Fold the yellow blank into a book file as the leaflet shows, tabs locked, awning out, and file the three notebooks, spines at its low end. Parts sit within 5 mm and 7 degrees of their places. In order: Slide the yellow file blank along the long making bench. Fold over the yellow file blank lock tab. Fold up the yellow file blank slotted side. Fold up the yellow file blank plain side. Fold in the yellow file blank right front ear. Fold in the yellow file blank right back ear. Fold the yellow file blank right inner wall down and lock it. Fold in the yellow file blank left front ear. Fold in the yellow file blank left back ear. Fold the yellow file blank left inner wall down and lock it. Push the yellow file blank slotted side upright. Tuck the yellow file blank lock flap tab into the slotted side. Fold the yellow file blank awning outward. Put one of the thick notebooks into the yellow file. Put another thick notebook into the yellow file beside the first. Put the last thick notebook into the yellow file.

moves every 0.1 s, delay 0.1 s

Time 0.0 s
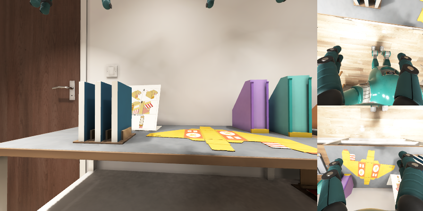C500 R548439325500600499400500504126t500425646i512574647m488574647e594416279 L453442325500600500600500496126t500575645i512426647m488426647e402419284 E502499

hold
R500498500 L500498500
R500494499e499494498 L500493499e500493498
R500487499e499487497 L500487499e500487497
R500482499501500500500e499481496 L500482499501500500500e501481497
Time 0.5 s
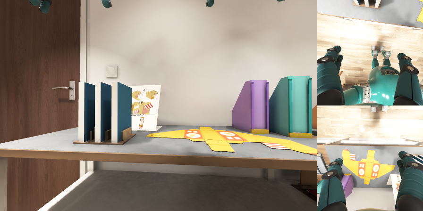C500 R548438325500600499400500504126t500425646i512574647m488574647e594416278 L453441325500600500600500496126t500575645i512426647m488426647e402420284 E502499

R500478499e497479497 L500478499e502479497
R500473499e495477497 L500474499e504477497
R500474499e495477497 L500474500e504477497
R500476500e496478497 L500475500e503478497
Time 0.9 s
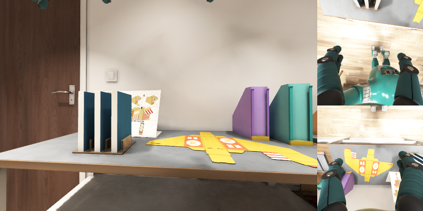C500 R548436324500600500400500504126t500425646i512574647m488574647e592415276 L453439324500600501600500496126t500575645i512426647m488426647e403419282 E502499

R500477500e497478497 L500477500e502478497
R500477499e498477497 L500478499e501478497
R500478499501500500500e498477497 L500478499501500500500e501478497
R500477499e497478496 L500477499e502478496
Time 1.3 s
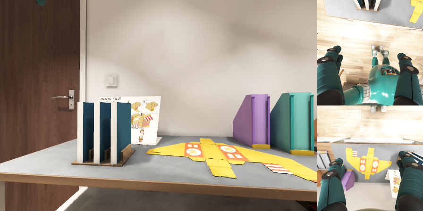C500 R547436322501600500400500504126t500425646i512574647m488574647e591415274 L453439322500600501600500496126t500575645i512426647m488426647e405419280 E502499

R500478500e497479497 L500478499e502479496
R500480500e498479497 L500480499e501480497
R500480499e498479497 L500480500e501479497
R500478499e498479497 L500479500e502478497
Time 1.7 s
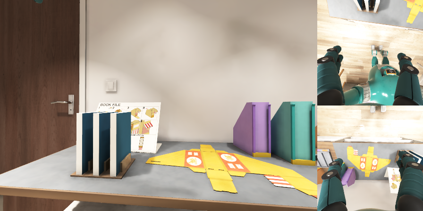C500 R547436321500600501400500504126t500425646i512574647m488574647e590415271 L453439321500600501600500496126t500575645i512426647m488426647e405419277 E502499

R500477499e497477496 L500477499e503477496
R500476499501500500500e496476494 L500476499501500500500e503476494
R500479500e495478494 L500479500e503478495
R500481500e494479495 L500481500e504480496
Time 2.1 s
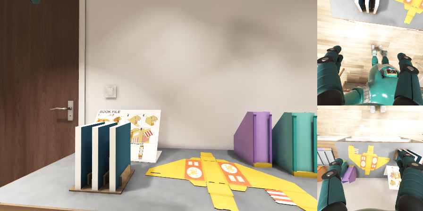C500 R547437319500600502400500504126t500425646i512574647m488574647e588417268 L453441319500600502600500496126t500575645i512426647m488426647e406421274 E502499

R500483501e493480495 L500483501e505481495
R500487502499500500500e492483495 L500487502499500500500e506483495
R500493504e492486496 L500493503e506484494
R500500505499500500500e494493500 L500500505499500500500
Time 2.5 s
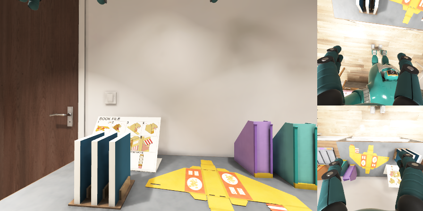C500 R547442318500600501400500504126t500425646i512574647m488574647e585420265 L453445318500600501600500496126t500575645i512426647m488426647e409424270 E502499

R500504504499500500500e497499501 L500504504499500500500
hold
hold
hold
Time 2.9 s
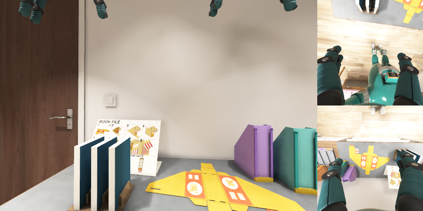C500 R547447320500600499400500504126t500425646i512574647m488574647e584422264 L453450320500600499600500496126t500575645i512426647m488426647e410426270 E502499

hold
E498510
E492535
E484566
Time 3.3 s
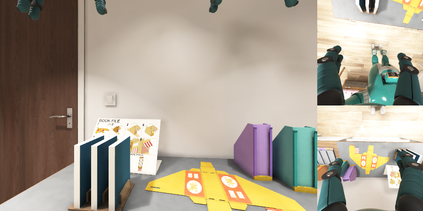C501 R547446320500600499400500504126t500425646i512574647m488574647e584422265 L453449319500600500600500496126t500575645i512426647m488426647e410425269 E502501

E478590
E477595
E482577
E489547
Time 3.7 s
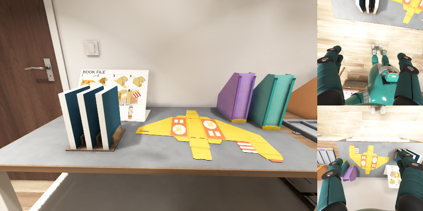C521 R539438323500600500400500495126t500425646i512574647m488574647e580414271 L445441314500600500600500505126t500575645i512426647m488426647e406417261 E497521

hold
hold
hold
hold
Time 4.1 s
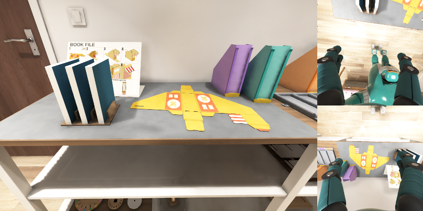C528 R536436324500600500400500493126t500425646i512574647m488574647e579411274 L443439313500600500600500508126t500575645i512426647m488426647e405415258 E495528

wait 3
B500498502
B500494504
B501491506
B501488508
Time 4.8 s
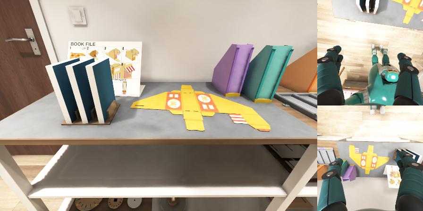C528 R536435324501600500400501493126t500425646i512574647m488574647e579411274 L443439313501600500600499508126t500575645i512426647m488426647e405415259 E495528

B501485510
B501481512
B501479514
B502476516
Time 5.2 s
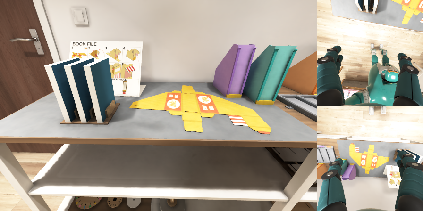C528 R536435324501600500400501493126t500425646i512574647m488574647e578411273 L443439313501600500600499508126t500575645i512426647m488426647e405415259 E495528

B502474518
B502471520
B502469521
B502467522
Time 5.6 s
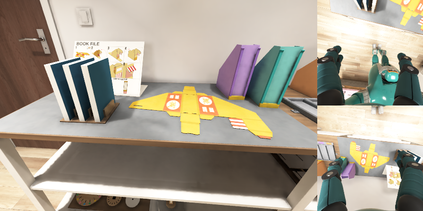C528 R536435324501600500400501493126t500425646i512574647m488574647e578411273 L443439313501600500600499508126t500575645i512426647m488426647e404415259 E495528

B503465524
B503464525
B503463525
B503462526
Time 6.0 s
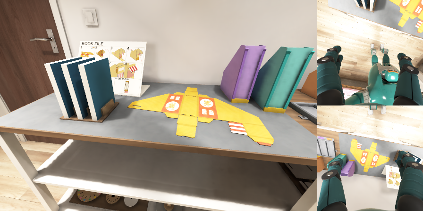C528 R536435324501600500400501493126t500425646i512574647m488574647e578411273 L443439313500600500600499508126t500575645i512426647m488426647e404415259 E495528

B503461527
B503460527
B503460527
B503460527
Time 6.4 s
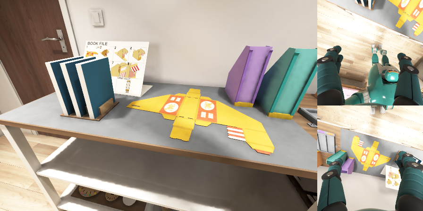C528 R536435324501600500400501493126t500425646i512574647m488574647e577411273 L443439313501600500600499508126t500575645i512426647m488426647e404415259 E495528

B503461527
B503461526
B503462525
B503463525
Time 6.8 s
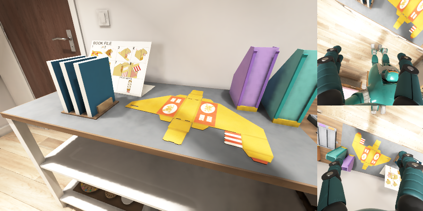C528 R536435324501600500400501493126t500425646i512574647m488574647e578411273 L443439313501600500600499508126t500575645i512426647m488426647e404415259 E495528

B503465524
B502467523
B502469521
B502471520
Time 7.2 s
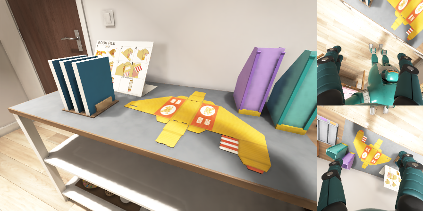C528 R536435324501600500400500493126t500425646i512574647m488574647e578411273 L443439313500600500600500508126t500575645i512426647m488426647e404415259 E495528

B502473519
B502475517
B501478515
B501481513
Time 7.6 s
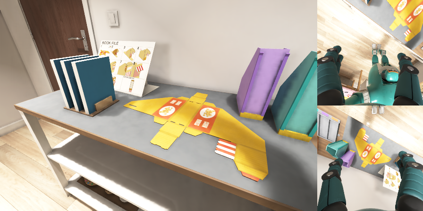C528 R536435324500600500400500493126t500425646i512574647m488574647e578411273 L443439313500600500600500508126t500575645i512426647m488426647e404415259 E495528

B501484511
B501487509
B501490507
B500493504
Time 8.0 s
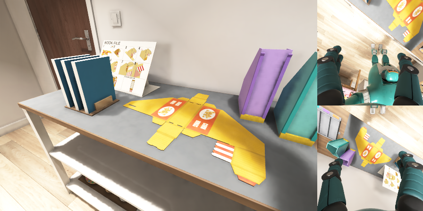C528 R536435324500600500400500493126t500425646i512574647m488574647e579411274 L443439313500600500600500508126t500575645i512426647m488426647e405415258 E495528

hold
hold
hold
hold
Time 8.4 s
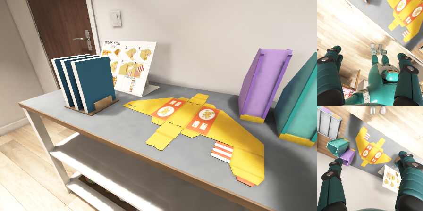C528 R536435324500600500400500493126t500425646i512574647m488574647e579411274 L443439313500600500600500508126t500575645i512426647m488426647e405415258 E495528

hold
hold
hold
hold
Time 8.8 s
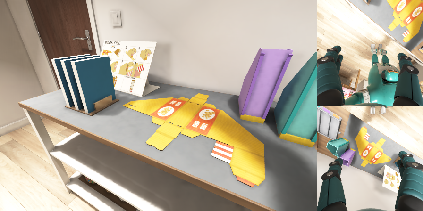C528 R536435324500600500400500493126t500425646i512574647m488574647e579411274 L443439313500600500600500508126t500575645i512426647m488426647e405415258 E495528

hold
hold
R503513502500492499500e506501500
R505528504500482499500e513502498
R508540507499474498500e517506499
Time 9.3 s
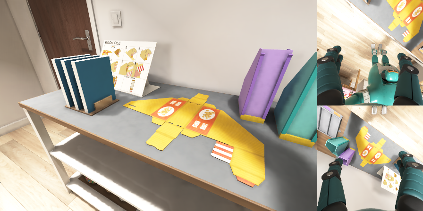C528 R537439325501600500401501484126t500425646i512574647m488574647e580411274 L443439313500600500600500508126t500575645i512426647m488426647e406415258 E495528

R510546508499470498500e518513503
R510552508499468498500
R510550508500467498500
R510551508499467498500
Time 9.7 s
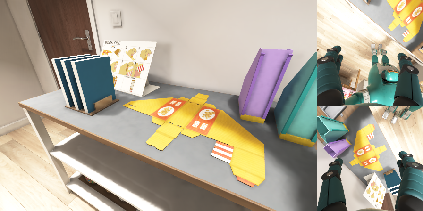C528 R541459328504600499418503443126t500425646i512574647m488574647e588417275 L443439313500600500600500508126t500575645i512426647m488426647e405415258 E495528

R510551507499467498500
R510551507499467498500
R509550508500467498500
R510551508500468498500
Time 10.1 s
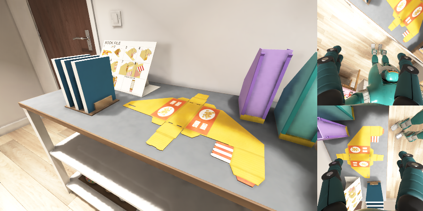C528 R545481331507600501455504411126t500425646i512574647m488574647e594427278 L443439313500600500600500508126t500575645i512426647m488426647e405415258 E495528

R510551508500468497500
R510551508499467497500
R510550508499467498500
R510550507499467498500
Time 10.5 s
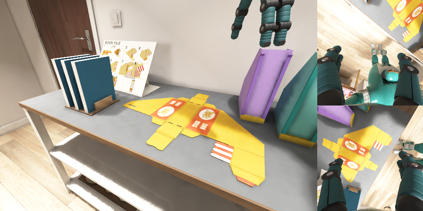C528 R550503335510599504502503400126t500425646i512574647m488574647e598437281 L443439313500600500600500508126t500575645i512426647m488426647e405415258 E495528

R511550507500467498500
R510551508500467498500
R510551508500467497500
R510551507500468497500
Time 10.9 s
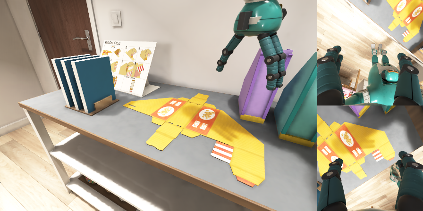C528 R554525338510599507549502413126t500425646i512574647m488574647e601448283 L443439313500600500600500508126t500575645i512426647m488426647e405415258 E495528

R510549507499469498500e501521503
R509540506499474498500
R506528505500481499500
R503515502501490500500
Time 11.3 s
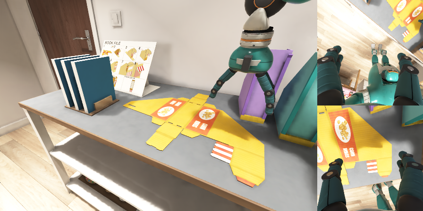C528 R558544341509599510580499440126t500425646i512574647m488574647e601457285 L443439313500600500600500508126t500575645i512426647m488426647e405415258 E495528

hold
hold
R500500500500500500500
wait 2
R500514499
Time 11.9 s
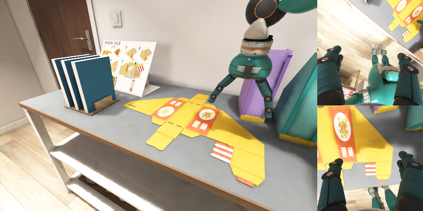C528 R558547341508599511583499445126t500425646i512574647m488574647e602460285 L443439313500600500600500508126t500575645i512426647m488426647e406415258 E495528

R500530499
R501544498
R501547499500501500500
R500539499
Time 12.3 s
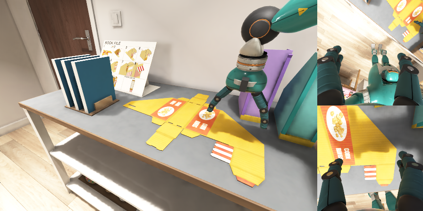C528 R558558341508599511583499445126t500425646i512574647m488574647e600466286 L443439313500600500600500508126t500575645i512426647m488426647e406415258 E495528

R500526500
R500517500
R500512499
R500506500
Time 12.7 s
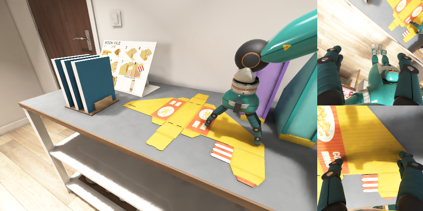C528 R558571340508599510583499444126t500425646i512574647m488574647e598474287 L443439313500600500600500508126t500575645i512426647m488426647e406415258 E495528

hold
hold
R493503493500497500500 L507512504502503500500e499498499
R485503485500495500500 L514526509503506500500e496502498
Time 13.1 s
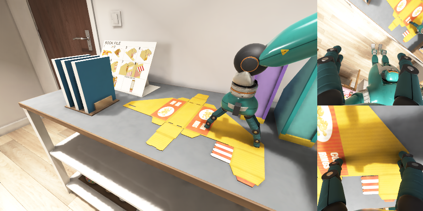C528 R558572340508599511583499444126t500425646i512574647m488575646e597474288 L443439313501600501600499507126t500575645i512426647m488426647e406415258 E495528

R479503479500493500500m500498501 L521540513505509500500
R477503477500492500500 L526549516506511499500
R478503478500493500500e495497503 L528553517507513499500
R482503482499494500500m500497501e494497503 L529554517508513499500
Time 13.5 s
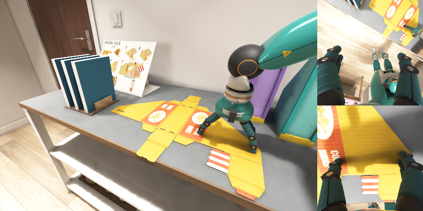C528 R550572332508599512588499453126t500425645i512574647m488576646e597473288 L453457319501600508600499493126t500575645i512426647m488426647e404418260 E495528

R489503488m500496502 L529554517508513499500
L529554517507512499500
Rm500496502 L529554517507512498500
L529554517508513498500
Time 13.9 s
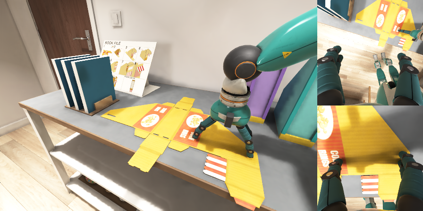C528 R546572329507599512590499456126t500425645i512574647m488575646e595472289 L465481327505598518597500474126t500575645i512426647m488426647e405427267 E495528

Rm500495501 L528553517508513499500
L527550516507512499500
L521540513505509499500
Rm500495502 L514528509504506500500
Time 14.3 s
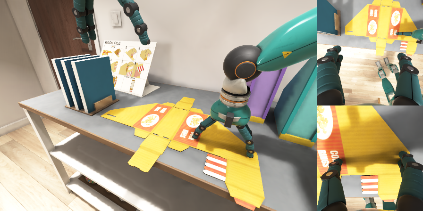C528 R546572329507599512590499456126t500424645i512574647m488575646e595472289 L477503333511596526590501457126t500575645i512426647m488426647e410438275 E495528

L507514505503503500500
Rt500501501
Rm500494503
hold
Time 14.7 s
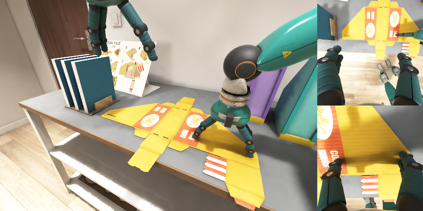C528 R546572329507599512590499456126t500424645i512574647m488575646e595472289 L480508335512595529589503454126t500575645i512426647m488426647e412442278 E495528

hold
Rt500501500
R499502499t500505500i500496500m500492501
R499493499t500513500i500488500m500487500
R499483498
R500475498501501501500t500510499i500490499m500490499
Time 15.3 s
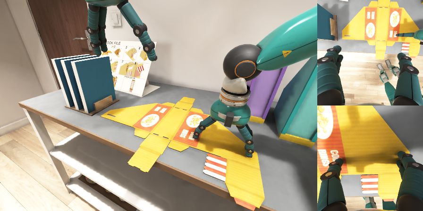C528 R546571328507599511590498456121t500430646i512568647m488568647e595472289 L480508335512595528589503454126t500575645i512426647m488426647e412442278 E495528

R501474496502503501500t500507499i500489499m500489499
R501478490505509503500t500506500i500489500m500488500
R501483483507515504500t500506500i500488500m500488500
R501487478509518505500t500506500i500487500m500487500
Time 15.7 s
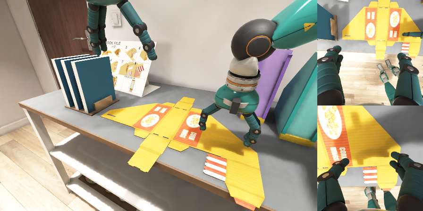C528 R546560326506599515587502451095t500442645i512554646m488553646e600465286 L480508335512595529589503454126t500575645i512426647m488426647e412442278 E495528

R501490477509519505500t500508500i500488500m500488500
R501492476509519506500t500508500i500488500m500488500
R500493476510520506500t500509500i500488500m500488500
R501493476510520505500t500509500i500488500m500488500e509503494
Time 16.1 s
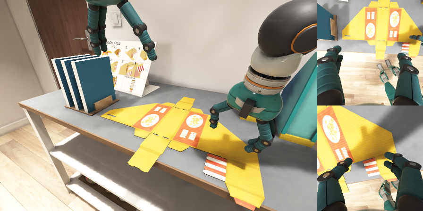C528 R546555317504596527570517431072t500450646i512540647m488539646e607464282 L480508335512595529589503454126t500575645i512426647m488426647e412442278 E495528

R501493477510520505500t500509500i500488500m500488500e506504496 L502502500
R500494477510520506500t500511500i500489500m500489500 L511509501
R499494476510520506500t500512500i500495500m500495500 L523519502
R499497477509520506500t500512500i500496500m500496500 L535531502
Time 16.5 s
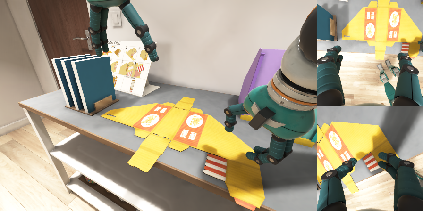C528 R547552307506591541545534417047t500461646i512525647m488525647e611466279 L482509336512595529589503454126t500575645i512426647m488426647e413443278 E495528

R498499479509520505500t500512500 L544538503
R497503480510520505500t500505499i500494499m500495499 L548541503
R496505481510519505500t500516495i500485496m500486496e484528508 L549541503
R496507481510519506500t500502500i500499500m500499500e481530508 L548540503
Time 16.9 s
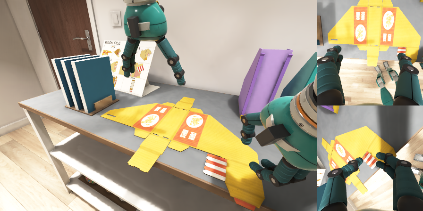C528 R546551298513585550517548414029t500475645i512521646m488521646e608475281 L499524337512595528589503454126t500575645i512426647m488426647e429451285 E495528

R495509482510520506500t500511497i500494498m500494498e475529510 L547541502
R494511482510520505500t500496502i500507502m500507502e468526512 L545542502
R494510484510520505500e464520513 L541540503
R494511484509519505500e465521510 L537541503
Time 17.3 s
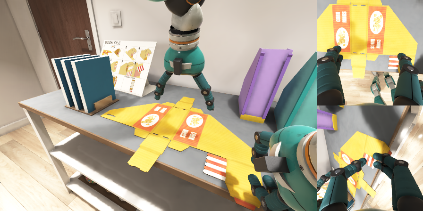C528 R544554290522579558488561422014t500483643i512515645m488515645e598487285 L520542338512595528589502454126t500575645i512426647m488426647e450464287 E495528

R494511485508517505500e461512512 L533541502
R496506491506511503500e471501510 L527532502502500500500
Ri500501500e487496504 L519523502
L510513501
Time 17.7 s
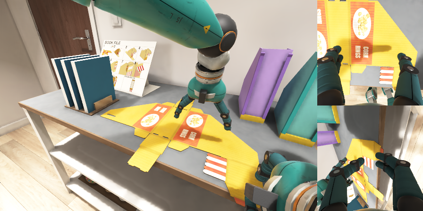C528 R542558285530573561467568435025t500478645i512520646m488520646e583492290 L534558338511595528589503454126t500575645i512426647m488426647e469478282 E495528

hold
hold
R500500500
L500500500
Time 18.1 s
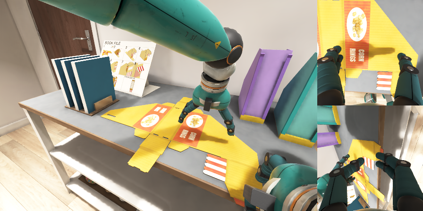C528 R542558285531573561467568435025t500478645i512521647m488521646e583492290 L536562339511595529589503455126t500575645i512426647m488426647e473482280 E495528

hold
R500501500 L500502500
R496508500e492500503 L501511499
R493516501e484500505 L502521498
R495520501e487504503 L502521499
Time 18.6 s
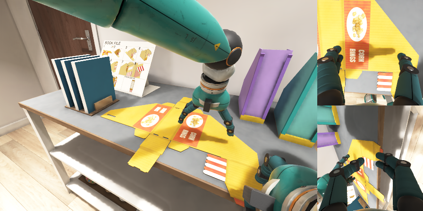C528 R542560285531573561467568435025t500478645i512521647m488521646e581492290 L536564339512595529589503455126t500575645i512426647m488426647e473483279 E495528

R499520501 L501515500
R501520501 L501511500
R501519501 L500509500
R501516502 L500506500
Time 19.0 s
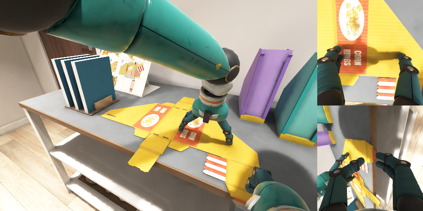C528 R541568285531573561467568435025t500478645i512521647m488521646e578495290 L537571338512595529589503455126t500576645i512426647m488426647e477488276 E495528

R502512503
R503507505
R503503505 Lt500497501
R502501504
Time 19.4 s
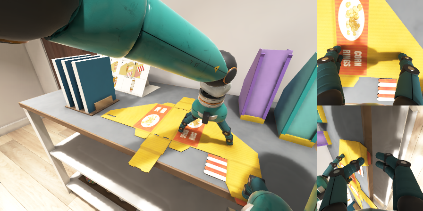C528 R541573286531573561467568435025t500478645i512521647m488521646e579497289 L537571339513595528589501455126t500577645i512426647m488426646e477489276 E495528

hold
Lt500497502
hold
Lt500496502m500502501
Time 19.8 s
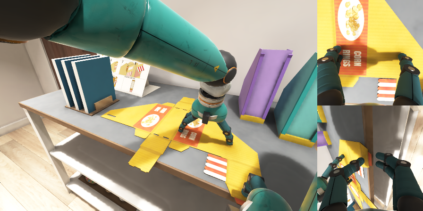C528 R542574287531573561467568435025t500478645i512521647m488521646e579497289 L537571339513595528589501455126t500576645i512426647m488425646e477489276 E495528

hold
Rt500503500i500496500m500496500
Rt500504500i500495500m500495500
Rt500504500 L500504499501500502500
Rt500504500i500495500m500495500 Lt500496501m500503501
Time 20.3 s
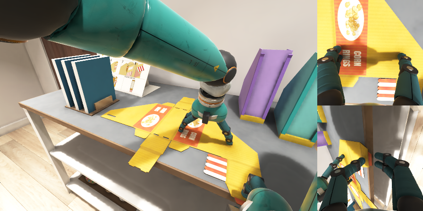C528 R542574287531573561467568435019t500481645i512517647m488517646e579497289 L537571338513595528589501454126t500576646i512426647m488425646e477489276 E495528

Rt500504500i500495500m500495500
Rt500504500i500495500m500495500
R500500500t500504500i500495500m500495500
Rt500504500i500495500m500495500 Lm500503501
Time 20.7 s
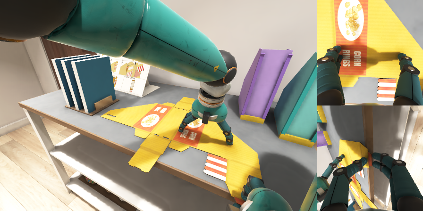C528 R542574287531573561467568435009t500486645i512512647m488512647e579497289 L537571338513595528589501454126t500576645i512426647m488425646e477489277 E495528

R500500500499500500500t500504500i500495500m500495500 Lt500495502
R500499501497500501500t500499500i500494500m500499500 Lm500504501
R500497502494500503500t500505498i500496498m500496498
R501497502490500506500t500512495i500492496m500491496
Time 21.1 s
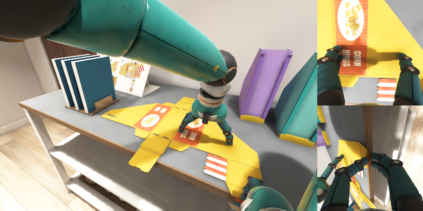C528 R542573287530575559466566433004t500487645i512508647m488509647e580496289 L537571338513595528589501454126t500576645i512426647m488426646e477489277 E495528

R502498503486500508500t500517492i500489494m500488494e525474500
R502498503483500508500 Lm500503502
R502497503482500508500t500515493i500489495m500489495 Lt500494503
R502498503483500509500
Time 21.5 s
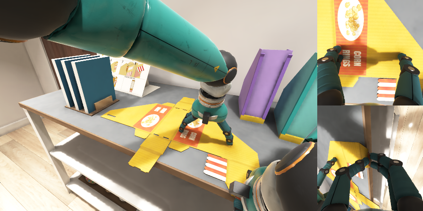C528 R542572288522588541460547421000t500490644i512506646m488506645e589486289 L537571338513595528589501454126t500576645i512426647m488426647e477489276 E495528

R502499503483500509500m500490496
R502499503483500509500
R502499503483499509500e518481493
R502500503482499509500
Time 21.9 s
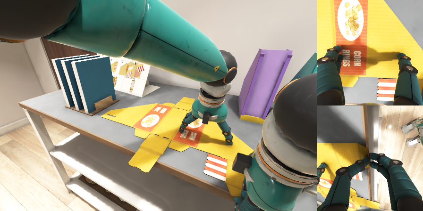C528 R542572289509598519456521413000t500491644i512506646m488506646e600477286 L537571338513595528589501454126t500575646i512426647m488426647e477489276 E495528

R502501503482500508500
R502501503483500508500
R502501503485500508500i500488494m500488494 Lt500495501m500502500
R501502501491500505500
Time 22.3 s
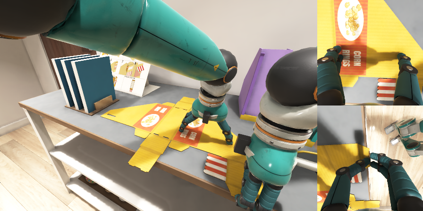C528 R543571290497600494455494411000t500492643i512507646m488507646e606471283 L537571338513595528589501454126t500575646i512426647m488426647e476488277 E495528

hold
hold
hold
R500501499t500506498i500493497m500493497 Lt500495502
Rt500499500i500499500m500499500 Lm500502501
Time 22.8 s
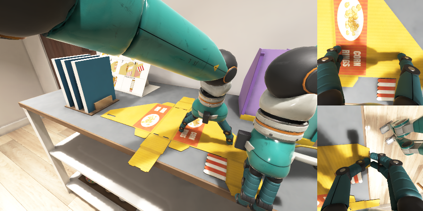C528 R543571290495599490455489411000t500493643i512507646m488507646e607471282 L537571338513595528589501454126t500575645i512426647m488426646e476488277 E495528

R500501500t500499500i500502500m500502500
R501502502499500500500t500497500i500503500m500503500
R502503504t500496500i500503499m500503499
R502504505498500501500t500490501i500509499m500509499 Lm500502501
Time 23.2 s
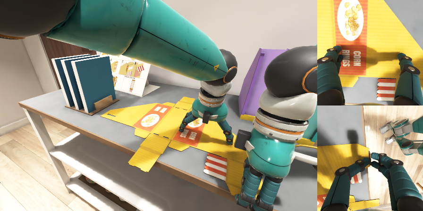C528 R543570290494599489455488412001t500492643i512510647m488510647e607471282 L537571338513595528589501454126t500575645i512426647m488426646e476488277 E495528

R503504504t500486502i500510499m500510499 Lt500495503
R503505504t500483503i500509499m500509499
Rt500483504i500506499
Rt500482505i500501500m500500501
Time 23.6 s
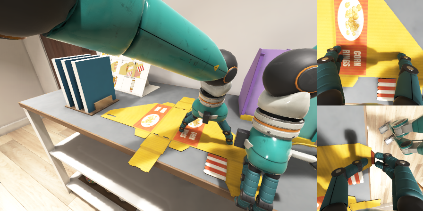C528 R544571292493599488455486412017t500486642i512520646m488520646e607471282 L537571339513595529589501454126t500575646i512426647m488427647e476489277 E495528

Rt500493504i500498500m500498500 Lm500501501
Rt500506499i500489497m500490497
Rt500510497i500487496m500487495 Lt500495501
R502505502498500500500t500508498m500489496
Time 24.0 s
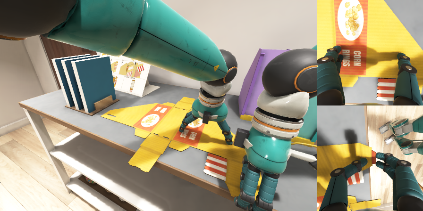C528 R544571292493599488455486412017t500486642i512520646m488520646e607471282 L537571338513595528589501454126t500575646i512426647m488426647e476489277 E495528

R504504505498500501500t500501501i500494499m500494499 Lm500501500
R505502508497500501500t500493503i500499500m500499500
R505502509497500502500t500490504i500501501m500501501
R505504509496500502500 Lt500496501
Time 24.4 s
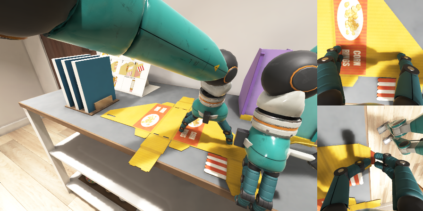C528 R544571292492598484456482412009t500492641i512518645m488518645e608472282 L537571339513595529589501455126t500575645i512426647m488426647e477489277 E495528

R505505508496500502500
R505505508497500501500
R505506508498500500500 Lt500496502
R505507507
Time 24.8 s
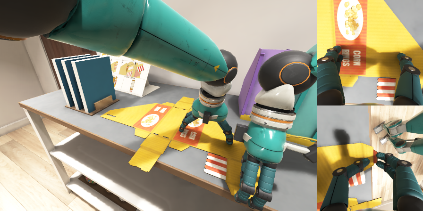C528 R545571294488597478457475413016t500490641i512523647m488523647e608473282 L537571339513595529589501455126t500575645i512426647m488426647e477489277 E495528

R505507506502501499500 Lm500501500
R504507505 Lt500496502
hold
hold
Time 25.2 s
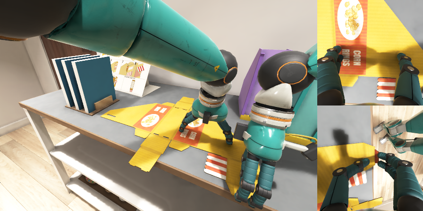C528 R545571295488597477456474414018t500490641i512525647m488525647e608473282 L537571339513595529589501455126t500575646i512426647m488426647e477489277 E495528

R501501497506500496500e497492502 Lt500497501
R498496491512499493500t500491504i500494499m500494499 L499505500500501502500
R497498489515499492500t500490503i500497499m500497499
R496501490516500491500t500492502i500501500m500501500
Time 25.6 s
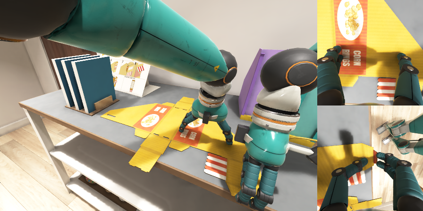C528 R545571293493599485456484412020t500485643i512521646m488521646e607470282 L537571339513595528589501455126t500575646i512426647m488426646e477489276 E495528

R497502494517500491500
R498503498516500492500
R500502502
R502501504501500500500
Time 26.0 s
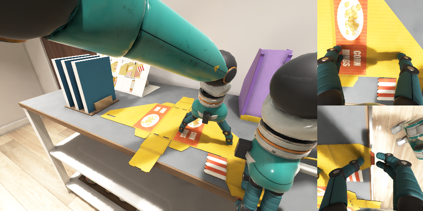C528 R544571291505599509456510411027t500477645i512522646m488522646e603471285 L537571339513595528589501455126t500575645i512426647m488426646e477489276 E495528

R504501506496500502500 Lm500500501
R504502506493500503500
R503502506490500505500
R503502505488500506500e505494498
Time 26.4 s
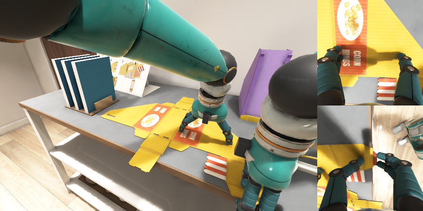C528 R544572292503600506456507411029t500478645i512523647m488523647e604471284 L537571339513595528589501455126t500575645i512426647m488426647e477489276 E495528

R502503504492500505500e502496499
R501504502496500502500t500497502i500498500m500498500 Lm500500499
Rt500496502
Rt500494502
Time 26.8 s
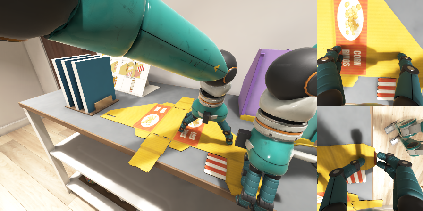C528 R545571293497600495455495411026t500480644i512523647m488524647e606468283 L537571339513595529589501455126t500575645i512426647m488426647e477489277 E495528

hold
Rt500493503i500498500
Rt500499503
R501505502498500501500t500502502i500499500m500499500
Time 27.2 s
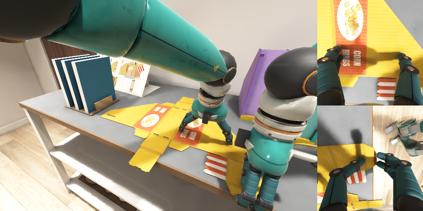C528 R545571293498600495455494411026t500480644i512523647m488523647e606468283 L537571339514595528589501455126t500575645i512426647m488426646e477489277 E495528

R501505503496500502500t500503501
R501506503495500503500t500504501
R501506503494500503500t500504500 Lm500501501
R501506502494500503500t500503501
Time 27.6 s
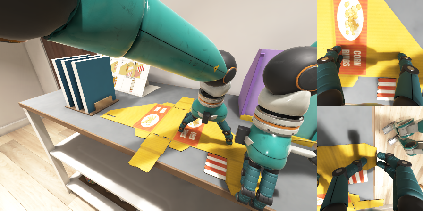C528 R546571295496599491455490411021t500485645i512524647m488524647e606468283 L537571339514595528589501455126t500575645i512426647m488426646e477489277 E495528

R501506502494500503500t500503501
R501506501493499504500i500499499
R501506501493499504500t500502501
R501507501494500503500t500502501
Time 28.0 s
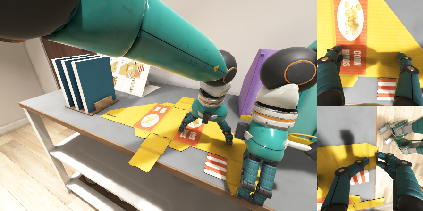C528 R546571296491598483456481412017t500490644i512524647m488524647e607469282 L537571339513595528589501455126t500575645i512426647m488426647e477489277 E495528

R501507501495500503500t500502501
Rt500501502i500499500
R500507499499500500500t500500502 Lt500496502
Rt500496502m500497499
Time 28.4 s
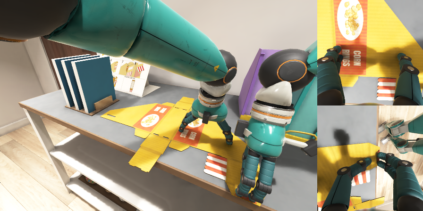C528 R546571297489597479457476413012t500495643i512525647m488525648e607470282 L537571339513595528589501455126t500575645i512426647m488426647e477489277 E495528

Rt500499500i500495499m500493498 Lm500501500
R500506497t500499500i500494498
Rm500493498
Rt500499501
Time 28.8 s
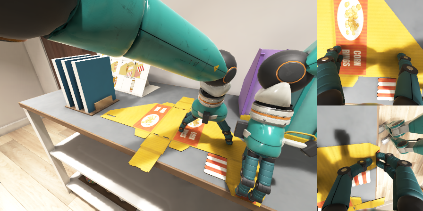C528 R546572297489597479457477413008t500497642i512522646m488522647e607470282 L537571339513595528589501455126t500575646i512426647m488426646e477489277 E495528

hold
Ri500498500
hold
hold
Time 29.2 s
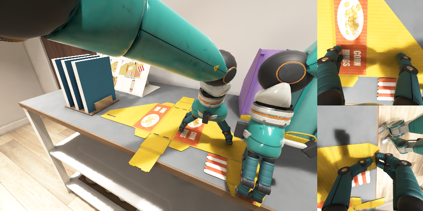C528 R546572297489597479457476413006t500497642i512521646m488521646e607471282 L537571339513595528589501455126t500575646i512426647m488426646e477489277 E495528

hold
Lt500497501
hold
R501505498502500498500
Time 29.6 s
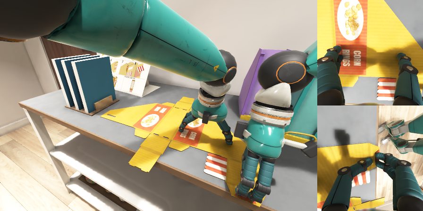C528 R546572297489597479457476413006t500497642i512520646m488520646e607471282 L537571339513595528589501455126t500575646i512426647m488426646e477489277 E495528

R501505498505500497500
R501505498507500496500
R501505498508500496500
R501506499508500496500t500500501i500498499m500496499
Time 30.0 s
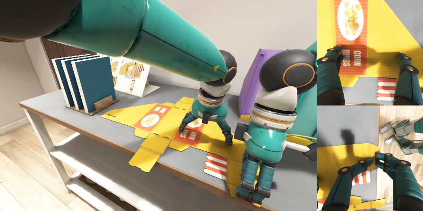C528 R546572296493599487456485412005t500498642i512520646m488520646e607469283 L537571339513595528589501455126t500575645i512426647m488426646e477489277 E495528

R501507500507500496500
Rt500502500i500497500m500495500 Lm500500501
R502507501502500499500t500502499i500496500m500494500 L500505499
Rt500503499i500496500
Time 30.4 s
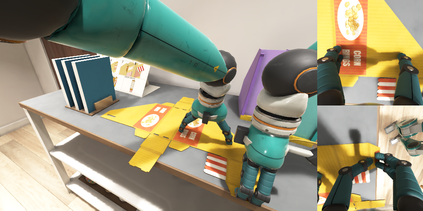C528 R546572296497600494456493411003t500499642i512519645m488519645e606469283 L537571339513595529589501455126t500575646i512426647m488426647e477489277 E495528

Rt500503498i500495499m500494499
Rt500504498i500495499m500493499
Rt500504498i500494499m500493499 Lm500501500
Ri500494499m500492499 Lt500498501
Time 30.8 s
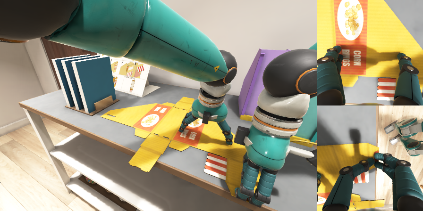C528 R546572296496600494456493411000t500502640i512517644m488517644e606469283 L537571339513595529589501455126t500575646i512426647m488426647e477489277 E495528

Rt500503499i500493499 Lm500501499
R501501502500500500500t500503499i500493499m500491498 L501501501500500500500
R501501502t500503499i500492499m500491498 L501501501
Rt500504498i500493498m500491498
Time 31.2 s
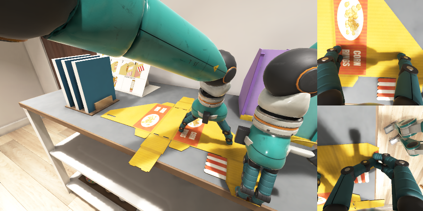C528 R546571296496600494456493411000t500505640i512514644m488513644e606468283 L537571339514595528589500455126t500575646i512426647m488425646e477489277 E495528

Rt500506497i500493498m500492498 Lt500499500m500501501
Rt500507496i500492497m500491497
R500502500t500501500i500497500m500496499
R501504501t500495503i500502501m500501501
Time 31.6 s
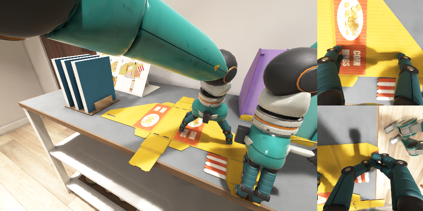C528 R546571296496600494456493411000t500506640i512511644m488511644e606468283 L538571339514595529589501455126t500574646i512426647m488426646e477489277 E495528

R502507501501500499500t500493504i500504502m500503502 Lt500500499
R502509501501500498500t500491505i500500503m500500502 Lt500501500
Ri500500503
hold
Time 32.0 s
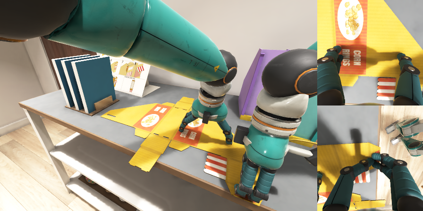C528 R546572297498600495456495410000t500500643i512511645m488511645e606469283 L537571339513595529589501455126t500575645i512426647m488426647e477489277 E495528

Ri500499502m500499502
Ri500498501m500498501
R504502502501500500500t500479503i500508502m500508502 L500502501
R507489505501499500500t500473501i500519501m500519501 L500503501
R511478508502490500500t500460499i500531500m500530500 L497504496
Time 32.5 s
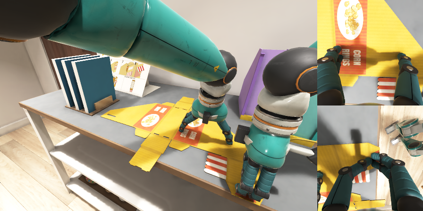C528 R547571297498600495456495410005t500490645i512513646m488512646e606468283 L537571339514595529589501455126t500575646i512426647m488426647e477489277 E495528

R513474511505474501500t500468499i500530499m500529499 L492504485
R516478512507463502500t500476500i500523500m500524500e514479487 L486504474t500499500
R516483513507459502500t500489501m500513500e514481486 L482504468499501500500
R515486513507459502500i500505500e515486485 L481505466
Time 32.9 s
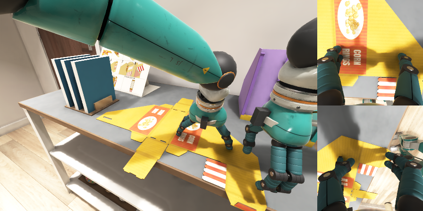C528 R553561301496600502494502400075t500452645i512545647m488545647e612460278 L534571332514595529589501455126t500576645i512426647m488426646e468485281 E495528

R515486513507458502500e515488484 L481505466499501501500
R515487513508458501500e515489484 L482505466499501501500
R514487514509458501500e513490485 L481505466
R513489515509459501500e511493486 L482505468499501500500t500498501
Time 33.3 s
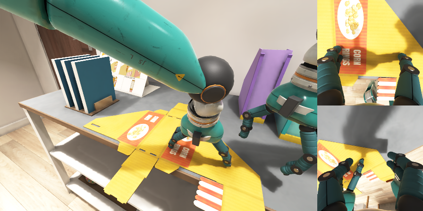C528 R559555307490599509553513416080t500451645i512548646m488548647e618455272 L526571318514595529588501453126t500576645i512426647m488425646e456479285 E495528

R512490518511459500500e510495487 L484505472
R509492521514460499500e509497489 L489505480
R507496523517461498500e507500492 L494505489m500502501
R504498526520462498500e505502494
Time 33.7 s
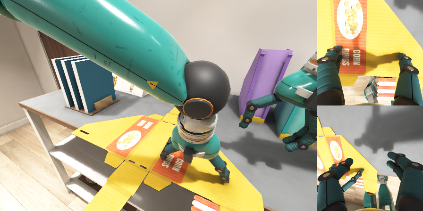C528 R563551316482597518590524464080t500451645i512548646m488548647e622452266 L521570309515594529588501453126t500575645i512426647m488425646e450476287 E495528

R503500529522464498500e504504496 Lm500503501
R500502531524465498500e503506498 L499505498499500501500
R498504532525466498500e500509502
R495504529522471499500 Lt500498501m500503502
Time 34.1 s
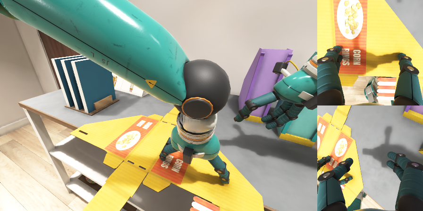C528 R563551329469588536595523523080t500451645i512548646m488548647e624454265 L521570308514595529588501453126t500576645i512426647m488425646e449476287 E495528

R493505522516479500500
R491504517512484500500 Lm500504502
R491503516510486500500
R491504516510487500500
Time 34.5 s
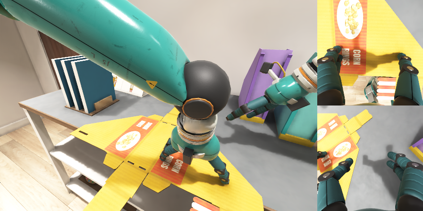C528 R560552338457579544582514555080t500451645i512548646m488548647e622457268 L521571308514595529588501453126t500575645i512426647m488425647e449476287 E495528

R482506521511486501500
R468510526513485502500 Lm500504501
R459513529514484503500 Lt500497501
R454513530513485503500 Lm500505501
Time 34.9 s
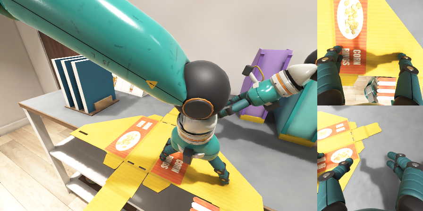C528 R549555348446570546569505573080t500451645i512548646m488548647e619468272 L521571308514595529588501453126t500576645i512426647m488425646e449476287 E495528

R455514529512486503500
R454513529513486503500
R461513525511488503500 Lt500497501
R470509519509491502500
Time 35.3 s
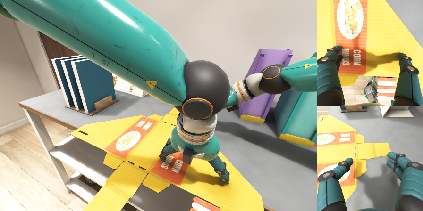C528 R529561360432559545552494585080t500451645i512548646m488548647e609494275 L521571308514595529588501453126t500576645i512426647m488425646e449476287 E495528

R482505511506495501500 Lm500506502
R492503504 Lm500506503
Lt500496501
hold
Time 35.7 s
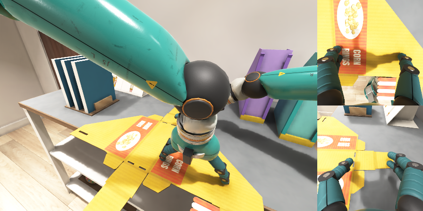C528 R523562364429554544546489588080t500451645i512548646m488548647e599505277 L521571308514595529588501453126t500576645i512426647m488425646e449476287 E495528

hold
R500502500 Li500501500m500507502
R496511497 Lt500488501i500509500m500512501
R493521494 L499503499t500486501i500512500m500513500
R495523495500501500500 L497493499t500486501i500511500m500514501
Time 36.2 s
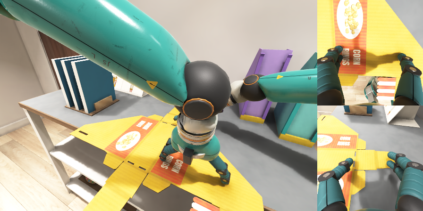C528 R521565363429554544546489588080t500451645i512548646m488548647e598506277 L521571308514595529588501453126t500574644i512432647m488427646e449476287 E495528

R498520498 L494481501t500488501i500511499m500515501
R500516500 L491470503500499498500t500492500i500511499m500513500
R500517499 L485469505499496496500t500494500i500511500m500512500
R500518499 L475475511498490492500t500495500i500513500m500513500
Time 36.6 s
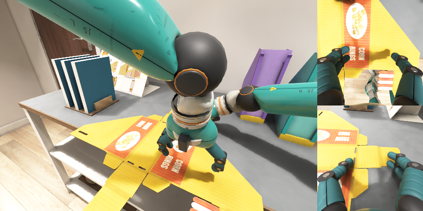C528 R520571363428553545547490587081t500450645i512548646m488548647e595511276 L518561309515595529589499454095t500558645i512446646m488445646e445470288 E495528

L467483517497485488500t500494500i500513500m500513500
L463487520497483485500t500493500i500512500m500512500
L462488520497482485500t500491500i500512500m500512500
Rt500501501 L462489520497482485500t500490500i500512500m500512500
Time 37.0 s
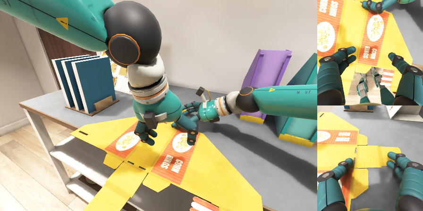C528 R520571363427553544547492588080t500450645i512548646m488548646e594512276 L504554315526592530595481474073t500551645i512461646m488460646e426467286 E495528

L461489521497482485500t500490500i500510500m500511500e452499483
L459489521497482484500t500491500i500505500m500505500e454499480
Rt500501502 L458491520497483484500t500488500i500503500m500504500
L455494518497483486500t500488500
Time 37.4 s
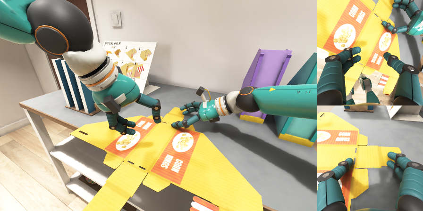C528 R520571363427553544547492588080t500451645i512548646m488548646e594512276 L487549324538586534591459501051t500539646i512471646m488470646e405467279 E495528

L454496516498484486500t500495499i500506499m500506499
Rm500500501 L453499513498485487500t500484496i500515497m500515497
L452502511498487489500t500496500i500502500m500502500e470499474
R500517499 L452505509498488490500t500500501i500495501m500496501e475497475
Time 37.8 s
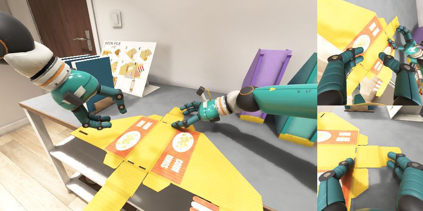C528 R520571363427553544547492588080t500451646i512548646m488548647e594512276 L468547329545579541579443523028t500525644i512480645m488480645e388469268 E495528

Rt500500501 L453507508498488490500e478498476
L452507508498488490500
L452508507498489490500
Rm500501500 L452508507498489491500m500499500
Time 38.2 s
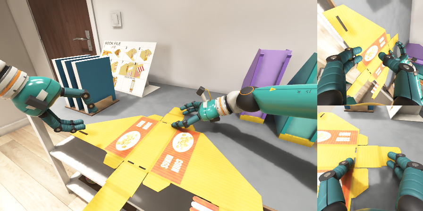C528 R520571363427553544547492588080t500451646i512548646m488548647e594512276 L447550332549573547564433538038t500528645i512473646m488474646e379468257 E495528

L453508507498489491500
L460507506499490492500
Rt500501500 L468506505499492493500
L482503504
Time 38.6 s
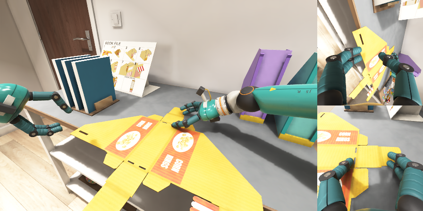C528 R521571363427553544547492588080t500451646i512548646m488548647e594512276 L429552334550568553549427547038t500528645i512473646m488473646e372474247 E495528

hold
Rm500501500
hold
hold
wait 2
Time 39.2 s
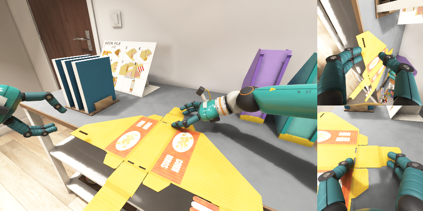C528 R520571363427553544547492588080t500451645i512548646m488548647e594512276 L426553335551567554546426549038t500528645i512473646m488473646e370477244 E495528

L501502504
Rt500500501
L500502503
hold
hold
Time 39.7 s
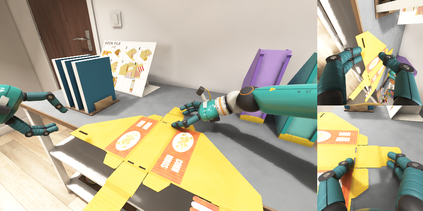C528 R520571363427553544547492588080t500451646i512548646m488548647e594512276 L426553335551567554546426549038t500528645i512473646m488473646e371477244 E495528

L496521503500499500500
L493540505
L495548504
L499541506
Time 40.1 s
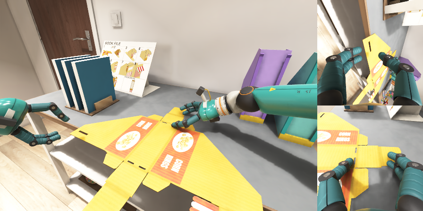C528 R520571363427553544547492588080t500451646i512548646m488548647e594512276 L425563336550567554546426549038t500528645i512473646m488473646e372484245 E495528

L506528512
L511514519
L514504524
L513499522
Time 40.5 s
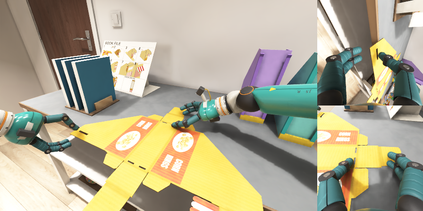C528 R520571363427553544547492588080t500451646i512548646m488548647e594512276 L428573342550567555546426549038t500528645i512473646m488473646e378496248 E495528

L509487514499503501500
L505474506498508502500
L507460501497515504500
Rm500502499 L511451500497520506500
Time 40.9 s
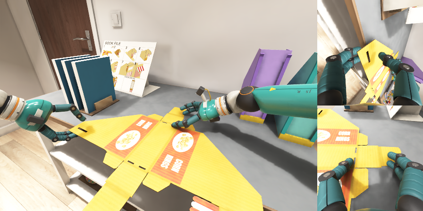C528 R520571363427553544547492588080t500451646i512548646m488548647e594512276 L432565346553569549551427546038t500528645i512473646m488472646e380493253 E495528

L516451497500523509500
Rt500501500 L519457494504524511500
L520463492507525511500e501474507
L521466491508524511500m500502500
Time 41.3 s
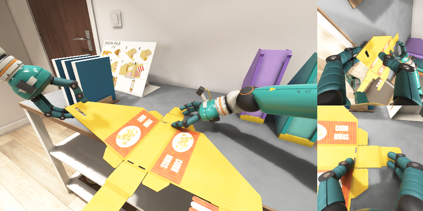C528 R520571363427553544547492588080t500451645i512548646m488549646e594512276 L439545343557576533573436522039t500528645i512473646m488471647e380481257 E495528

Rm500501501 L523467490509524512500
Rt500500501 L526469489509523513500m500503500
L532470486509522514500
L539471482509521516500
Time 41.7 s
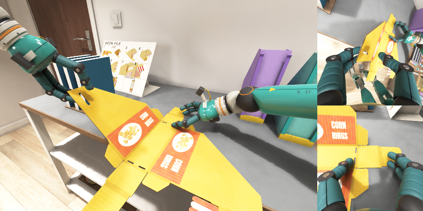C528 R520571363427553544547492588080t500451645i512548646m488548646e594512276 L449531337552582525586450486039t500528645i512473646m488471647e381471260 E495528

Rm500501501 L544472480509519517500m500504499
L547475478508516517500
L550482477506511516500
L552489477505507515500e535478526
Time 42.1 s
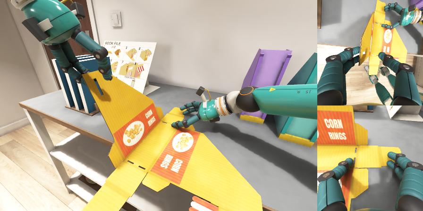C528 R520571363427553544547492588080t500450645i512548646m488548647e594512276 L468519327536590525588476458038t500528645i512472647m488473647e387460266 E495528

L553495476504504513500e542481527
L552499476504503512500e547485527
Rt500501501 L552507476503501509500e550492525
L551515476502500507500
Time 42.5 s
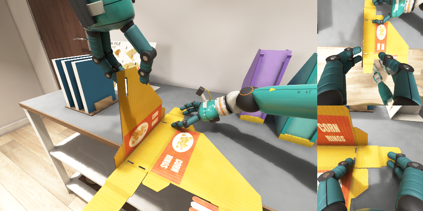C528 R520571363427553544547492588080t500450645i512548646m488548647e594512276 L490517316520593530588496452038t500528645i512472647m488473647e404452277 E495528

L550518476502499506500m500501499
Rm500501500 L548522477502499505500
L545528478502500504500
L541534480502500503500m500501500
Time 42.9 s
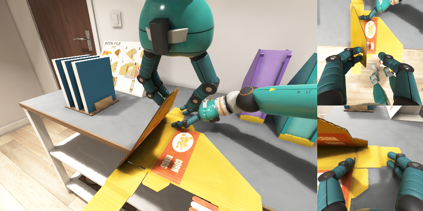C528 R520571363427553544547492588080t500451645i512548646m488548647e594512276 L510526305512594533588505453038t500528645i512472647m488473646e428453286 E495528

L537539482502500503500
L534540484502500502500
L527534488501500501500
L519525492500500501500
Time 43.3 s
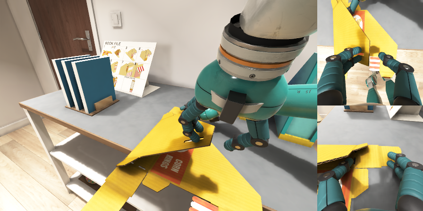C528 R520571363427552544547492588080t500451645i512548646m488548647e594512276 L526541297508593536588510454039t500528645i512472647m488472646e449462288 E495528

L509515497
L503507500m500502501
hold
Lm500503500
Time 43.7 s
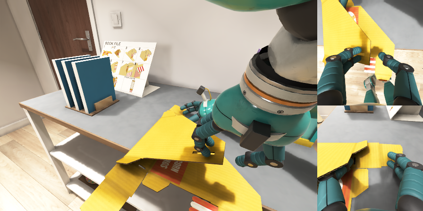C528 R520570363427552543547493588080t500451645i512548646m488549647e594512276 L530546295506593536588512454039t500528645i512472647m488471647e457467287 E495528

Rm500500499 L497500503t500505500i500496500m500499500
L490492507t500513500i500487500m500489500
L481482512499500498500t500521500i500479500m500477500
L471472517498500497500t500525500i500475500m500466498
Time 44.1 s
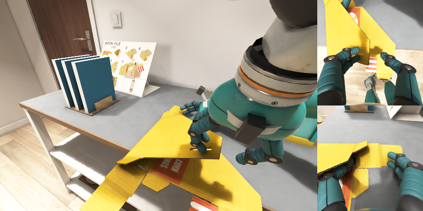C528 R520571363427552543547493588080t500451645i512548646m488549646e594512276 L527543296507593536588511454054t500536646i512465647m488465647e455466287 E495528

L464465520498500497500t500527500i500474500m500462496
Rm500499501 L461461521498500497500t500527499i500473499m500464493e451471496
L459463521498500497500t500519499i500481499m500483498
L455470522498500497500t500509500m500499502
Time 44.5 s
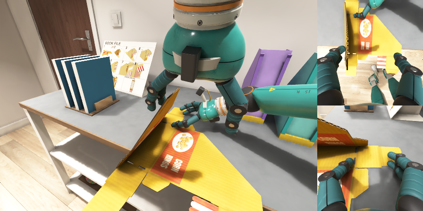C528 R520571363427553544547492588080t500451645i512548646m488549646e594512276 L513528303511593534588507454126t500570646i512431647m488420643e437456287 E495528

Rt500501501m500499501 L451479524497501497500t500503500m500507504
L449486524497501496500m500507503
L447490523497501496500
L446494518497500496500
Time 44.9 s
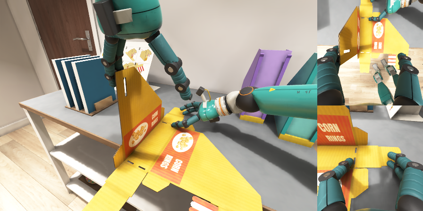C528 R520571363427553544547492588080t500450646i512548646m488548647e594512276 L492519313517594531588500452126t500576645i512426646m488425646e413451281 E495528

Rm500499500 L446498511497500497500t500499500
L448505497
L452511486499500499500e460500468
L462512484
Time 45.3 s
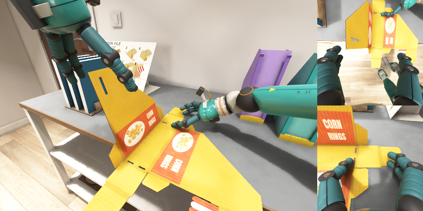C528 R520571363427553544547492588080t500450646i512548646m488548647e594512276 L469519314520594529588496452126t500575645i512426646m488426646e393452269 E495528

L473511488
L483519493501496497500
L490531495502492494500
L492544494503488490500
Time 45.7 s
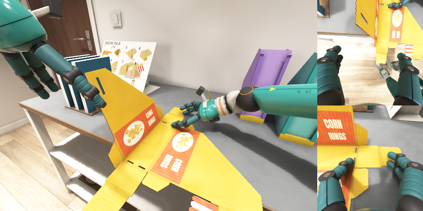C528 R520571363427552544547492588080t500451646i512548646m488548647e594512276 L459525309522592531589493455126t500575645i512426646m488426646e382453259 E495528

L492552494504485488500
L495555494504484487500
L500554496504485487500e493544490
L508548501504487489500e501545496
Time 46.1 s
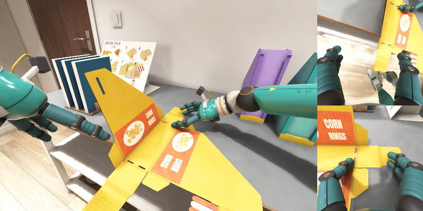C528 R520571363427553544547492588080t500451646i512548646m488548647e594512276 L457546306530586541595479475126t500575645i512426646m488426646e376467254 E495528

L514542506504490491500
L515533509503492493500
Rt500502500 L513525508502494495500
L507513506501496498500
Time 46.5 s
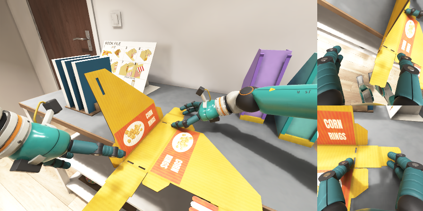C528 R520571363427553544547492588080t500451646i512548646m488548647e594512276 L462562308534580550594468487126t500575645i512426646m488426646e378486253 E495528

hold
L500501502
hold
Rm500498500
hold
Rt500505500i500495500m500495500 L501502503
Rt500513500i500488500m500487500 L507506510
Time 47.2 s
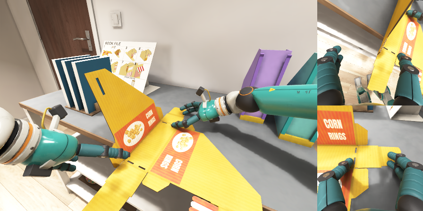C528 R520571363427553544547492588080t500451645i512548646m488548646e594512276 L463564309533579551594467489126t500575645i512426646m488426646e379491253 E495528

Ri500488500 L512510517
Ri500488500 L510508514
Rt500512500i500489500m500488500e495514493
Rt500513500i500495500m500488500e492520490
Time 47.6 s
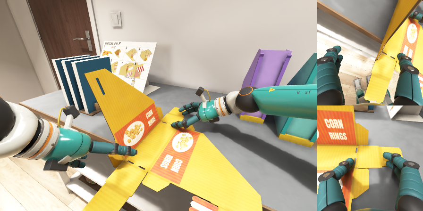C528 R520571363427553544547491588071t500452645i512536646m488546647e594512276 L467567313534579551594467489126t500575645i512426646m488426646e383493257 E495528

Rt500501500i500495500m500488500e491520489
Re490518490
Rm500488500e489518490
Rt500502501m500488500e488519489
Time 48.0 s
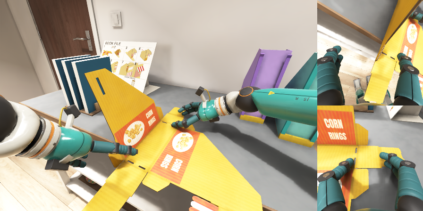C528 R520571363428552545547491588066t500451645i512529647m488541647e591518272 L467567313533579551594467489126t500575645i512426646m488426646e383493257 E495528

R502510495m500488500 L504505506
R505497492t500508501i500496499m500496499e510503492 L512510516e514506512
R509481488497502498500t500520499i500487497m500487498e525494491 L518513523e520508517
R511466483494507499500t500529495i500481495m500482496e536484491 L518514522e522509516
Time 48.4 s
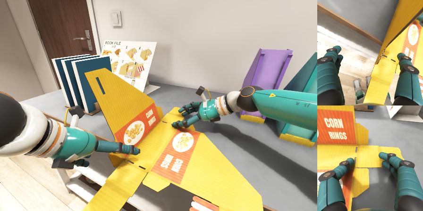C528 R521570361429554545547490588060t500454645i512527646m488535647e592522268 L469569316534579551594467489126t500575645i512426646m488426646e386494259 E495528

R510468475488512500500t500527493i500484495m500481495e534484489 L513517514
R509481472483516500500t500499501i500510502m500501501e525490487 L506519506
R506494482487511500500t500494504i500514504m500506503 L501514501
R502500493t500491504i500515504m500509503
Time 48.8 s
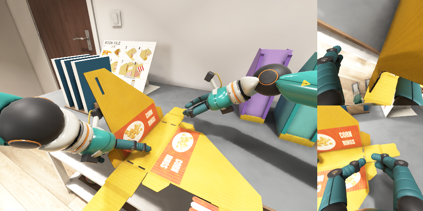C528 R526558352437562547561503579018t500480641i512512643m488518643e605517264 L474575323533579551594467489126t500575645i512426646m488426646e393499263 E495528

hold
hold
R505496486489510500500 L501509499
R510491472479520501500 L501517498500501499500
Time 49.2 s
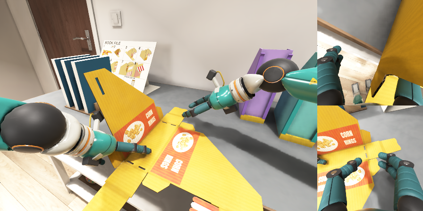C528 R526558351438564546563506577038t500472645i512527646m488527646e606516263 L474576323533579551594467489126t500575645i512426646m488426646e394499263 E495528

R513491469476523501500 L501515497
R512495472477522500500
R512495474478521500500
R512494475478520500500 Lt500494503
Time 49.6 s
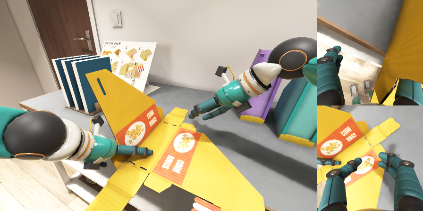C528 R531554339451577541583526549038t500472645i512527646m488527646e611514261 L475579323536578552593464489126t500580643i512426646m488426646e394502262 E495528

R512494475478520500500 Lt500492504
R513494475478520500500 Lt500491504
R515496472478520501500e505499495 Lt500490504
R516499467479520503500 Lt500490504
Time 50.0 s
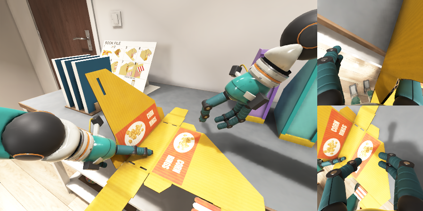C528 R537551327462588527592536512038t500472645i512527646m488527646e613511261 L475579323537577551592463489126t500579643i512426646m488426646e394502262 E495528

R516503458483518506500 Lt500489505
R517506450487515509500
R515511444494510513500 Lt500489505
R512514442500506515500 Lt500488505
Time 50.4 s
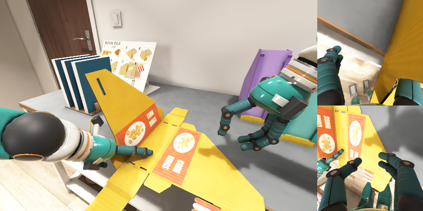C528 R544552309460590515588543478038t500472645i512527646m488527646e621513250 L475579323538577551592463489126t500578644i512426646m488426646e394502261 E495528

R511515442504505515500e524503418 Lt500488505
R510514446505504515500e516499416 Lt500487505
R508513455504503512500
R506510467503502509500 Lt500487505
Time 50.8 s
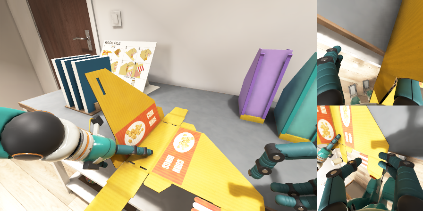C528 R548557285443579522574562473038t500472645i512527646m488527646e631513216 L475579323538577551592462489126t500577645i512426646m488426646e393502262 E495528

R504507482501501505500
Lt500487504
hold
Lt500486504
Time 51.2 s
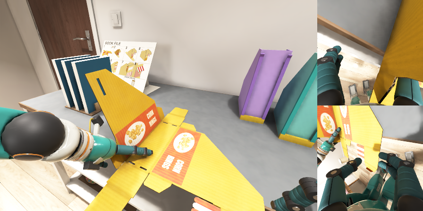C528 R550560276437573526568568473038t500472645i512527646m488527646e632511202 L475579323538577551592462489126t500577645i512426646m488426646e393502262 E495528

Lt500486505
hold
R500501500 Lt500486505
R503509498501505503500
R506518497502510505500
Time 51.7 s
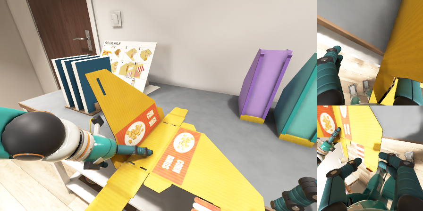C528 R550560276437573525568568473038t500472645i512527646m488527646e632511202 L475579323538577551592462489126t500576645i512426646m488426646e393502262 E495528

R505530498502513504500
R499537502501514501500
R488528509500512500500 Lt500485505
R480513515500509500500
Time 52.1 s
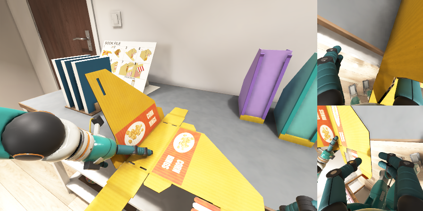C528 R551571276439569538559572464038t500472645i512527646m488527646e625518191 L475579323538577551592462489126t500576645i512426646m488426646e393502262 E495528

R477503518500506500500
R478498517
R485487514499500499500
R493475511499496498500
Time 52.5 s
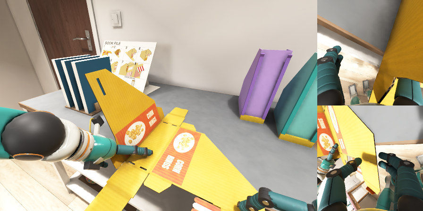C528 R543574283442569543555572458038t500472645i512527646m488527646e615530194 L475579323538577551592462489126t500576645i512426646m488426646e393502262 E495528

R497462512498492497500
R497454516497489495500
R491452521495489492500
R484454524494492490500 Lt500485505
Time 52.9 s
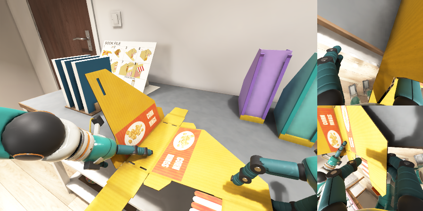C528 R540560288442573536562568462039t500472645i512528647m488528647e619528209 L475579323538577551592462489126t500576645i512426646m488426646e393502262 E495528

R479457527493495488500m500499500
R476461528493497486500
R471466531492498485500i500498500
R466470534491499484500 Lt500484505
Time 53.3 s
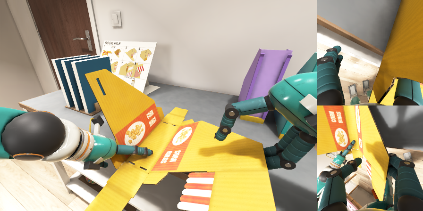C528 R532542298453585524576553463040t500472645i512529647m488528647e615523245 L475579323538577551592462488126t500575645i512426646m488426646e393502262 E495528

R462475537491500483500m500498500
R460480537492501482500e444453571 Lt500484506
R459488537492501482500e447442560
R460495538492502482500i500498499e444440548
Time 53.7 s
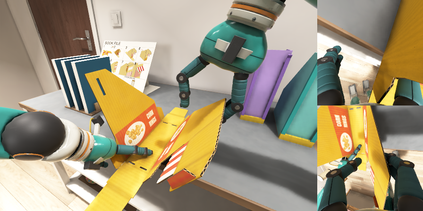C528 R518532312476596511587527458039t500472645i512528647m488528647e593508279 L476578323538577551592462488126t500575645i512426646m488426646e393502262 E495528

R466500533493502485500e448452532
R475502525495501490500i500498499e458466519 Lt500485505
R487502514498501495500i500498500e477482509
R496501506
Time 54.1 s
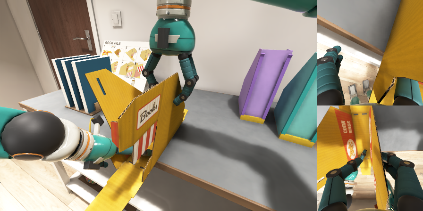C528 R504531325498600500589502454038t500472645i512527646m488527647e571487294 L476578323538577551592462488126t500575646i512426646m488426646e393502262 E495528

R500501502500500500500
R500500501 Lt500485504
Ri500499500m500500499
Rm500501500
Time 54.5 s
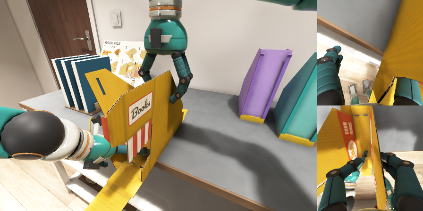C528 R503531326500600500589500454038t500472645i512527647m488527647e569485295 L475578323538577551592462488126t500575646i512426646m488426646e393502262 E495528

Ri500499500
hold
R500501502i500499500
hold
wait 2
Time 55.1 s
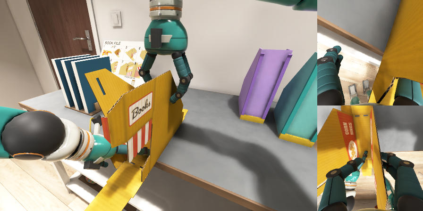C528 R503531327500600500589500454039t500472645i512527647m488528647e569486295 L476578323538577551592462488126t500575645i512426646m488426646e393502262 E495528

Rt500504500i500499500m500495500
hold
Rt500504500m500498500e502494501 Lt500486505
R500500500t500504500m500501500
Rt500504501
Rt500504501
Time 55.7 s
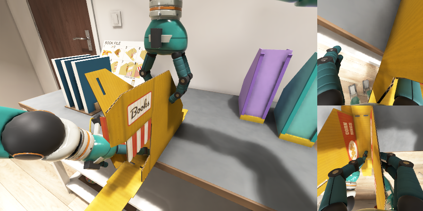C528 R503531326500600500589500454033t500476645i512527647m488526647e570484295 L475578323538577551592462488126t500575645i512426646m488426646e393502262 E495528

Rt500505500
Rt500506500
Rt500506500
Rt500506500
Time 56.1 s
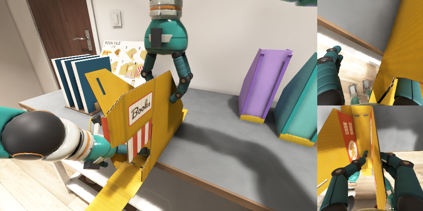C528 R503531326500600500589500454028t500482646i512527647m488527647e570484295 L475578323538577551592462488126t500575645i512426646m488426646e393502262 E495528

Rt500506500
Rt500506500
Rt500506500
Rt500502499i500498499m500498499
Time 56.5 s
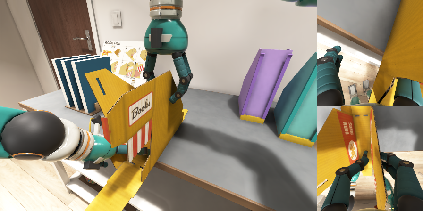C528 R503531326500600500589500454020t500490646i512527647m488527647e570484295 L475578323538577551592462488126t500575645i512426646m488426646e393502262 E495528

Rt500509495i500491498m500491498
Rt500517489i500483495m500483495
Rt500525484i500477492m500477492 Lt500485505
Rt500518488
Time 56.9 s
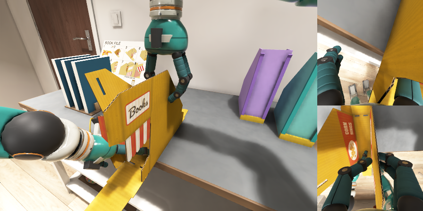C528 R503531326500600500589500454003t500500641i512520645m488520645e570484295 L475578323538577551592462488126t500575645i512426646m488426646e393502262 E495528

Rt500516490i500483494m500483494
Rt500516490i500482493
hold
Rt500517489i500482493m500482493
R500499501e501494501
hold
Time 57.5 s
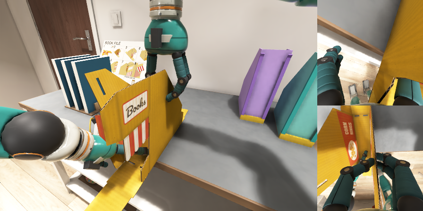C528 R503531326500600500589500454000t500503640i512517645m488517645e570484295 L475578323538577551592462488126t500575645i512426646m488426646e393502262 E495528

hold
hold
R500498501t500518488i500481492m500481492
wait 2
R500498501
hold
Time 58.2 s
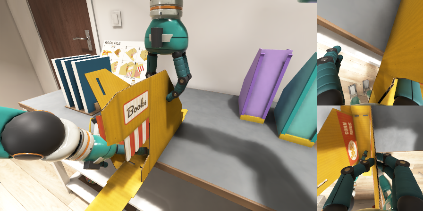C528 R503531326500600500589500454000t500504641i512517645m488517645e570483295 L475578323538577551592462488126t500575645i512426646m488426646e393502262 E495528

hold
hold
hold
R500498500
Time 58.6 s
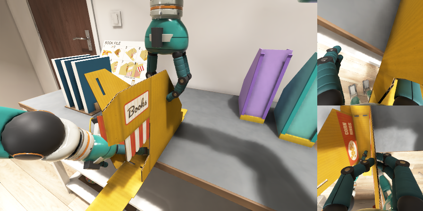C528 R503531326500600500589500454000t500504641i512517645m488517645e570483295 L475578323538577551592462488126t500575645i512426646m488426646e393502262 E495528

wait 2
R498500502
R497502502
R496503502
R497506502 L497509497
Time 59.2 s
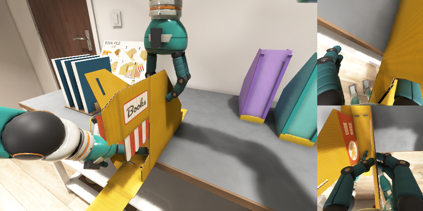C528 R503531327500600500589500454000t500504641i512517645m488517645e570483295 L475578323538577551592462488126t500575646i512426646m488426646e393502262 E495528

R498507501 L495499493t500486504
R500508501 L492487489
R500509500 L489480485500499504500
L488476483499498502500t500497501
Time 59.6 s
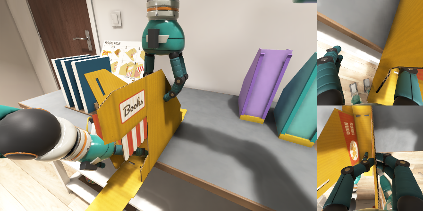C528 R502531327500600500589500454000t500504640i512517645m488517645e568482295 L474576320536578551593464489123t500567648i512426646m488426646e391500261 E495528

R501508500 L485476477497496500500t500509497e480482489
L481477473496493498500t500512496e477482484
L475481474495491497500t500510497e476482479
L470487482494491496500e477482478
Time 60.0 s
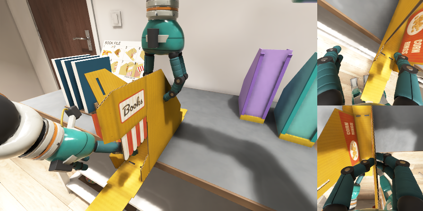C528 R501531327500600500589500454000t500504640i512517645m488517645e568482295 L467566311533580551593464496126t500570647i512426646m488426646e383493256 E495528

L467497496494491496500e481483481
L466506508495491497500
L470507513496493498500
L478507510497495498500
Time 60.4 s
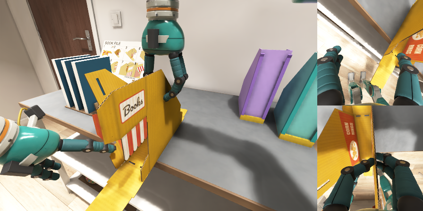C528 R502531327500600500589500454000t500504640i512517645m488517645e568482295 L454564308530582549591459512126t500575646i512426646m488426646e375487248 E495528

L488504506
hold
hold
hold
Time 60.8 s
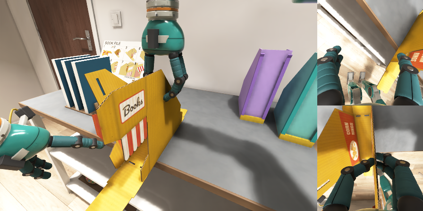C528 R501531327500600500589500454000t500504640i512517645m488517645e568482295 L448565310530583548589458517126t500575646i512426646m488426646e373485246 E495528

hold
hold
L500500499
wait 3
R501511500 L503506499499499500500
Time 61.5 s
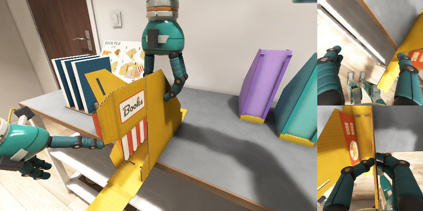C528 R501531327500600500589500454000t500504640i512517645m488517645e568482295 L448565310530583548589458517126t500575646i512426646m488426646e373485246 E495528

R501513500 L505511498
L507517497
R502513499 L508521497
L508517497
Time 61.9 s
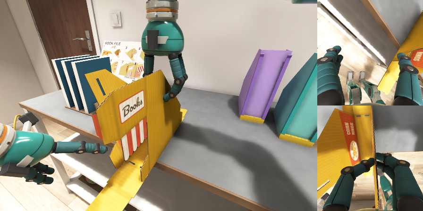C528 R501532327500600500589500454000t500504640i512517645m488517645e568483295 L450569309529583547589458518126t500575646i512426646m488426646e375489246 E495528

L509509497
L511502495e503506503
L515496493e504504504
L518494495t500501499e506505507
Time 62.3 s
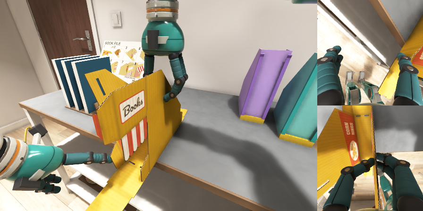C528 R501531327500600500589500454000t500504640i512518645m488517645e568483295 L453574307529583548589458518126t500574646i512426646m488426646e377494247 E495528

L520494500t500502499e509506510
L519495506e511506512
L515496513t500504498e511503513
L509498519t500505498e510500512
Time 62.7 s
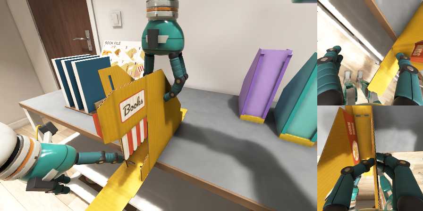C528 R502531327500600500589500454000t500504640i512518645m488518645e568483295 L461571306529583547589458518126t500572646i512426646m488426646e380497251 E495528

L504501520t500505498e508499510
R501513500 L498502518e505498507
L495504514e503498505
L496503509
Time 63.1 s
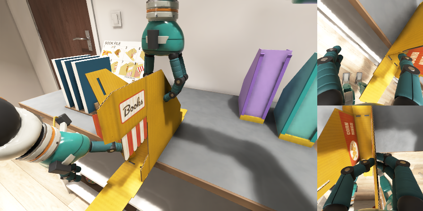C528 R501531327500600500589500454000t500504640i512518645m488518645e568483295 L463571313530583547589458518126t500577645i512426646m488426646e383496255 E495528

L499500504
L503493496t500499501
L505484491
L500477491t500498501
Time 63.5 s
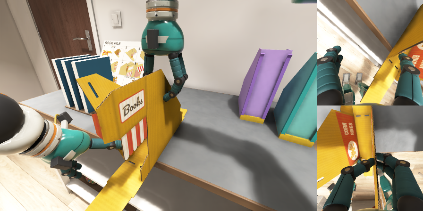C528 R501531327500600500589500454000t500504640i512518645m488518645e568483295 L463570314530583547589458518126t500578644i512426646m488426646e383495256 E495528

L497476492501501500500t500498501
L509489485503510500500
L525503478506519499500t500499500
L530509480507524498500e503506501
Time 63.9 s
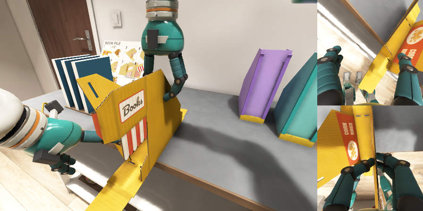C528 R501531327500600500589500454000t500504640i512518645m488518645e568483295 L464562309532582548590458512126t500575646i512426646m488426646e380491254 E495528

L525507487507523499500e504501504
L515503495505514499500e503499504
L505502499502505499500
hold
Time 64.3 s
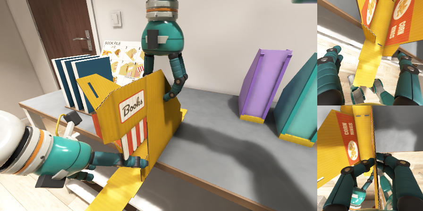C528 R501531327500600500589500454000t500504640i512518645m488518645e568483295 L475564303547577544588457481126t500575645i512426646m488426646e382493255 E495528

hold
hold
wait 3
L500500502
hold
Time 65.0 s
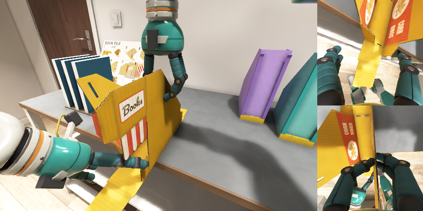C528 R501531327500600500589500454000t500504640i512518645m488518645e568483295 L475565303547576544588457480126t500575645i512426646m488426646e382493255 E495528

hold
L500501501
L501501501
L506502500
R502514500 L511505499
L508514500
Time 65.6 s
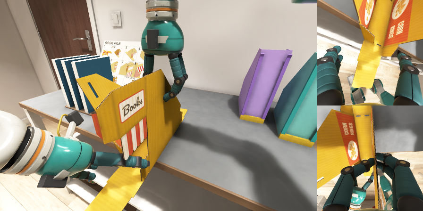C528 R501531327500600500589500454000t500504640i512518645m488518645e568483295 L476565303548576544588457480126t500575645i512426646m488426646e382494255 E495528

L501521501
L497519502
L494512503
L490506505
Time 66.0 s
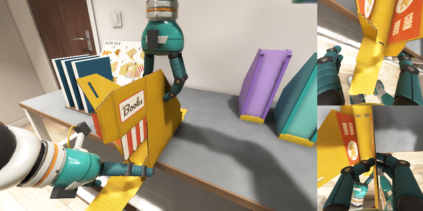C528 R501531327500600500589500454000t500504640i512518645m488518645e568483295 L478571303547576544588457480126t500575645i512426646m488426646e385499255 E495528

L486502507
L484501513
L486500518
L492500521t500499501
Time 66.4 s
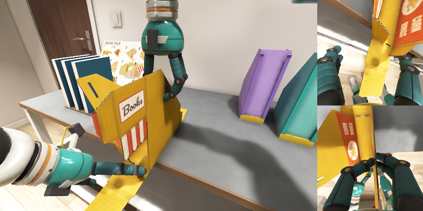C528 R501531327500600500589500454000t500504640i512518645m488517645e568483295 L473573306548576544588457480126t500576645i512426646m488426646e383497254 E495528

L498500522t500498501e507491513
L505500519e511494515
L511500516t500497501
L514501511
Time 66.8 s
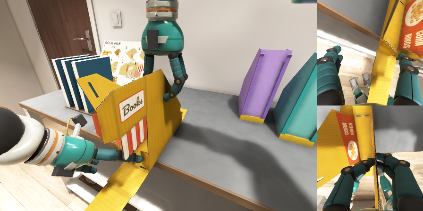C528 R501531327500600500589500454000t500504640i512518645m488517645e568483295 L471573314548576544588457480126t500576645i512426646m488426646e385493258 E495528

L514501506
L509501504
Lt500501500
hold
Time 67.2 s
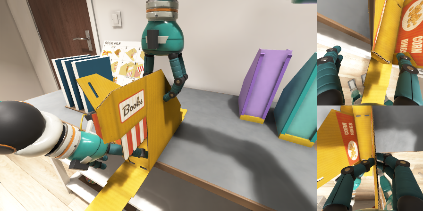C528 R501531327500600500589500454000t500504640i512518645m488517645e568483295 L476573317548576544588456480126t500573646i512426646m488426646e389495262 E495528

Lt500503499
hold
Lt500504498
L499499500t500499499i500505501m500505501
L493494500t500490499i500513500m500513500
R502515499 L487487500t500490499
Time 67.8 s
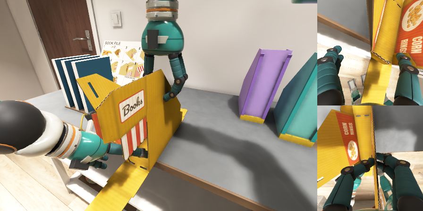C528 R501531327500600500589500454000t500504640i512518645m488517645e568483295 L476572316548576544588456480125t500571646i512429647m488429647e389495261 E495528

L486480498t500491499i500511499m500511499
L490477495499499500500t500493500i500511500m500511500
L493482488496495497500t500494500i500512500m500512500
L495489480492492493500t500494500i500513500m500513500
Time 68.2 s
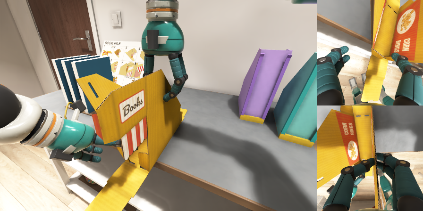C528 R501531327500600500589500454000t500504640i512518645m488518645e568483295 L471563314547576544588456482097t500559646i512445647m488445646e384488259 E495528

L495492472489489490500t500494500i500512500m500512500e484498481
L494492468488486489500t500493500i500512500m500512500e483499477
L493493466487485488500t500492500i500512500m500512500
L493497466487486487500t500491500i500512500m500512500
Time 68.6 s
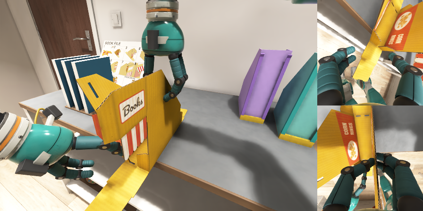C528 R501532327500600500589500454000t500504640i512518645m488518645e568483295 L469560302551576541582443505075t500551646i512460647m488460646e377487251 E495528

L493504466488487487500t500490500i500511500m500511500
L493510467490488488500t500490500i500505500m500505500
L494516470491489489500t500490500i500504500m500504500
L497520475493491490500t500488500e493522467
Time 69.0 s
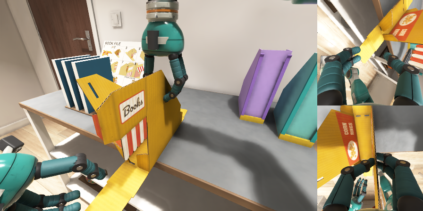C528 R501532327500600500589500454000t500504640i512518645m488518645e568483295 L466562287557573539567432530052t500540646i512470647m488470647e370491237 E495528

L502522485496495493500t500497499i500504499m500503499e500528474
L507522496499498496500t500488497i500511498m500511498e506529485
L512514509t500497499i500501500m500501500e510523502
L515506519t500487497i500507498m500507498e512515515
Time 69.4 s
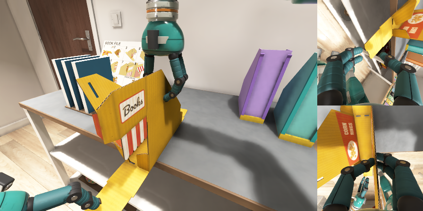C528 R501531327500600500589500454000t500504640i512518645m488518645e568483295 L467570282561569539558428538035t500529644i512477646m488477645e370501227 E495528

L515500524t500501501i500495501m500495501e512508521
L512495523i500496501e510503520
L507486516t500505502e504495515
L504474510499499501500
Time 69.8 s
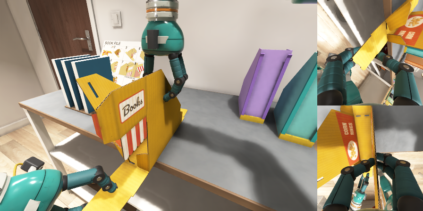C528 R501531327500600500589500454000t500504640i512518645m488518645e568483295 L473569290561569539558428538036t500527645i512473646m488474646e374505234 E495528

L504466511498496501500
L507464516496493501500
L510465523495490500500i500501500
L512468528494488500500e514494528
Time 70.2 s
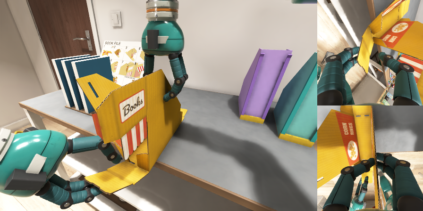C528 R501531327500600500589500454000t500504640i512518645m488518645e568483295 L475554296557571541556430544039t500529645i512471647m488473646e375501240 E495528

L514474533493488500500e519495533
L516480536493488500500i500502499e523498533
L515487532494490500500e522501528
L510491524496492500500i500502499e517500520
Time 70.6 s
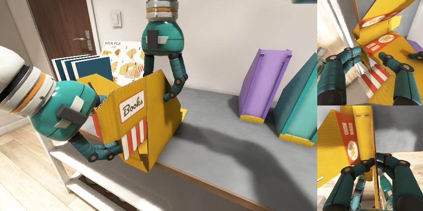C528 R501532327500600500589500454000t500504640i512518645m488518645e568483295 L481544309550575543546435560039t500529645i512472647m488473646e383499252 E495528

L499495504499498499500i500502500
L489496485503503498500
L481497470506507498500i500501500
L478497463507509498500i500499500
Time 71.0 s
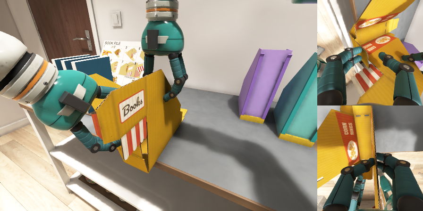C528 R501531327500600500589500454000t500504640i512518645m488518645e568483295 L480541308551574544545434560038t500529645i512473646m488473646e383498254 E495528

L477503461507509498500i500499500
L478510461507509497500
L479518463507508497500e476488455
L480525466506507497500
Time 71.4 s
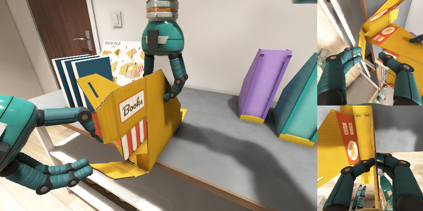C528 R501531327500600500589500454000t500504640i512518645m488518645e568483295 L470543291559568545549426546039t500529645i512472646m488473646e371494236 E495528

L484534471505506496500e490506459
L488540477504504496500e497522459
L492536485503501497500e502526466
L495528491502500498500e504521476
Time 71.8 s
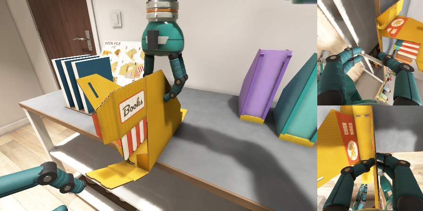C528 R501532327500600500589500454000t500504640i512518645m488518645e568483295 L464558279565561545549421537039t500529645i512472646m488473646e366496218 E495528

L498515497e503512487
L499506500500500499500e501504496
hold
hold
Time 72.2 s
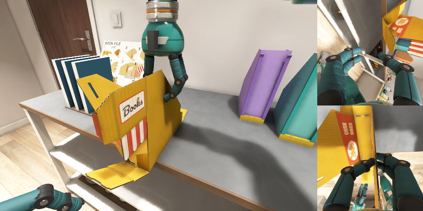C528 R501532327500600500589500454000t500504640i512518645m488518645e568483295 L463563278566559546547419536039t500529645i512472646m488473646e367502212 E495528

hold
hold
L504503510499496499500
L510504520499492497500e514531495
L516502528498489495500e522542495
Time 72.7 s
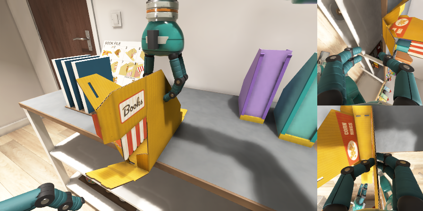C528 R501532327500600500589500454000t500504640i512518645m488518645e568483295 L464563279565559547546419537039t500529645i512472646m488473646e368504212 E495528

L520498532496486494500e529546499
L522493532495484493500e534546502
L522489531494482493500e539545504
L521487530494481494500e543542507
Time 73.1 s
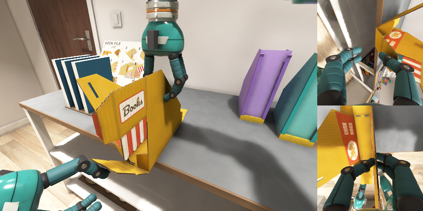C528 R501532327500600500589500454000t500504640i512518645m488518645e568483295 L471562292561556557530418549039t500529645i512472646m488473646e379522211 E495528

L520488529494482495500
L518494526495488497500
L515499524498494498500
L511502522
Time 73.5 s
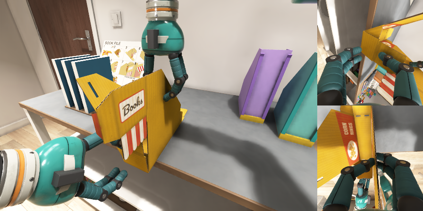C528 R501531327500600500589500454000t500504640i512518645m488518645e568483295 L479558304550557565511421561039t500528645i512472646m488473646e396537216 E495528

L509504520499500501500
L507505515492502504500
L504506510485504508500t500502501e499484542
L502507506482505510500e496476548
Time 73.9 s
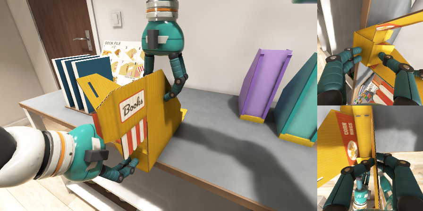C528 R501531327500600500589500454000t500504640i512518645m488518645e568483295 L483559311549560563511424564038t500528645i512472646m488473646e401538225 E495528

L501508506481505510500
L502510506481505510500
L502510506481505509500
L502509505482505509500
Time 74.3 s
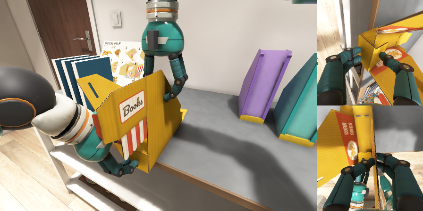C528 R501532327500600500589500454000t500504640i512518645m488518645e568483295 L484562313543581541526446580040t500530646i512472646m488473646e402529244 E495528

L502508504484505508500
L502505503490503505500t500499499
hold
L499501501499500501500t500498499
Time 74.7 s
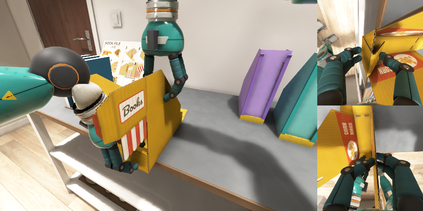C528 R501532327500600500589500454000t500504640i512518645m488518645e568483295 L485565314536591519536467588040t500530646i512472646m488473646e408524255 E495528

hold
L500501501t500498500
L500501501499500500500t500499500i500504500m500504500
L500503501496501502500t500501500i500505500m500505500
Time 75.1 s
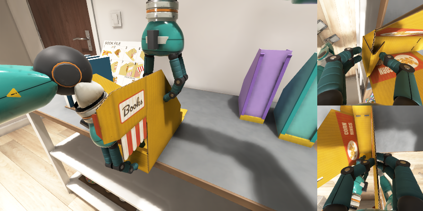C528 R501532327500600500589500454000t500504640i512518645m488518645e568483295 L485565314535592519536468588040t500530645i512472646m488473646e408524256 E495528

R502514500 L500504501492502504500
L500505500492502504500i500505500m500505500
L500505500495501503500i500505500m500505500
L499505499496501502500m500505500
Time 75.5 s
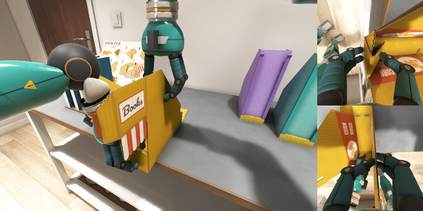C528 R501532327500600500589500454000t500504640i512518645m488518645e568483295 L485566313532594510539477589036t500531645i512478646m488478646e411522259 E495528

L499504498i500505500m500505500
L499503498i500505500m500505500
L499503498m500505500
L499502498i500505500m500505500
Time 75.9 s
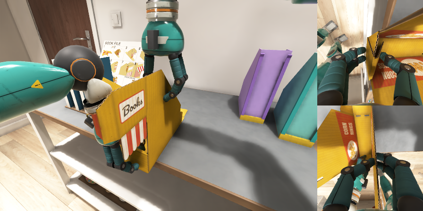C528 R501532327500600500589500454000t500504640i512518645m488518645e568483295 L485568312530595507540481590031t500531645i512483646m488484646e412522260 E495528

L498501498i500505500m500505500
L498501498i500505500m500505500
L499501498499500500500t500499500i500505500m500505500
L499500498t500499500i500505500m500505500
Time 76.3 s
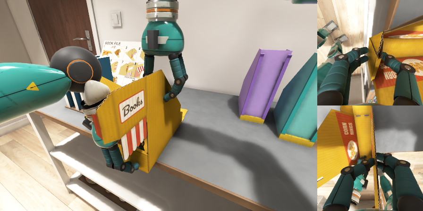C528 R501532327500600500589500454000t500504640i512518645m488518645e568483295 L484568311530595507540481590026t500532646i512489647m488489647e411522259 E495528

L499499499499500501500i500505500m500505500
L499499500499501501500i500501500m500501500
Lt500491498i500504498m500504498
L500500500499500500500t500480494i500511494m500511494
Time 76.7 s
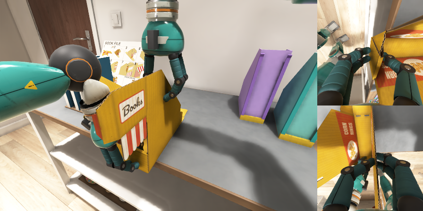C528 R501532327500600500589500454000t500504640i512518645m488518645e568483295 L484567310529595506541482590021t500533646i512494647m488494647e411521259 E495528

Lt500470488i500519489m500519489
Lt500471488i500518490m500519489
Lt500471489i500519490m500520489
L500499502t500480492i500519490m500520489
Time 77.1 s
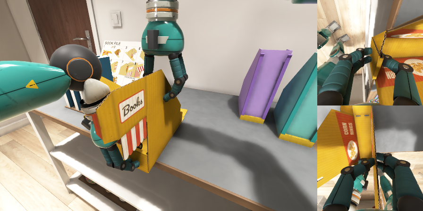C528 R501532327500600500589500454000t500504640i512518645m488518645e568483295 L484568310529596505541483590003t500519642i512499643m488499644e411522259 E495528

hold
L500499502i500520489m500521488
L501498503t500479491
hold
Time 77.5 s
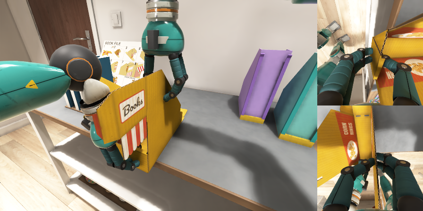C528 R501532327500600500589500454000t500504640i512518645m488518645e568483295 L484568310529596504541484590002t500520643i512500644m488500644e411521259 E495528

hold
L500503502500500500500
R501515499 L500507502498500500500
L501508502496501502500
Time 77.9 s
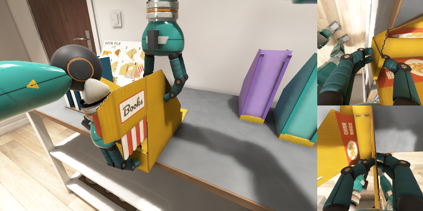C528 R501532327500600501589500454000t500504640i512518645m488518645e568483295 L484568310529596504541484590002t500519643i512500644m488500644e411521260 E495528

L501509503495502503500
L501510503495501503500
L500510502495501502500t500477489i500518490m500518490
hold
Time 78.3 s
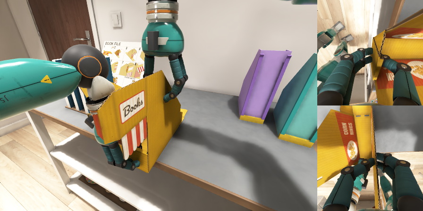C528 R501532328500600501589500454000t500504640i512518645m488518645e568483295 L484568310526597498543491590002t500519643i512500644m488500644e414520262 E495528

L500511502
hold
hold
L501503504508501499500t500488496i500509496m500510496
R501514500 L501493505517503496500t500500501i500501500m500501500
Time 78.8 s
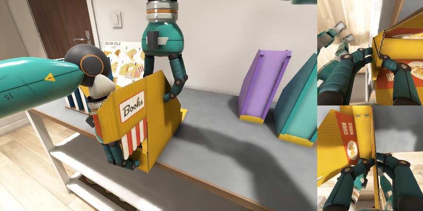C528 R501532328500600501589500454000t500505640i512518645m488518644e568483296 L484568311526597497544491589002t500519643i512500644m488500644e414520263 E495528

L500479504519501494500t500502500i500499500m500499500
L500465504517499493500t500503499i500499499m500498499
R502514499 L501460504517497493500t500504499i500500498m500499498
L503464505517497493500t500509501i500492498m500490499
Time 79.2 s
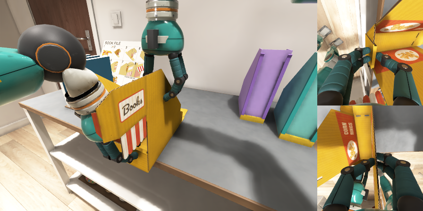C528 R501531328500600500589500454000t500505640i512518645m488518644e568483295 L483558311533592522543465583011t500521643i512492647m488494646e406520257 E495528

L506473511516497493500t500512502i500480498m500478500
L507486515513498494500t500509502i500481500m500480501
L507499514508499496500t500503501i500487501m500487501
L505508510504499498500t500498501
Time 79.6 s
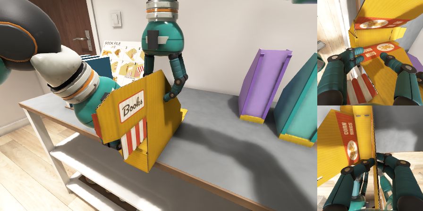C528 R501532327500600500589500454000t500505640i512518645m488518644e568483295 L486548316540582542536444575040t500533645i512475645m488476646e402521254 E495528

L502514506t500496501
L500515503
L500512501t500498500m500499500
L500510500i500497502
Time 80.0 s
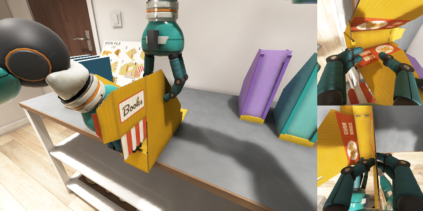C528 R501532328500600501589500454000t500504640i512518645m488518644e568483295 L487552318540580544535442574037t500529646i512476645m488474646e404523253 E495528

hold
L500508501i500493503
L500508501500500500500i500491503m500497501
L500507501i500489503m500496501
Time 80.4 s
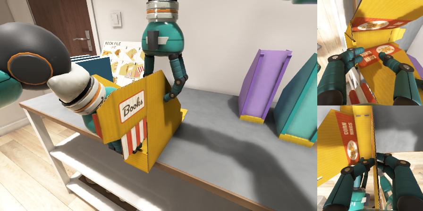C528 R501532328500600500589500454000t500505640i512518645m488518644e568483295 L487553318540581544535442574034t500528645i512479645m488475646e404523253 E495528

Li500488503
Li500487503m500495502
L500508501i500486503
L500511501i500485503m500495501
L500512501i500485503m500495501
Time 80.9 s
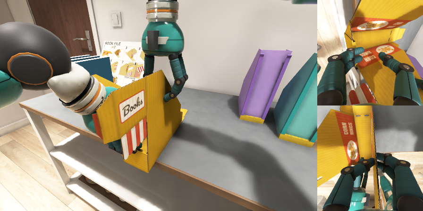C528 R501532328500600500589500454000t500505640i512518645m488518644e568483295 L487552318540580544535442574035t500528645i512478646m488474646e404523253 E495528

Li500484503m500494501
Li500482503
Li500481503
Li500480503m500493501
L499507500i500479503
L498498498499498500500m500493502
L493489494i500479503m500493502
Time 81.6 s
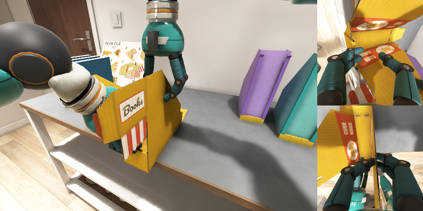C528 R501532328500600500589500454000t500505640i512518644m488518644e568483295 L487552318540581544535442574036t500528645i512476646m488473646e404523253 E495528

L486482486i500481502m500496501
L478477480500501500500m500503499
L473476477499504501500i500505499m500505498
R501509500498499498500 L469475477499508502500i500514498
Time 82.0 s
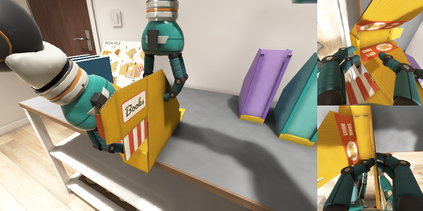C528 R501531327500600500589500454000t500505640i512518644m488518645e568483295 L482545313539581544534443574049t500528645i512456649m488468648e398521251 E495528

R499499500496498492500 L467472479500511504500i500515498
R497488501495491489500e476474505 L466468482500513505500m500501500
R498479502495480488500e475458505 L466465483500514506500
R501482504497472490500e481458502 L467465483501514506500e473466487
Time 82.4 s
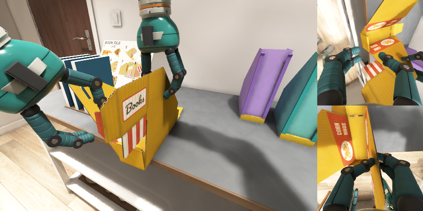C528 R501529327510599496591489460000t500504640i512517645m488517645e562477296 L468532303540583539548445568040t500528645i512471647m488472646e384510245 E495528

R503492506499468494500e491475500 L468466483501514506500i500501500e476468485
R504499508500465498500 L472472486500512505500
R505502509499464499500 L479479491499509504500
R506502510500464500500 L487488494499506502500
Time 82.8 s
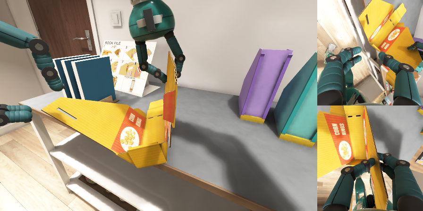C528 R502524330521598502598479505000t500505640i512517645m488517645e558465297 L455518296540586533565448556039t500528645i512472647m488472646e373496239 E495528

R506502510500464500500
R506502509500464499500 L499501500
R506502509500464499500
R507502510500464500500
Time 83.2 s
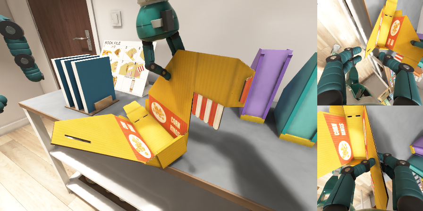C528 R504524334518598512581479554000t500505640i512517645m488517645e563464297 L451514294540586530569450552039t500528645i512472647m488472646e371492237 E495528

R508503510500464500500
R508503510501464500500
R508503511501464499500
R508503511501465499500 L504506499500501500500
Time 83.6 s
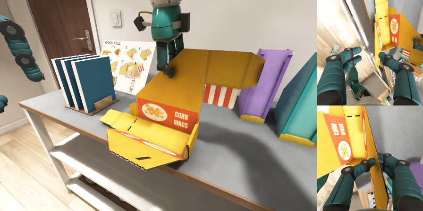C528 R507524339509597521543478588000t500505640i512517645m488517645e571463296 L451514294540586530569450553039t500528645i512472647m488472646e371492238 E495528

R508503512501464500500 L512515497500504501500
R508504512503464500500 L521525495499507501500
R509507512505465500500 L528532494499510501500
R507514509509472501500 L531537493499511501500
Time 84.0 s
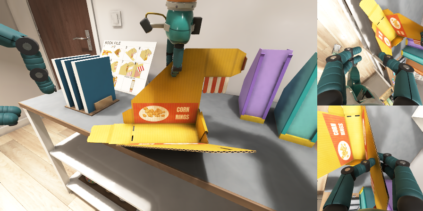C528 R510525344497597525492475596000t500505640i512517645m488517645e579464295 L456520293541587528572451549039t500528645i512472647m488472646e373496240 E495528

R504520505513482503500 L532537493500511502500
R502522500509491503500 L531537494500509501500
R501519499501497500500 L530537497500507501500
R500514500492500497500t500515490i500479491m500480492 L526537501499505501500
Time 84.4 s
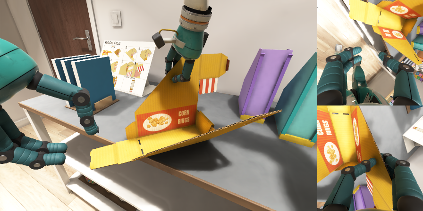C528 R512531347485592536466461586000t500506639i512518645m488517645e587469292 L470535290543588521579452537039t500528645i512472647m488472646e382507245 E495528

R500508501484501494500 L523536504500503500500
R500507501479500492500 L520533506500501500500
R500507500478500491500 L516527506
R500507499482500492500 L511517505
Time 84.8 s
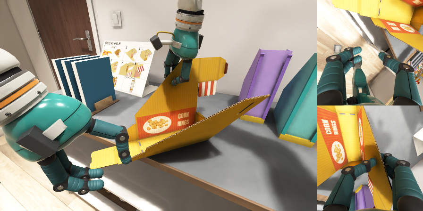C528 R512533347492598520464479591000t500506639i512519645m488518645e579469295 L480551291543588518582453534039t500528645i512472647m488472646e390516247 E495528

R500508498487500494500
R501509497492500497500
R501509497
L500500501
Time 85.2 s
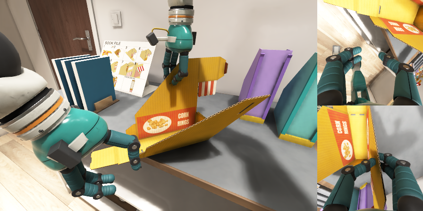C528 R512532348498600503463497593000t500506639i512519645m488518645e569468297 L483555293543588518582453534039t500528645i512472647m488472646e393519248 E495528

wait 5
L500500500
hold
hold
hold
R502510494 L499508510500501500500
R503510492 L498516518500502500500
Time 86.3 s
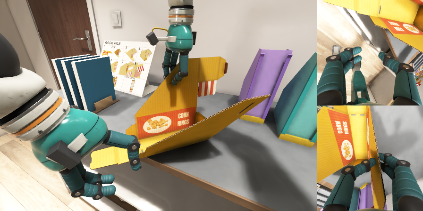C528 R512532348498600502463497593000t500506640i512519645m488518645e569468297 L483555292543588518581453534039t500528645i512472647m488472646e393519248 E495528

R503511491 L498519520500502500500
R503511491 L497517519500502500500
R503512491 L496518517
R503513491 L495519515
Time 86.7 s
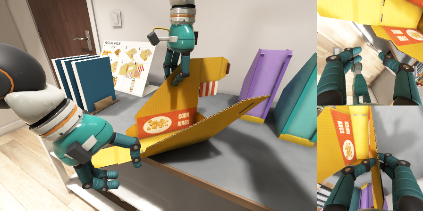C528 R513532346498600503463497593000t500505640i512519645m488518645e571468296 L482562300544588516582453532039t500528645i512472647m488472646e395519249 E495528

L496514513
R502513495 L496507512
L495498513
L493492516
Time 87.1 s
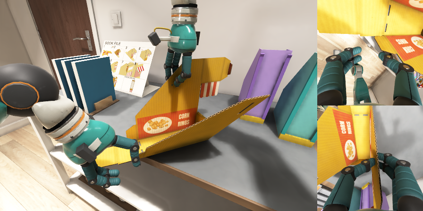C528 R513532344498600503463496593000t500505640i512519645m488518645e573468296 L480568305544588516583453531039t500528645i512472647m488472646e396520250 E495528

L496489519
L502490520
L510493517
L514496513
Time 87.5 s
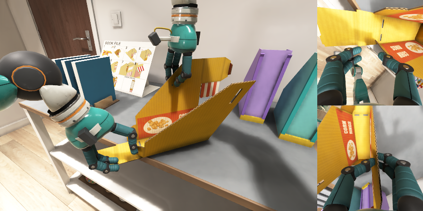C528 R513532344498600503463496593000t500505640i512519645m488518645e573468296 L479565312544588516582453531037t500527645i512472647m488472646e398517254 E495528

L518499507t500503501
L519501502t500504501
L518505497t500507502
L515507495t500507501
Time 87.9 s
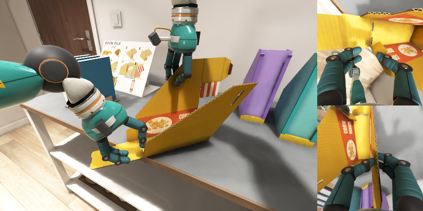C528 R513532344498600503463497593000t500505640i512518645m488518645e573468296 L485563316544588517582453531035t500525645i512472647m488472646e403517258 E495528

L509505496
L502501498
L496492502
L491482504
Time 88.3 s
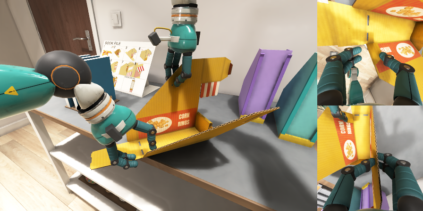C528 R513532344498600503463497593000t500505640i512518645m488518645e573468296 L489565314544588517582453532041t500531646i512472647m488472646e405519258 E495528

L491475499t500499500
L493476494t500498500
L490485504t500497500
L486494518
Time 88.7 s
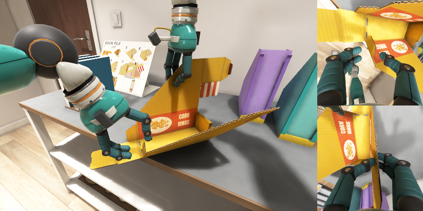C528 R513532344498600503463496593000t500505640i512518645m488518645e573468296 L486556313544588517582453531041t500531646i512472647m488472646e401515259 E495528

L481499529501500501500
L477502534503500501500
L475505535507500503500
L475508533510500504500
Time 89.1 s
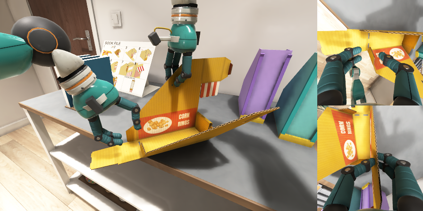C528 R513532344498600503463497593000t500505640i512518645m488518645e573468296 L478554323543588518583453530039t500529646i512472647m488472646e400511261 E495528

L480508526510500504500
L485507518508500503500
L492504510
hold
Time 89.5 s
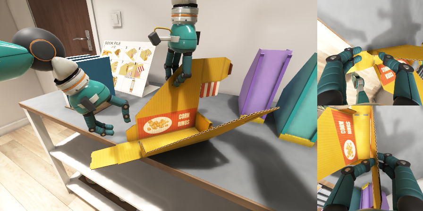C528 R513532344498600503463497593000t500505640i512518645m488518645e573468296 L469557335539587530585454524039t500529646i512472647m488472646e399510261 E495528

hold
L500500501
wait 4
L500502501
hold
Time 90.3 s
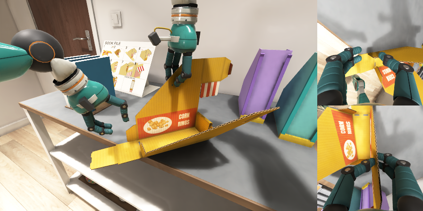C528 R513532344498600503463497593000t500505640i512518645m488518645e573468296 L468557335539587531585454524039t500529646i512472647m488472646e398510261 E495528

L501502501
hold
L500501501
L500503501
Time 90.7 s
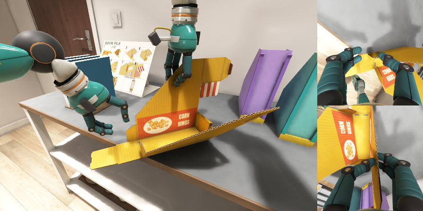C528 R513532344498600503463497593000t500505640i512518645m488518645e573468296 L469558335539587531585454524039t500529646i512472647m488472646e399510261 E495528

L501512501500501500500
R501514497 L502520502500502500500
L502519500
L502513496
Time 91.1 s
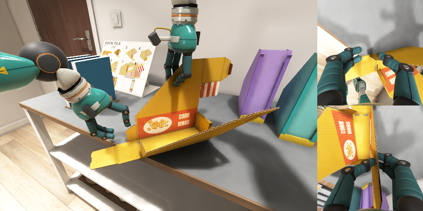C528 R513532344498600503463496593000t500505640i512518645m488518645e573468296 L469563336539587530586454522039t500529646i512472647m488472646e400512260 E495528

L503507490e499508493
L505502486
L509501484
L514501485
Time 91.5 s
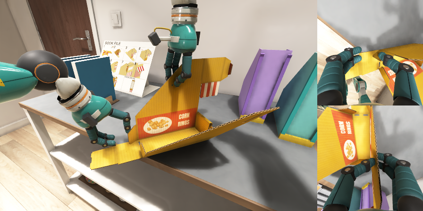C528 R513532344498600503463496593000t500505640i512518645m488517645e573468296 L471565331539587531586454522039t500528646i512472647m488472646e399515258 E495528

L519501491
L521501498
L519500505t500502500
L516500510
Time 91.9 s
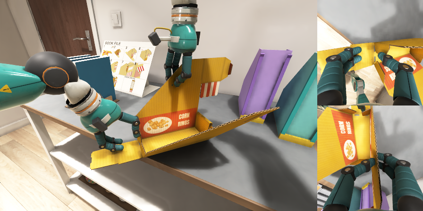C528 R513532344498600503463496593000t500505640i512518645m488517645e573468296 L478565328539587530586454522037t500527645i512472647m488472646e402517258 E495528

L511500513
L507501513t500503500
L503501509
L501500502
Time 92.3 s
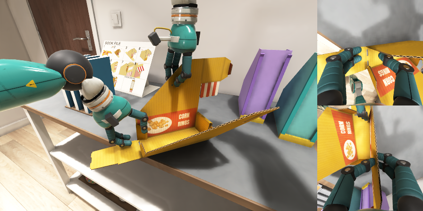C528 R513532344498600503463496593000t500505640i512518645m488517645e573468296 L483565332539587530586454522039t500528645i512472647m488472646e407516262 E495528

L498494494t500502501
L496487488500500500500t500501501
L495480488
L492478491499500499500t500499500
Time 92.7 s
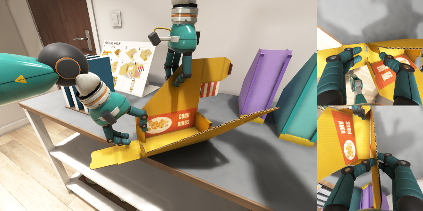C528 R513532344498600503463496593000t500505640i512518645m488517645e573468296 L482561329539587530586454522041t500530646i512472647m488472646e405515261 E495528

L483487493496501493500t500498500
L471500491494501488500
L461508488493501484500
L457510485494501483500
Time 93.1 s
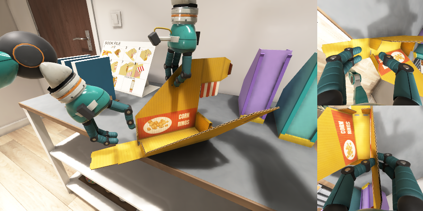C528 R513532344498600503463496593000t500505640i512518645m488517645e573468296 L473557324549583525580445524039t500529646i512472647m488472646e397514256 E495528

L457512483498501486500e474508460
L461515483501500490500
L468521485502500493500
L475525489501500494500
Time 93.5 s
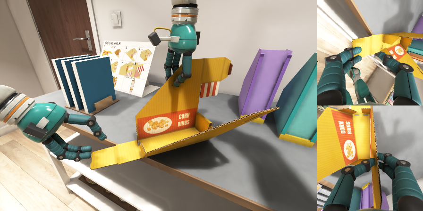C528 R513532344498600503463496593000t500505640i512518645m488517645e573468296 L456562317564573523569432525039t500528646i512472647m488472646e385517239 E495528

L486527494501500496500
L497525499
L511516504
L521507508
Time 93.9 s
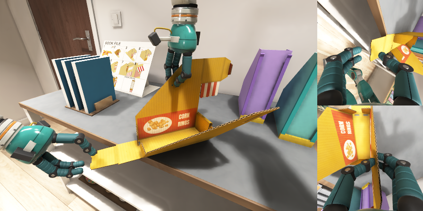C528 R513532344498600503463496593000t500505640i512518645m488517645e573468296 L451572315568569524565428523039t500528646i512472647m488472646e384521232 E495528

L525500510500500500500
L523496510
L516487507
L509477504
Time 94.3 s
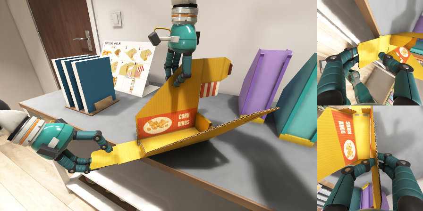C528 R513532344498600503463496593000t500505640i512518645m488517645e573468296 L461571318568569524565428523039t500528646i512472647m488472646e389523237 E495528

L507469504499500501500
L510465505499500502500
L515465506499500503500
L520467508498500504500
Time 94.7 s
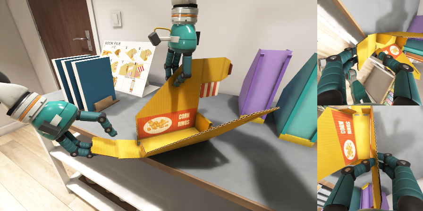C528 R513532344498600503463496593000t500505640i512518645m488517645e573468296 L465558320566571524567430524039t500528646i512472647m488472647e388518242 E495528

L524471510498500504500
L528474511498500504500
L532480512498500504500
L533484513499500504500
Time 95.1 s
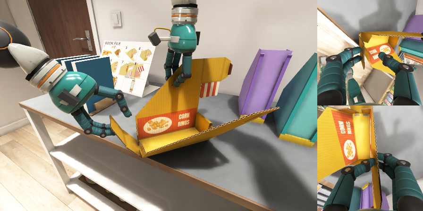C528 R513532344498600503463496593000t500505640i512518645m488517645e573468296 L476545323562575522571434526039t500528646i512472647m488472647e392513252 E495528

L529489512499500504500
L521493508
L500496501500500500500
L480499494501500497500e484505485
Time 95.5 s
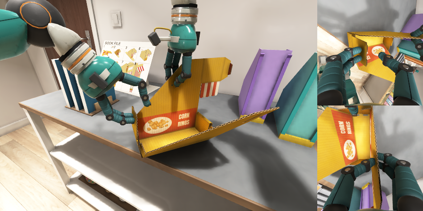C528 R513532344498600503463496593000t500505640i512518645m488517645e573468296 L486541327559578521574438526039t500528646i512472647m488472647e401509263 E495528

L464499489501500495500e472506473
L457501486502500494500
L456505485502500493500
L457512485502501493500
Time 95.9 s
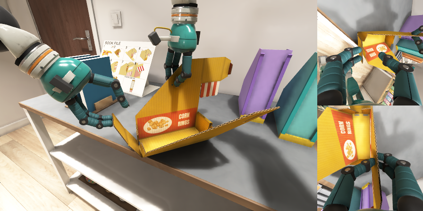C528 R513532344498600503463496593000t500505640i512518645m488517645e573468296 L471540322564573523569432525039t500528646i512472647m488472647e390511253 E495528

L458519486502501493500
L461526488502500493500
L468534490502500493500
L475539492502500493500
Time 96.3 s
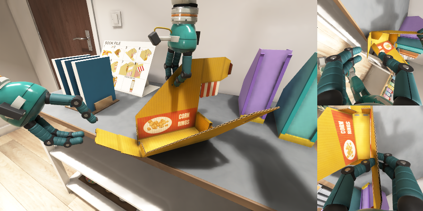C528 R513532344498600503463496593000t500505640i512518645m488517645e573468296 L454549316571566525562424522039t500528646i512472647m488472647e381513236 E495528

L484537495501500495500
L491529497501500497500
L496516499
hold
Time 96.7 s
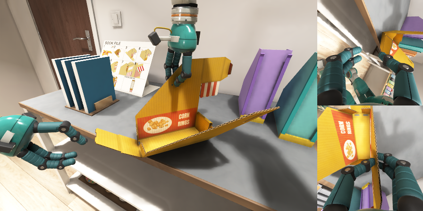C528 R513532344498600503463496593000t500505640i512518645m488517645e573468296 L448562313576560527556420520039t500528646i512472647m488472647e382520227 E495528

hold
hold
L510503505500500500500
L520505509500500499500
R501515497 L530502513
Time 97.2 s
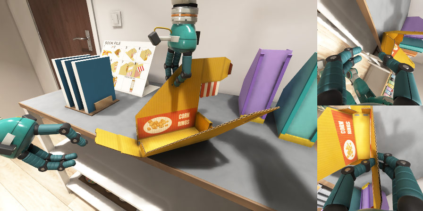C528 R513532344498600503463496593000t500505640i512518645m488517645e573468296 L449563314575560527557420520039t500528646i512472647m488472647e383521228 E495528

L535497514500500499500
L537492514e517507518
L536489513
L534488513
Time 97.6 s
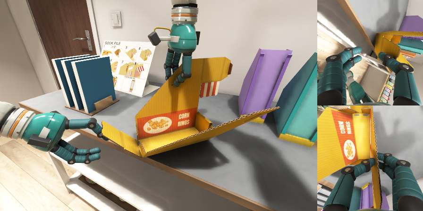C528 R513532344498600503463496593000t500505640i512518645m488517645e573468296 L463562319576559527555419520039t500528646i512472647m488472647e389524236 E495528

L531490513
L528495511
L525500510
L523503509t500501499
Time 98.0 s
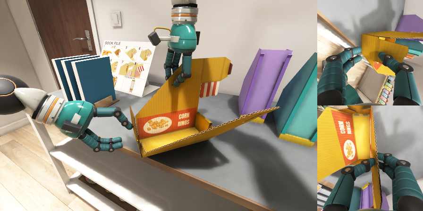C528 R513532344498600503463496593000t500505640i512518645m488517645e573468296 L476558324576559527555419520039t500528646i512472647m488472647e396524244 E495528

L520503508500500502500
L515504505498500509500
L508504504495500516500
L505506504493500519500t500502501
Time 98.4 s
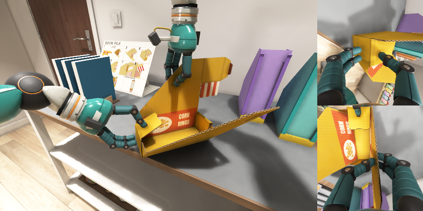C528 R513532344498600503463496593000t500505640i512518645m488517645e573468296 L485559327573563526559422521039t500528645i512472647m488472647e401524250 E495528

L505508504492500520500
L505509503493500521500
L504509503493500521500
L504509503493500519500
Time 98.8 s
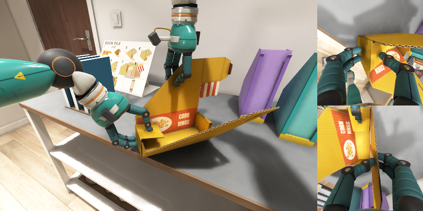C528 R513532344498600503463496593000t500505640i512518645m488517645e573468296 L487562328552583518579445527041t500530645i512472647m488472647e407516262 E495528

L503508503494499517500t500499500
L502505502496499511500
Lt500498500
L499502501
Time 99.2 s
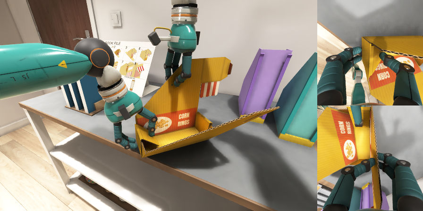C528 R513532344498600503463496593000t500505640i512518645m488517645e573468296 L488565328532594511589466532041t500530646i512472647m488472647e415511270 E495528

Lt500498500
hold
Lt500498500
L500502501500500501500t500499500i500505500m500505500
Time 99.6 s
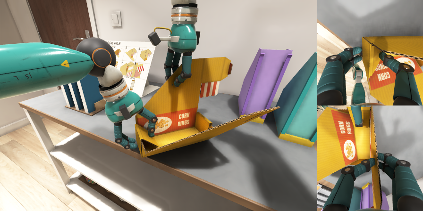C528 R513532344498600503463496593000t500505640i512518645m488517645e573468296 L487565328531594511589467532040t500529646i512472647m488472647e416511270 E495528

L500503501498500505500
R501514497 L500504501497500509500i500505500m500505500
L500505501497500508500i500505500m500505500
L498505501498500506500i500505500m500505500
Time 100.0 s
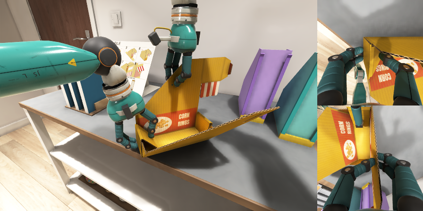C528 R513532344498600503463496593000t500505640i512518645m488517645e573468296 L487566328525596509591474533035t500529646i512477647m488477646e418509272 E495528

L497504500498500504500i500505500m500505500
L498503500i500506500m500505500
L498503500i500505500m500505500
L497503500500500501500i500506500m500505500
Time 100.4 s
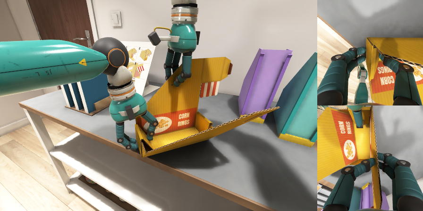C528 R513532344498600503463496593000t500505640i512518645m488517645e573468296 L486567328519598507592480533029t500529646i512482647m488482647e421508274 E495528

L496503500i500506500m500505500
L497502500i500506500m500505500
L497501500i500506500m500505500
L497501500i500506500m500505500
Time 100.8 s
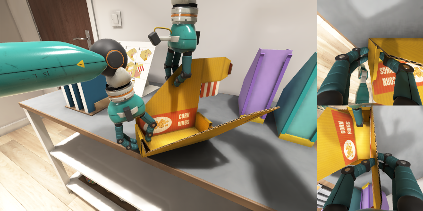C528 R513532344498600503463496593000t500505640i512518645m488517645e573468296 L485568327518598507592481533023t500529646i512489647m488488647e420508273 E495528

L497500500i500505500m500505500
L497500500499500501500t500499500m500505500
L498500500t500486496i500509495m500508496
L499499501t500474491i500516491m500514492
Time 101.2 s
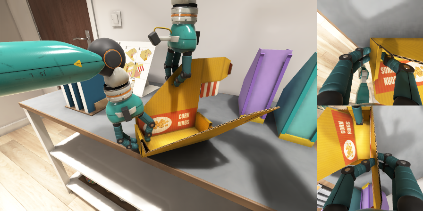C528 R513532344498600503463496593000t500505640i512518645m488517645e573468296 L484567327518598506592481533020t500531646i512494647m488494647e419508273 E495528

L500500501500500501500t500467485i500521487m500518488
R502514497 Lt500469487m500517490
Li500522487m500519489
Lt500478491m500518491
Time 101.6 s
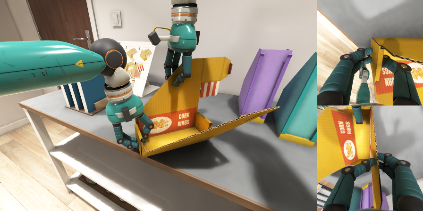C528 R513532344498600503463496593000t500505640i512518645m488517645e573468296 L484568327516599506593483533003t500519643i512499645m488499643e419508273 E495528

L500499501
L500503501500501500500
R502515497 L500507501499500502500
L500509501498500504500
L501510502497500506500
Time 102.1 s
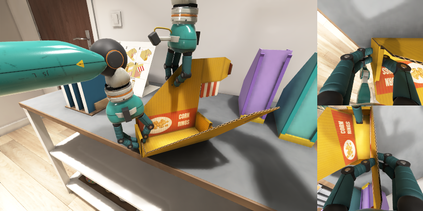C528 R513532344498600503463496593000t500505640i512518645m488517645e573468296 L484568327515599506593484533002t500519643i512500645m488500644e420508274 E495528

L500510501497500506500
L500511501498500505500t500476489i500519490m500516491
hold
hold
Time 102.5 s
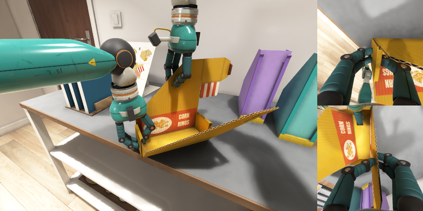C528 R513532344498600503463496593000t500505640i512518645m488518645e573468297 L484568327508600503594491533002t500519643i512500644m488500644e424506276 E495528

hold
L502504502502499493500t500483493i500514493m500512494
L503494502505499485500t500495498i500504498m500504498
R501514498 L502480502506500482500t500501500i500499500m500499500e471509485
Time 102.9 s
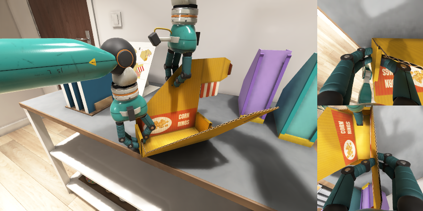C528 R513532344498600503463496593000t500505640i512518645m488517645e573468297 L484568327511599504594488533002t500519643i512499645m488499644e422507275 E495528

L502466502506501482500t500502500i500499500m500499500
L503459501506500482500t500504500i500499499m500499499
L506464501506500482500t500505500i500499498m500498498
L512474504505500483500t500514501i500482498m500481499
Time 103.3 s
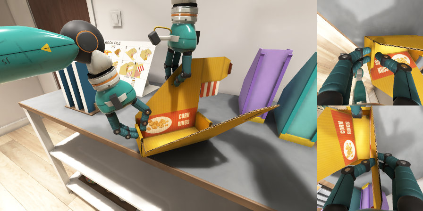C528 R513532344498600503463496593000t500505640i512518645m488517645e573468296 L484556327535593513587462531011t500521643i512493647m488493646e410509269 E495528

L515488505504500486500t500511501i500479500m500479501
L514499505502500491500t500506502i500482501m500483502
L510508504501501496500t500499501
L506514503t500496501m500497501
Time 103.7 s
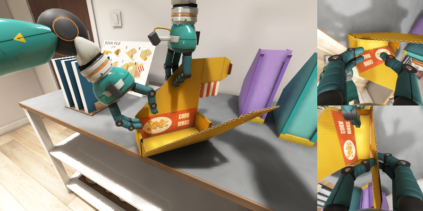C528 R513532344498600503463496593000t500505640i512518645m488517645e573468296 L490548329553583519578444528039t500533645i512476646m488476646e408511266 E495528

L502516502500500499500t500496500
L499512501m500499500
L499511500i500498501
Lm500495501
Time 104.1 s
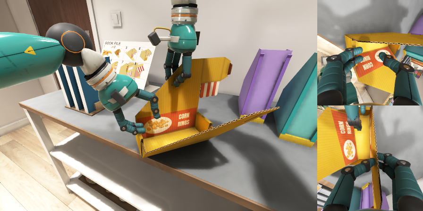C528 R513532344498600503463496593000t500505640i512518645m488517645e573468296 L492552330554582519577442527035t500529645i512476645m488476646e409513265 E495528

Li500494502
Li500493502m500492502
Li500492502m500491502
Li500491502m500490502
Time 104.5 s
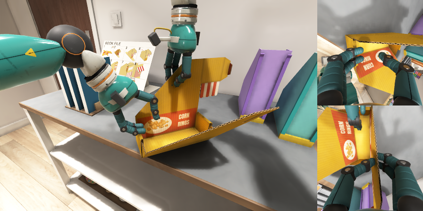C528 R513532344498600503463496593000t500505640i512518645m488517645e573468296 L492553330554582520577443527034t500529645i512477645m488478645e409513265 E495528

L500509501i500490503m500489503
L499511500i500490503m500489503
L499512500i500489503m500488503
L499513500m500487503
Li500488503
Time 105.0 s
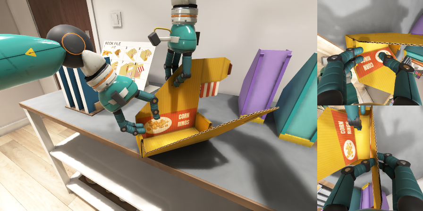C528 R513532344498600503463496593000t500505640i512518645m488517645e573468297 L492552330554582520577442527035t500528645i512476646m488477646e409513266 E495528

Li500487503m500485503
Li500486503
L498509500i500486503m500484503
L496499499i500485503m500483503
L490488497
L480478495i500488501m500486501
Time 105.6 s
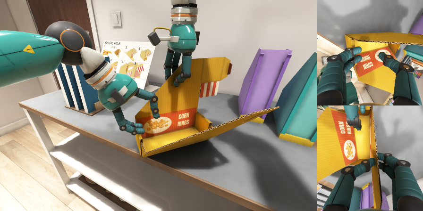C528 R513532344498600503463496593000t500505640i512518645m488517645e573468296 L491551329554582519577443527041t500528645i512470648m488470648e408513266 E495528

R501510498500501499500 L472471492500499500500i500498499m500494499
R500500499505503501500 L466470488499499501500i500507498m500508498
R500490498511508503500 L460472486499499501500i500510498m500511498e469487483
R499481496514517504500t500517488i500480493 L454474484499497500500m500510499e466488477
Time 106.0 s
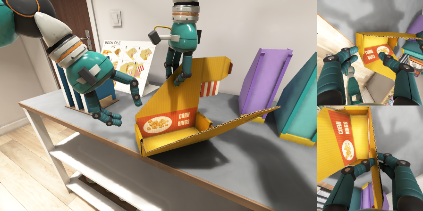C528 R513531344497600509466490593000t500504640i512518645m488517645e575467296 L478538325553583520578444528046t500528645i512467647m488465647e398507262 E495528

R499480493513526504500 L452477481499496500500e464486472
R500491491507531502500 L451480480499495500500e465485469
R502498492502534500500 L451480481499495500500
R502502492500535500500 L451481482499495500500
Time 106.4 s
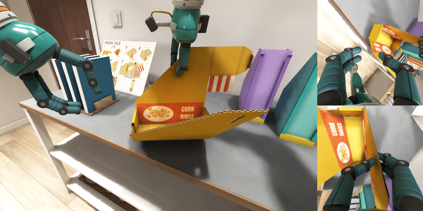C528 R513524341501596526504474596000t500505640i512517646m488517645e581462294 L458527317551583524576444533039t500528645i512472647m488472647e383502251 E495528

R502503492499535500500 L457483483499496500500
R503502492499535500500 L467486487499497500500
R503502492499535500500 L479492492499498500500
R503503493500535500500 L491498497
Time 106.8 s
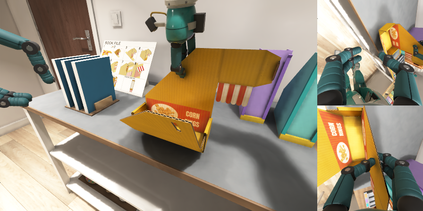C528 R515524338514597522551474582000t500505640i512517646m488517645e576462295 L441520310550583526574444538039t500528645i512472647m488472647e372494238 E495528

R503503494500535500500
R504503495499535500500
R504503495499535500500
R505503495500535500500
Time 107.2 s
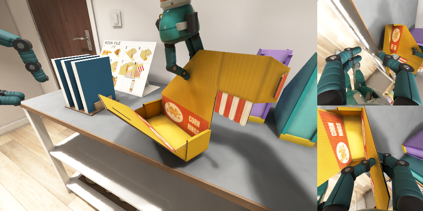C528 R517524335523597512585474546000t500505640i512517646m488517646e571463296 L440520310550583526574444538039t500528645i512472647m488472647e370493236 E495528

R505503495500535500500
R506503495500535501500
R507503496500535501500
R507503496500534500500
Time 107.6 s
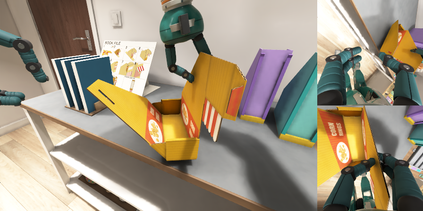C528 R519525333526597500597474497000t500505640i512517646m488517646e569464296 L440520310550583526574444538039t500528645i512472647m488472647e371493236 E495528

R507504496499534500500e502497500 L502503505499498498500
R507507496499534500500e504496500 L508507517497494495500
R506512498500528500500 L514511528495491492500
R504518499500518500500 L518514535494489490500
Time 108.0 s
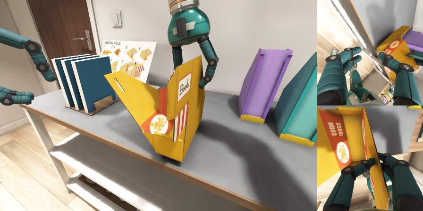C528 R522526331523597487583474451000t500505640i512517646m488517646e570464296 L442521315552581526568442544039t500528645i512472647m488472647e372494238 E495528

R502519500501509502500 L519515538494487489500
R500516500502503503500 L520514539494487489500
R500512500504501505500 L520514538494487489500
R501511499506500508500 L520515539494486489500
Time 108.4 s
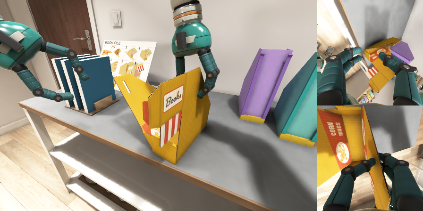C528 R522532331518597487577477441000t500505640i512518646m488518645e572467296 L451526331560574529549437560039t500528645i512472647m488472647e381502249 E495528

R501511499507499510500 L518515537494487490500
R501510499507499511500 L515512531495489492500
R501510499506499510500 L510507522497492494500
R501511499505500507500 L505503512
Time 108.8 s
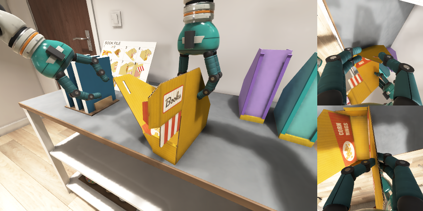C528 R522532331505600496579494439000t500505639i512518645m488518645e581467294 L458532345565568533529437573039t500528645i512472647m488472647e392506258 E495528

R501511499503500504500
hold
hold
R500511500500499501500
hold
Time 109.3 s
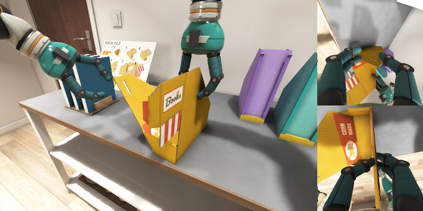C528 R522531331501600500579499439000t500505640i512518645m488518645e586467293 L459532347565568535526437573039t500528645i512472647m488472647e394507259 E495528

hold
hold
hold
L499499502
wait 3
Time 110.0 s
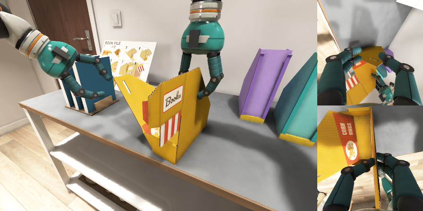C528 R522531331501600500579500439000t500505640i512518645m488518645e586467293 L458532347565568535527437573039t500528645i512472647m488472647e394507259 E495528

R500512500 L505499508500498500500
R499513501 L511497515500496500500
R498513502 L521494520
R498513502 L528492520501499502500
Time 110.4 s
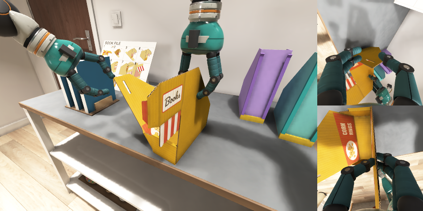C528 R522531332501600500579500439000t500505640i512518645m488518645e586468293 L461531351564567537524437574039t500528645i512472647m488472647e396506261 E495528

R498513501 L532485509503499504500
R498513501 L533479494505499507500
L534476483507500509500e504494505
L535477478508500510500
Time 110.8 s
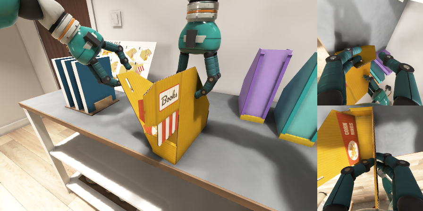C528 R521531332501600500579500439000t500505640i512518645m488518645e585468294 L475524352558570541528435571039t500528645i512472647m488472647e402503268 E495528

L535481476508500510500m500501500
L533485476508500510500
L531490477507500509500
L529493479506500509500m500501500
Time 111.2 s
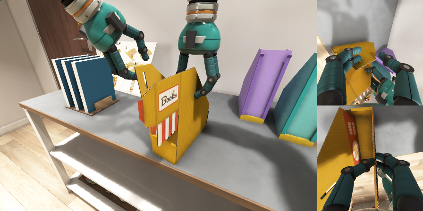C528 R521532332501600500579500439000t500504640i512518645m488518645e584468294 L489516341548572550538432562039t500528645i512472647m488472647e405500271 E495528

L526495482505500508500
L521496486504500506500
L512498492503501503500
L502499499m500501499
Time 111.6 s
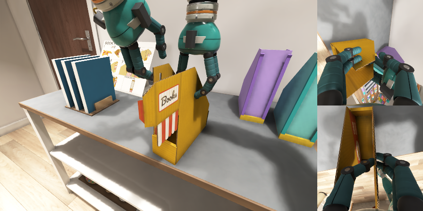C528 R521532332501600500579500439000t500504640i512518645m488518645e584468294 L499514334540573555545432557039t500528645i512472647m488472647e411499275 E495528

L490500507498500499500
L480500511497500498500
L476499504
L479497493m500499501
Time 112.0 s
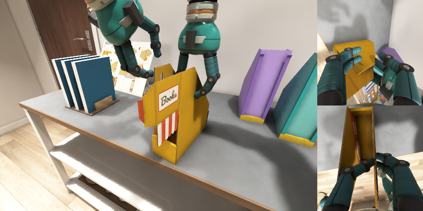C528 R521532332500600500579500439000t500504640i512518645m488518645e584468293 L494513336541573554545432558038t500528645i512472647m488473646e409498274 E495528

L488498493
L496500498
L500501501
hold
hold
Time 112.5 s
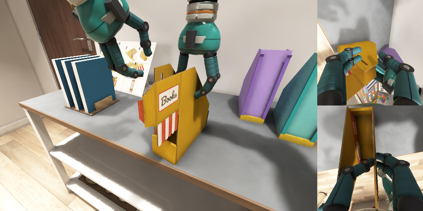C528 R521532332500600500579500439000t500504640i512518645m488518645e584468293 L489513333542573554545432558039t500528645i512472647m488472647e403498271 E495528

L504494487500498500500
L510487471500495499500
L515482462501494499500
L518482459501493500500
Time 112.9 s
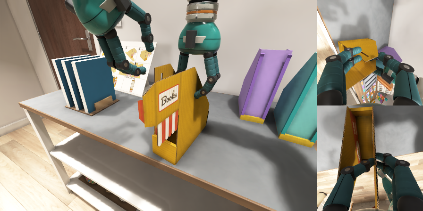C528 R521532332501600500579500439000t500504640i512518645m488518645e584468293 L492509325540572556541431560039t500528645i512472647m488472647e404498272 E495528

L521486458500490500500
L524492457500488500500e534491519
L525497457500487500500e538477523
L524502461500487500500e540469522
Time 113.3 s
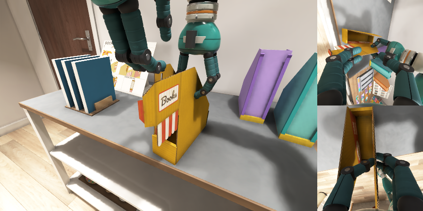C528 R521532332501600500579500439000t500504640i512518645m488518645e584468293 L501503306531572563532430564039t500528645i512472647m488472647e414496277 E495528

L515515472499489500500e530485512
L503526485499493500500e512506501
L488527500499503500500
L477519511499515500500
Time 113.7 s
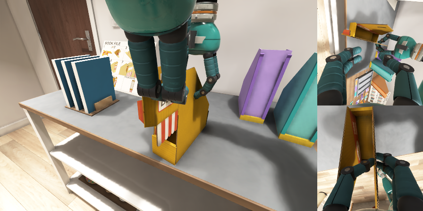C528 R521532332500600500579500439000t500504640i512518645m488518645e584468294 L505510296523572566524430568039t500528645i512472647m488472647e426490283 E495528

L472509520499524500500
L473503524499530500500
L478501527500534499500
L484500528501535498500
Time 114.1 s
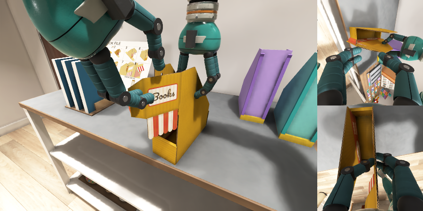C528 R521532332500600500579500439000t500504640i512518645m488518645e585468294 L495514303544572553547431555039t500528645i512472646m488472647e400489272 E495528

L490499526501533498500
L494499523500531498500
L497499521500530498500
L498500521501531498500
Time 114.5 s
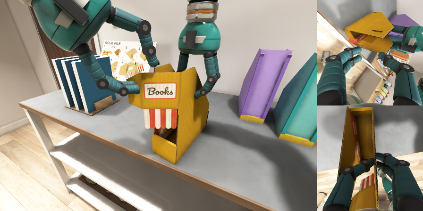C528 R521532332500600500579500439000t500504640i512518645m488518645e585468294 L492514312565571527565430528039t500528645i512472647m488472647e387483264 E495528

L500500520501532499500i500501500
L502500518500534499500
L504500516500534500500
L504501516500534500500
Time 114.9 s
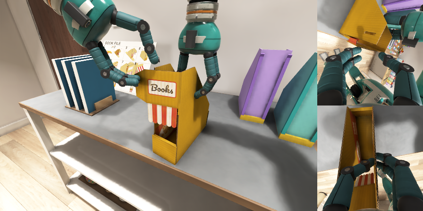C528 R521532332501600500579500439000t500504640i512518645m488518645e585468294 L492513319572569493569428494039t500528645i512472647m488472647e395484271 E495528

L503500512500527500500
L501501506500513500500
Li500501500
hold
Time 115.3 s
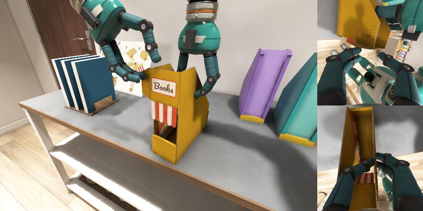C528 R521532332500600500579500439000t500504640i512518645m488518645e584468293 L493513322567569472564428474039t500528645i512472647m488472647e410483279 E495528

L500501502
L500501502500500500500
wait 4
L501502502
hold
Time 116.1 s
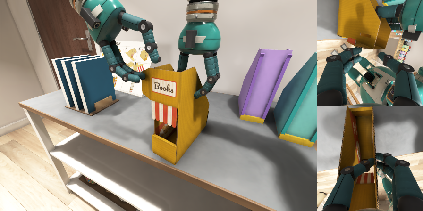C528 R521532332500600500579500439000t500504640i512518645m488518645e584468294 L493513322567569473564428474039t500528645i512473647m488472647e410483279 E495528

hold
L500501501
hold
L500502501500501500500
L501504502500504500500i500499500
L503505503500506500500
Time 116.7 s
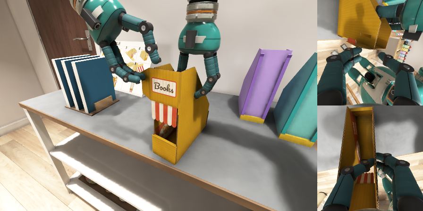C528 R521532332500600500579500439000t500504640i512518645m488518645e584468294 L493514322566569472564428473038t500528645i512473647m488472647e410484279 E495528

L505504505500504500500
L506502507500502500500
L508502508i500499501
L509502508
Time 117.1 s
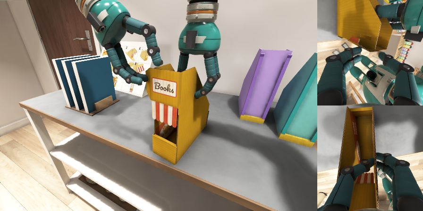C528 R521532332501600500579500439000t500504640i512518645m488518645e585468294 L494515323564570468563428470039t500528645i512472646m488472647e414483281 E495528

L509501505500501499500
L508500503500502499500
L508500502500502500500i500503500
L508500501500503500500
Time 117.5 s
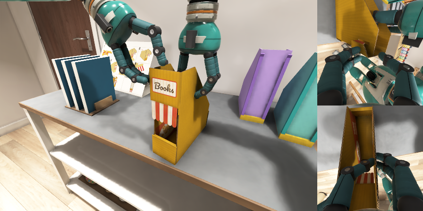C528 R521532332501600500579500439000t500504640i512518645m488518645e585468294 L497515324564570467562428469040t500528645i512469647m488472647e418483282 E495528

L507501501500504499500i500505499
L506501500500504499500
Li500506499
Li500507499
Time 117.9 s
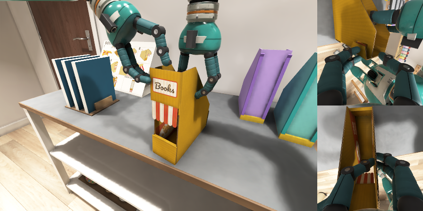C528 R521532332501600500579499439000t500505640i512518645m488518645e585468294 L498515324562570465561428466041t500528645i512469647m488472647e421482283 E495528

hold
Li500508498
L503500501500501501500t500496500i500504499m500505500
L504500501504501508500t500492500i500502499m500508500
L505500500509500515500t500495499i500506499m500505499
L505500500512500519500t500498499
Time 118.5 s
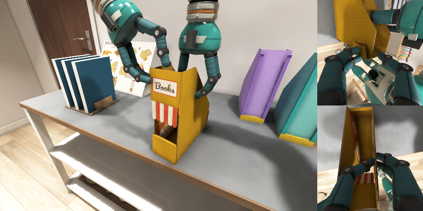C528 R521532332501600500579499439000t500505640i512518645m488518645e585468293 L499515324558574466564433463036t500525645i512470647m488474647e422480284 E495528

L505500501513500521500t500497499i500509499m500506498
L504500502513500522500
L504500502512500521500
L503500502511501518500m500505499
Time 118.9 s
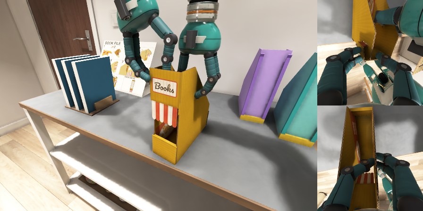C528 R521532332501600500579500439000t500504640i512518645m488518645e585468294 L499516324533593481580462454029t500521644i512473647m488476646e426471286 E495528

L503501501509501514500t500497499i500507499m500506499
L502501501506500508500t500496499m500507499
L502500502502500503500t500495499i500507499m500507499
Lt500495499i500508498m500507498
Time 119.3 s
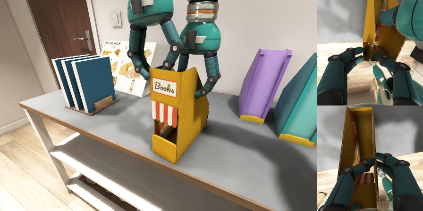C528 R521532332501600500579500439000t500505640i512518645m488518645e585468294 L499517324513599493586485451022t500518644i512477646m488479646e431465287 E495528

L502500501t500494499i500508498m500508498
Lt500494499i500509498m500509498
Lt500495498i500509497m500510497
R500501501500500500500 L500501501500500500500t500495498i500510497m500511497
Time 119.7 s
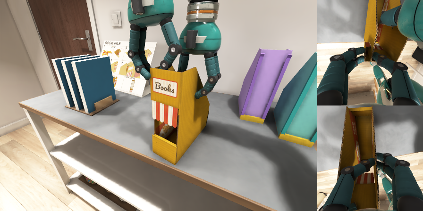C528 R521532332501600500579499439000t500505640i512518645m488518645e585468293 L499517325512599493586486450012t500511642i512481646m488482646e431465287 E495528

Lt500494498m500512497
R499502502 Lt500494498i500507498m500510497
L502499500t500493498i500506499m500508498
Lt500492496i500507498m500509497
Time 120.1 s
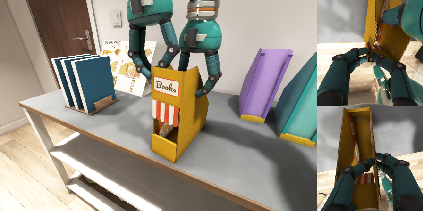C528 R522531332501600500579499439000t500504640i512517645m488518645e585467293 L499517325512599493586487451004t500509642i512487644m488488645e431464287 E495528

Lt500491497i500507498m500510497
R498507499500499501500 L503503500t500494498i500505499m500508498
R497513498500498502500 L505503500t500498500i500502500m500504499
R497515498 Lt500501501i500500501m500503500
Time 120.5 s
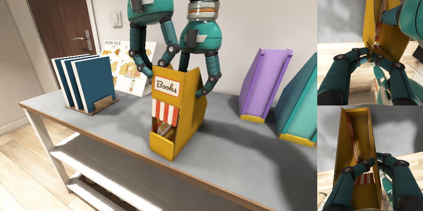C528 R522532332501600500579500439000t500505640i512518645m488518645e585468293 L499516325511599493586487451001t500507642i512488645m488488645e432464287 E495528

R497515498 L504504500t500503501i500499501m500502500
Lt500504502i500498501m500501500
Lt500505502i500499500
hold
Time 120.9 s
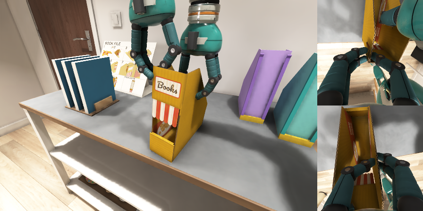C528 R522532332500600500580500439000t500505639i512518645m488518645e585468293 L500517325511599493586487451005t500509643i512487646m488487646e432465287 E495528

Lt500494497i500507497m500508497
R497513498 Lt500483491i500515494m500516493
Lt500480489i500517493m500519492
R496512499 Li500516493m500519492
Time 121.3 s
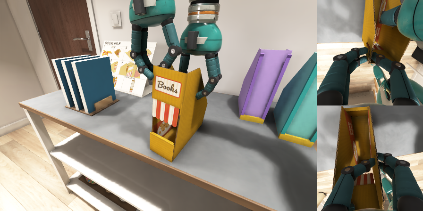C528 R522532332501600500580500439000t500505639i512518645m488518645e585468293 L500517325511599493586487451001t500506642i512489645m488488645e432465287 E495528

Lt500484491i500516493
Lt500483490i500517493m500519492
Lt500482489m500520491
Li500518492
L503500501500503498500t500481488m500521490
L504500501499507498500
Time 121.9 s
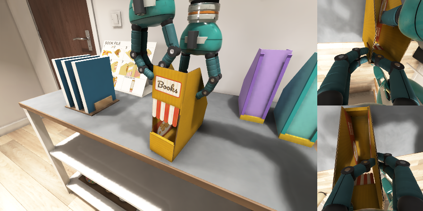C528 R522532332501600500580500440000t500505639i512518645m488518645e585468293 L499517325511599493586487451000t500506642i512490645m488489645e432465287 E495528

L504501502499510499500
L505500502500510499500
L505501502500509498500
L505501502500507498500i500520491m500520491
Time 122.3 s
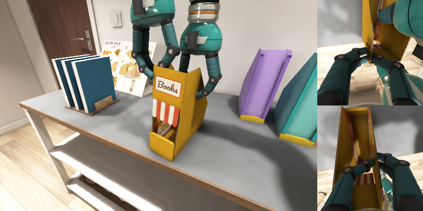C528 R522532332501600500580500439000t500505639i512518645m488518645e585468293 L500517325510599491580487442000t500506642i512489645m488490645e433465287 E495528

L504501502500505499500
hold
hold
L500501502500500500500
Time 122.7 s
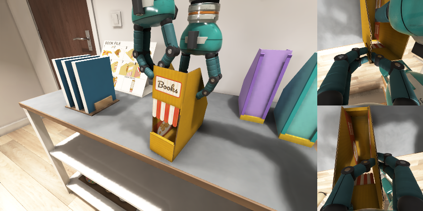C528 R522532332500600500580500440000t500505639i512518645m488518645e585468293 L500517325509599491577487437000t500506642i512488645m488491645e434465287 E495528

hold
hold
hold
hold
L500501501500500500500
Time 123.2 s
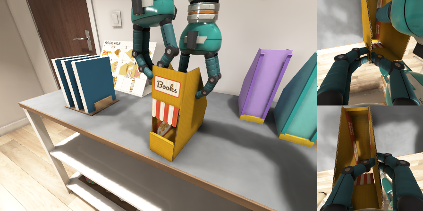C528 R522532332500600500580500440000t500505639i512518645m488518645e585468293 L499517325508599491578488438000t500506642i512489645m488491645e434464287 E495528

hold
hold
hold
L500501501500500500500
hold
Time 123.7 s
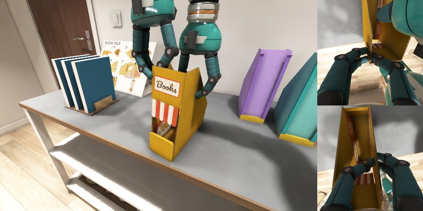C528 R521532332500600500580500440000t500505639i512518645m488518645e585468293 L499517325508599491578488439000t500506642i512489645m488491645e434464287 E495528

hold
hold
L503500500500499497500t500485492i500515493m500514494
L506500500500497496500t500495497i500505498m500505498
Lt500501500i500499500m500499500
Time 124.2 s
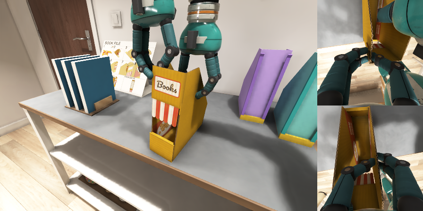C528 R522532332500600500580500440000t500505639i512518645m488518645e585468293 L499517325509599491580487441000t500506642i512489645m488491645e434464287 E495528

L504500501501500498500t500502500i500498500m500499500
L503497502t500503500i500498500m500498500
L501493503500500499500t500505500i500497499m500498499
L497483501500499499500t500516502i500488500m500488499
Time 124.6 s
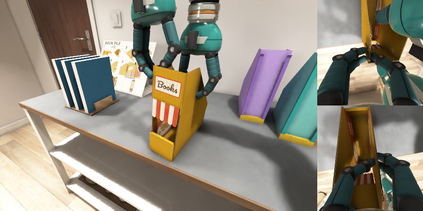C528 R522532332500600500580500440000t500505639i512518645m488518645e585468293 L500516325511599492580486441007t500509642i512484646m488485647e433464287 E495528

L493476498499497498500t500524503i500477500m500478499
L487481493499488493500t500529502i500472500m500470499
L483492490498478487500t500530501i500473500m500472500
R497513498 L482501488498473484500t500525500i500480500m500479500
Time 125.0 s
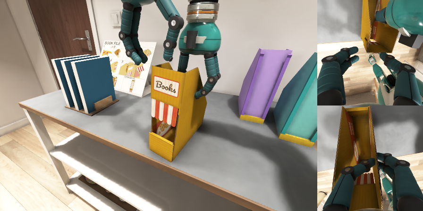C528 R521532332500600500580500440000t500505639i512518645m488518645e585468293 L497508323519598493585480452058t500536645i512461646m488461646e427461286 E495528

R496513499 L483505488498472483500m500488501
R496513499 L485507488497472483500i500495500
R496513499 L485507488497473483500
R495514500 L486508488499473482500
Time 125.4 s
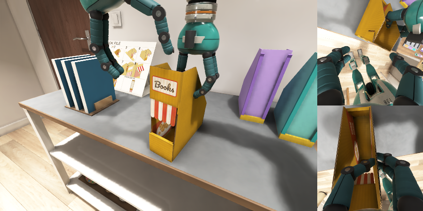C528 R520532333500600500580500440000t500505640i512518645m488518645e584468294 L491509317543590503590457490093t500556645i512446646m488445647e405468279 E495528

L488510488501474482500
R496514499 L490513488502475481500
R495514500 L493516488504476480500
L496519488507478479500
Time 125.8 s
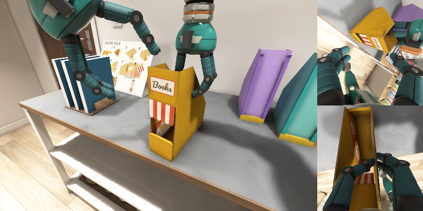C528 R519532334500600500580500440000t500505640i512518645m488518645e582468294 L486514313561575526573434520094t500556645i512445646m488444647e387476265 E495528

L499520489509481479500
L502521490511483480500
L505523490512485481500
L506522492512486483500
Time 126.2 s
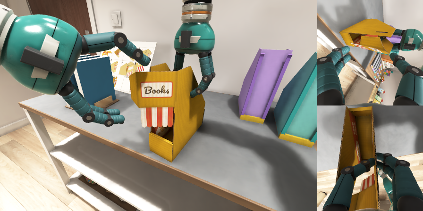C528 R519532334500600500580500440000t500505640i512518645m488518645e582468294 L486521308569550553543414526094t500556645i512445646m488444647e378494250 E495528

L505519494512488485500e521575448
L506516494511490487500e537578437
L505516495510491488500e555579424
L504519495513490485500e567567414
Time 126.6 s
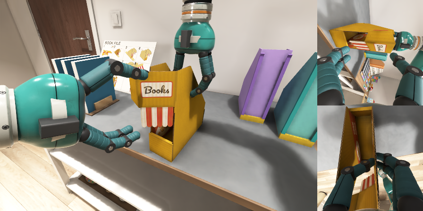C528 R519532334500600500580500440000t500505640i512518645m488518645e582468294 L489528305567525570520403516094t500556645i512445646m488444647e387526227 E495528

L503524493518490481500e562544420
L502523492521493480500
L500519492522497481500e513506482
L499513495517499486500e500500502
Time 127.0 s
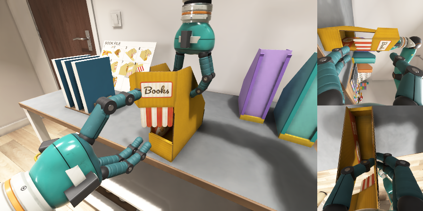C528 R519532334500600500580500440000t500505640i512518645m488518645e582468294 L489536303561488579493401491094t500556645i512445646m488445647e409545197 E495528

L497506499
L499500500502500498500
hold
hold
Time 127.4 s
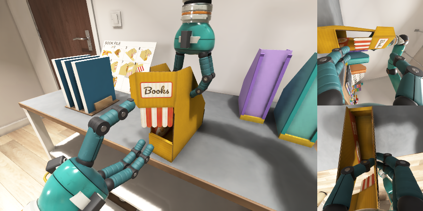C528 R519532334500600500580500440000t500505640i512518645m488518645e582468294 L489538301558474577484404479094t500556645i512445646m488445647e409545198 E495528

L499499502498500501500t500498500i500501500
L495493501491502507500t500489500i500510500m500509500
L492486500484504513500t500487500i500513500m500511500
L491482499481505516500i500512500m500511500e494497495
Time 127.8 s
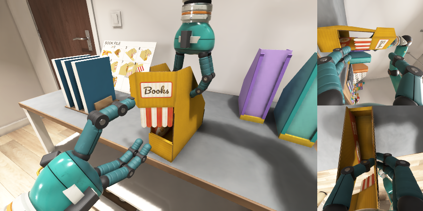C528 R519532334500600500580500440000t500505640i512518645m488518645e582468294 L488536301561485578490401488083t500550645i512450646m488449647e408545197 E495528

L492482499480506517500i500512500m500512500e502501505
L495481501481507518500t500497500i500512500m500512500e499500527
L495479506481507518500t500496500i500512500m500512500
L495477510482507519500t500492500i500505500m500511500
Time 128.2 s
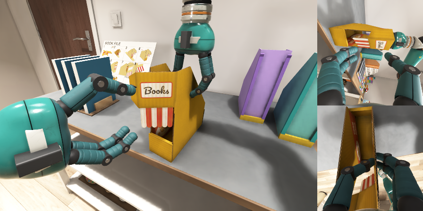C528 R519532334500600500580500440000t500505640i512518645m488518645e582468294 L485528301567522571515402516061t500543645i512465646m488463647e406544201 E495528

L498475513482508519500t500488500i500505500m500505500
L500476515482508519500t500492500i500501500m500501500e485458592
L503477516483508519500t500493499i500508499m500507499e492451587
L510484518487507516500t500497500i500502500m500503500
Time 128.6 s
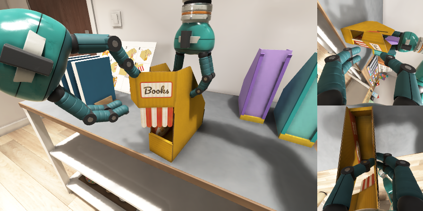C528 R519532334500600500580500440000t500505640i512518645m488518645e582468294 L485518305564556553543417536045t500532645i512470646m488470647e400533234 E495528

L517491520492508511500t500492499i500506499m500507499
L514497522496515506500t500482495i500512497m500513496
L506500523498522502500t500500501i500499500m500499500
L500501522499525500500t500506502i500495501
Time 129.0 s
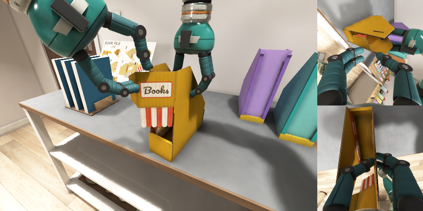C528 R519532334500600500580500440000t500505640i512518645m488518645e581468294 L490515313563570535561428534022t500519643i512480645m488480645e404519257 E495528

L501500519500526499500
L502500516500527499500
L503501514500527500500
L503501513501526500500e521485521
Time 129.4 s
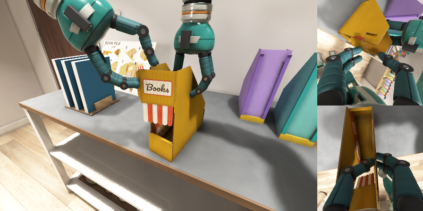C528 R519532334500600500580500440000t500505640i512518645m488518645e582468294 L491515320572569508569428509038t500528646i512473646m488473646e406512265 E495528

L503501511501526500500
L503501511500527500500
L503501511500525500500
L502501507500515500500i500501501
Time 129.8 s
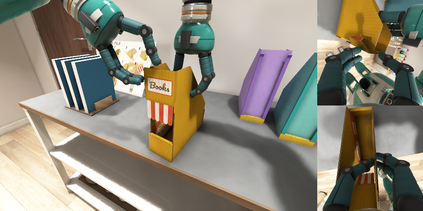C528 R519532334500600500580500440000t500505640i512518645m488518645e582468294 L492515324570569480566428481039t500528646i512472646m488473646e416503274 E495528

hold
L499501501
Li500502500
L500501501500500500500
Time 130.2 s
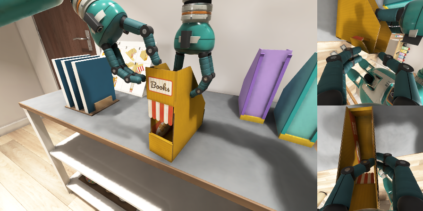C528 R519532334500600500580500440000t500505640i512518645m488518645e582468294 L493515324568569474565428475039t500528646i512472647m488473646e420499278 E495528

hold
L500501502500501500500i500502499
L502501505500503500500
R499513497 L503502507500506500500
L505501506500506500500
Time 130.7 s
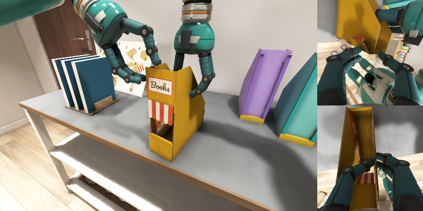C528 R519532334500600500580500440000t500505640i512518645m488518645e582468294 L493515325567569473564428474038t500528646i512473647m488473646e421498279 E495528

L506501504500504500500
L506501502500502500500
L505501501500502500500
L505501500500504500500
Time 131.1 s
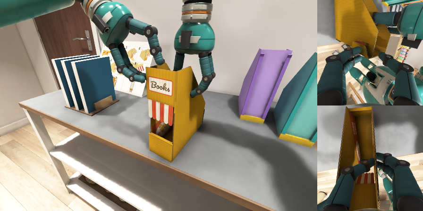C528 R519532334500600500580500440000t500505640i512518645m488518645e582468294 L495515326565569469562428470039t500528646i512472647m488473646e426495281 E495528

L505501500500504500500
hold
L502501500500501499500i500504500
hold
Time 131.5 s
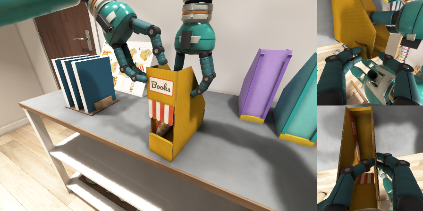C528 R519532334500600500580500440000t500505640i512518645m488518645e582468294 L496515326563570466561428467039t500528646i512471647m488473646e428494282 E495528

hold
hold
Li500505499
Lt500499500i500504499
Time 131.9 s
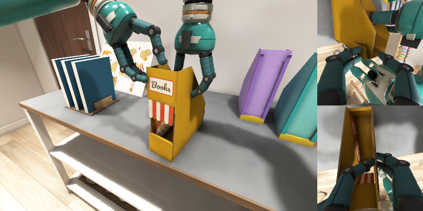C528 R519532334500600500580500440000t500505640i512518645m488518645e582468294 L496515326563569466561428467039t500528646i512471647m488472646e428494282 E495528

L503502501502500505500t500494499i500502499m500509500
L504502502507500513500t500494500i500501500m500511500
L505501501511500519500t500495500m500505500
L506500501513500521500t500495500m500507499e503479507
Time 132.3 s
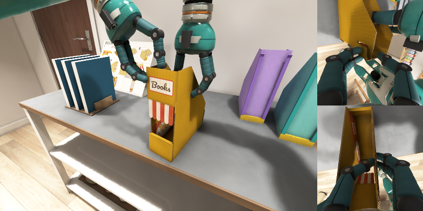C528 R519532334500600500580500440000t500505640i512518645m488518645e582468294 L496516326554579470569439462032t500523645i512472646m488476647e428492283 E495528

L505500502512500522500t500499500i500501500m500503499e505475507
L503501503512500521500t500488496i500510498m500513496
L502501504512500519500t500478490i500519494m500522492
L502501503510500517500t500473486i500523492m500527490e508478505
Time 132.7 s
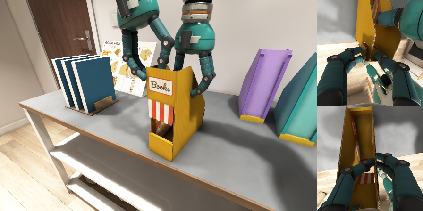C528 R519532334500600500580500440000t500505640i512518645m488518645e582468294 L497517326526596485584470454020t500515644i512477646m488478647e430483285 E495528

L502500502507500511500t500483490i500516494m500522491
L502499502t500488494i500512496m500523491
R497513499 Lt500494499i500509498m500516495
Lt500498501i500505500m500512496
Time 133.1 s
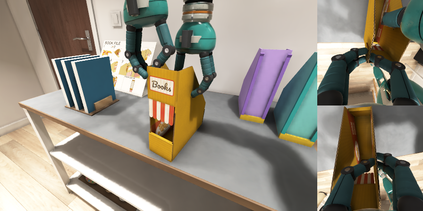C528 R519532334500600500580500440000t500505640i512518645m488518645e582468294 L497517327512599493587486453000t500504639i512487643m488486645e433477287 E495528

Lt500502502i500501500m500509497
L503500501500501500500t500494497i500508497m500516493
R497514499 L502500502500503500500t500486492i500514494m500521490
L502500503500505499500t500485491i500515494m500522490
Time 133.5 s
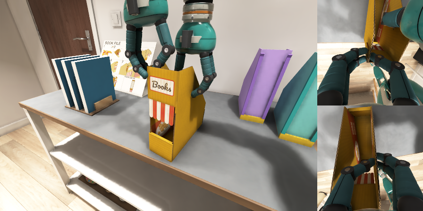C528 R519532334500600500580500440000t500505640i512518645m488518645e582468294 L497517327512599493587486452001t500504640i512487644m488486646e433477287 E495528

L502500503500505499500t500484491i500517493m500524489
L502500503500505499500
L502500504500505499500t500483490
L502500504500504499500
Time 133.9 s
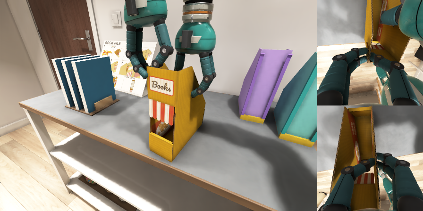C528 R519532334500600500580500440000t500505640i512518645m488518645e582468294 L496517327512599492583486446000t500504641i512488644m488488646e433477287 E495528

L502500504m500522490
hold
hold
L500501502500500500500
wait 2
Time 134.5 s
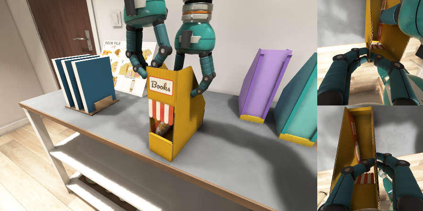C528 R519532334500600500580500440000t500505640i512518645m488518645e582468294 L496517327511599492582487444000t500504641i512488644m488489646e433476287 E495528

L501501502
L500501501500500500500
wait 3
Lt500484491i500515494m500519491
L501500502t500493496i500507497m500509496
R499514498 L502500503500500498500t500501500i500499500m500499500
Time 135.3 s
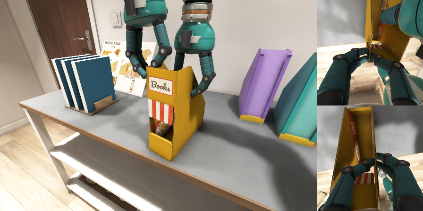C528 R519532334500600500580500440000t500505640i512518645m488518645e582468294 L496517327510599492582487444000t500505641i512488644m488489646e433476287 E495528

L503500503t500502500i500498500m500498500
L502500503t500503500i500498500m500498500
Lt500503500i500497500m500497500
Lt500513502i500489501m500490499
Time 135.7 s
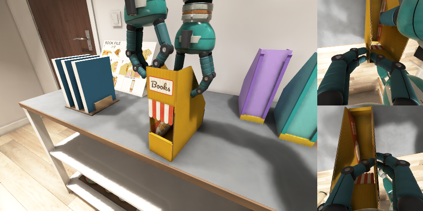C528 R519532334500600500580500440000t500505640i512518645m488518645e582468294 L496517328512599492582486444005t500507641i512485644m488485647e433476287 E495528

Lt500523504i500480502m500479499
Lt500530504i500473502m500474500
Lt500531502i500471501m500473500
Lt500527500i500475500m500478500
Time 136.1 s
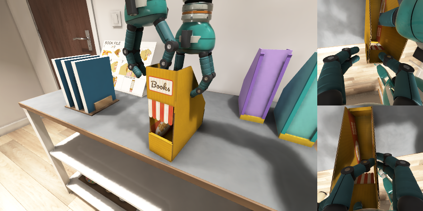C528 R519532334500600500580500440000t500505640i512518645m488518645e582468294 L496517328512599492582486444054t500533646i512463647m488463647e433476287 E495528

Li500486500
Lt500509500i500495500
hold
hold
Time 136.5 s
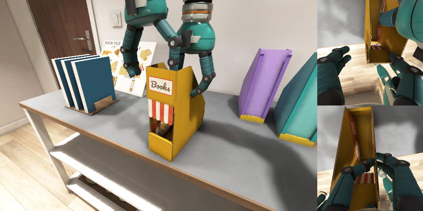C528 R519532334500600500580500440000t500505640i512518645m488518645e582468294 L496517328512599492582486444093t500555646i512445647m488446647e433476287 E495528

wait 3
R500514497
hold
L500500501
L500497501
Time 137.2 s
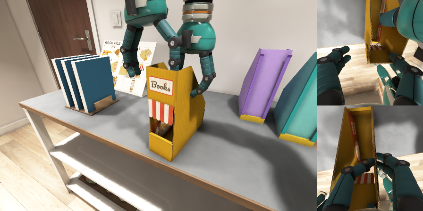C528 R519532334500600500580500440000t500505640i512518645m488518645e582468294 L496517328512599492582486444094t500556646i512445647m488445647e433476287 E495528

L500492501e500491501
L500487502e499484501
L499481502e500481501
L499480502e501485501
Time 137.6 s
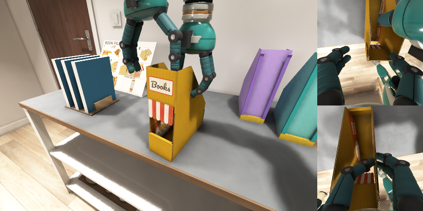C528 R519532334500600500580500440000t500505640i512518645m488518645e582468294 L496513328512599492582486444094t500556646i512445647m488445647e433473287 E495528

L499481502e501485501
L499488502e500488501
L499494501
hold
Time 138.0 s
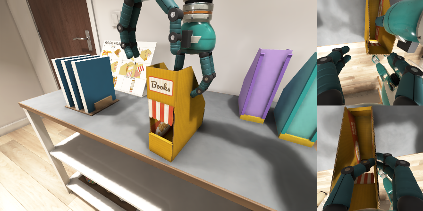C528 R519532334500600500580500440000t500505640i512518645m488518645e582468294 L496506328512599492582486444094t500556646i512445647m488445647e433466287 E495528

hold
L494503495499489493500
L488504488498478487500
L484504485498473484500
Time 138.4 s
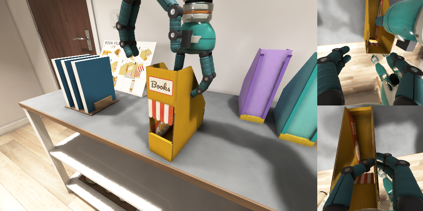C528 R519532334500600500580500440000t500505640i512518645m488518645e582468294 L495505327516598493584483449094t500556646i512445647m488445647e430467287 E495528

L485504485498472483500
L486505484498472483500
L486505484498473483500
L487506485499473482500
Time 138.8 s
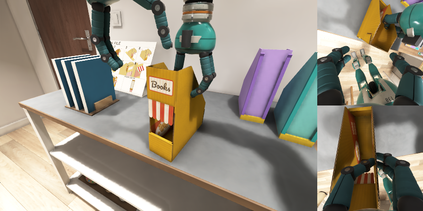C528 R519532334500600500580500440000t500505640i512518645m488518645e582468294 L490507320540592503591461486094t500556646i512445647m488445647e408478279 E495528

L488509485500474481500
L491513485502475480500
L493516485504476480500e468537458
L497520486507477479500
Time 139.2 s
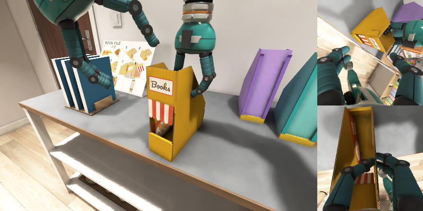C528 R519532334500600500580500440000t500505640i512518645m488518645e582468294 L485510314559577523575437519094t500556646i512445647m488445647e390490265 E495528

L501524487510479478500
L504528488514482478500
L507531488516483478500
L508532488517483478500
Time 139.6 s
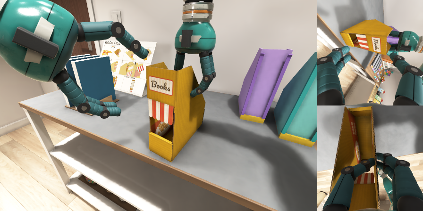C528 R519531334500600500580500440000t500505640i512518645m488518645e582468294 L485519309568551552544414527094t500556646i512445647m488445647e383511244 E495528

L509531489517483478500e552577407
L508530490519486478500e566563403
L505528490521489479500e561540417
L502525491522493481500
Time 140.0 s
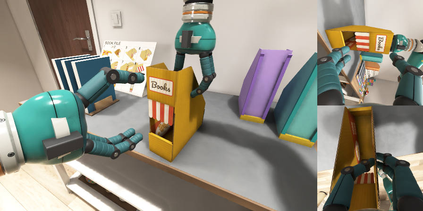C528 R519532334500600500580500440000t500505640i512518645m488518645e582468294 L488530304564512576508401509094t500556646i512445647m488445647e402542207 E495528

L501519492522496482500e512504485
L499511495515498488500
R499514498
L499501500501500499500
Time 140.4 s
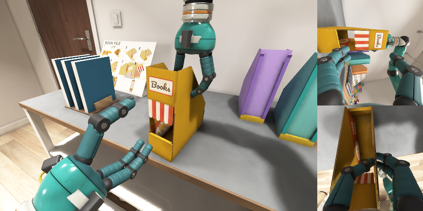C528 R519532334500600500580500440000t500505640i512518645m488518645e582468294 L488537301557475579485403480094t500556646i512445647m488445646e411546195 E495528

L500501501
hold
hold
L505504513e500502516
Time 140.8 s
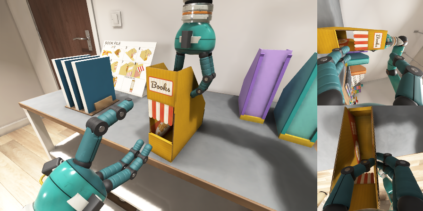C528 R519532334500600500580500440000t500505640i512518645m488518645e582468294 L488538301556474578484403479094t500556646i512445647m488445646e411546196 E495528

L510507525500501500500e502502531
L514506530e507502535
L517502528e511502532
L519499526e512502529
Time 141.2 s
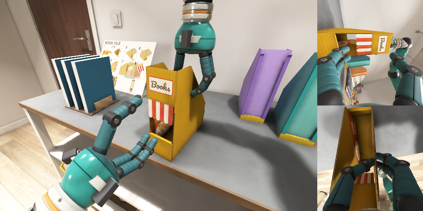C528 R519532334500600500580500440000t500505640i512518645m488518645e582468294 L492539309557474578484404479094t500556646i512445647m488445646e412546206 E495528

L517494524e513502524
L509490514e509502511
L501489503e504501498
L495489494e499501490
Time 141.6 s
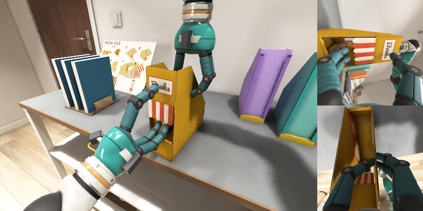C528 R519531334500600500580500440000t500505640i512518645m488518645e582468294 L498537318557474578484404479094t500556646i512445647m488445646e417547216 E495528

L492489490e495500486
L489488487e493500483
L488484485e492499481
L489482486i500505500m500505501e494499483
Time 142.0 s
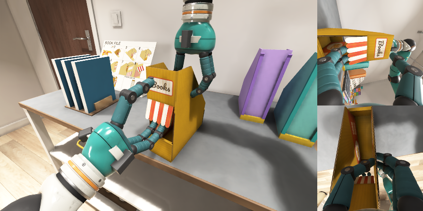C528 R519532334500600500580500440000t500505640i512518645m488518645e582468294 L495532314557475578484403480098t500556646i512441646m488441646e415547210 E495528

L491483489i500505500m500505501e497500485
L494482494i500505500m500505501e502501489
L497480497
L500478502
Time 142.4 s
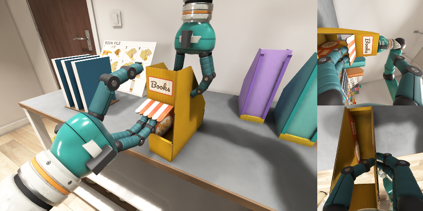C528 R519532334500600500580500440000t500505640i512518645m488518645e582468294 L491524308557474578484403480094t500556646i512444646m488444647e414547203 E495528

L503478506m500503500
L503485506
L500495502
L494500493i500502501
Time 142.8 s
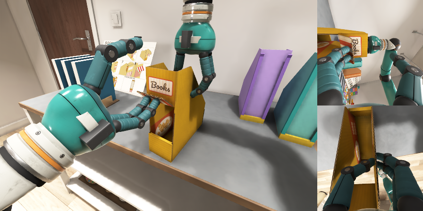C528 R519532334500600500580500440000t500505640i512518645m488518645e582468294 L492516309557474578484403480093t500556646i512445646m488446647e419549204 E495528

L488502485
L482506479
L478509478i500501500m500499500
L479511482i500499500m500498500
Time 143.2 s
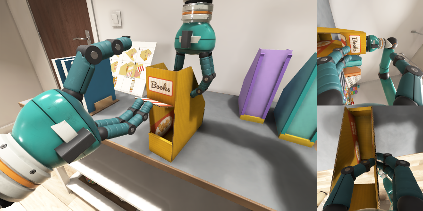C528 R519532334500600500580500440000t500505640i512518645m488518645e582468294 L487517304557474578484403479092t500556646i512447647m488447647e413547198 E495528

L484510487i500498500
L491506493
hold
hold
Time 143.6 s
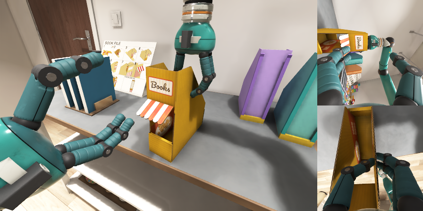C528 R519532334500600500580500440000t500505640i512518645m488518645e582468294 L481520297557474578484403479093t500556646i512446647m488445647e403542192 E495528

hold
R500501501500500500500
hold
hold
R500502500
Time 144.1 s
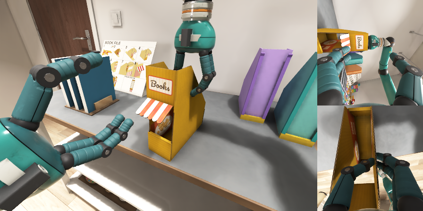C528 R519531334500600500580500439000t500504640i512518645m488518645e582468294 L481520297557474578484403479093t500556646i512445647m488445647e403542192 E495528

hold
R500500500500500500500
hold
hold
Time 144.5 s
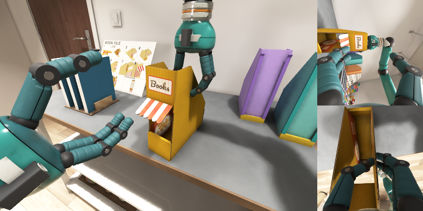C528 R519531334500600500580500439000t500504641i512517646m488517645e582468294 L481520297557474578484403479093t500556646i512445647m488445647e403542192 E495528

hold
hold
R500509498t500511493i500488495m500488495 L497500509496499503500t500493500i500505500m500506500
R500515497500499501500t500502499i500498499m500498499 L494499519491499506500t500487500i500511500m500512500
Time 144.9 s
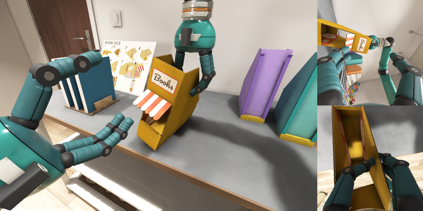C528 R519531334500600500580500439000t500505640i512517646m488517646e582467294 L481520297557474578484403479093t500556646i512445647m488445647e403542192 E495528

R500513497t500499500i500501500m500501500 L490497527487500509500m500512500
R501505499t500497500i500502500m500502500 L485496531484500511500i500511500m500512500
R501499500499500500500t500496500i500503500m500503500 L481497532481500512500t500497500i500511500m500512500e509506535
R501494500t500489502i500506500m500505500 L479497530481499513500t500497500i500511500m500512500e497499545
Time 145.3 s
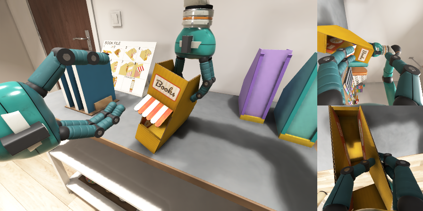C528 R519534333499600501580501440000t500503640i512519646m488519646e583469294 L476519308559495581496400496070t500544646i512456647m488458647e410546197 E495528

R502491499t500479504i500504500 L476497527481499513500t500495500i500512500m500512500
R504490497t500480504i500501500m500501500 L474496524481499513500t500489500i500512500m500511500
R504485497t500488503i500497501m500498501 L472495517480499514500t500488500i500506500m500505500
R503478497i500496501m500495501 L470495510479499515500t500488500i500506500m500504500
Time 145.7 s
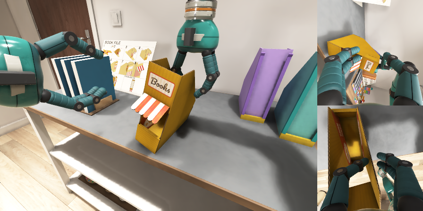C528 R520530332499600500580501440021t500485644i512523646m488524646e584467293 L466517319556527578514404523050t500538646i512470647m488472647e405542218 E495528

R502468498t500499501 L466494499477499516500t500496499i500505499m500504499
R501460499i500498500 L462492489476499517500t500488496i500513497m500512497
R500456500m500499500 L460489476475500517500t500495499i500504499m500503499
R501456499t500499500 L460487467474500517500t500488497i500507498m500507498
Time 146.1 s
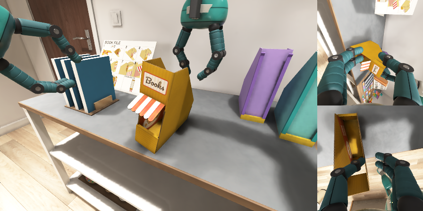C528 R521517332499600500580501440022t500480645i512520647m488519647e586461293 L452515319545562564534422552031t500527645i512478646m488479646e392526235 E495528

R509461492 L461484462476500517500t500503502i500494501m500494502e460438511
R519467484 L462481460477500516500e453423498
R529479476 L463479458478499514500t500506502e457415488
R536488470 L464477459479499513500e467416481
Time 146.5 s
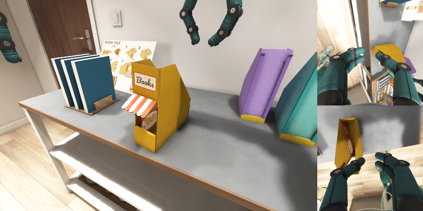C528 R525500328499600500580501440023t500480645i512520647m488519647e589452290 L435508303526589538549454574027t500523645i512478646m488478646e375500240 E495528

R539495468 L466475461480500513500e477419477
R537493470 L467472463482500512500e487426476
R530496475 L471474467484500509500e494442477
R521497482 L478478473487500507500e499460484
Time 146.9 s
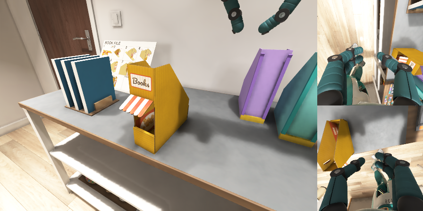C528 R540496316499600501580501440023t500479645i512520647m488519647e606450280 L420498286507599512554486583032t500525645i512476646m488476647e365466231 E495528

R511497491 L487486485492500504500
hold
hold
hold
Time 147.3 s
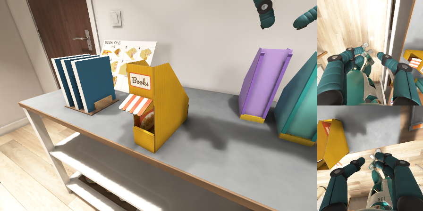C528 R546494311499600500580501440023t500479645i512520647m488519647e612449276 L414491278501600500554500584032t500525645i512476646m488476647e364455226 E495528

hold
hold
R500501500 L500500499
hold
hold
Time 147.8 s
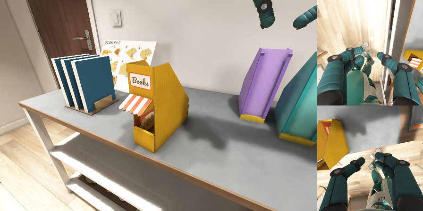C528 R546494311499600500580501440023t500479645i512520647m488519647e612449276 L414491278501600500554500584032t500525645i512476646m488476647e365455226 E495528

hold
B500501498
B500503492
R500500500 B500506484
B501510475
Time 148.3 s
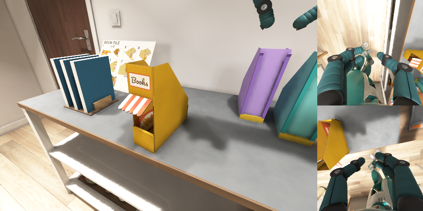C528 R546495311499600500580501440023t500479645i512520647m488519647e612449276 L414491278501600500554500584032t500525645i512476646m488476647e364455226 E495528

B501514466
R499500500 L499501500 B502517457
B502520450
B502523443
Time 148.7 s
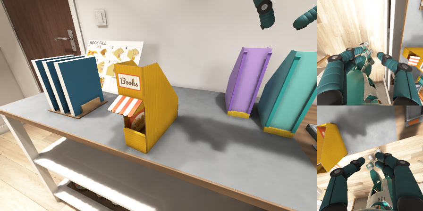C528 R546495311499600500580501440023t500479645i512520647m488519647e612449276 L414491278501600500554500584032t500525645i512476646m488476647e364455226 E495528

B502525437
B503527432
B504529427
B504530423
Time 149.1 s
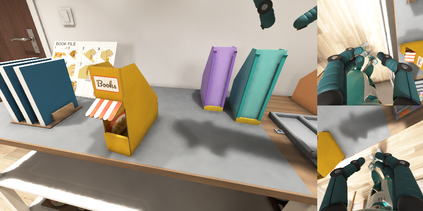C528 R546495311499600500580501440023t500479645i512520647m488519647e612449276 L414491278501600499554500584032t500525645i512476646m488476647e364455226 E495528

B504531420
B504532418
B504533417
B504533417
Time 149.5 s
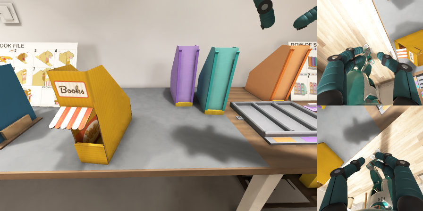C528 R546495311499600500580501440023t500479645i512520647m488519647e612449276 L414491278501600499554500584032t500525645i512476646m488476647e364455226 E495528

B504532418
B504531420
B504530423
B503529426
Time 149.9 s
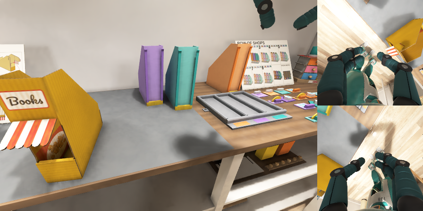C528 R546495311499600500580501440023t500479645i512520647m488519647e612449276 L414491278501600499554500584032t500525645i512476646m488476647e365455226 E495528

B503528431
B503525436
B502523442
B502520449
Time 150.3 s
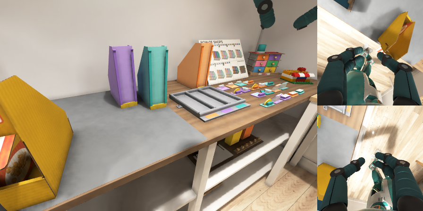C528 R546494311499600500580501440023t500479645i512520647m488519647e612449276 L414491278501600499554500584032t500525645i512476646m488476647e365455227 E495528

B501517457
B501513465
B501510473
B501507482
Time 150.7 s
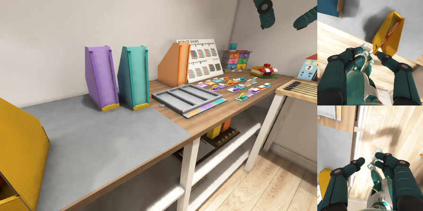C528 R546495311499600500580501440023t500479645i512520647m488519647e612449276 L414491278501600499554500584032t500525645i512476646m488476647e365455226 E495528

B500504491
hold
hold
hold
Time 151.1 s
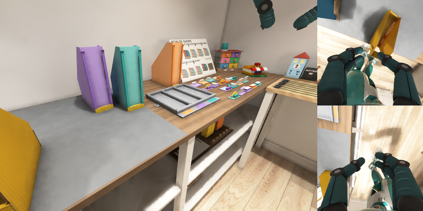C528 R546495311499600500580501440023t500479645i512520647m488519647e612449276 L414491278501600499554500584032t500525645i512476646m488476647e365455226 E495528

hold
hold
hold
hold
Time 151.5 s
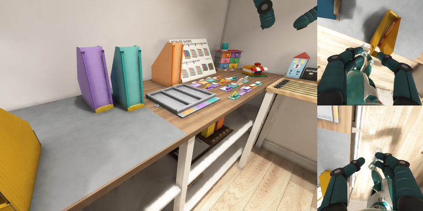C528 R546495311499600500580501440023t500479645i512520647m488519647e612449276 L414491278501600500554500584032t500525645i512476646m488476647e365455226 E495528

hold
E510499
E533498
E566495
E599493
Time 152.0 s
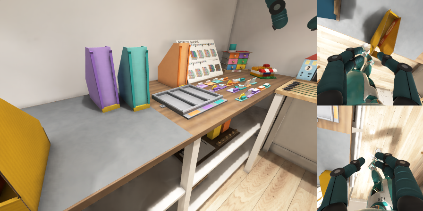C527 R552495307499600500575501434023t500479645i512520647m488519647e615449268 L418491284501600499560500580032t500525645i512476646m488476647e365455236 E499527

E623492
E632491
E625492
E602493
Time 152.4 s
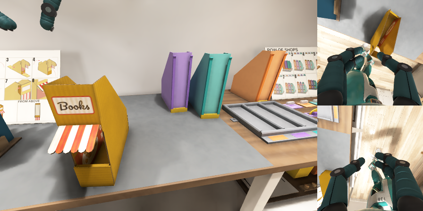C525 R584495271499600500534501406023t500479645i512520647m488519647e620450207 L455492317500600499591500541032t500525645i512476646m488476647e385456300 E529525

E568496
hold
hold
hold
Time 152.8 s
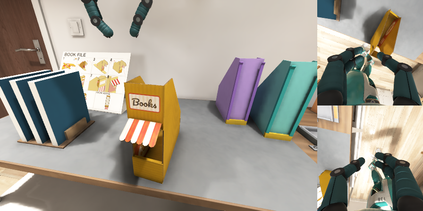C524 R593496245500600501505501400023t500479645i512520647m488519647e608450173 L482492326500600499599500512032t500525645i512476646m488476647e411456331 E545524

hold
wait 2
L488503508500503500500
L474506517500505500500
L463508523500507500500
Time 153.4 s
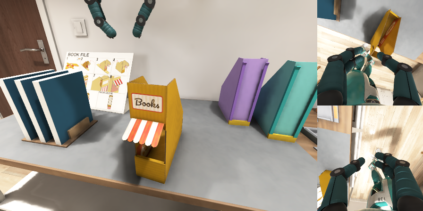C524 R593496244500600501504501400023t500479645i512520647m488519647e607450172 L481493327500600499600500510032t500525645i512476646m488476647e410455330 E546524

L458508526500509500500e465441450
L454509529501510500500e476441448
L450510533501510499500e484456455
L446511535501511500500
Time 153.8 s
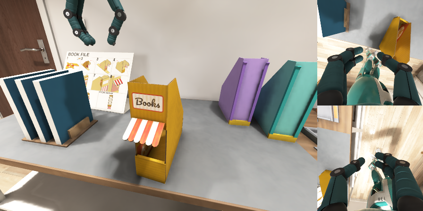C524 R593496244500600501504501400023t500479645i512520647m488519647e608450172 L465497338500600499600500498032t500525645i512476646m488476647e396434311 E546524

L445512535501512500500
L448514534501511500500
L452516532501509500500
L462519527501506501500
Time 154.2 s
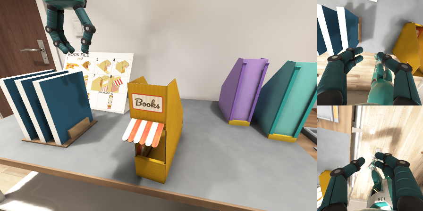C524 R593496244500600501504501400023t500479645i512520647m488519647e608450171 L442502353501600499598499482032t500525645i512476646m488476647e392426301 E546524

L474519520
L486514512
L495506505
hold
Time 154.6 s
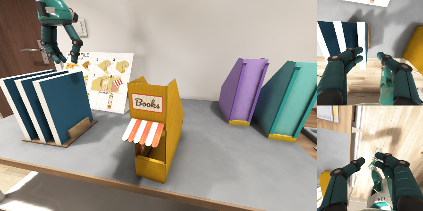C524 R593496244500600501504501400023t500479645i512520647m488519647e608450171 L430509362500600500597500477032t500525645i512476646m488476647e392428302 E546524

hold
hold
L499502499
L494508497
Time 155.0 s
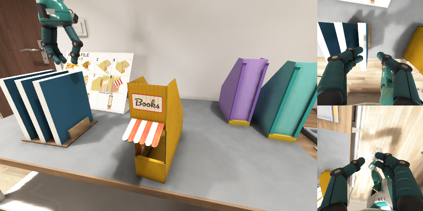C524 R593496244500600501504501400023t500479645i512520647m488519647e608450172 L430510362500600500597500477032t500525645i512476646m488476647e392428302 E546524

L488515495500499500500
L486519494500498500500
L488521495
L493520497
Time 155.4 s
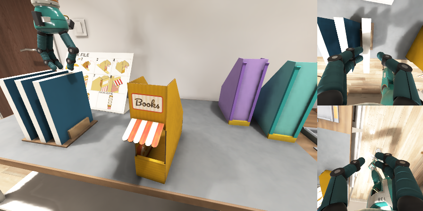C524 R593496244500600501504501400023t500479645i512520647m488519647e608450172 L426515361500600500598500478032t500525645i512476646m488476647e391427301 E546524

L497517499
L500510500
hold
hold
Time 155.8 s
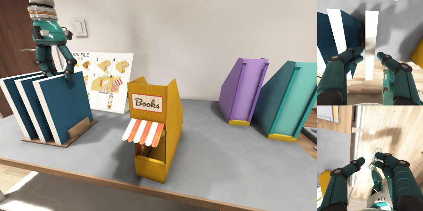C524 R593496244500600501504501400023t500479645i512520647m488519647e608450171 L424522360500600500598500479032t500525645i512476646m488476647e392428302 E546524

hold
hold
hold
L499499500
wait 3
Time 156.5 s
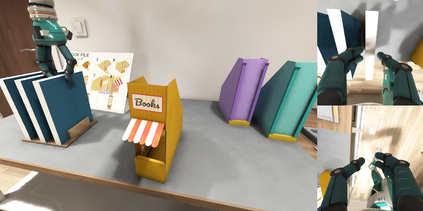C524 R593496244500600501504501400023t500479645i512520647m488519647e608450172 L424522360500600500598500479032t500525645i512476646m488476647e392428302 E546524

Lt500495500i500504500m500506500
hold
Lt500495500i500504500m500506500
Lt500495500i500504500m500506500
Lt500495500i500504500m500506500
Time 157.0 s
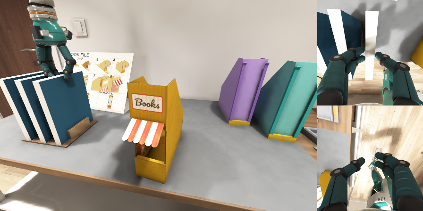C524 R593496244500600501504501400023t500479645i512520647m488519647e608450172 L424522360500600500598500479022t500520645i512480646m488482647e392428302 E546524

Lt500495500i500504500m500503499
Lt500500499i500504500m500501499
Lt500498499i500501500m500503499
Lt500487495i500508497m500512496
Lt500475489i500516493m500520492
Lt500469483i500522490m500525488
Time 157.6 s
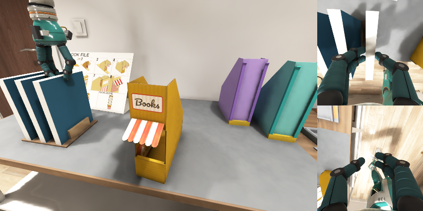C524 R593496244500600501504501400023t500479645i512520647m488519647e608450172 L424522360500600500598500479017t500518646i512483646m488484647e392428302 E546524

hold
Lt500471484m500526488
Li500522490
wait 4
L500493500
L500481500
L501467501
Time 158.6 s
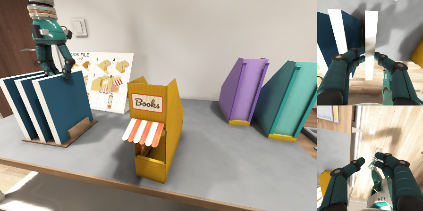C524 R593496244500600500504500400023t500479645i512520647m488519647e608450171 L424520360500600500598500479014t500516645i512484646m488484647e392428302 E546524

L502456500
L513459505e498499497
L532471513500501500500
L549485520499502501500
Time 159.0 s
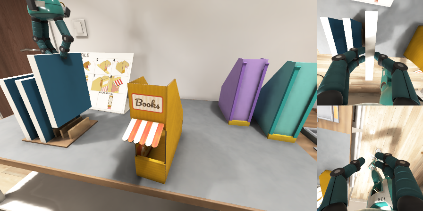C524 R593496244500600501504501400023t500479645i512520647m488519647e608450172 L428505362500600501598500479014t500516645i512484646m488484647e391425298 E546524

L557494523500503501500
L560498523500503501500
L561498523
Re500499500 L560498523501502501500e542558549
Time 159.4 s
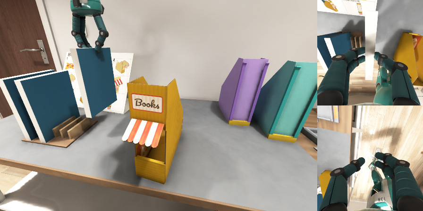C524 R593496244500600500504501400023t500479645i512520647m488519647e608450171 L451502371498600500597502475014t500516645i512484646m488484647e397441316 E546524

L561498523501503501500e554546541
L561498523501504501500e560532532
L561498522501503501500e564517524
L560498522501503501500e567505517
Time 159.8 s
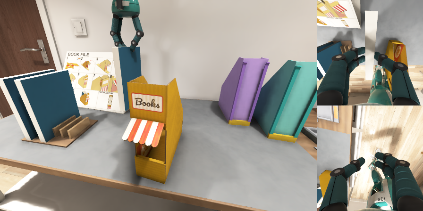C524 R593496244500600500504500400023t500479645i512520647m488519647e608449171 L477501381498600500596502471014t500516645i512484646m488484647e419461335 E546524

L559498523501503501500e570500510
L557498521502503501500e571496503
L555498517502503501500
L550498507
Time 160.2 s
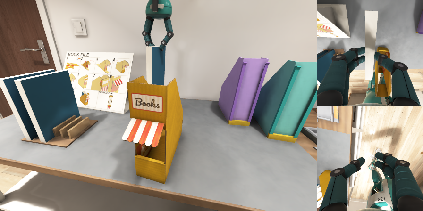C524 R593496244500600501504501400023t500479645i512520647m488519647e607450171 L502502390496600500595504468014t500516645i512484646m488484647e449463339 E546524

L543501487501502500500
L534503469
L520503458e482507505
L507502453e470499506
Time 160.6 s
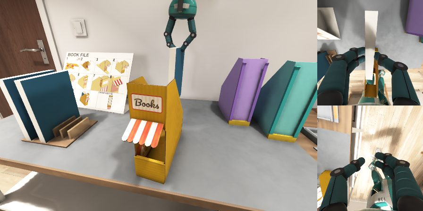C524 R593496244500600501504501400023t500479645i512520647m488519647e607450171 L519502382496600501594504465014t500516645i512484646m488484647e465462337 E546524

L495502450e463493505
L488501449e461489502
L484502448e465492501
L484502449e470495500
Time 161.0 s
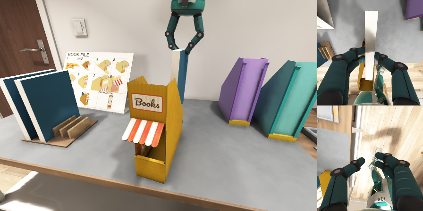C524 R593496244500600501504501400023t500479645i512520647m488519647e607450171 L517503361496600503594505466014t500516645i512484646m488484647e451460339 E546524

L485502449
L486503452
L489509460
L492519471498500499500
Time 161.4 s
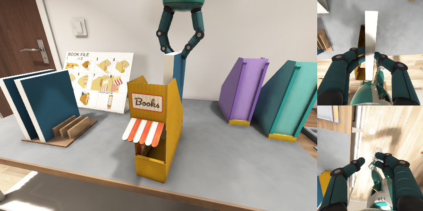C524 R593496244500600501504501400023t500479645i512520647m488519647e608449171 L511505341496600503594505465014t500516645i512484646m488484647e441458339 E546524

L497528485
L500532495
L502528498499500499500
L502521498
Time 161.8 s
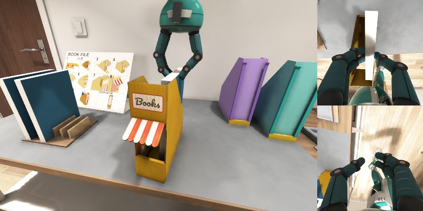C524 R593496244500600500504501400023t500479645i512520647m488519647e608449171 L510517335497600501594504466014t500516645i512484646m488484647e438463339 E546524

L501515499
L499510500
L499504500
hold
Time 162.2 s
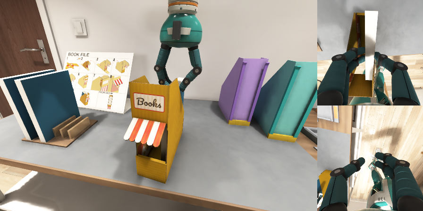C524 R593496244500600501504501400023t500479645i512520647m488519647e608449172 L511523335498600501594502465014t500515645i512484646m488484647e438466340 E546524

L500502500
Lt500473485i500523489
L500499500
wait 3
L500499500
hold
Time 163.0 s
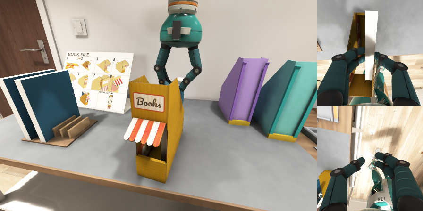C524 R593496244500600501504501400023t500479645i512520647m488519647e608450172 L511522335498600501594503465014t500515645i512484646m488484647e438466339 E546524

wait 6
Lt500474486i500522490m500524489
L500501500t500487495i500511496m500512496
L500503500t500501500i500500501m500500501
L500504500t500502500i500498500m500498500
Lt500502500i500497500m500497500
Lt500503499i500496499m500497499
Lt500506500i500494500m500493499
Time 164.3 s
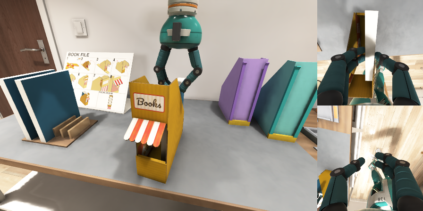C524 R593496244500600501504501400023t500479645i512520647m488519647e608450172 L511523335498600501594502466020t500518645i512481646m488482647e438466340 E546524

Lt500506500m500495499
Li500498501
Li500499500m500499500
hold
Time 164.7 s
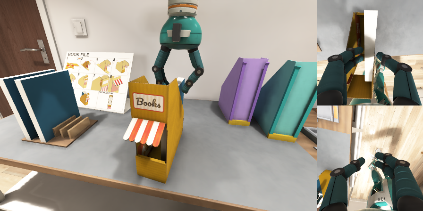C524 R593496244500600501504501400023t500479645i512520647m488519647e608449172 L511523335498600501594502465031t500525645i512476647m488476646e438466340 E546524

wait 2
L500493500
L500484501
L498475507
L494471515500500499500
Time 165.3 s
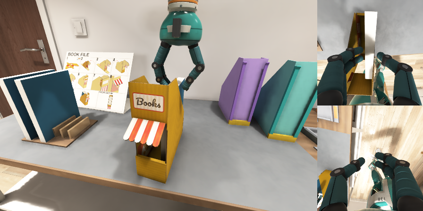C524 R593496244500600501504501400023t500479645i512520647m488519647e608449171 L511520335498600501594502465032t500525645i512476646m488476646e438465339 E546524

L492470521
L491471523499500499500
L493475520
L494481515500500499500
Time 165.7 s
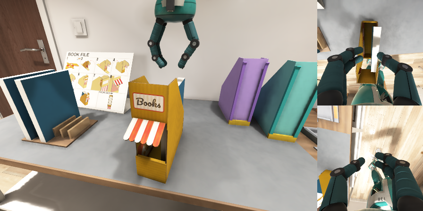C524 R593496244500600501504501400023t500479645i512520647m488519647e608449171 L508508343499600500594501465032t500525645i512476646m488476646e435460339 E546524

L497488510
hold
hold
hold
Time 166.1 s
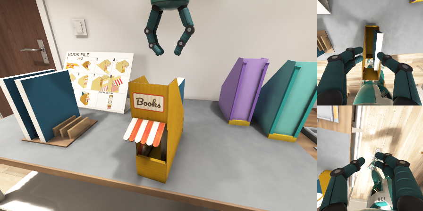C524 R593496244500600501504501400023t500479645i512520647m488519647e608449172 L506502347500600500594500465032t500525645i512476646m488476646e433458338 E546524

hold
L487500502500499500500
L472500505500498500500
L456500508500498500500
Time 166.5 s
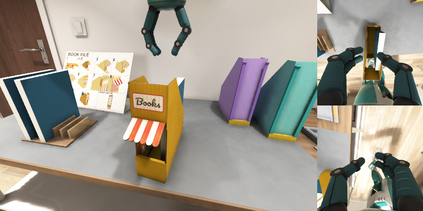C524 R593496244500600501504501400023t500479645i512520647m488519647e607449171 L502502348500600500594500466032t500525645i512476646m488476646e431458338 E546524

L447500509499498500500
L442500510499497500500
L441500510500497500500
L440500510500498500500
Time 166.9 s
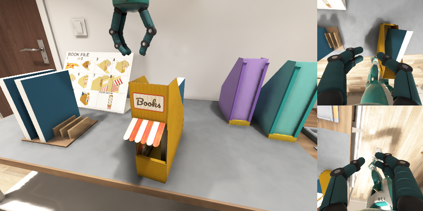C524 R593496244500600501504501400023t500479645i512520647m488519647e608449171 L480503352500600500595500470032t500525645i512476646m488476646e412452330 E546524

L440500510500498500500
L440500510500497500500
L441500510500497500500
L441500510500497500500e479481467
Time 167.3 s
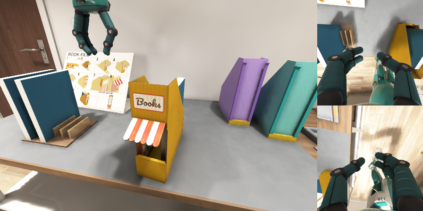C524 R593496244500600501504501400023t500479645i512520647m488519647e608449171 L455503356500600500596500473032t500525645i512476646m488476646e395440315 E546524

L440500510500497501500
L440500510500497501500
L441502511
L446506513500498500500
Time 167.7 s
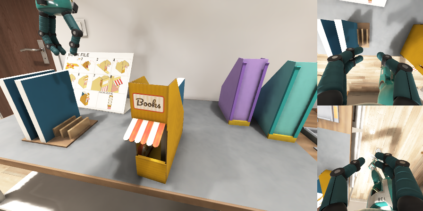C524 R593496244500600501504501400023t500479645i512520647m488519647e608450171 L429503360500600500597500477032t500525645i512476646m488476646e387433301 E546524

L452511514500498500500
L465514515
L480515513
L492510508
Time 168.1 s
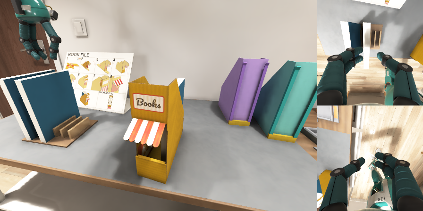C524 R593496244500600501504501400023t500479645i512520647m488519647e608450171 L412508367501600500598499479032t500525645i512476646m488476646e386432298 E546524

hold
L500500500
hold
hold
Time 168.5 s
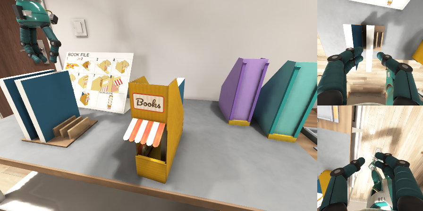C524 R593496244500600501504501400023t500479645i512520647m488519647e607450171 L410509368500600500598500479032t500525645i512476646m488476646e386432300 E546524

L499509494
L497517489
L497521488e497501495
L497520491e497503498
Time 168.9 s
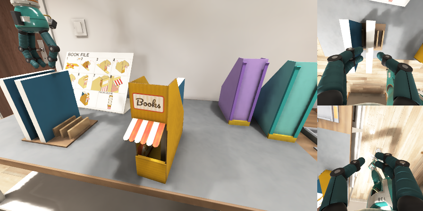C524 R593496244500600501504501400023t500479645i512520647m488519647e607450171 L409514365500600500598500479032t500525645i512476646m488476646e386432299 E546524

L499519495
L499516498
L500510499
L500503500
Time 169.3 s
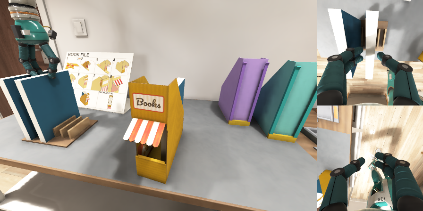C524 R593496244500600501504501400023t500479645i512520647m488519647e608449171 L409522363500600500598500479032t500525645i512476646m488476646e386433299 E546524

L500500500
hold
Lt500497500i500503500m500504500
Lt500496500i500504500
Li500504500m500504500
Lt500496500i500504500m500504500
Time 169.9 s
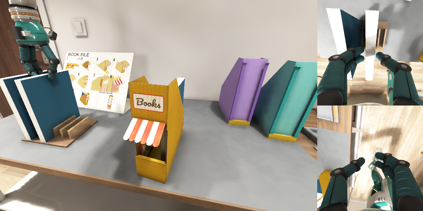C524 R593496244500600501504501400023t500479645i512520647m488519647e608449171 L409522363500600500598500479026t500522645i512479646m488479646e386433299 E546524

Lt500496500i500504500m500504500
Li500504500m500504500
Lt500496500i500504500m500504500
Lt500501500i500499500m500499500
Lt500490496i500507497m500508497
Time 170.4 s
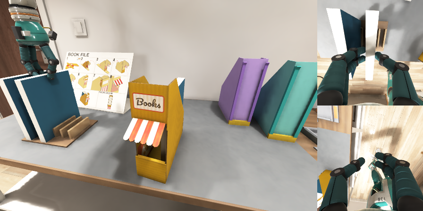C524 R593496244500600501504501400023t500479645i512520647m488519647e608450172 L409522363500600500598500479019t500519645i512482647m488483647e386433299 E546524

Lt500479490i500516493m500516493
Lt500471485i500522490m500523490
Lt500473486
Li500522491
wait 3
L500497500
L500487500
L500475500
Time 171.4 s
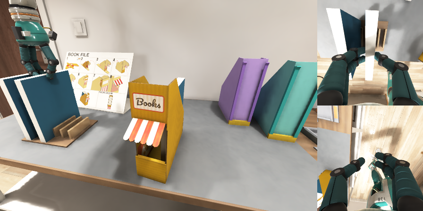C524 R593496244500600501504501400023t500479645i512520647m488519647e608450171 L409522363500600500598500479015t500516644i512484646m488484646e386433299 E546524

L501463501
L505457501
L522463503
L541476507
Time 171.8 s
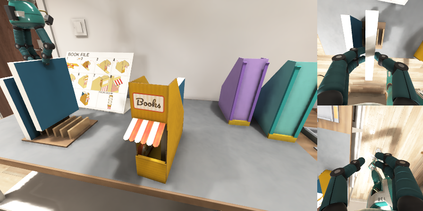C524 R593496244500600501504501400023t500479645i512520647m488519647e608449171 L410508363500600500598500479015t500516644i512484646m488484646e385431295 E546524

L555489510
L561495511
L562497510
L562498510
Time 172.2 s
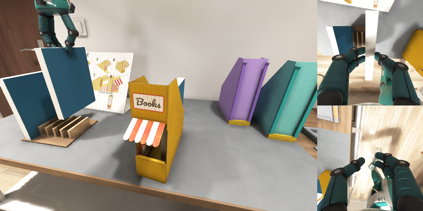C524 R593496244500600500504500400023t500479645i512520647m488519647e608449171 L430502367500600500598500479015t500516644i512484646m488484646e389434305 E546524

L562498512
L562498514500501500500
L561498517501502501500e542529539
L559498520501503501500e550526536
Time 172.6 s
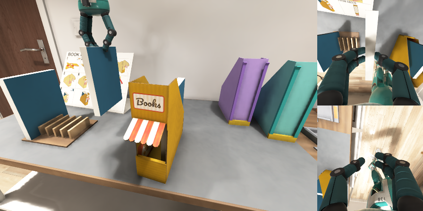C524 R593496244500600500504500400023t500479645i512520647m488519647e608449171 L457501372500600500598500479015t500516644i512484646m488484646e401447322 E546524

L558497523501504501500e557523532
L557500525501504501500e561520526
L557498526501504501500e566513519
L555499526501505502500e570508512
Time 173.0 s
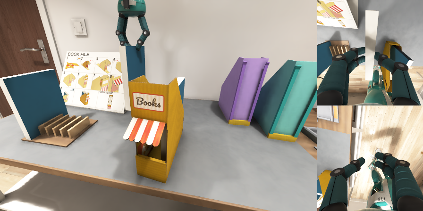C524 R593495244500600501504501400023t500479645i512520647m488519647e608449171 L482501382498600500597502474015t500516644i512484646m488484646e425457336 E546524

L551499523501505502500e568502504
L546498520502504501500
L541499508502503501500
L537501487
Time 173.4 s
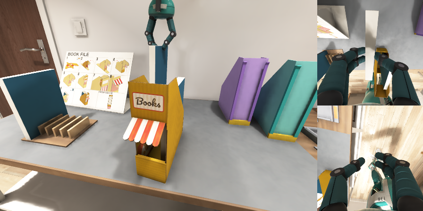C524 R593495244500600500504500400023t500479645i512520647m488519647e608449171 L504501391496600500595503468015t500516644i512484646m488484646e455458339 E546524

L529503468501502500500
L515503457
L501502452
L490501451
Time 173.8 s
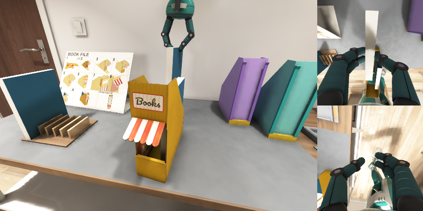C524 R593495244500600501504501400023t500479645i512520647m488519647e608449171 L516503380496600502594505465015t500516644i512484646m488484646e458460339 E546524

L484501451
L482501451
L483501452
L485500454
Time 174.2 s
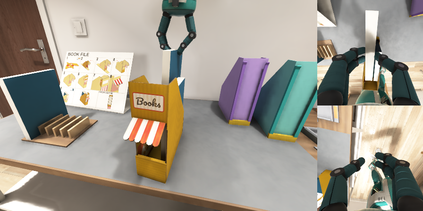C524 R593495244500600501504501400023t500479645i512520647m488519647e608449171 L511503360496600503594505466015t500516644i512484646m488484646e443460340 E546524

L487501457
L488502460498500499500
L491509467
L497520481
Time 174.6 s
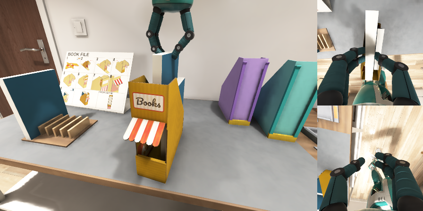C524 R593496244500600501504501400023t500479645i512520647m488519647e608449171 L505505341496600502594504465015t500516644i512484646m488484646e434460339 E546524

L502528492499500499500
L503525497
L502517498
L501512499
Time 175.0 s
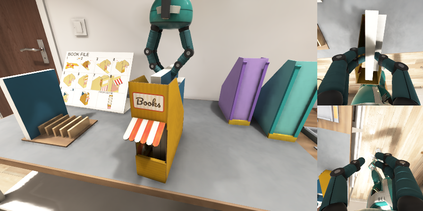C524 R593496244500600500504500400023t500479645i512520647m488519647e608449171 L505515336498600501594503466015t500516644i512484646m488484646e433463339 E546524

L500508500
hold
hold
L500499500
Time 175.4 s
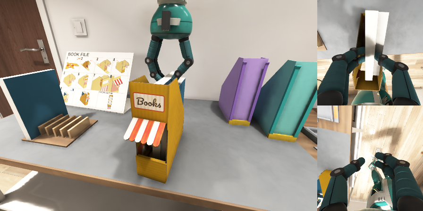C524 R593496244500600501504501400023t500479645i512520647m488519647e608449172 L506518336498600501594502466015t500516644i512484646m488484646e433465339 E546524

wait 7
L500500500t500480491i500517493m500517493
L500501500t500493497i500506498m500506498
L500502500t500501500i500499500m500499500
Lt500502500i500498500m500498500
Lt500503500i500497500m500497500
Lt500505500i500497499m500497499
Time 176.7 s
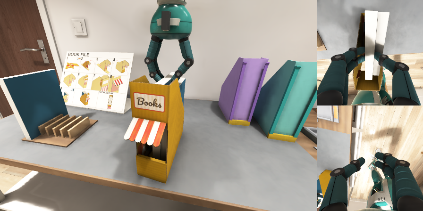C524 R593496244500600501504501400023t500479645i512520647m488519647e608449172 L506518336498600501594502466018t500517644i512481647m488481647e433465339 E546524

Lt500509501i500495500m500495500
Lt500510502
Lt500511503
Lt500509502
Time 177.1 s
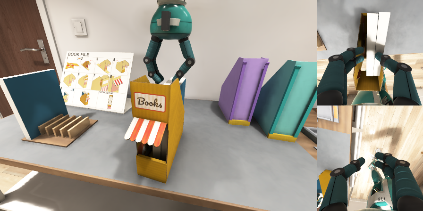C524 R593496244500600501504501400023t500479645i512520647m488519647e608449172 L506518336498600501594502466027t500521644i512477646m488478646e433465339 E546524

Lt500508502
Lt500507502
L500501500t500505502
L500491501
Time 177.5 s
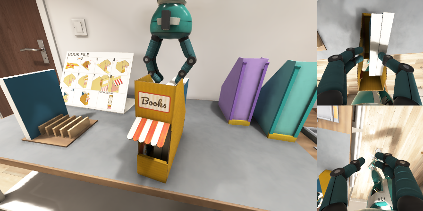C524 R593496244500600501504501400023t500479645i512520647m488519647e608449172 L506518336498600501594502466034t500528645i512476646m488477646e432465339 E546524

L500480504t500502501
L500471514500500499500t500497500
L500470523t500495499
L500474524499500499500t500495499
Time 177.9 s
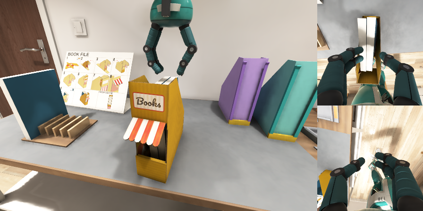C524 R593495244500600501504501400023t500479645i512520647m488519647e608449172 L506511339499600501594502466036t500530647i512476646m488477646e433462339 E546524

L500481519
L500490510
hold
hold
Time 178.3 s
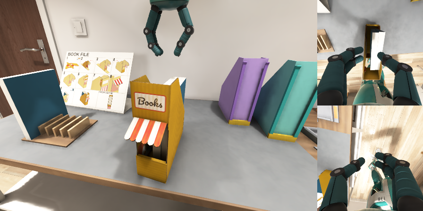C524 R593495244500600501504501400023t500479645i512520647m488519647e608449171 L506502346500600500594500465032t500526646i512476646m488477646e433460338 E546524

hold
hold
hold
L501501500
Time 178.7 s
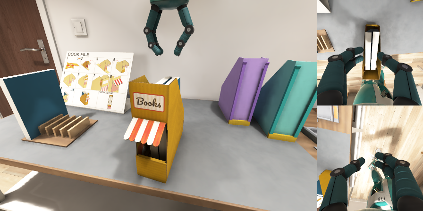C524 R593495244500600501504501400023t500479645i512520647m488519647e608449172 L506502346500600500594500465032t500526646i512476646m488477646e434460339 E546524

hold
hold
hold
hold
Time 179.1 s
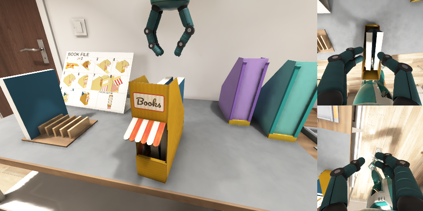C524 R593495244500600501504501400023t500479645i512520647m488519647e608449172 L506503346500600500594500465032t500526646i512476646m488477646e434460339 E546524

hold
hold
hold
hold
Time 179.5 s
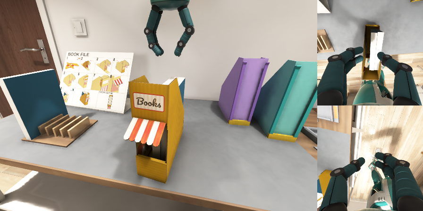C524 R593495244500600501504501400023t500479645i512520647m488519647e608449172 L506503346500600500594500465032t500526646i512476646m488477646e434460339 E546524

L487500503500499500500
L472500506
L456500508500498499500
L445501509
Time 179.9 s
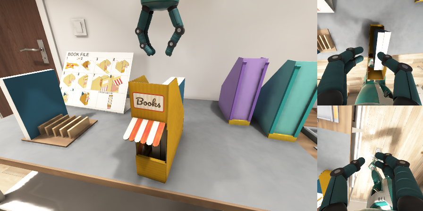C524 R593496244500600501504501400023t500479645i512520647m488519647e608449172 L498503348500600500594500466032t500526646i512476646m488477646e428459337 E546524

L441500511500498500500
L440500511499497500500
L440500511
L440500511500498500500
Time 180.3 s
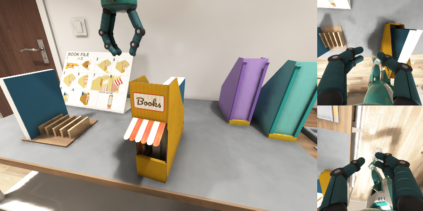C524 R593496244500600501504501400023t500479645i512520647m488519647e608449171 L473503353501600500595499470032t500526646i512476646m488477646e406450327 E546524

L440500511500498501500
L439500511500497501500e476473463
L439500511e481478465
L440500511500498500500e485482469
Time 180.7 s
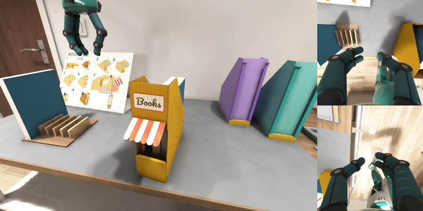C524 R593496244500600501504501400023t500479645i512520647m488519647e608449171 L447503357500600500596500473032t500526646i512476646m488477646e393437310 E546524

L440500511500498500500e489486474
L440499511501497500500e490489477
L440501511500497501500
L440501511500498501500
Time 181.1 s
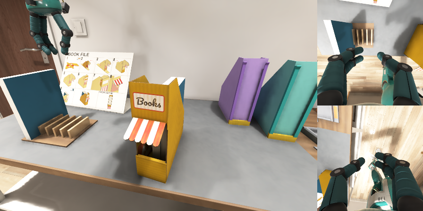C524 R593495244500600501504501400023t500479645i512520647m488519647e608449172 L422503362501600500597499477032t500526646i512476646m488477646e387430298 E546524

L444506513
L451510515500499500500
L466515515500499501500
L480516513
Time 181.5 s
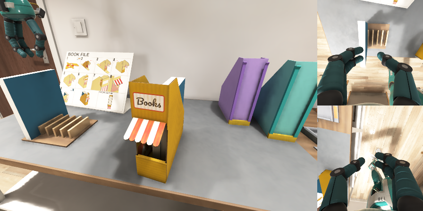C524 R593496244500600501504501400023t500479645i512520647m488519647e608449172 L399506368501600500598499479032t500526646i512476646m488477646e386430296 E546524

L492510508
L498503503
hold
hold
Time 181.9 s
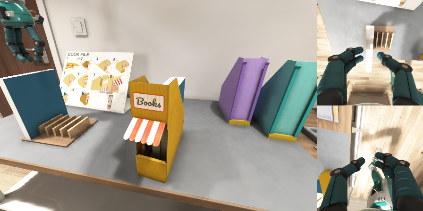C524 R593495244500600501504501400023t500479645i512520647m488519647e608449172 L396509371500600500598500479032t500526646i512476646m488477646e387432299 E546524

hold
L499509494
L497517489
L496521488
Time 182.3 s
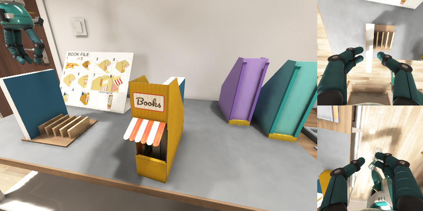C524 R593496244500600501504501400023t500479645i512520647m488519647e608449171 L396512369500600500598500479032t500526646i512476646m488477646e386432299 E546524

L497520490
L499519494
L500516498
L500510500
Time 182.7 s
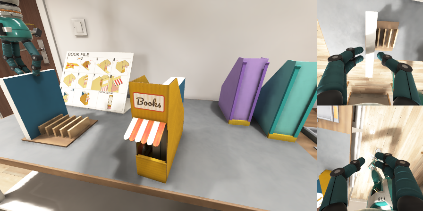C524 R593495244500600501504501400023t500479645i512520647m488519647e608449172 L394520366500600500598500479032t500526646i512476646m488477646e386431298 E546524

hold
hold
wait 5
Lt500495500i500504500m500504500
hold
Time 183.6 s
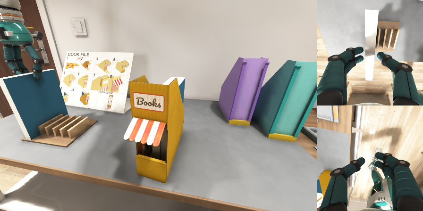C524 R593495244500600501504501400023t500479645i512520647m488519647e608449172 L394522366500600500598500479032t500525646i512476646m488477646e386432299 E546524

Lt500495500i500505500m500505500
Lt500495500i500505500m500504500
L500499500t500495500i500504500m500504500
Lt500495500i500505500m500504500
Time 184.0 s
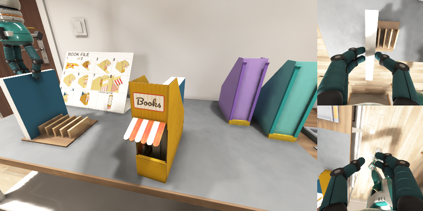C524 R593495244500600501504501400023t500479645i512520647m488519647e608449172 L394522366500600500598500479020t500519646i512482647m488482646e386432299 E546524

Lt500499500i500501500m500501500
Lt500488495i500509497m500508497
Lt500477489i500517493m500517493
Lt500470483i500523489m500523489
L500500500i500523489
Li500524489m500523490
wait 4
L500493500e497501497
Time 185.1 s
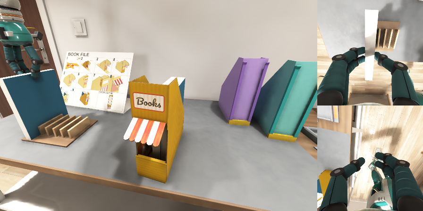C524 R593495244500600501504501400023t500479645i512520647m488519647e608449172 L394522366500600500598500479014t500515645i512484646m488484646e386432299 E546524

L500481500
L500468501
L501457500
L513458501
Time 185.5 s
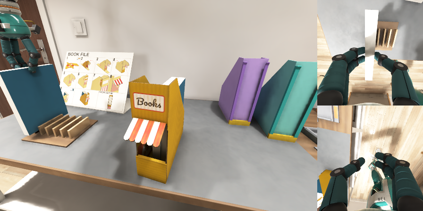C524 R593495244500600501504501400023t500479645i512520647m488519647e608449171 L394515366500600500598500479014t500515645i512484646m488484646e385431296 E546524

L532466504
L549477507500502500500
L558485509
L562490509500502500500
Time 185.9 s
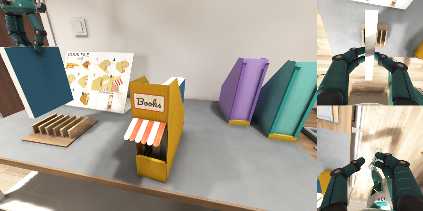C524 R593496244500600500504501400023t500479645i512520647m488519647e608449172 L406501368499600500597501478014t500515645i512484646m488484646e387429297 E546524

L563491509500503500500
L562490509
L562490509500502500500
L562490509500502500500
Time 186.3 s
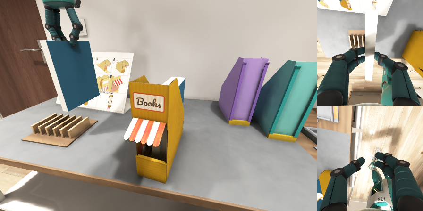C524 R593496244500600500504500400023t500479645i512520647m488519647e608449171 L433497371499600500597501474014t500515645i512484646m488484646e392435309 E546524

L563491508500503500500
L563490508500503500500e540529539
L563490508e547524535
L563489508501502500500
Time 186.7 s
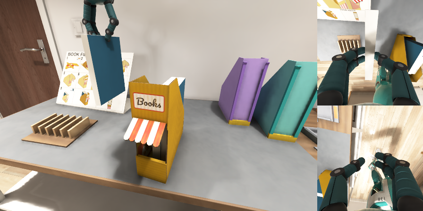C524 R593495244500600500504500400023t500479645i512520647m488519647e608449171 L459493375498600500596501471014t500515645i512484646m488484646e405449326 E546524

L562491508501503500500
L561489508501503500500e558503518
L561491507500502501500e559493510
L556491501501502500500e552487505
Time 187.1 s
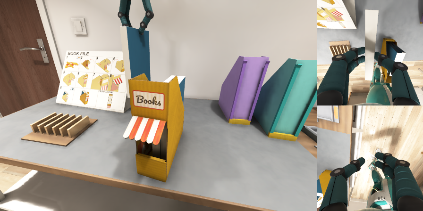C524 R593495244500600501504501400023t500479645i512520647m488519647e608449172 L485489379498600500595502468014t500515645i512484646m488484646e429454337 E546524

L548495492e538489501
L538497485e526493500
L530498481
L520503479
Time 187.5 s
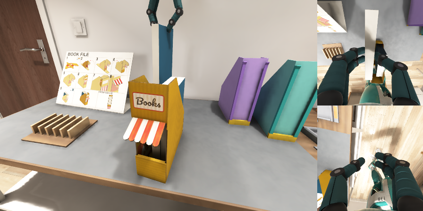C524 R593496244500600500504500400023t500479645i512520647m488519647e608449172 L506487376498600501594502466014t500515645i512484646m488484646e447450338 E546524

L508511479
L498518480
L493519480
L492519479t500473485m500524489
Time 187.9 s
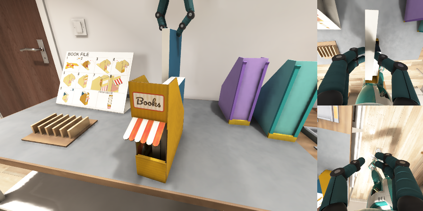C524 R593495244500600501504501400023t500479645i512520647m488519647e608449172 L511492368498600501594502466014t500515645i512484646m488484646e446452339 E546524

L492518477
L491517475
L490515472
L488511469
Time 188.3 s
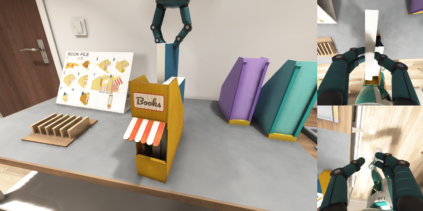C524 R593495244500600501504501400023t500479645i512520647m488519647e608449171 L508500358498600501594502466014t500515645i512484646m488484646e438455338 E546524

L488506467
L488504468
L489506470499500501500
L491513478
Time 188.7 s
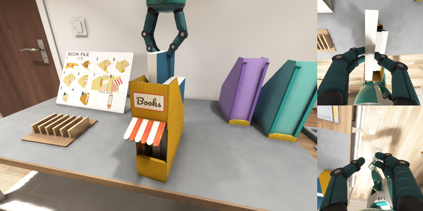C524 R593495244500600501504501400023t500479645i512520647m488519647e608449171 L503504344498600502594502466014t500515645i512484646m488484646e430455337 E546524

L495522490
L498525498
L500521500500501500500
L500515499
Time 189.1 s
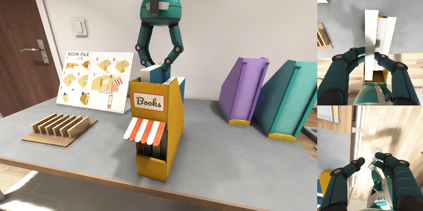C524 R593495244500600501504501400023t500479645i512520647m488519647e608449172 L500513339497600501594503466014t500515645i512484646m488484646e427457337 E546524

L499512499
L500507500e500499500
hold
hold
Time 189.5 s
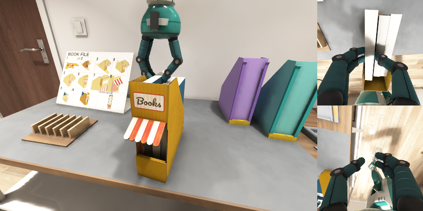C524 R593495244500600501504501400023t500479645i512520647m488519647e608449172 L500518338497600501594503465014t500515644i512483646m488484646e427458337 E546524

hold
L500499500
hold
hold
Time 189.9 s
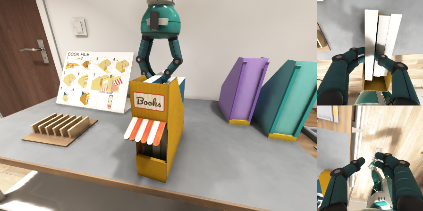C524 R593495244500600500504500400023t500479645i512520647m488519647e608449172 L500518338497600501594503465014t500515645i512483646m488484646e427458337 E546524

hold
Lt500474486i500525488
hold
L500499500
hold
Lt500475487i500524489m500523489
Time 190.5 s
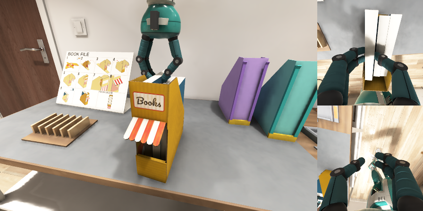C524 R593495244500600501504501400023t500479645i512520647m488519647e608449172 L500518338497600501594503465014t500515645i512483646m488484646e427458337 E546524

L500501500t500487495i500512496m500512496
L500503500t500501500i500500501m500500501
L499504500t500502500i500499500m500498500
Lt500503500i500498499m500498499
Lt500504501i500498499m500498499
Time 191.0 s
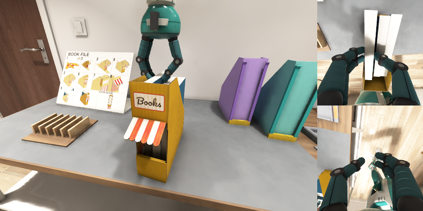C524 R593495244500600501504501400023t500479645i512520647m488519647e608449172 L500518339498600501594503465018t500516644i512481648m488481647e427458337 E546524

L500503500t500509502i500495500m500495500
Lt500511502
Lt500513502i500497500
Lt500513502
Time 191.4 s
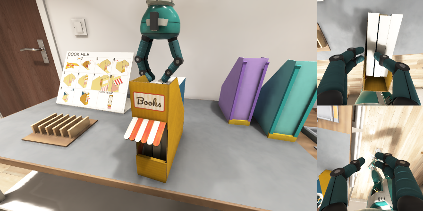C524 R593495244500600501504501400023t500479645i512520647m488519647e608449172 L500518339498600501594503465023t500518644i512478647m488478647e427458337 E546524

L501503500500500501500t500513503
Lt500512503
hold
L501496500
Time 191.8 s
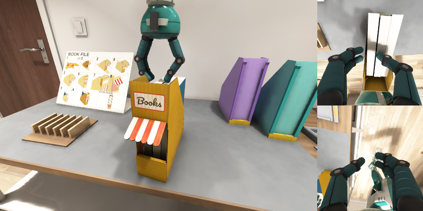C524 R593495244500600501504501400023t500479645i512520647m488519647e608449172 L500518339497600501594503466030t500524644i512476647m488476647e427458337 E546524

L502485501t500510503
L506474507500500500500t500501501
L512468516500500498500t500494499
L514471519499500498500t500492499
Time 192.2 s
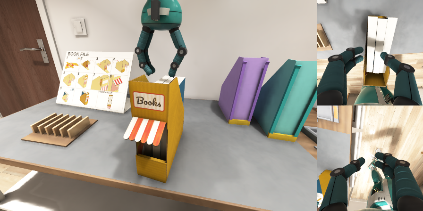C524 R593495244500600501504501400023t500479645i512520647m488519647e608449172 L501512340497600501594503465039t500533647i512476647m488476647e428456337 E546524

L512478516499500498500
L508487510t500497499
hold
hold
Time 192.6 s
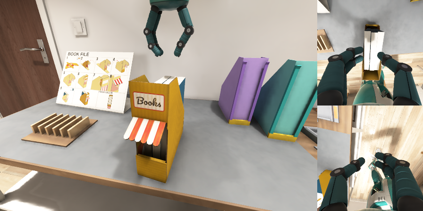C524 R593495244500600501504501400023t500479645i512520647m488519647e608449172 L506502346500600500594500465032t500525646i512476647m488476647e433455338 E546524

L500500500
hold
R500503502501499499500t500495500i500505500m500505500
R501513511504495497500t500487500i500513500m500514500
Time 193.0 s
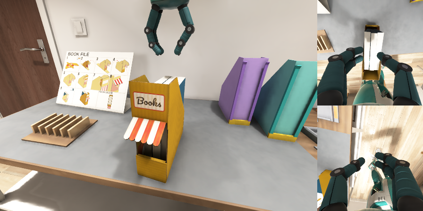C524 R593495244500600501505501400023t500479645i512520647m488519647e608449172 L506502347500600500594500465031t500525645i512476647m488476647e433455338 E546524

R502525521508490494500t500482500i500518500m500518500
R501536531512485492500
R500542538514482490500
R497543542516481489500
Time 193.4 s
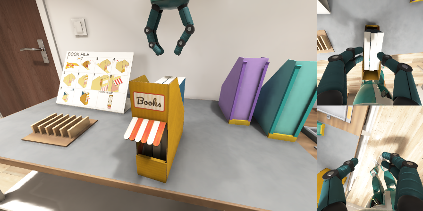C524 R594507255508599515522513403057t500462645i512536647m488536647e609454174 L506502347500600500594500465031t500525645i512476647m488476647e433455338 E546524

R494541543517480488500
R490539544517479488500m500501500
R487538545517479488500
R483536544518479488500e498532515
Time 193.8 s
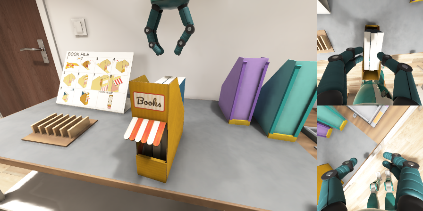C524 R591524274515590540552527419060t500461645i512538647m488538647e610467180 L506502347500600500594500465031t500525645i512476647m488476647e433455338 E546524

R479533542518479488500
R472530537518479488500
R465526531518479488500
R457521523517479488500
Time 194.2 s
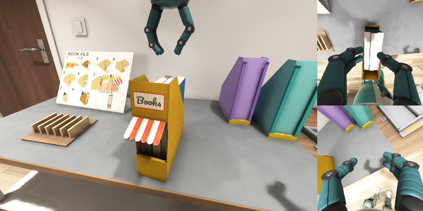C524 R580538292513574566578533447060t500461645i512538647m488538647e608481187 L506502347500600500594500465031t500525645i512476647m488476647e433454338 E546524

R454517517516481489500
R459511509512486492500
R467507504509489494500e481548492
R471505502507491495500e465574480
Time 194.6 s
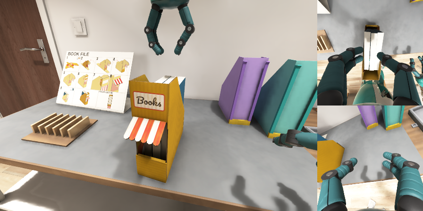C524 R562543298504558581592529475060t500461645i512538647m488538647e603497190 L506502347500600500594500465031t500525645i512476647m488476647e433455338 E546524

R473507501507492496500e446589475
R471506500508492495500e427589475
R468507498508491494500e417576478
R465507497508490494500e423555482
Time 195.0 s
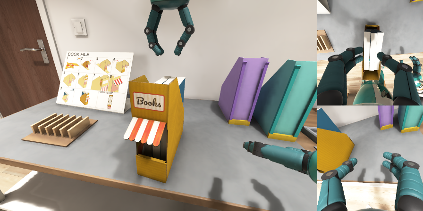C524 R549545299496549587596525490060t500461645i512538647m488538647e582530181 L506502347500600500594500465031t500525645i512476647m488476647e433455338 E546524

R457507497510488493500e434537484
R448509495512486492500e447524483
R443510492513485491500e462514482
R441510490513484491500e470509483
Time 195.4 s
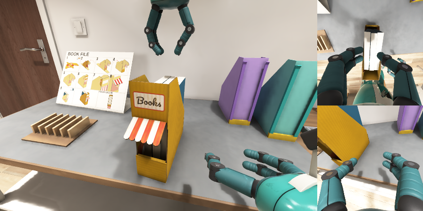C524 R530548297484536592598514512060t500461645i512538647m488538647e554548174 L506502347500600500594500465031t500525645i512476647m488476647e433455338 E546524

R447510497511486492500e472507492
R456509507509490494500e474506504
R470506517505494497500e478504514
R484504521502497499500e481502519
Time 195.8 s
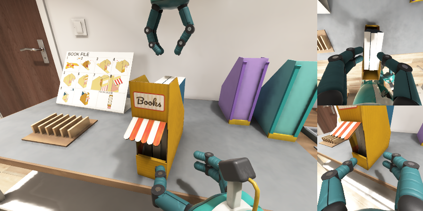C524 R508552298471525593596501530060t500461645i512538647m488538647e541551171 L506502347500600500594500465031t500525645i512476647m488476647e433454338 E546524

R494500516e488500515
R498500507
hold
hold
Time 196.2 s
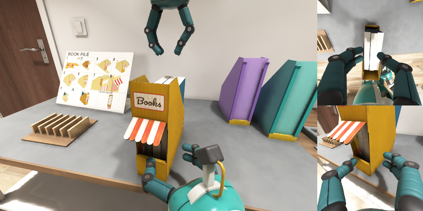C524 R506552303470524592595500531060t500461645i512538647m488538647e535552177 L506502347500600500594500465031t500525645i512476647m488476647e433455338 E546524

R500500510e494500509
R499500520e489499518
R501500524e493498522
R504500522
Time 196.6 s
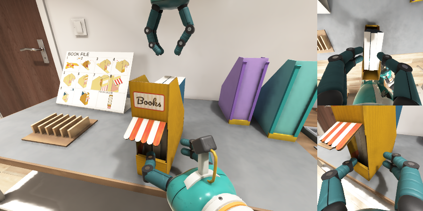C524 R505552309470524592595500531060t500461645i512538647m488538647e533552181 L506502347500600500594500465031t500525645i512476647m488476647e433455338 E546524

R505500517
R504499512
R503500509
R502500507
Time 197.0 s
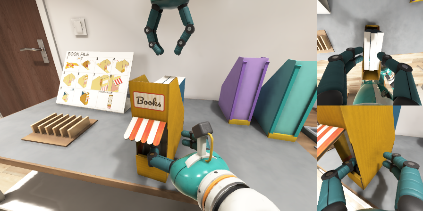C524 R507552315470524592595500531060t500461645i512538647m488538647e534550188 L506502347500600500594500465031t500525645i512476647m488476647e433455338 E546524

R502500504
hold
hold
hold
R500501502t500501500
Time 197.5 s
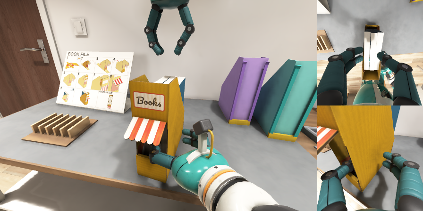C524 R508552317470524592595500531061t500460645i512538647m488538647e535550190 L506502347500600500594500465031t500525645i512476647m488476647e433455338 E546524

hold
R501501503
R501502503
Rt500502501
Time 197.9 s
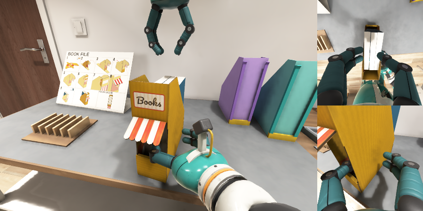C524 R508552318469524592595500531061t500460645i512538647m488538647e535550190 L506502347500600500594500465031t500525645i512476647m488476647e433455338 E546524

hold
hold
R497501490t500503500
R493500477
R493499467t500501500
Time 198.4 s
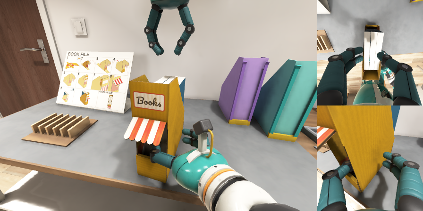C524 R507552316470524592595500531060t500461646i512538647m488538647e535550189 L506502347500600500594500465031t500525645i512476647m488476647e433455338 E546524

R499497462t500499500
R510497459499501501500
R522495462497503502500 L500500500
R539490481494507504500
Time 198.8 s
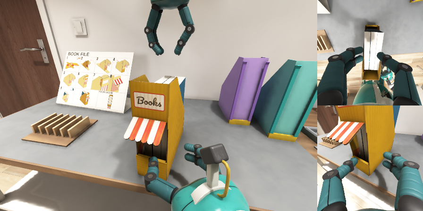C524 R508551300470525592595501530059t500461646i512538647m488538647e533552174 L506502347500600500594500465031t500525645i512476647m488476647e433455338 E546524

R552486501491511506500
R558484511490513507500
R557485511490513507500
R548488509491511506500e504497524
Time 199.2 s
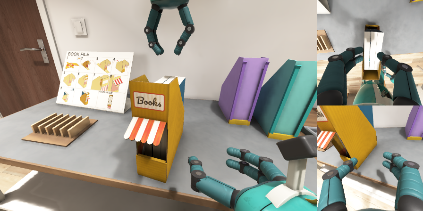C524 R528546297481533592598511516060t500461646i512538647m488538647e536552173 L506502347500600500594500465031t500525645i512476647m488476647e433455338 E546524

R535492506493509505500e502497519
R518496503e501499510
Re500500503
hold
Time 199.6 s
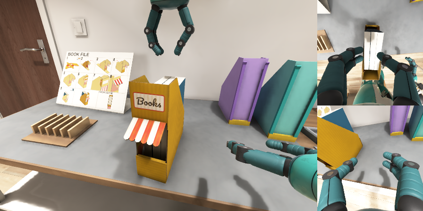C524 R543543300489541590598519503060t500461646i512538647m488538647e538551181 L506502347500600500594500465031t500525645i512476647m488476647e433455338 E546524

hold
hold
R500500500
hold
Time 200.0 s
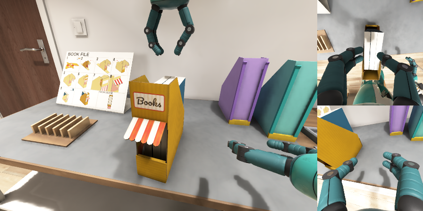C524 R544543300490541590598519503060t500461646i512538647m488538647e538551181 L506502347500600500594500465031t500525645i512476647m488476647e433455338 E546524

hold
hold
hold
hold
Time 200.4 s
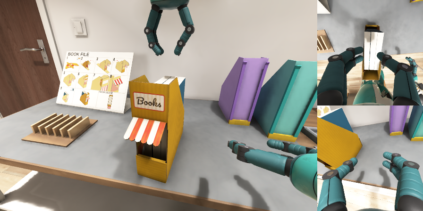C524 R544543300490541590598519503060t500461646i512538647m488538647e538551181 L506502347500600500594500465031t500525645i512476647m488476647e433455338 E546524

hold
hold
hold
hold
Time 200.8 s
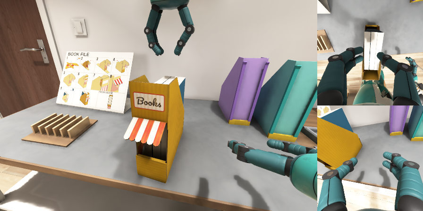C524 R544543300490541590598519503060t500461646i512538647m488538647e538551181 L506502347500600500594500465031t500525645i512476647m488476647e433455338 E546524

done
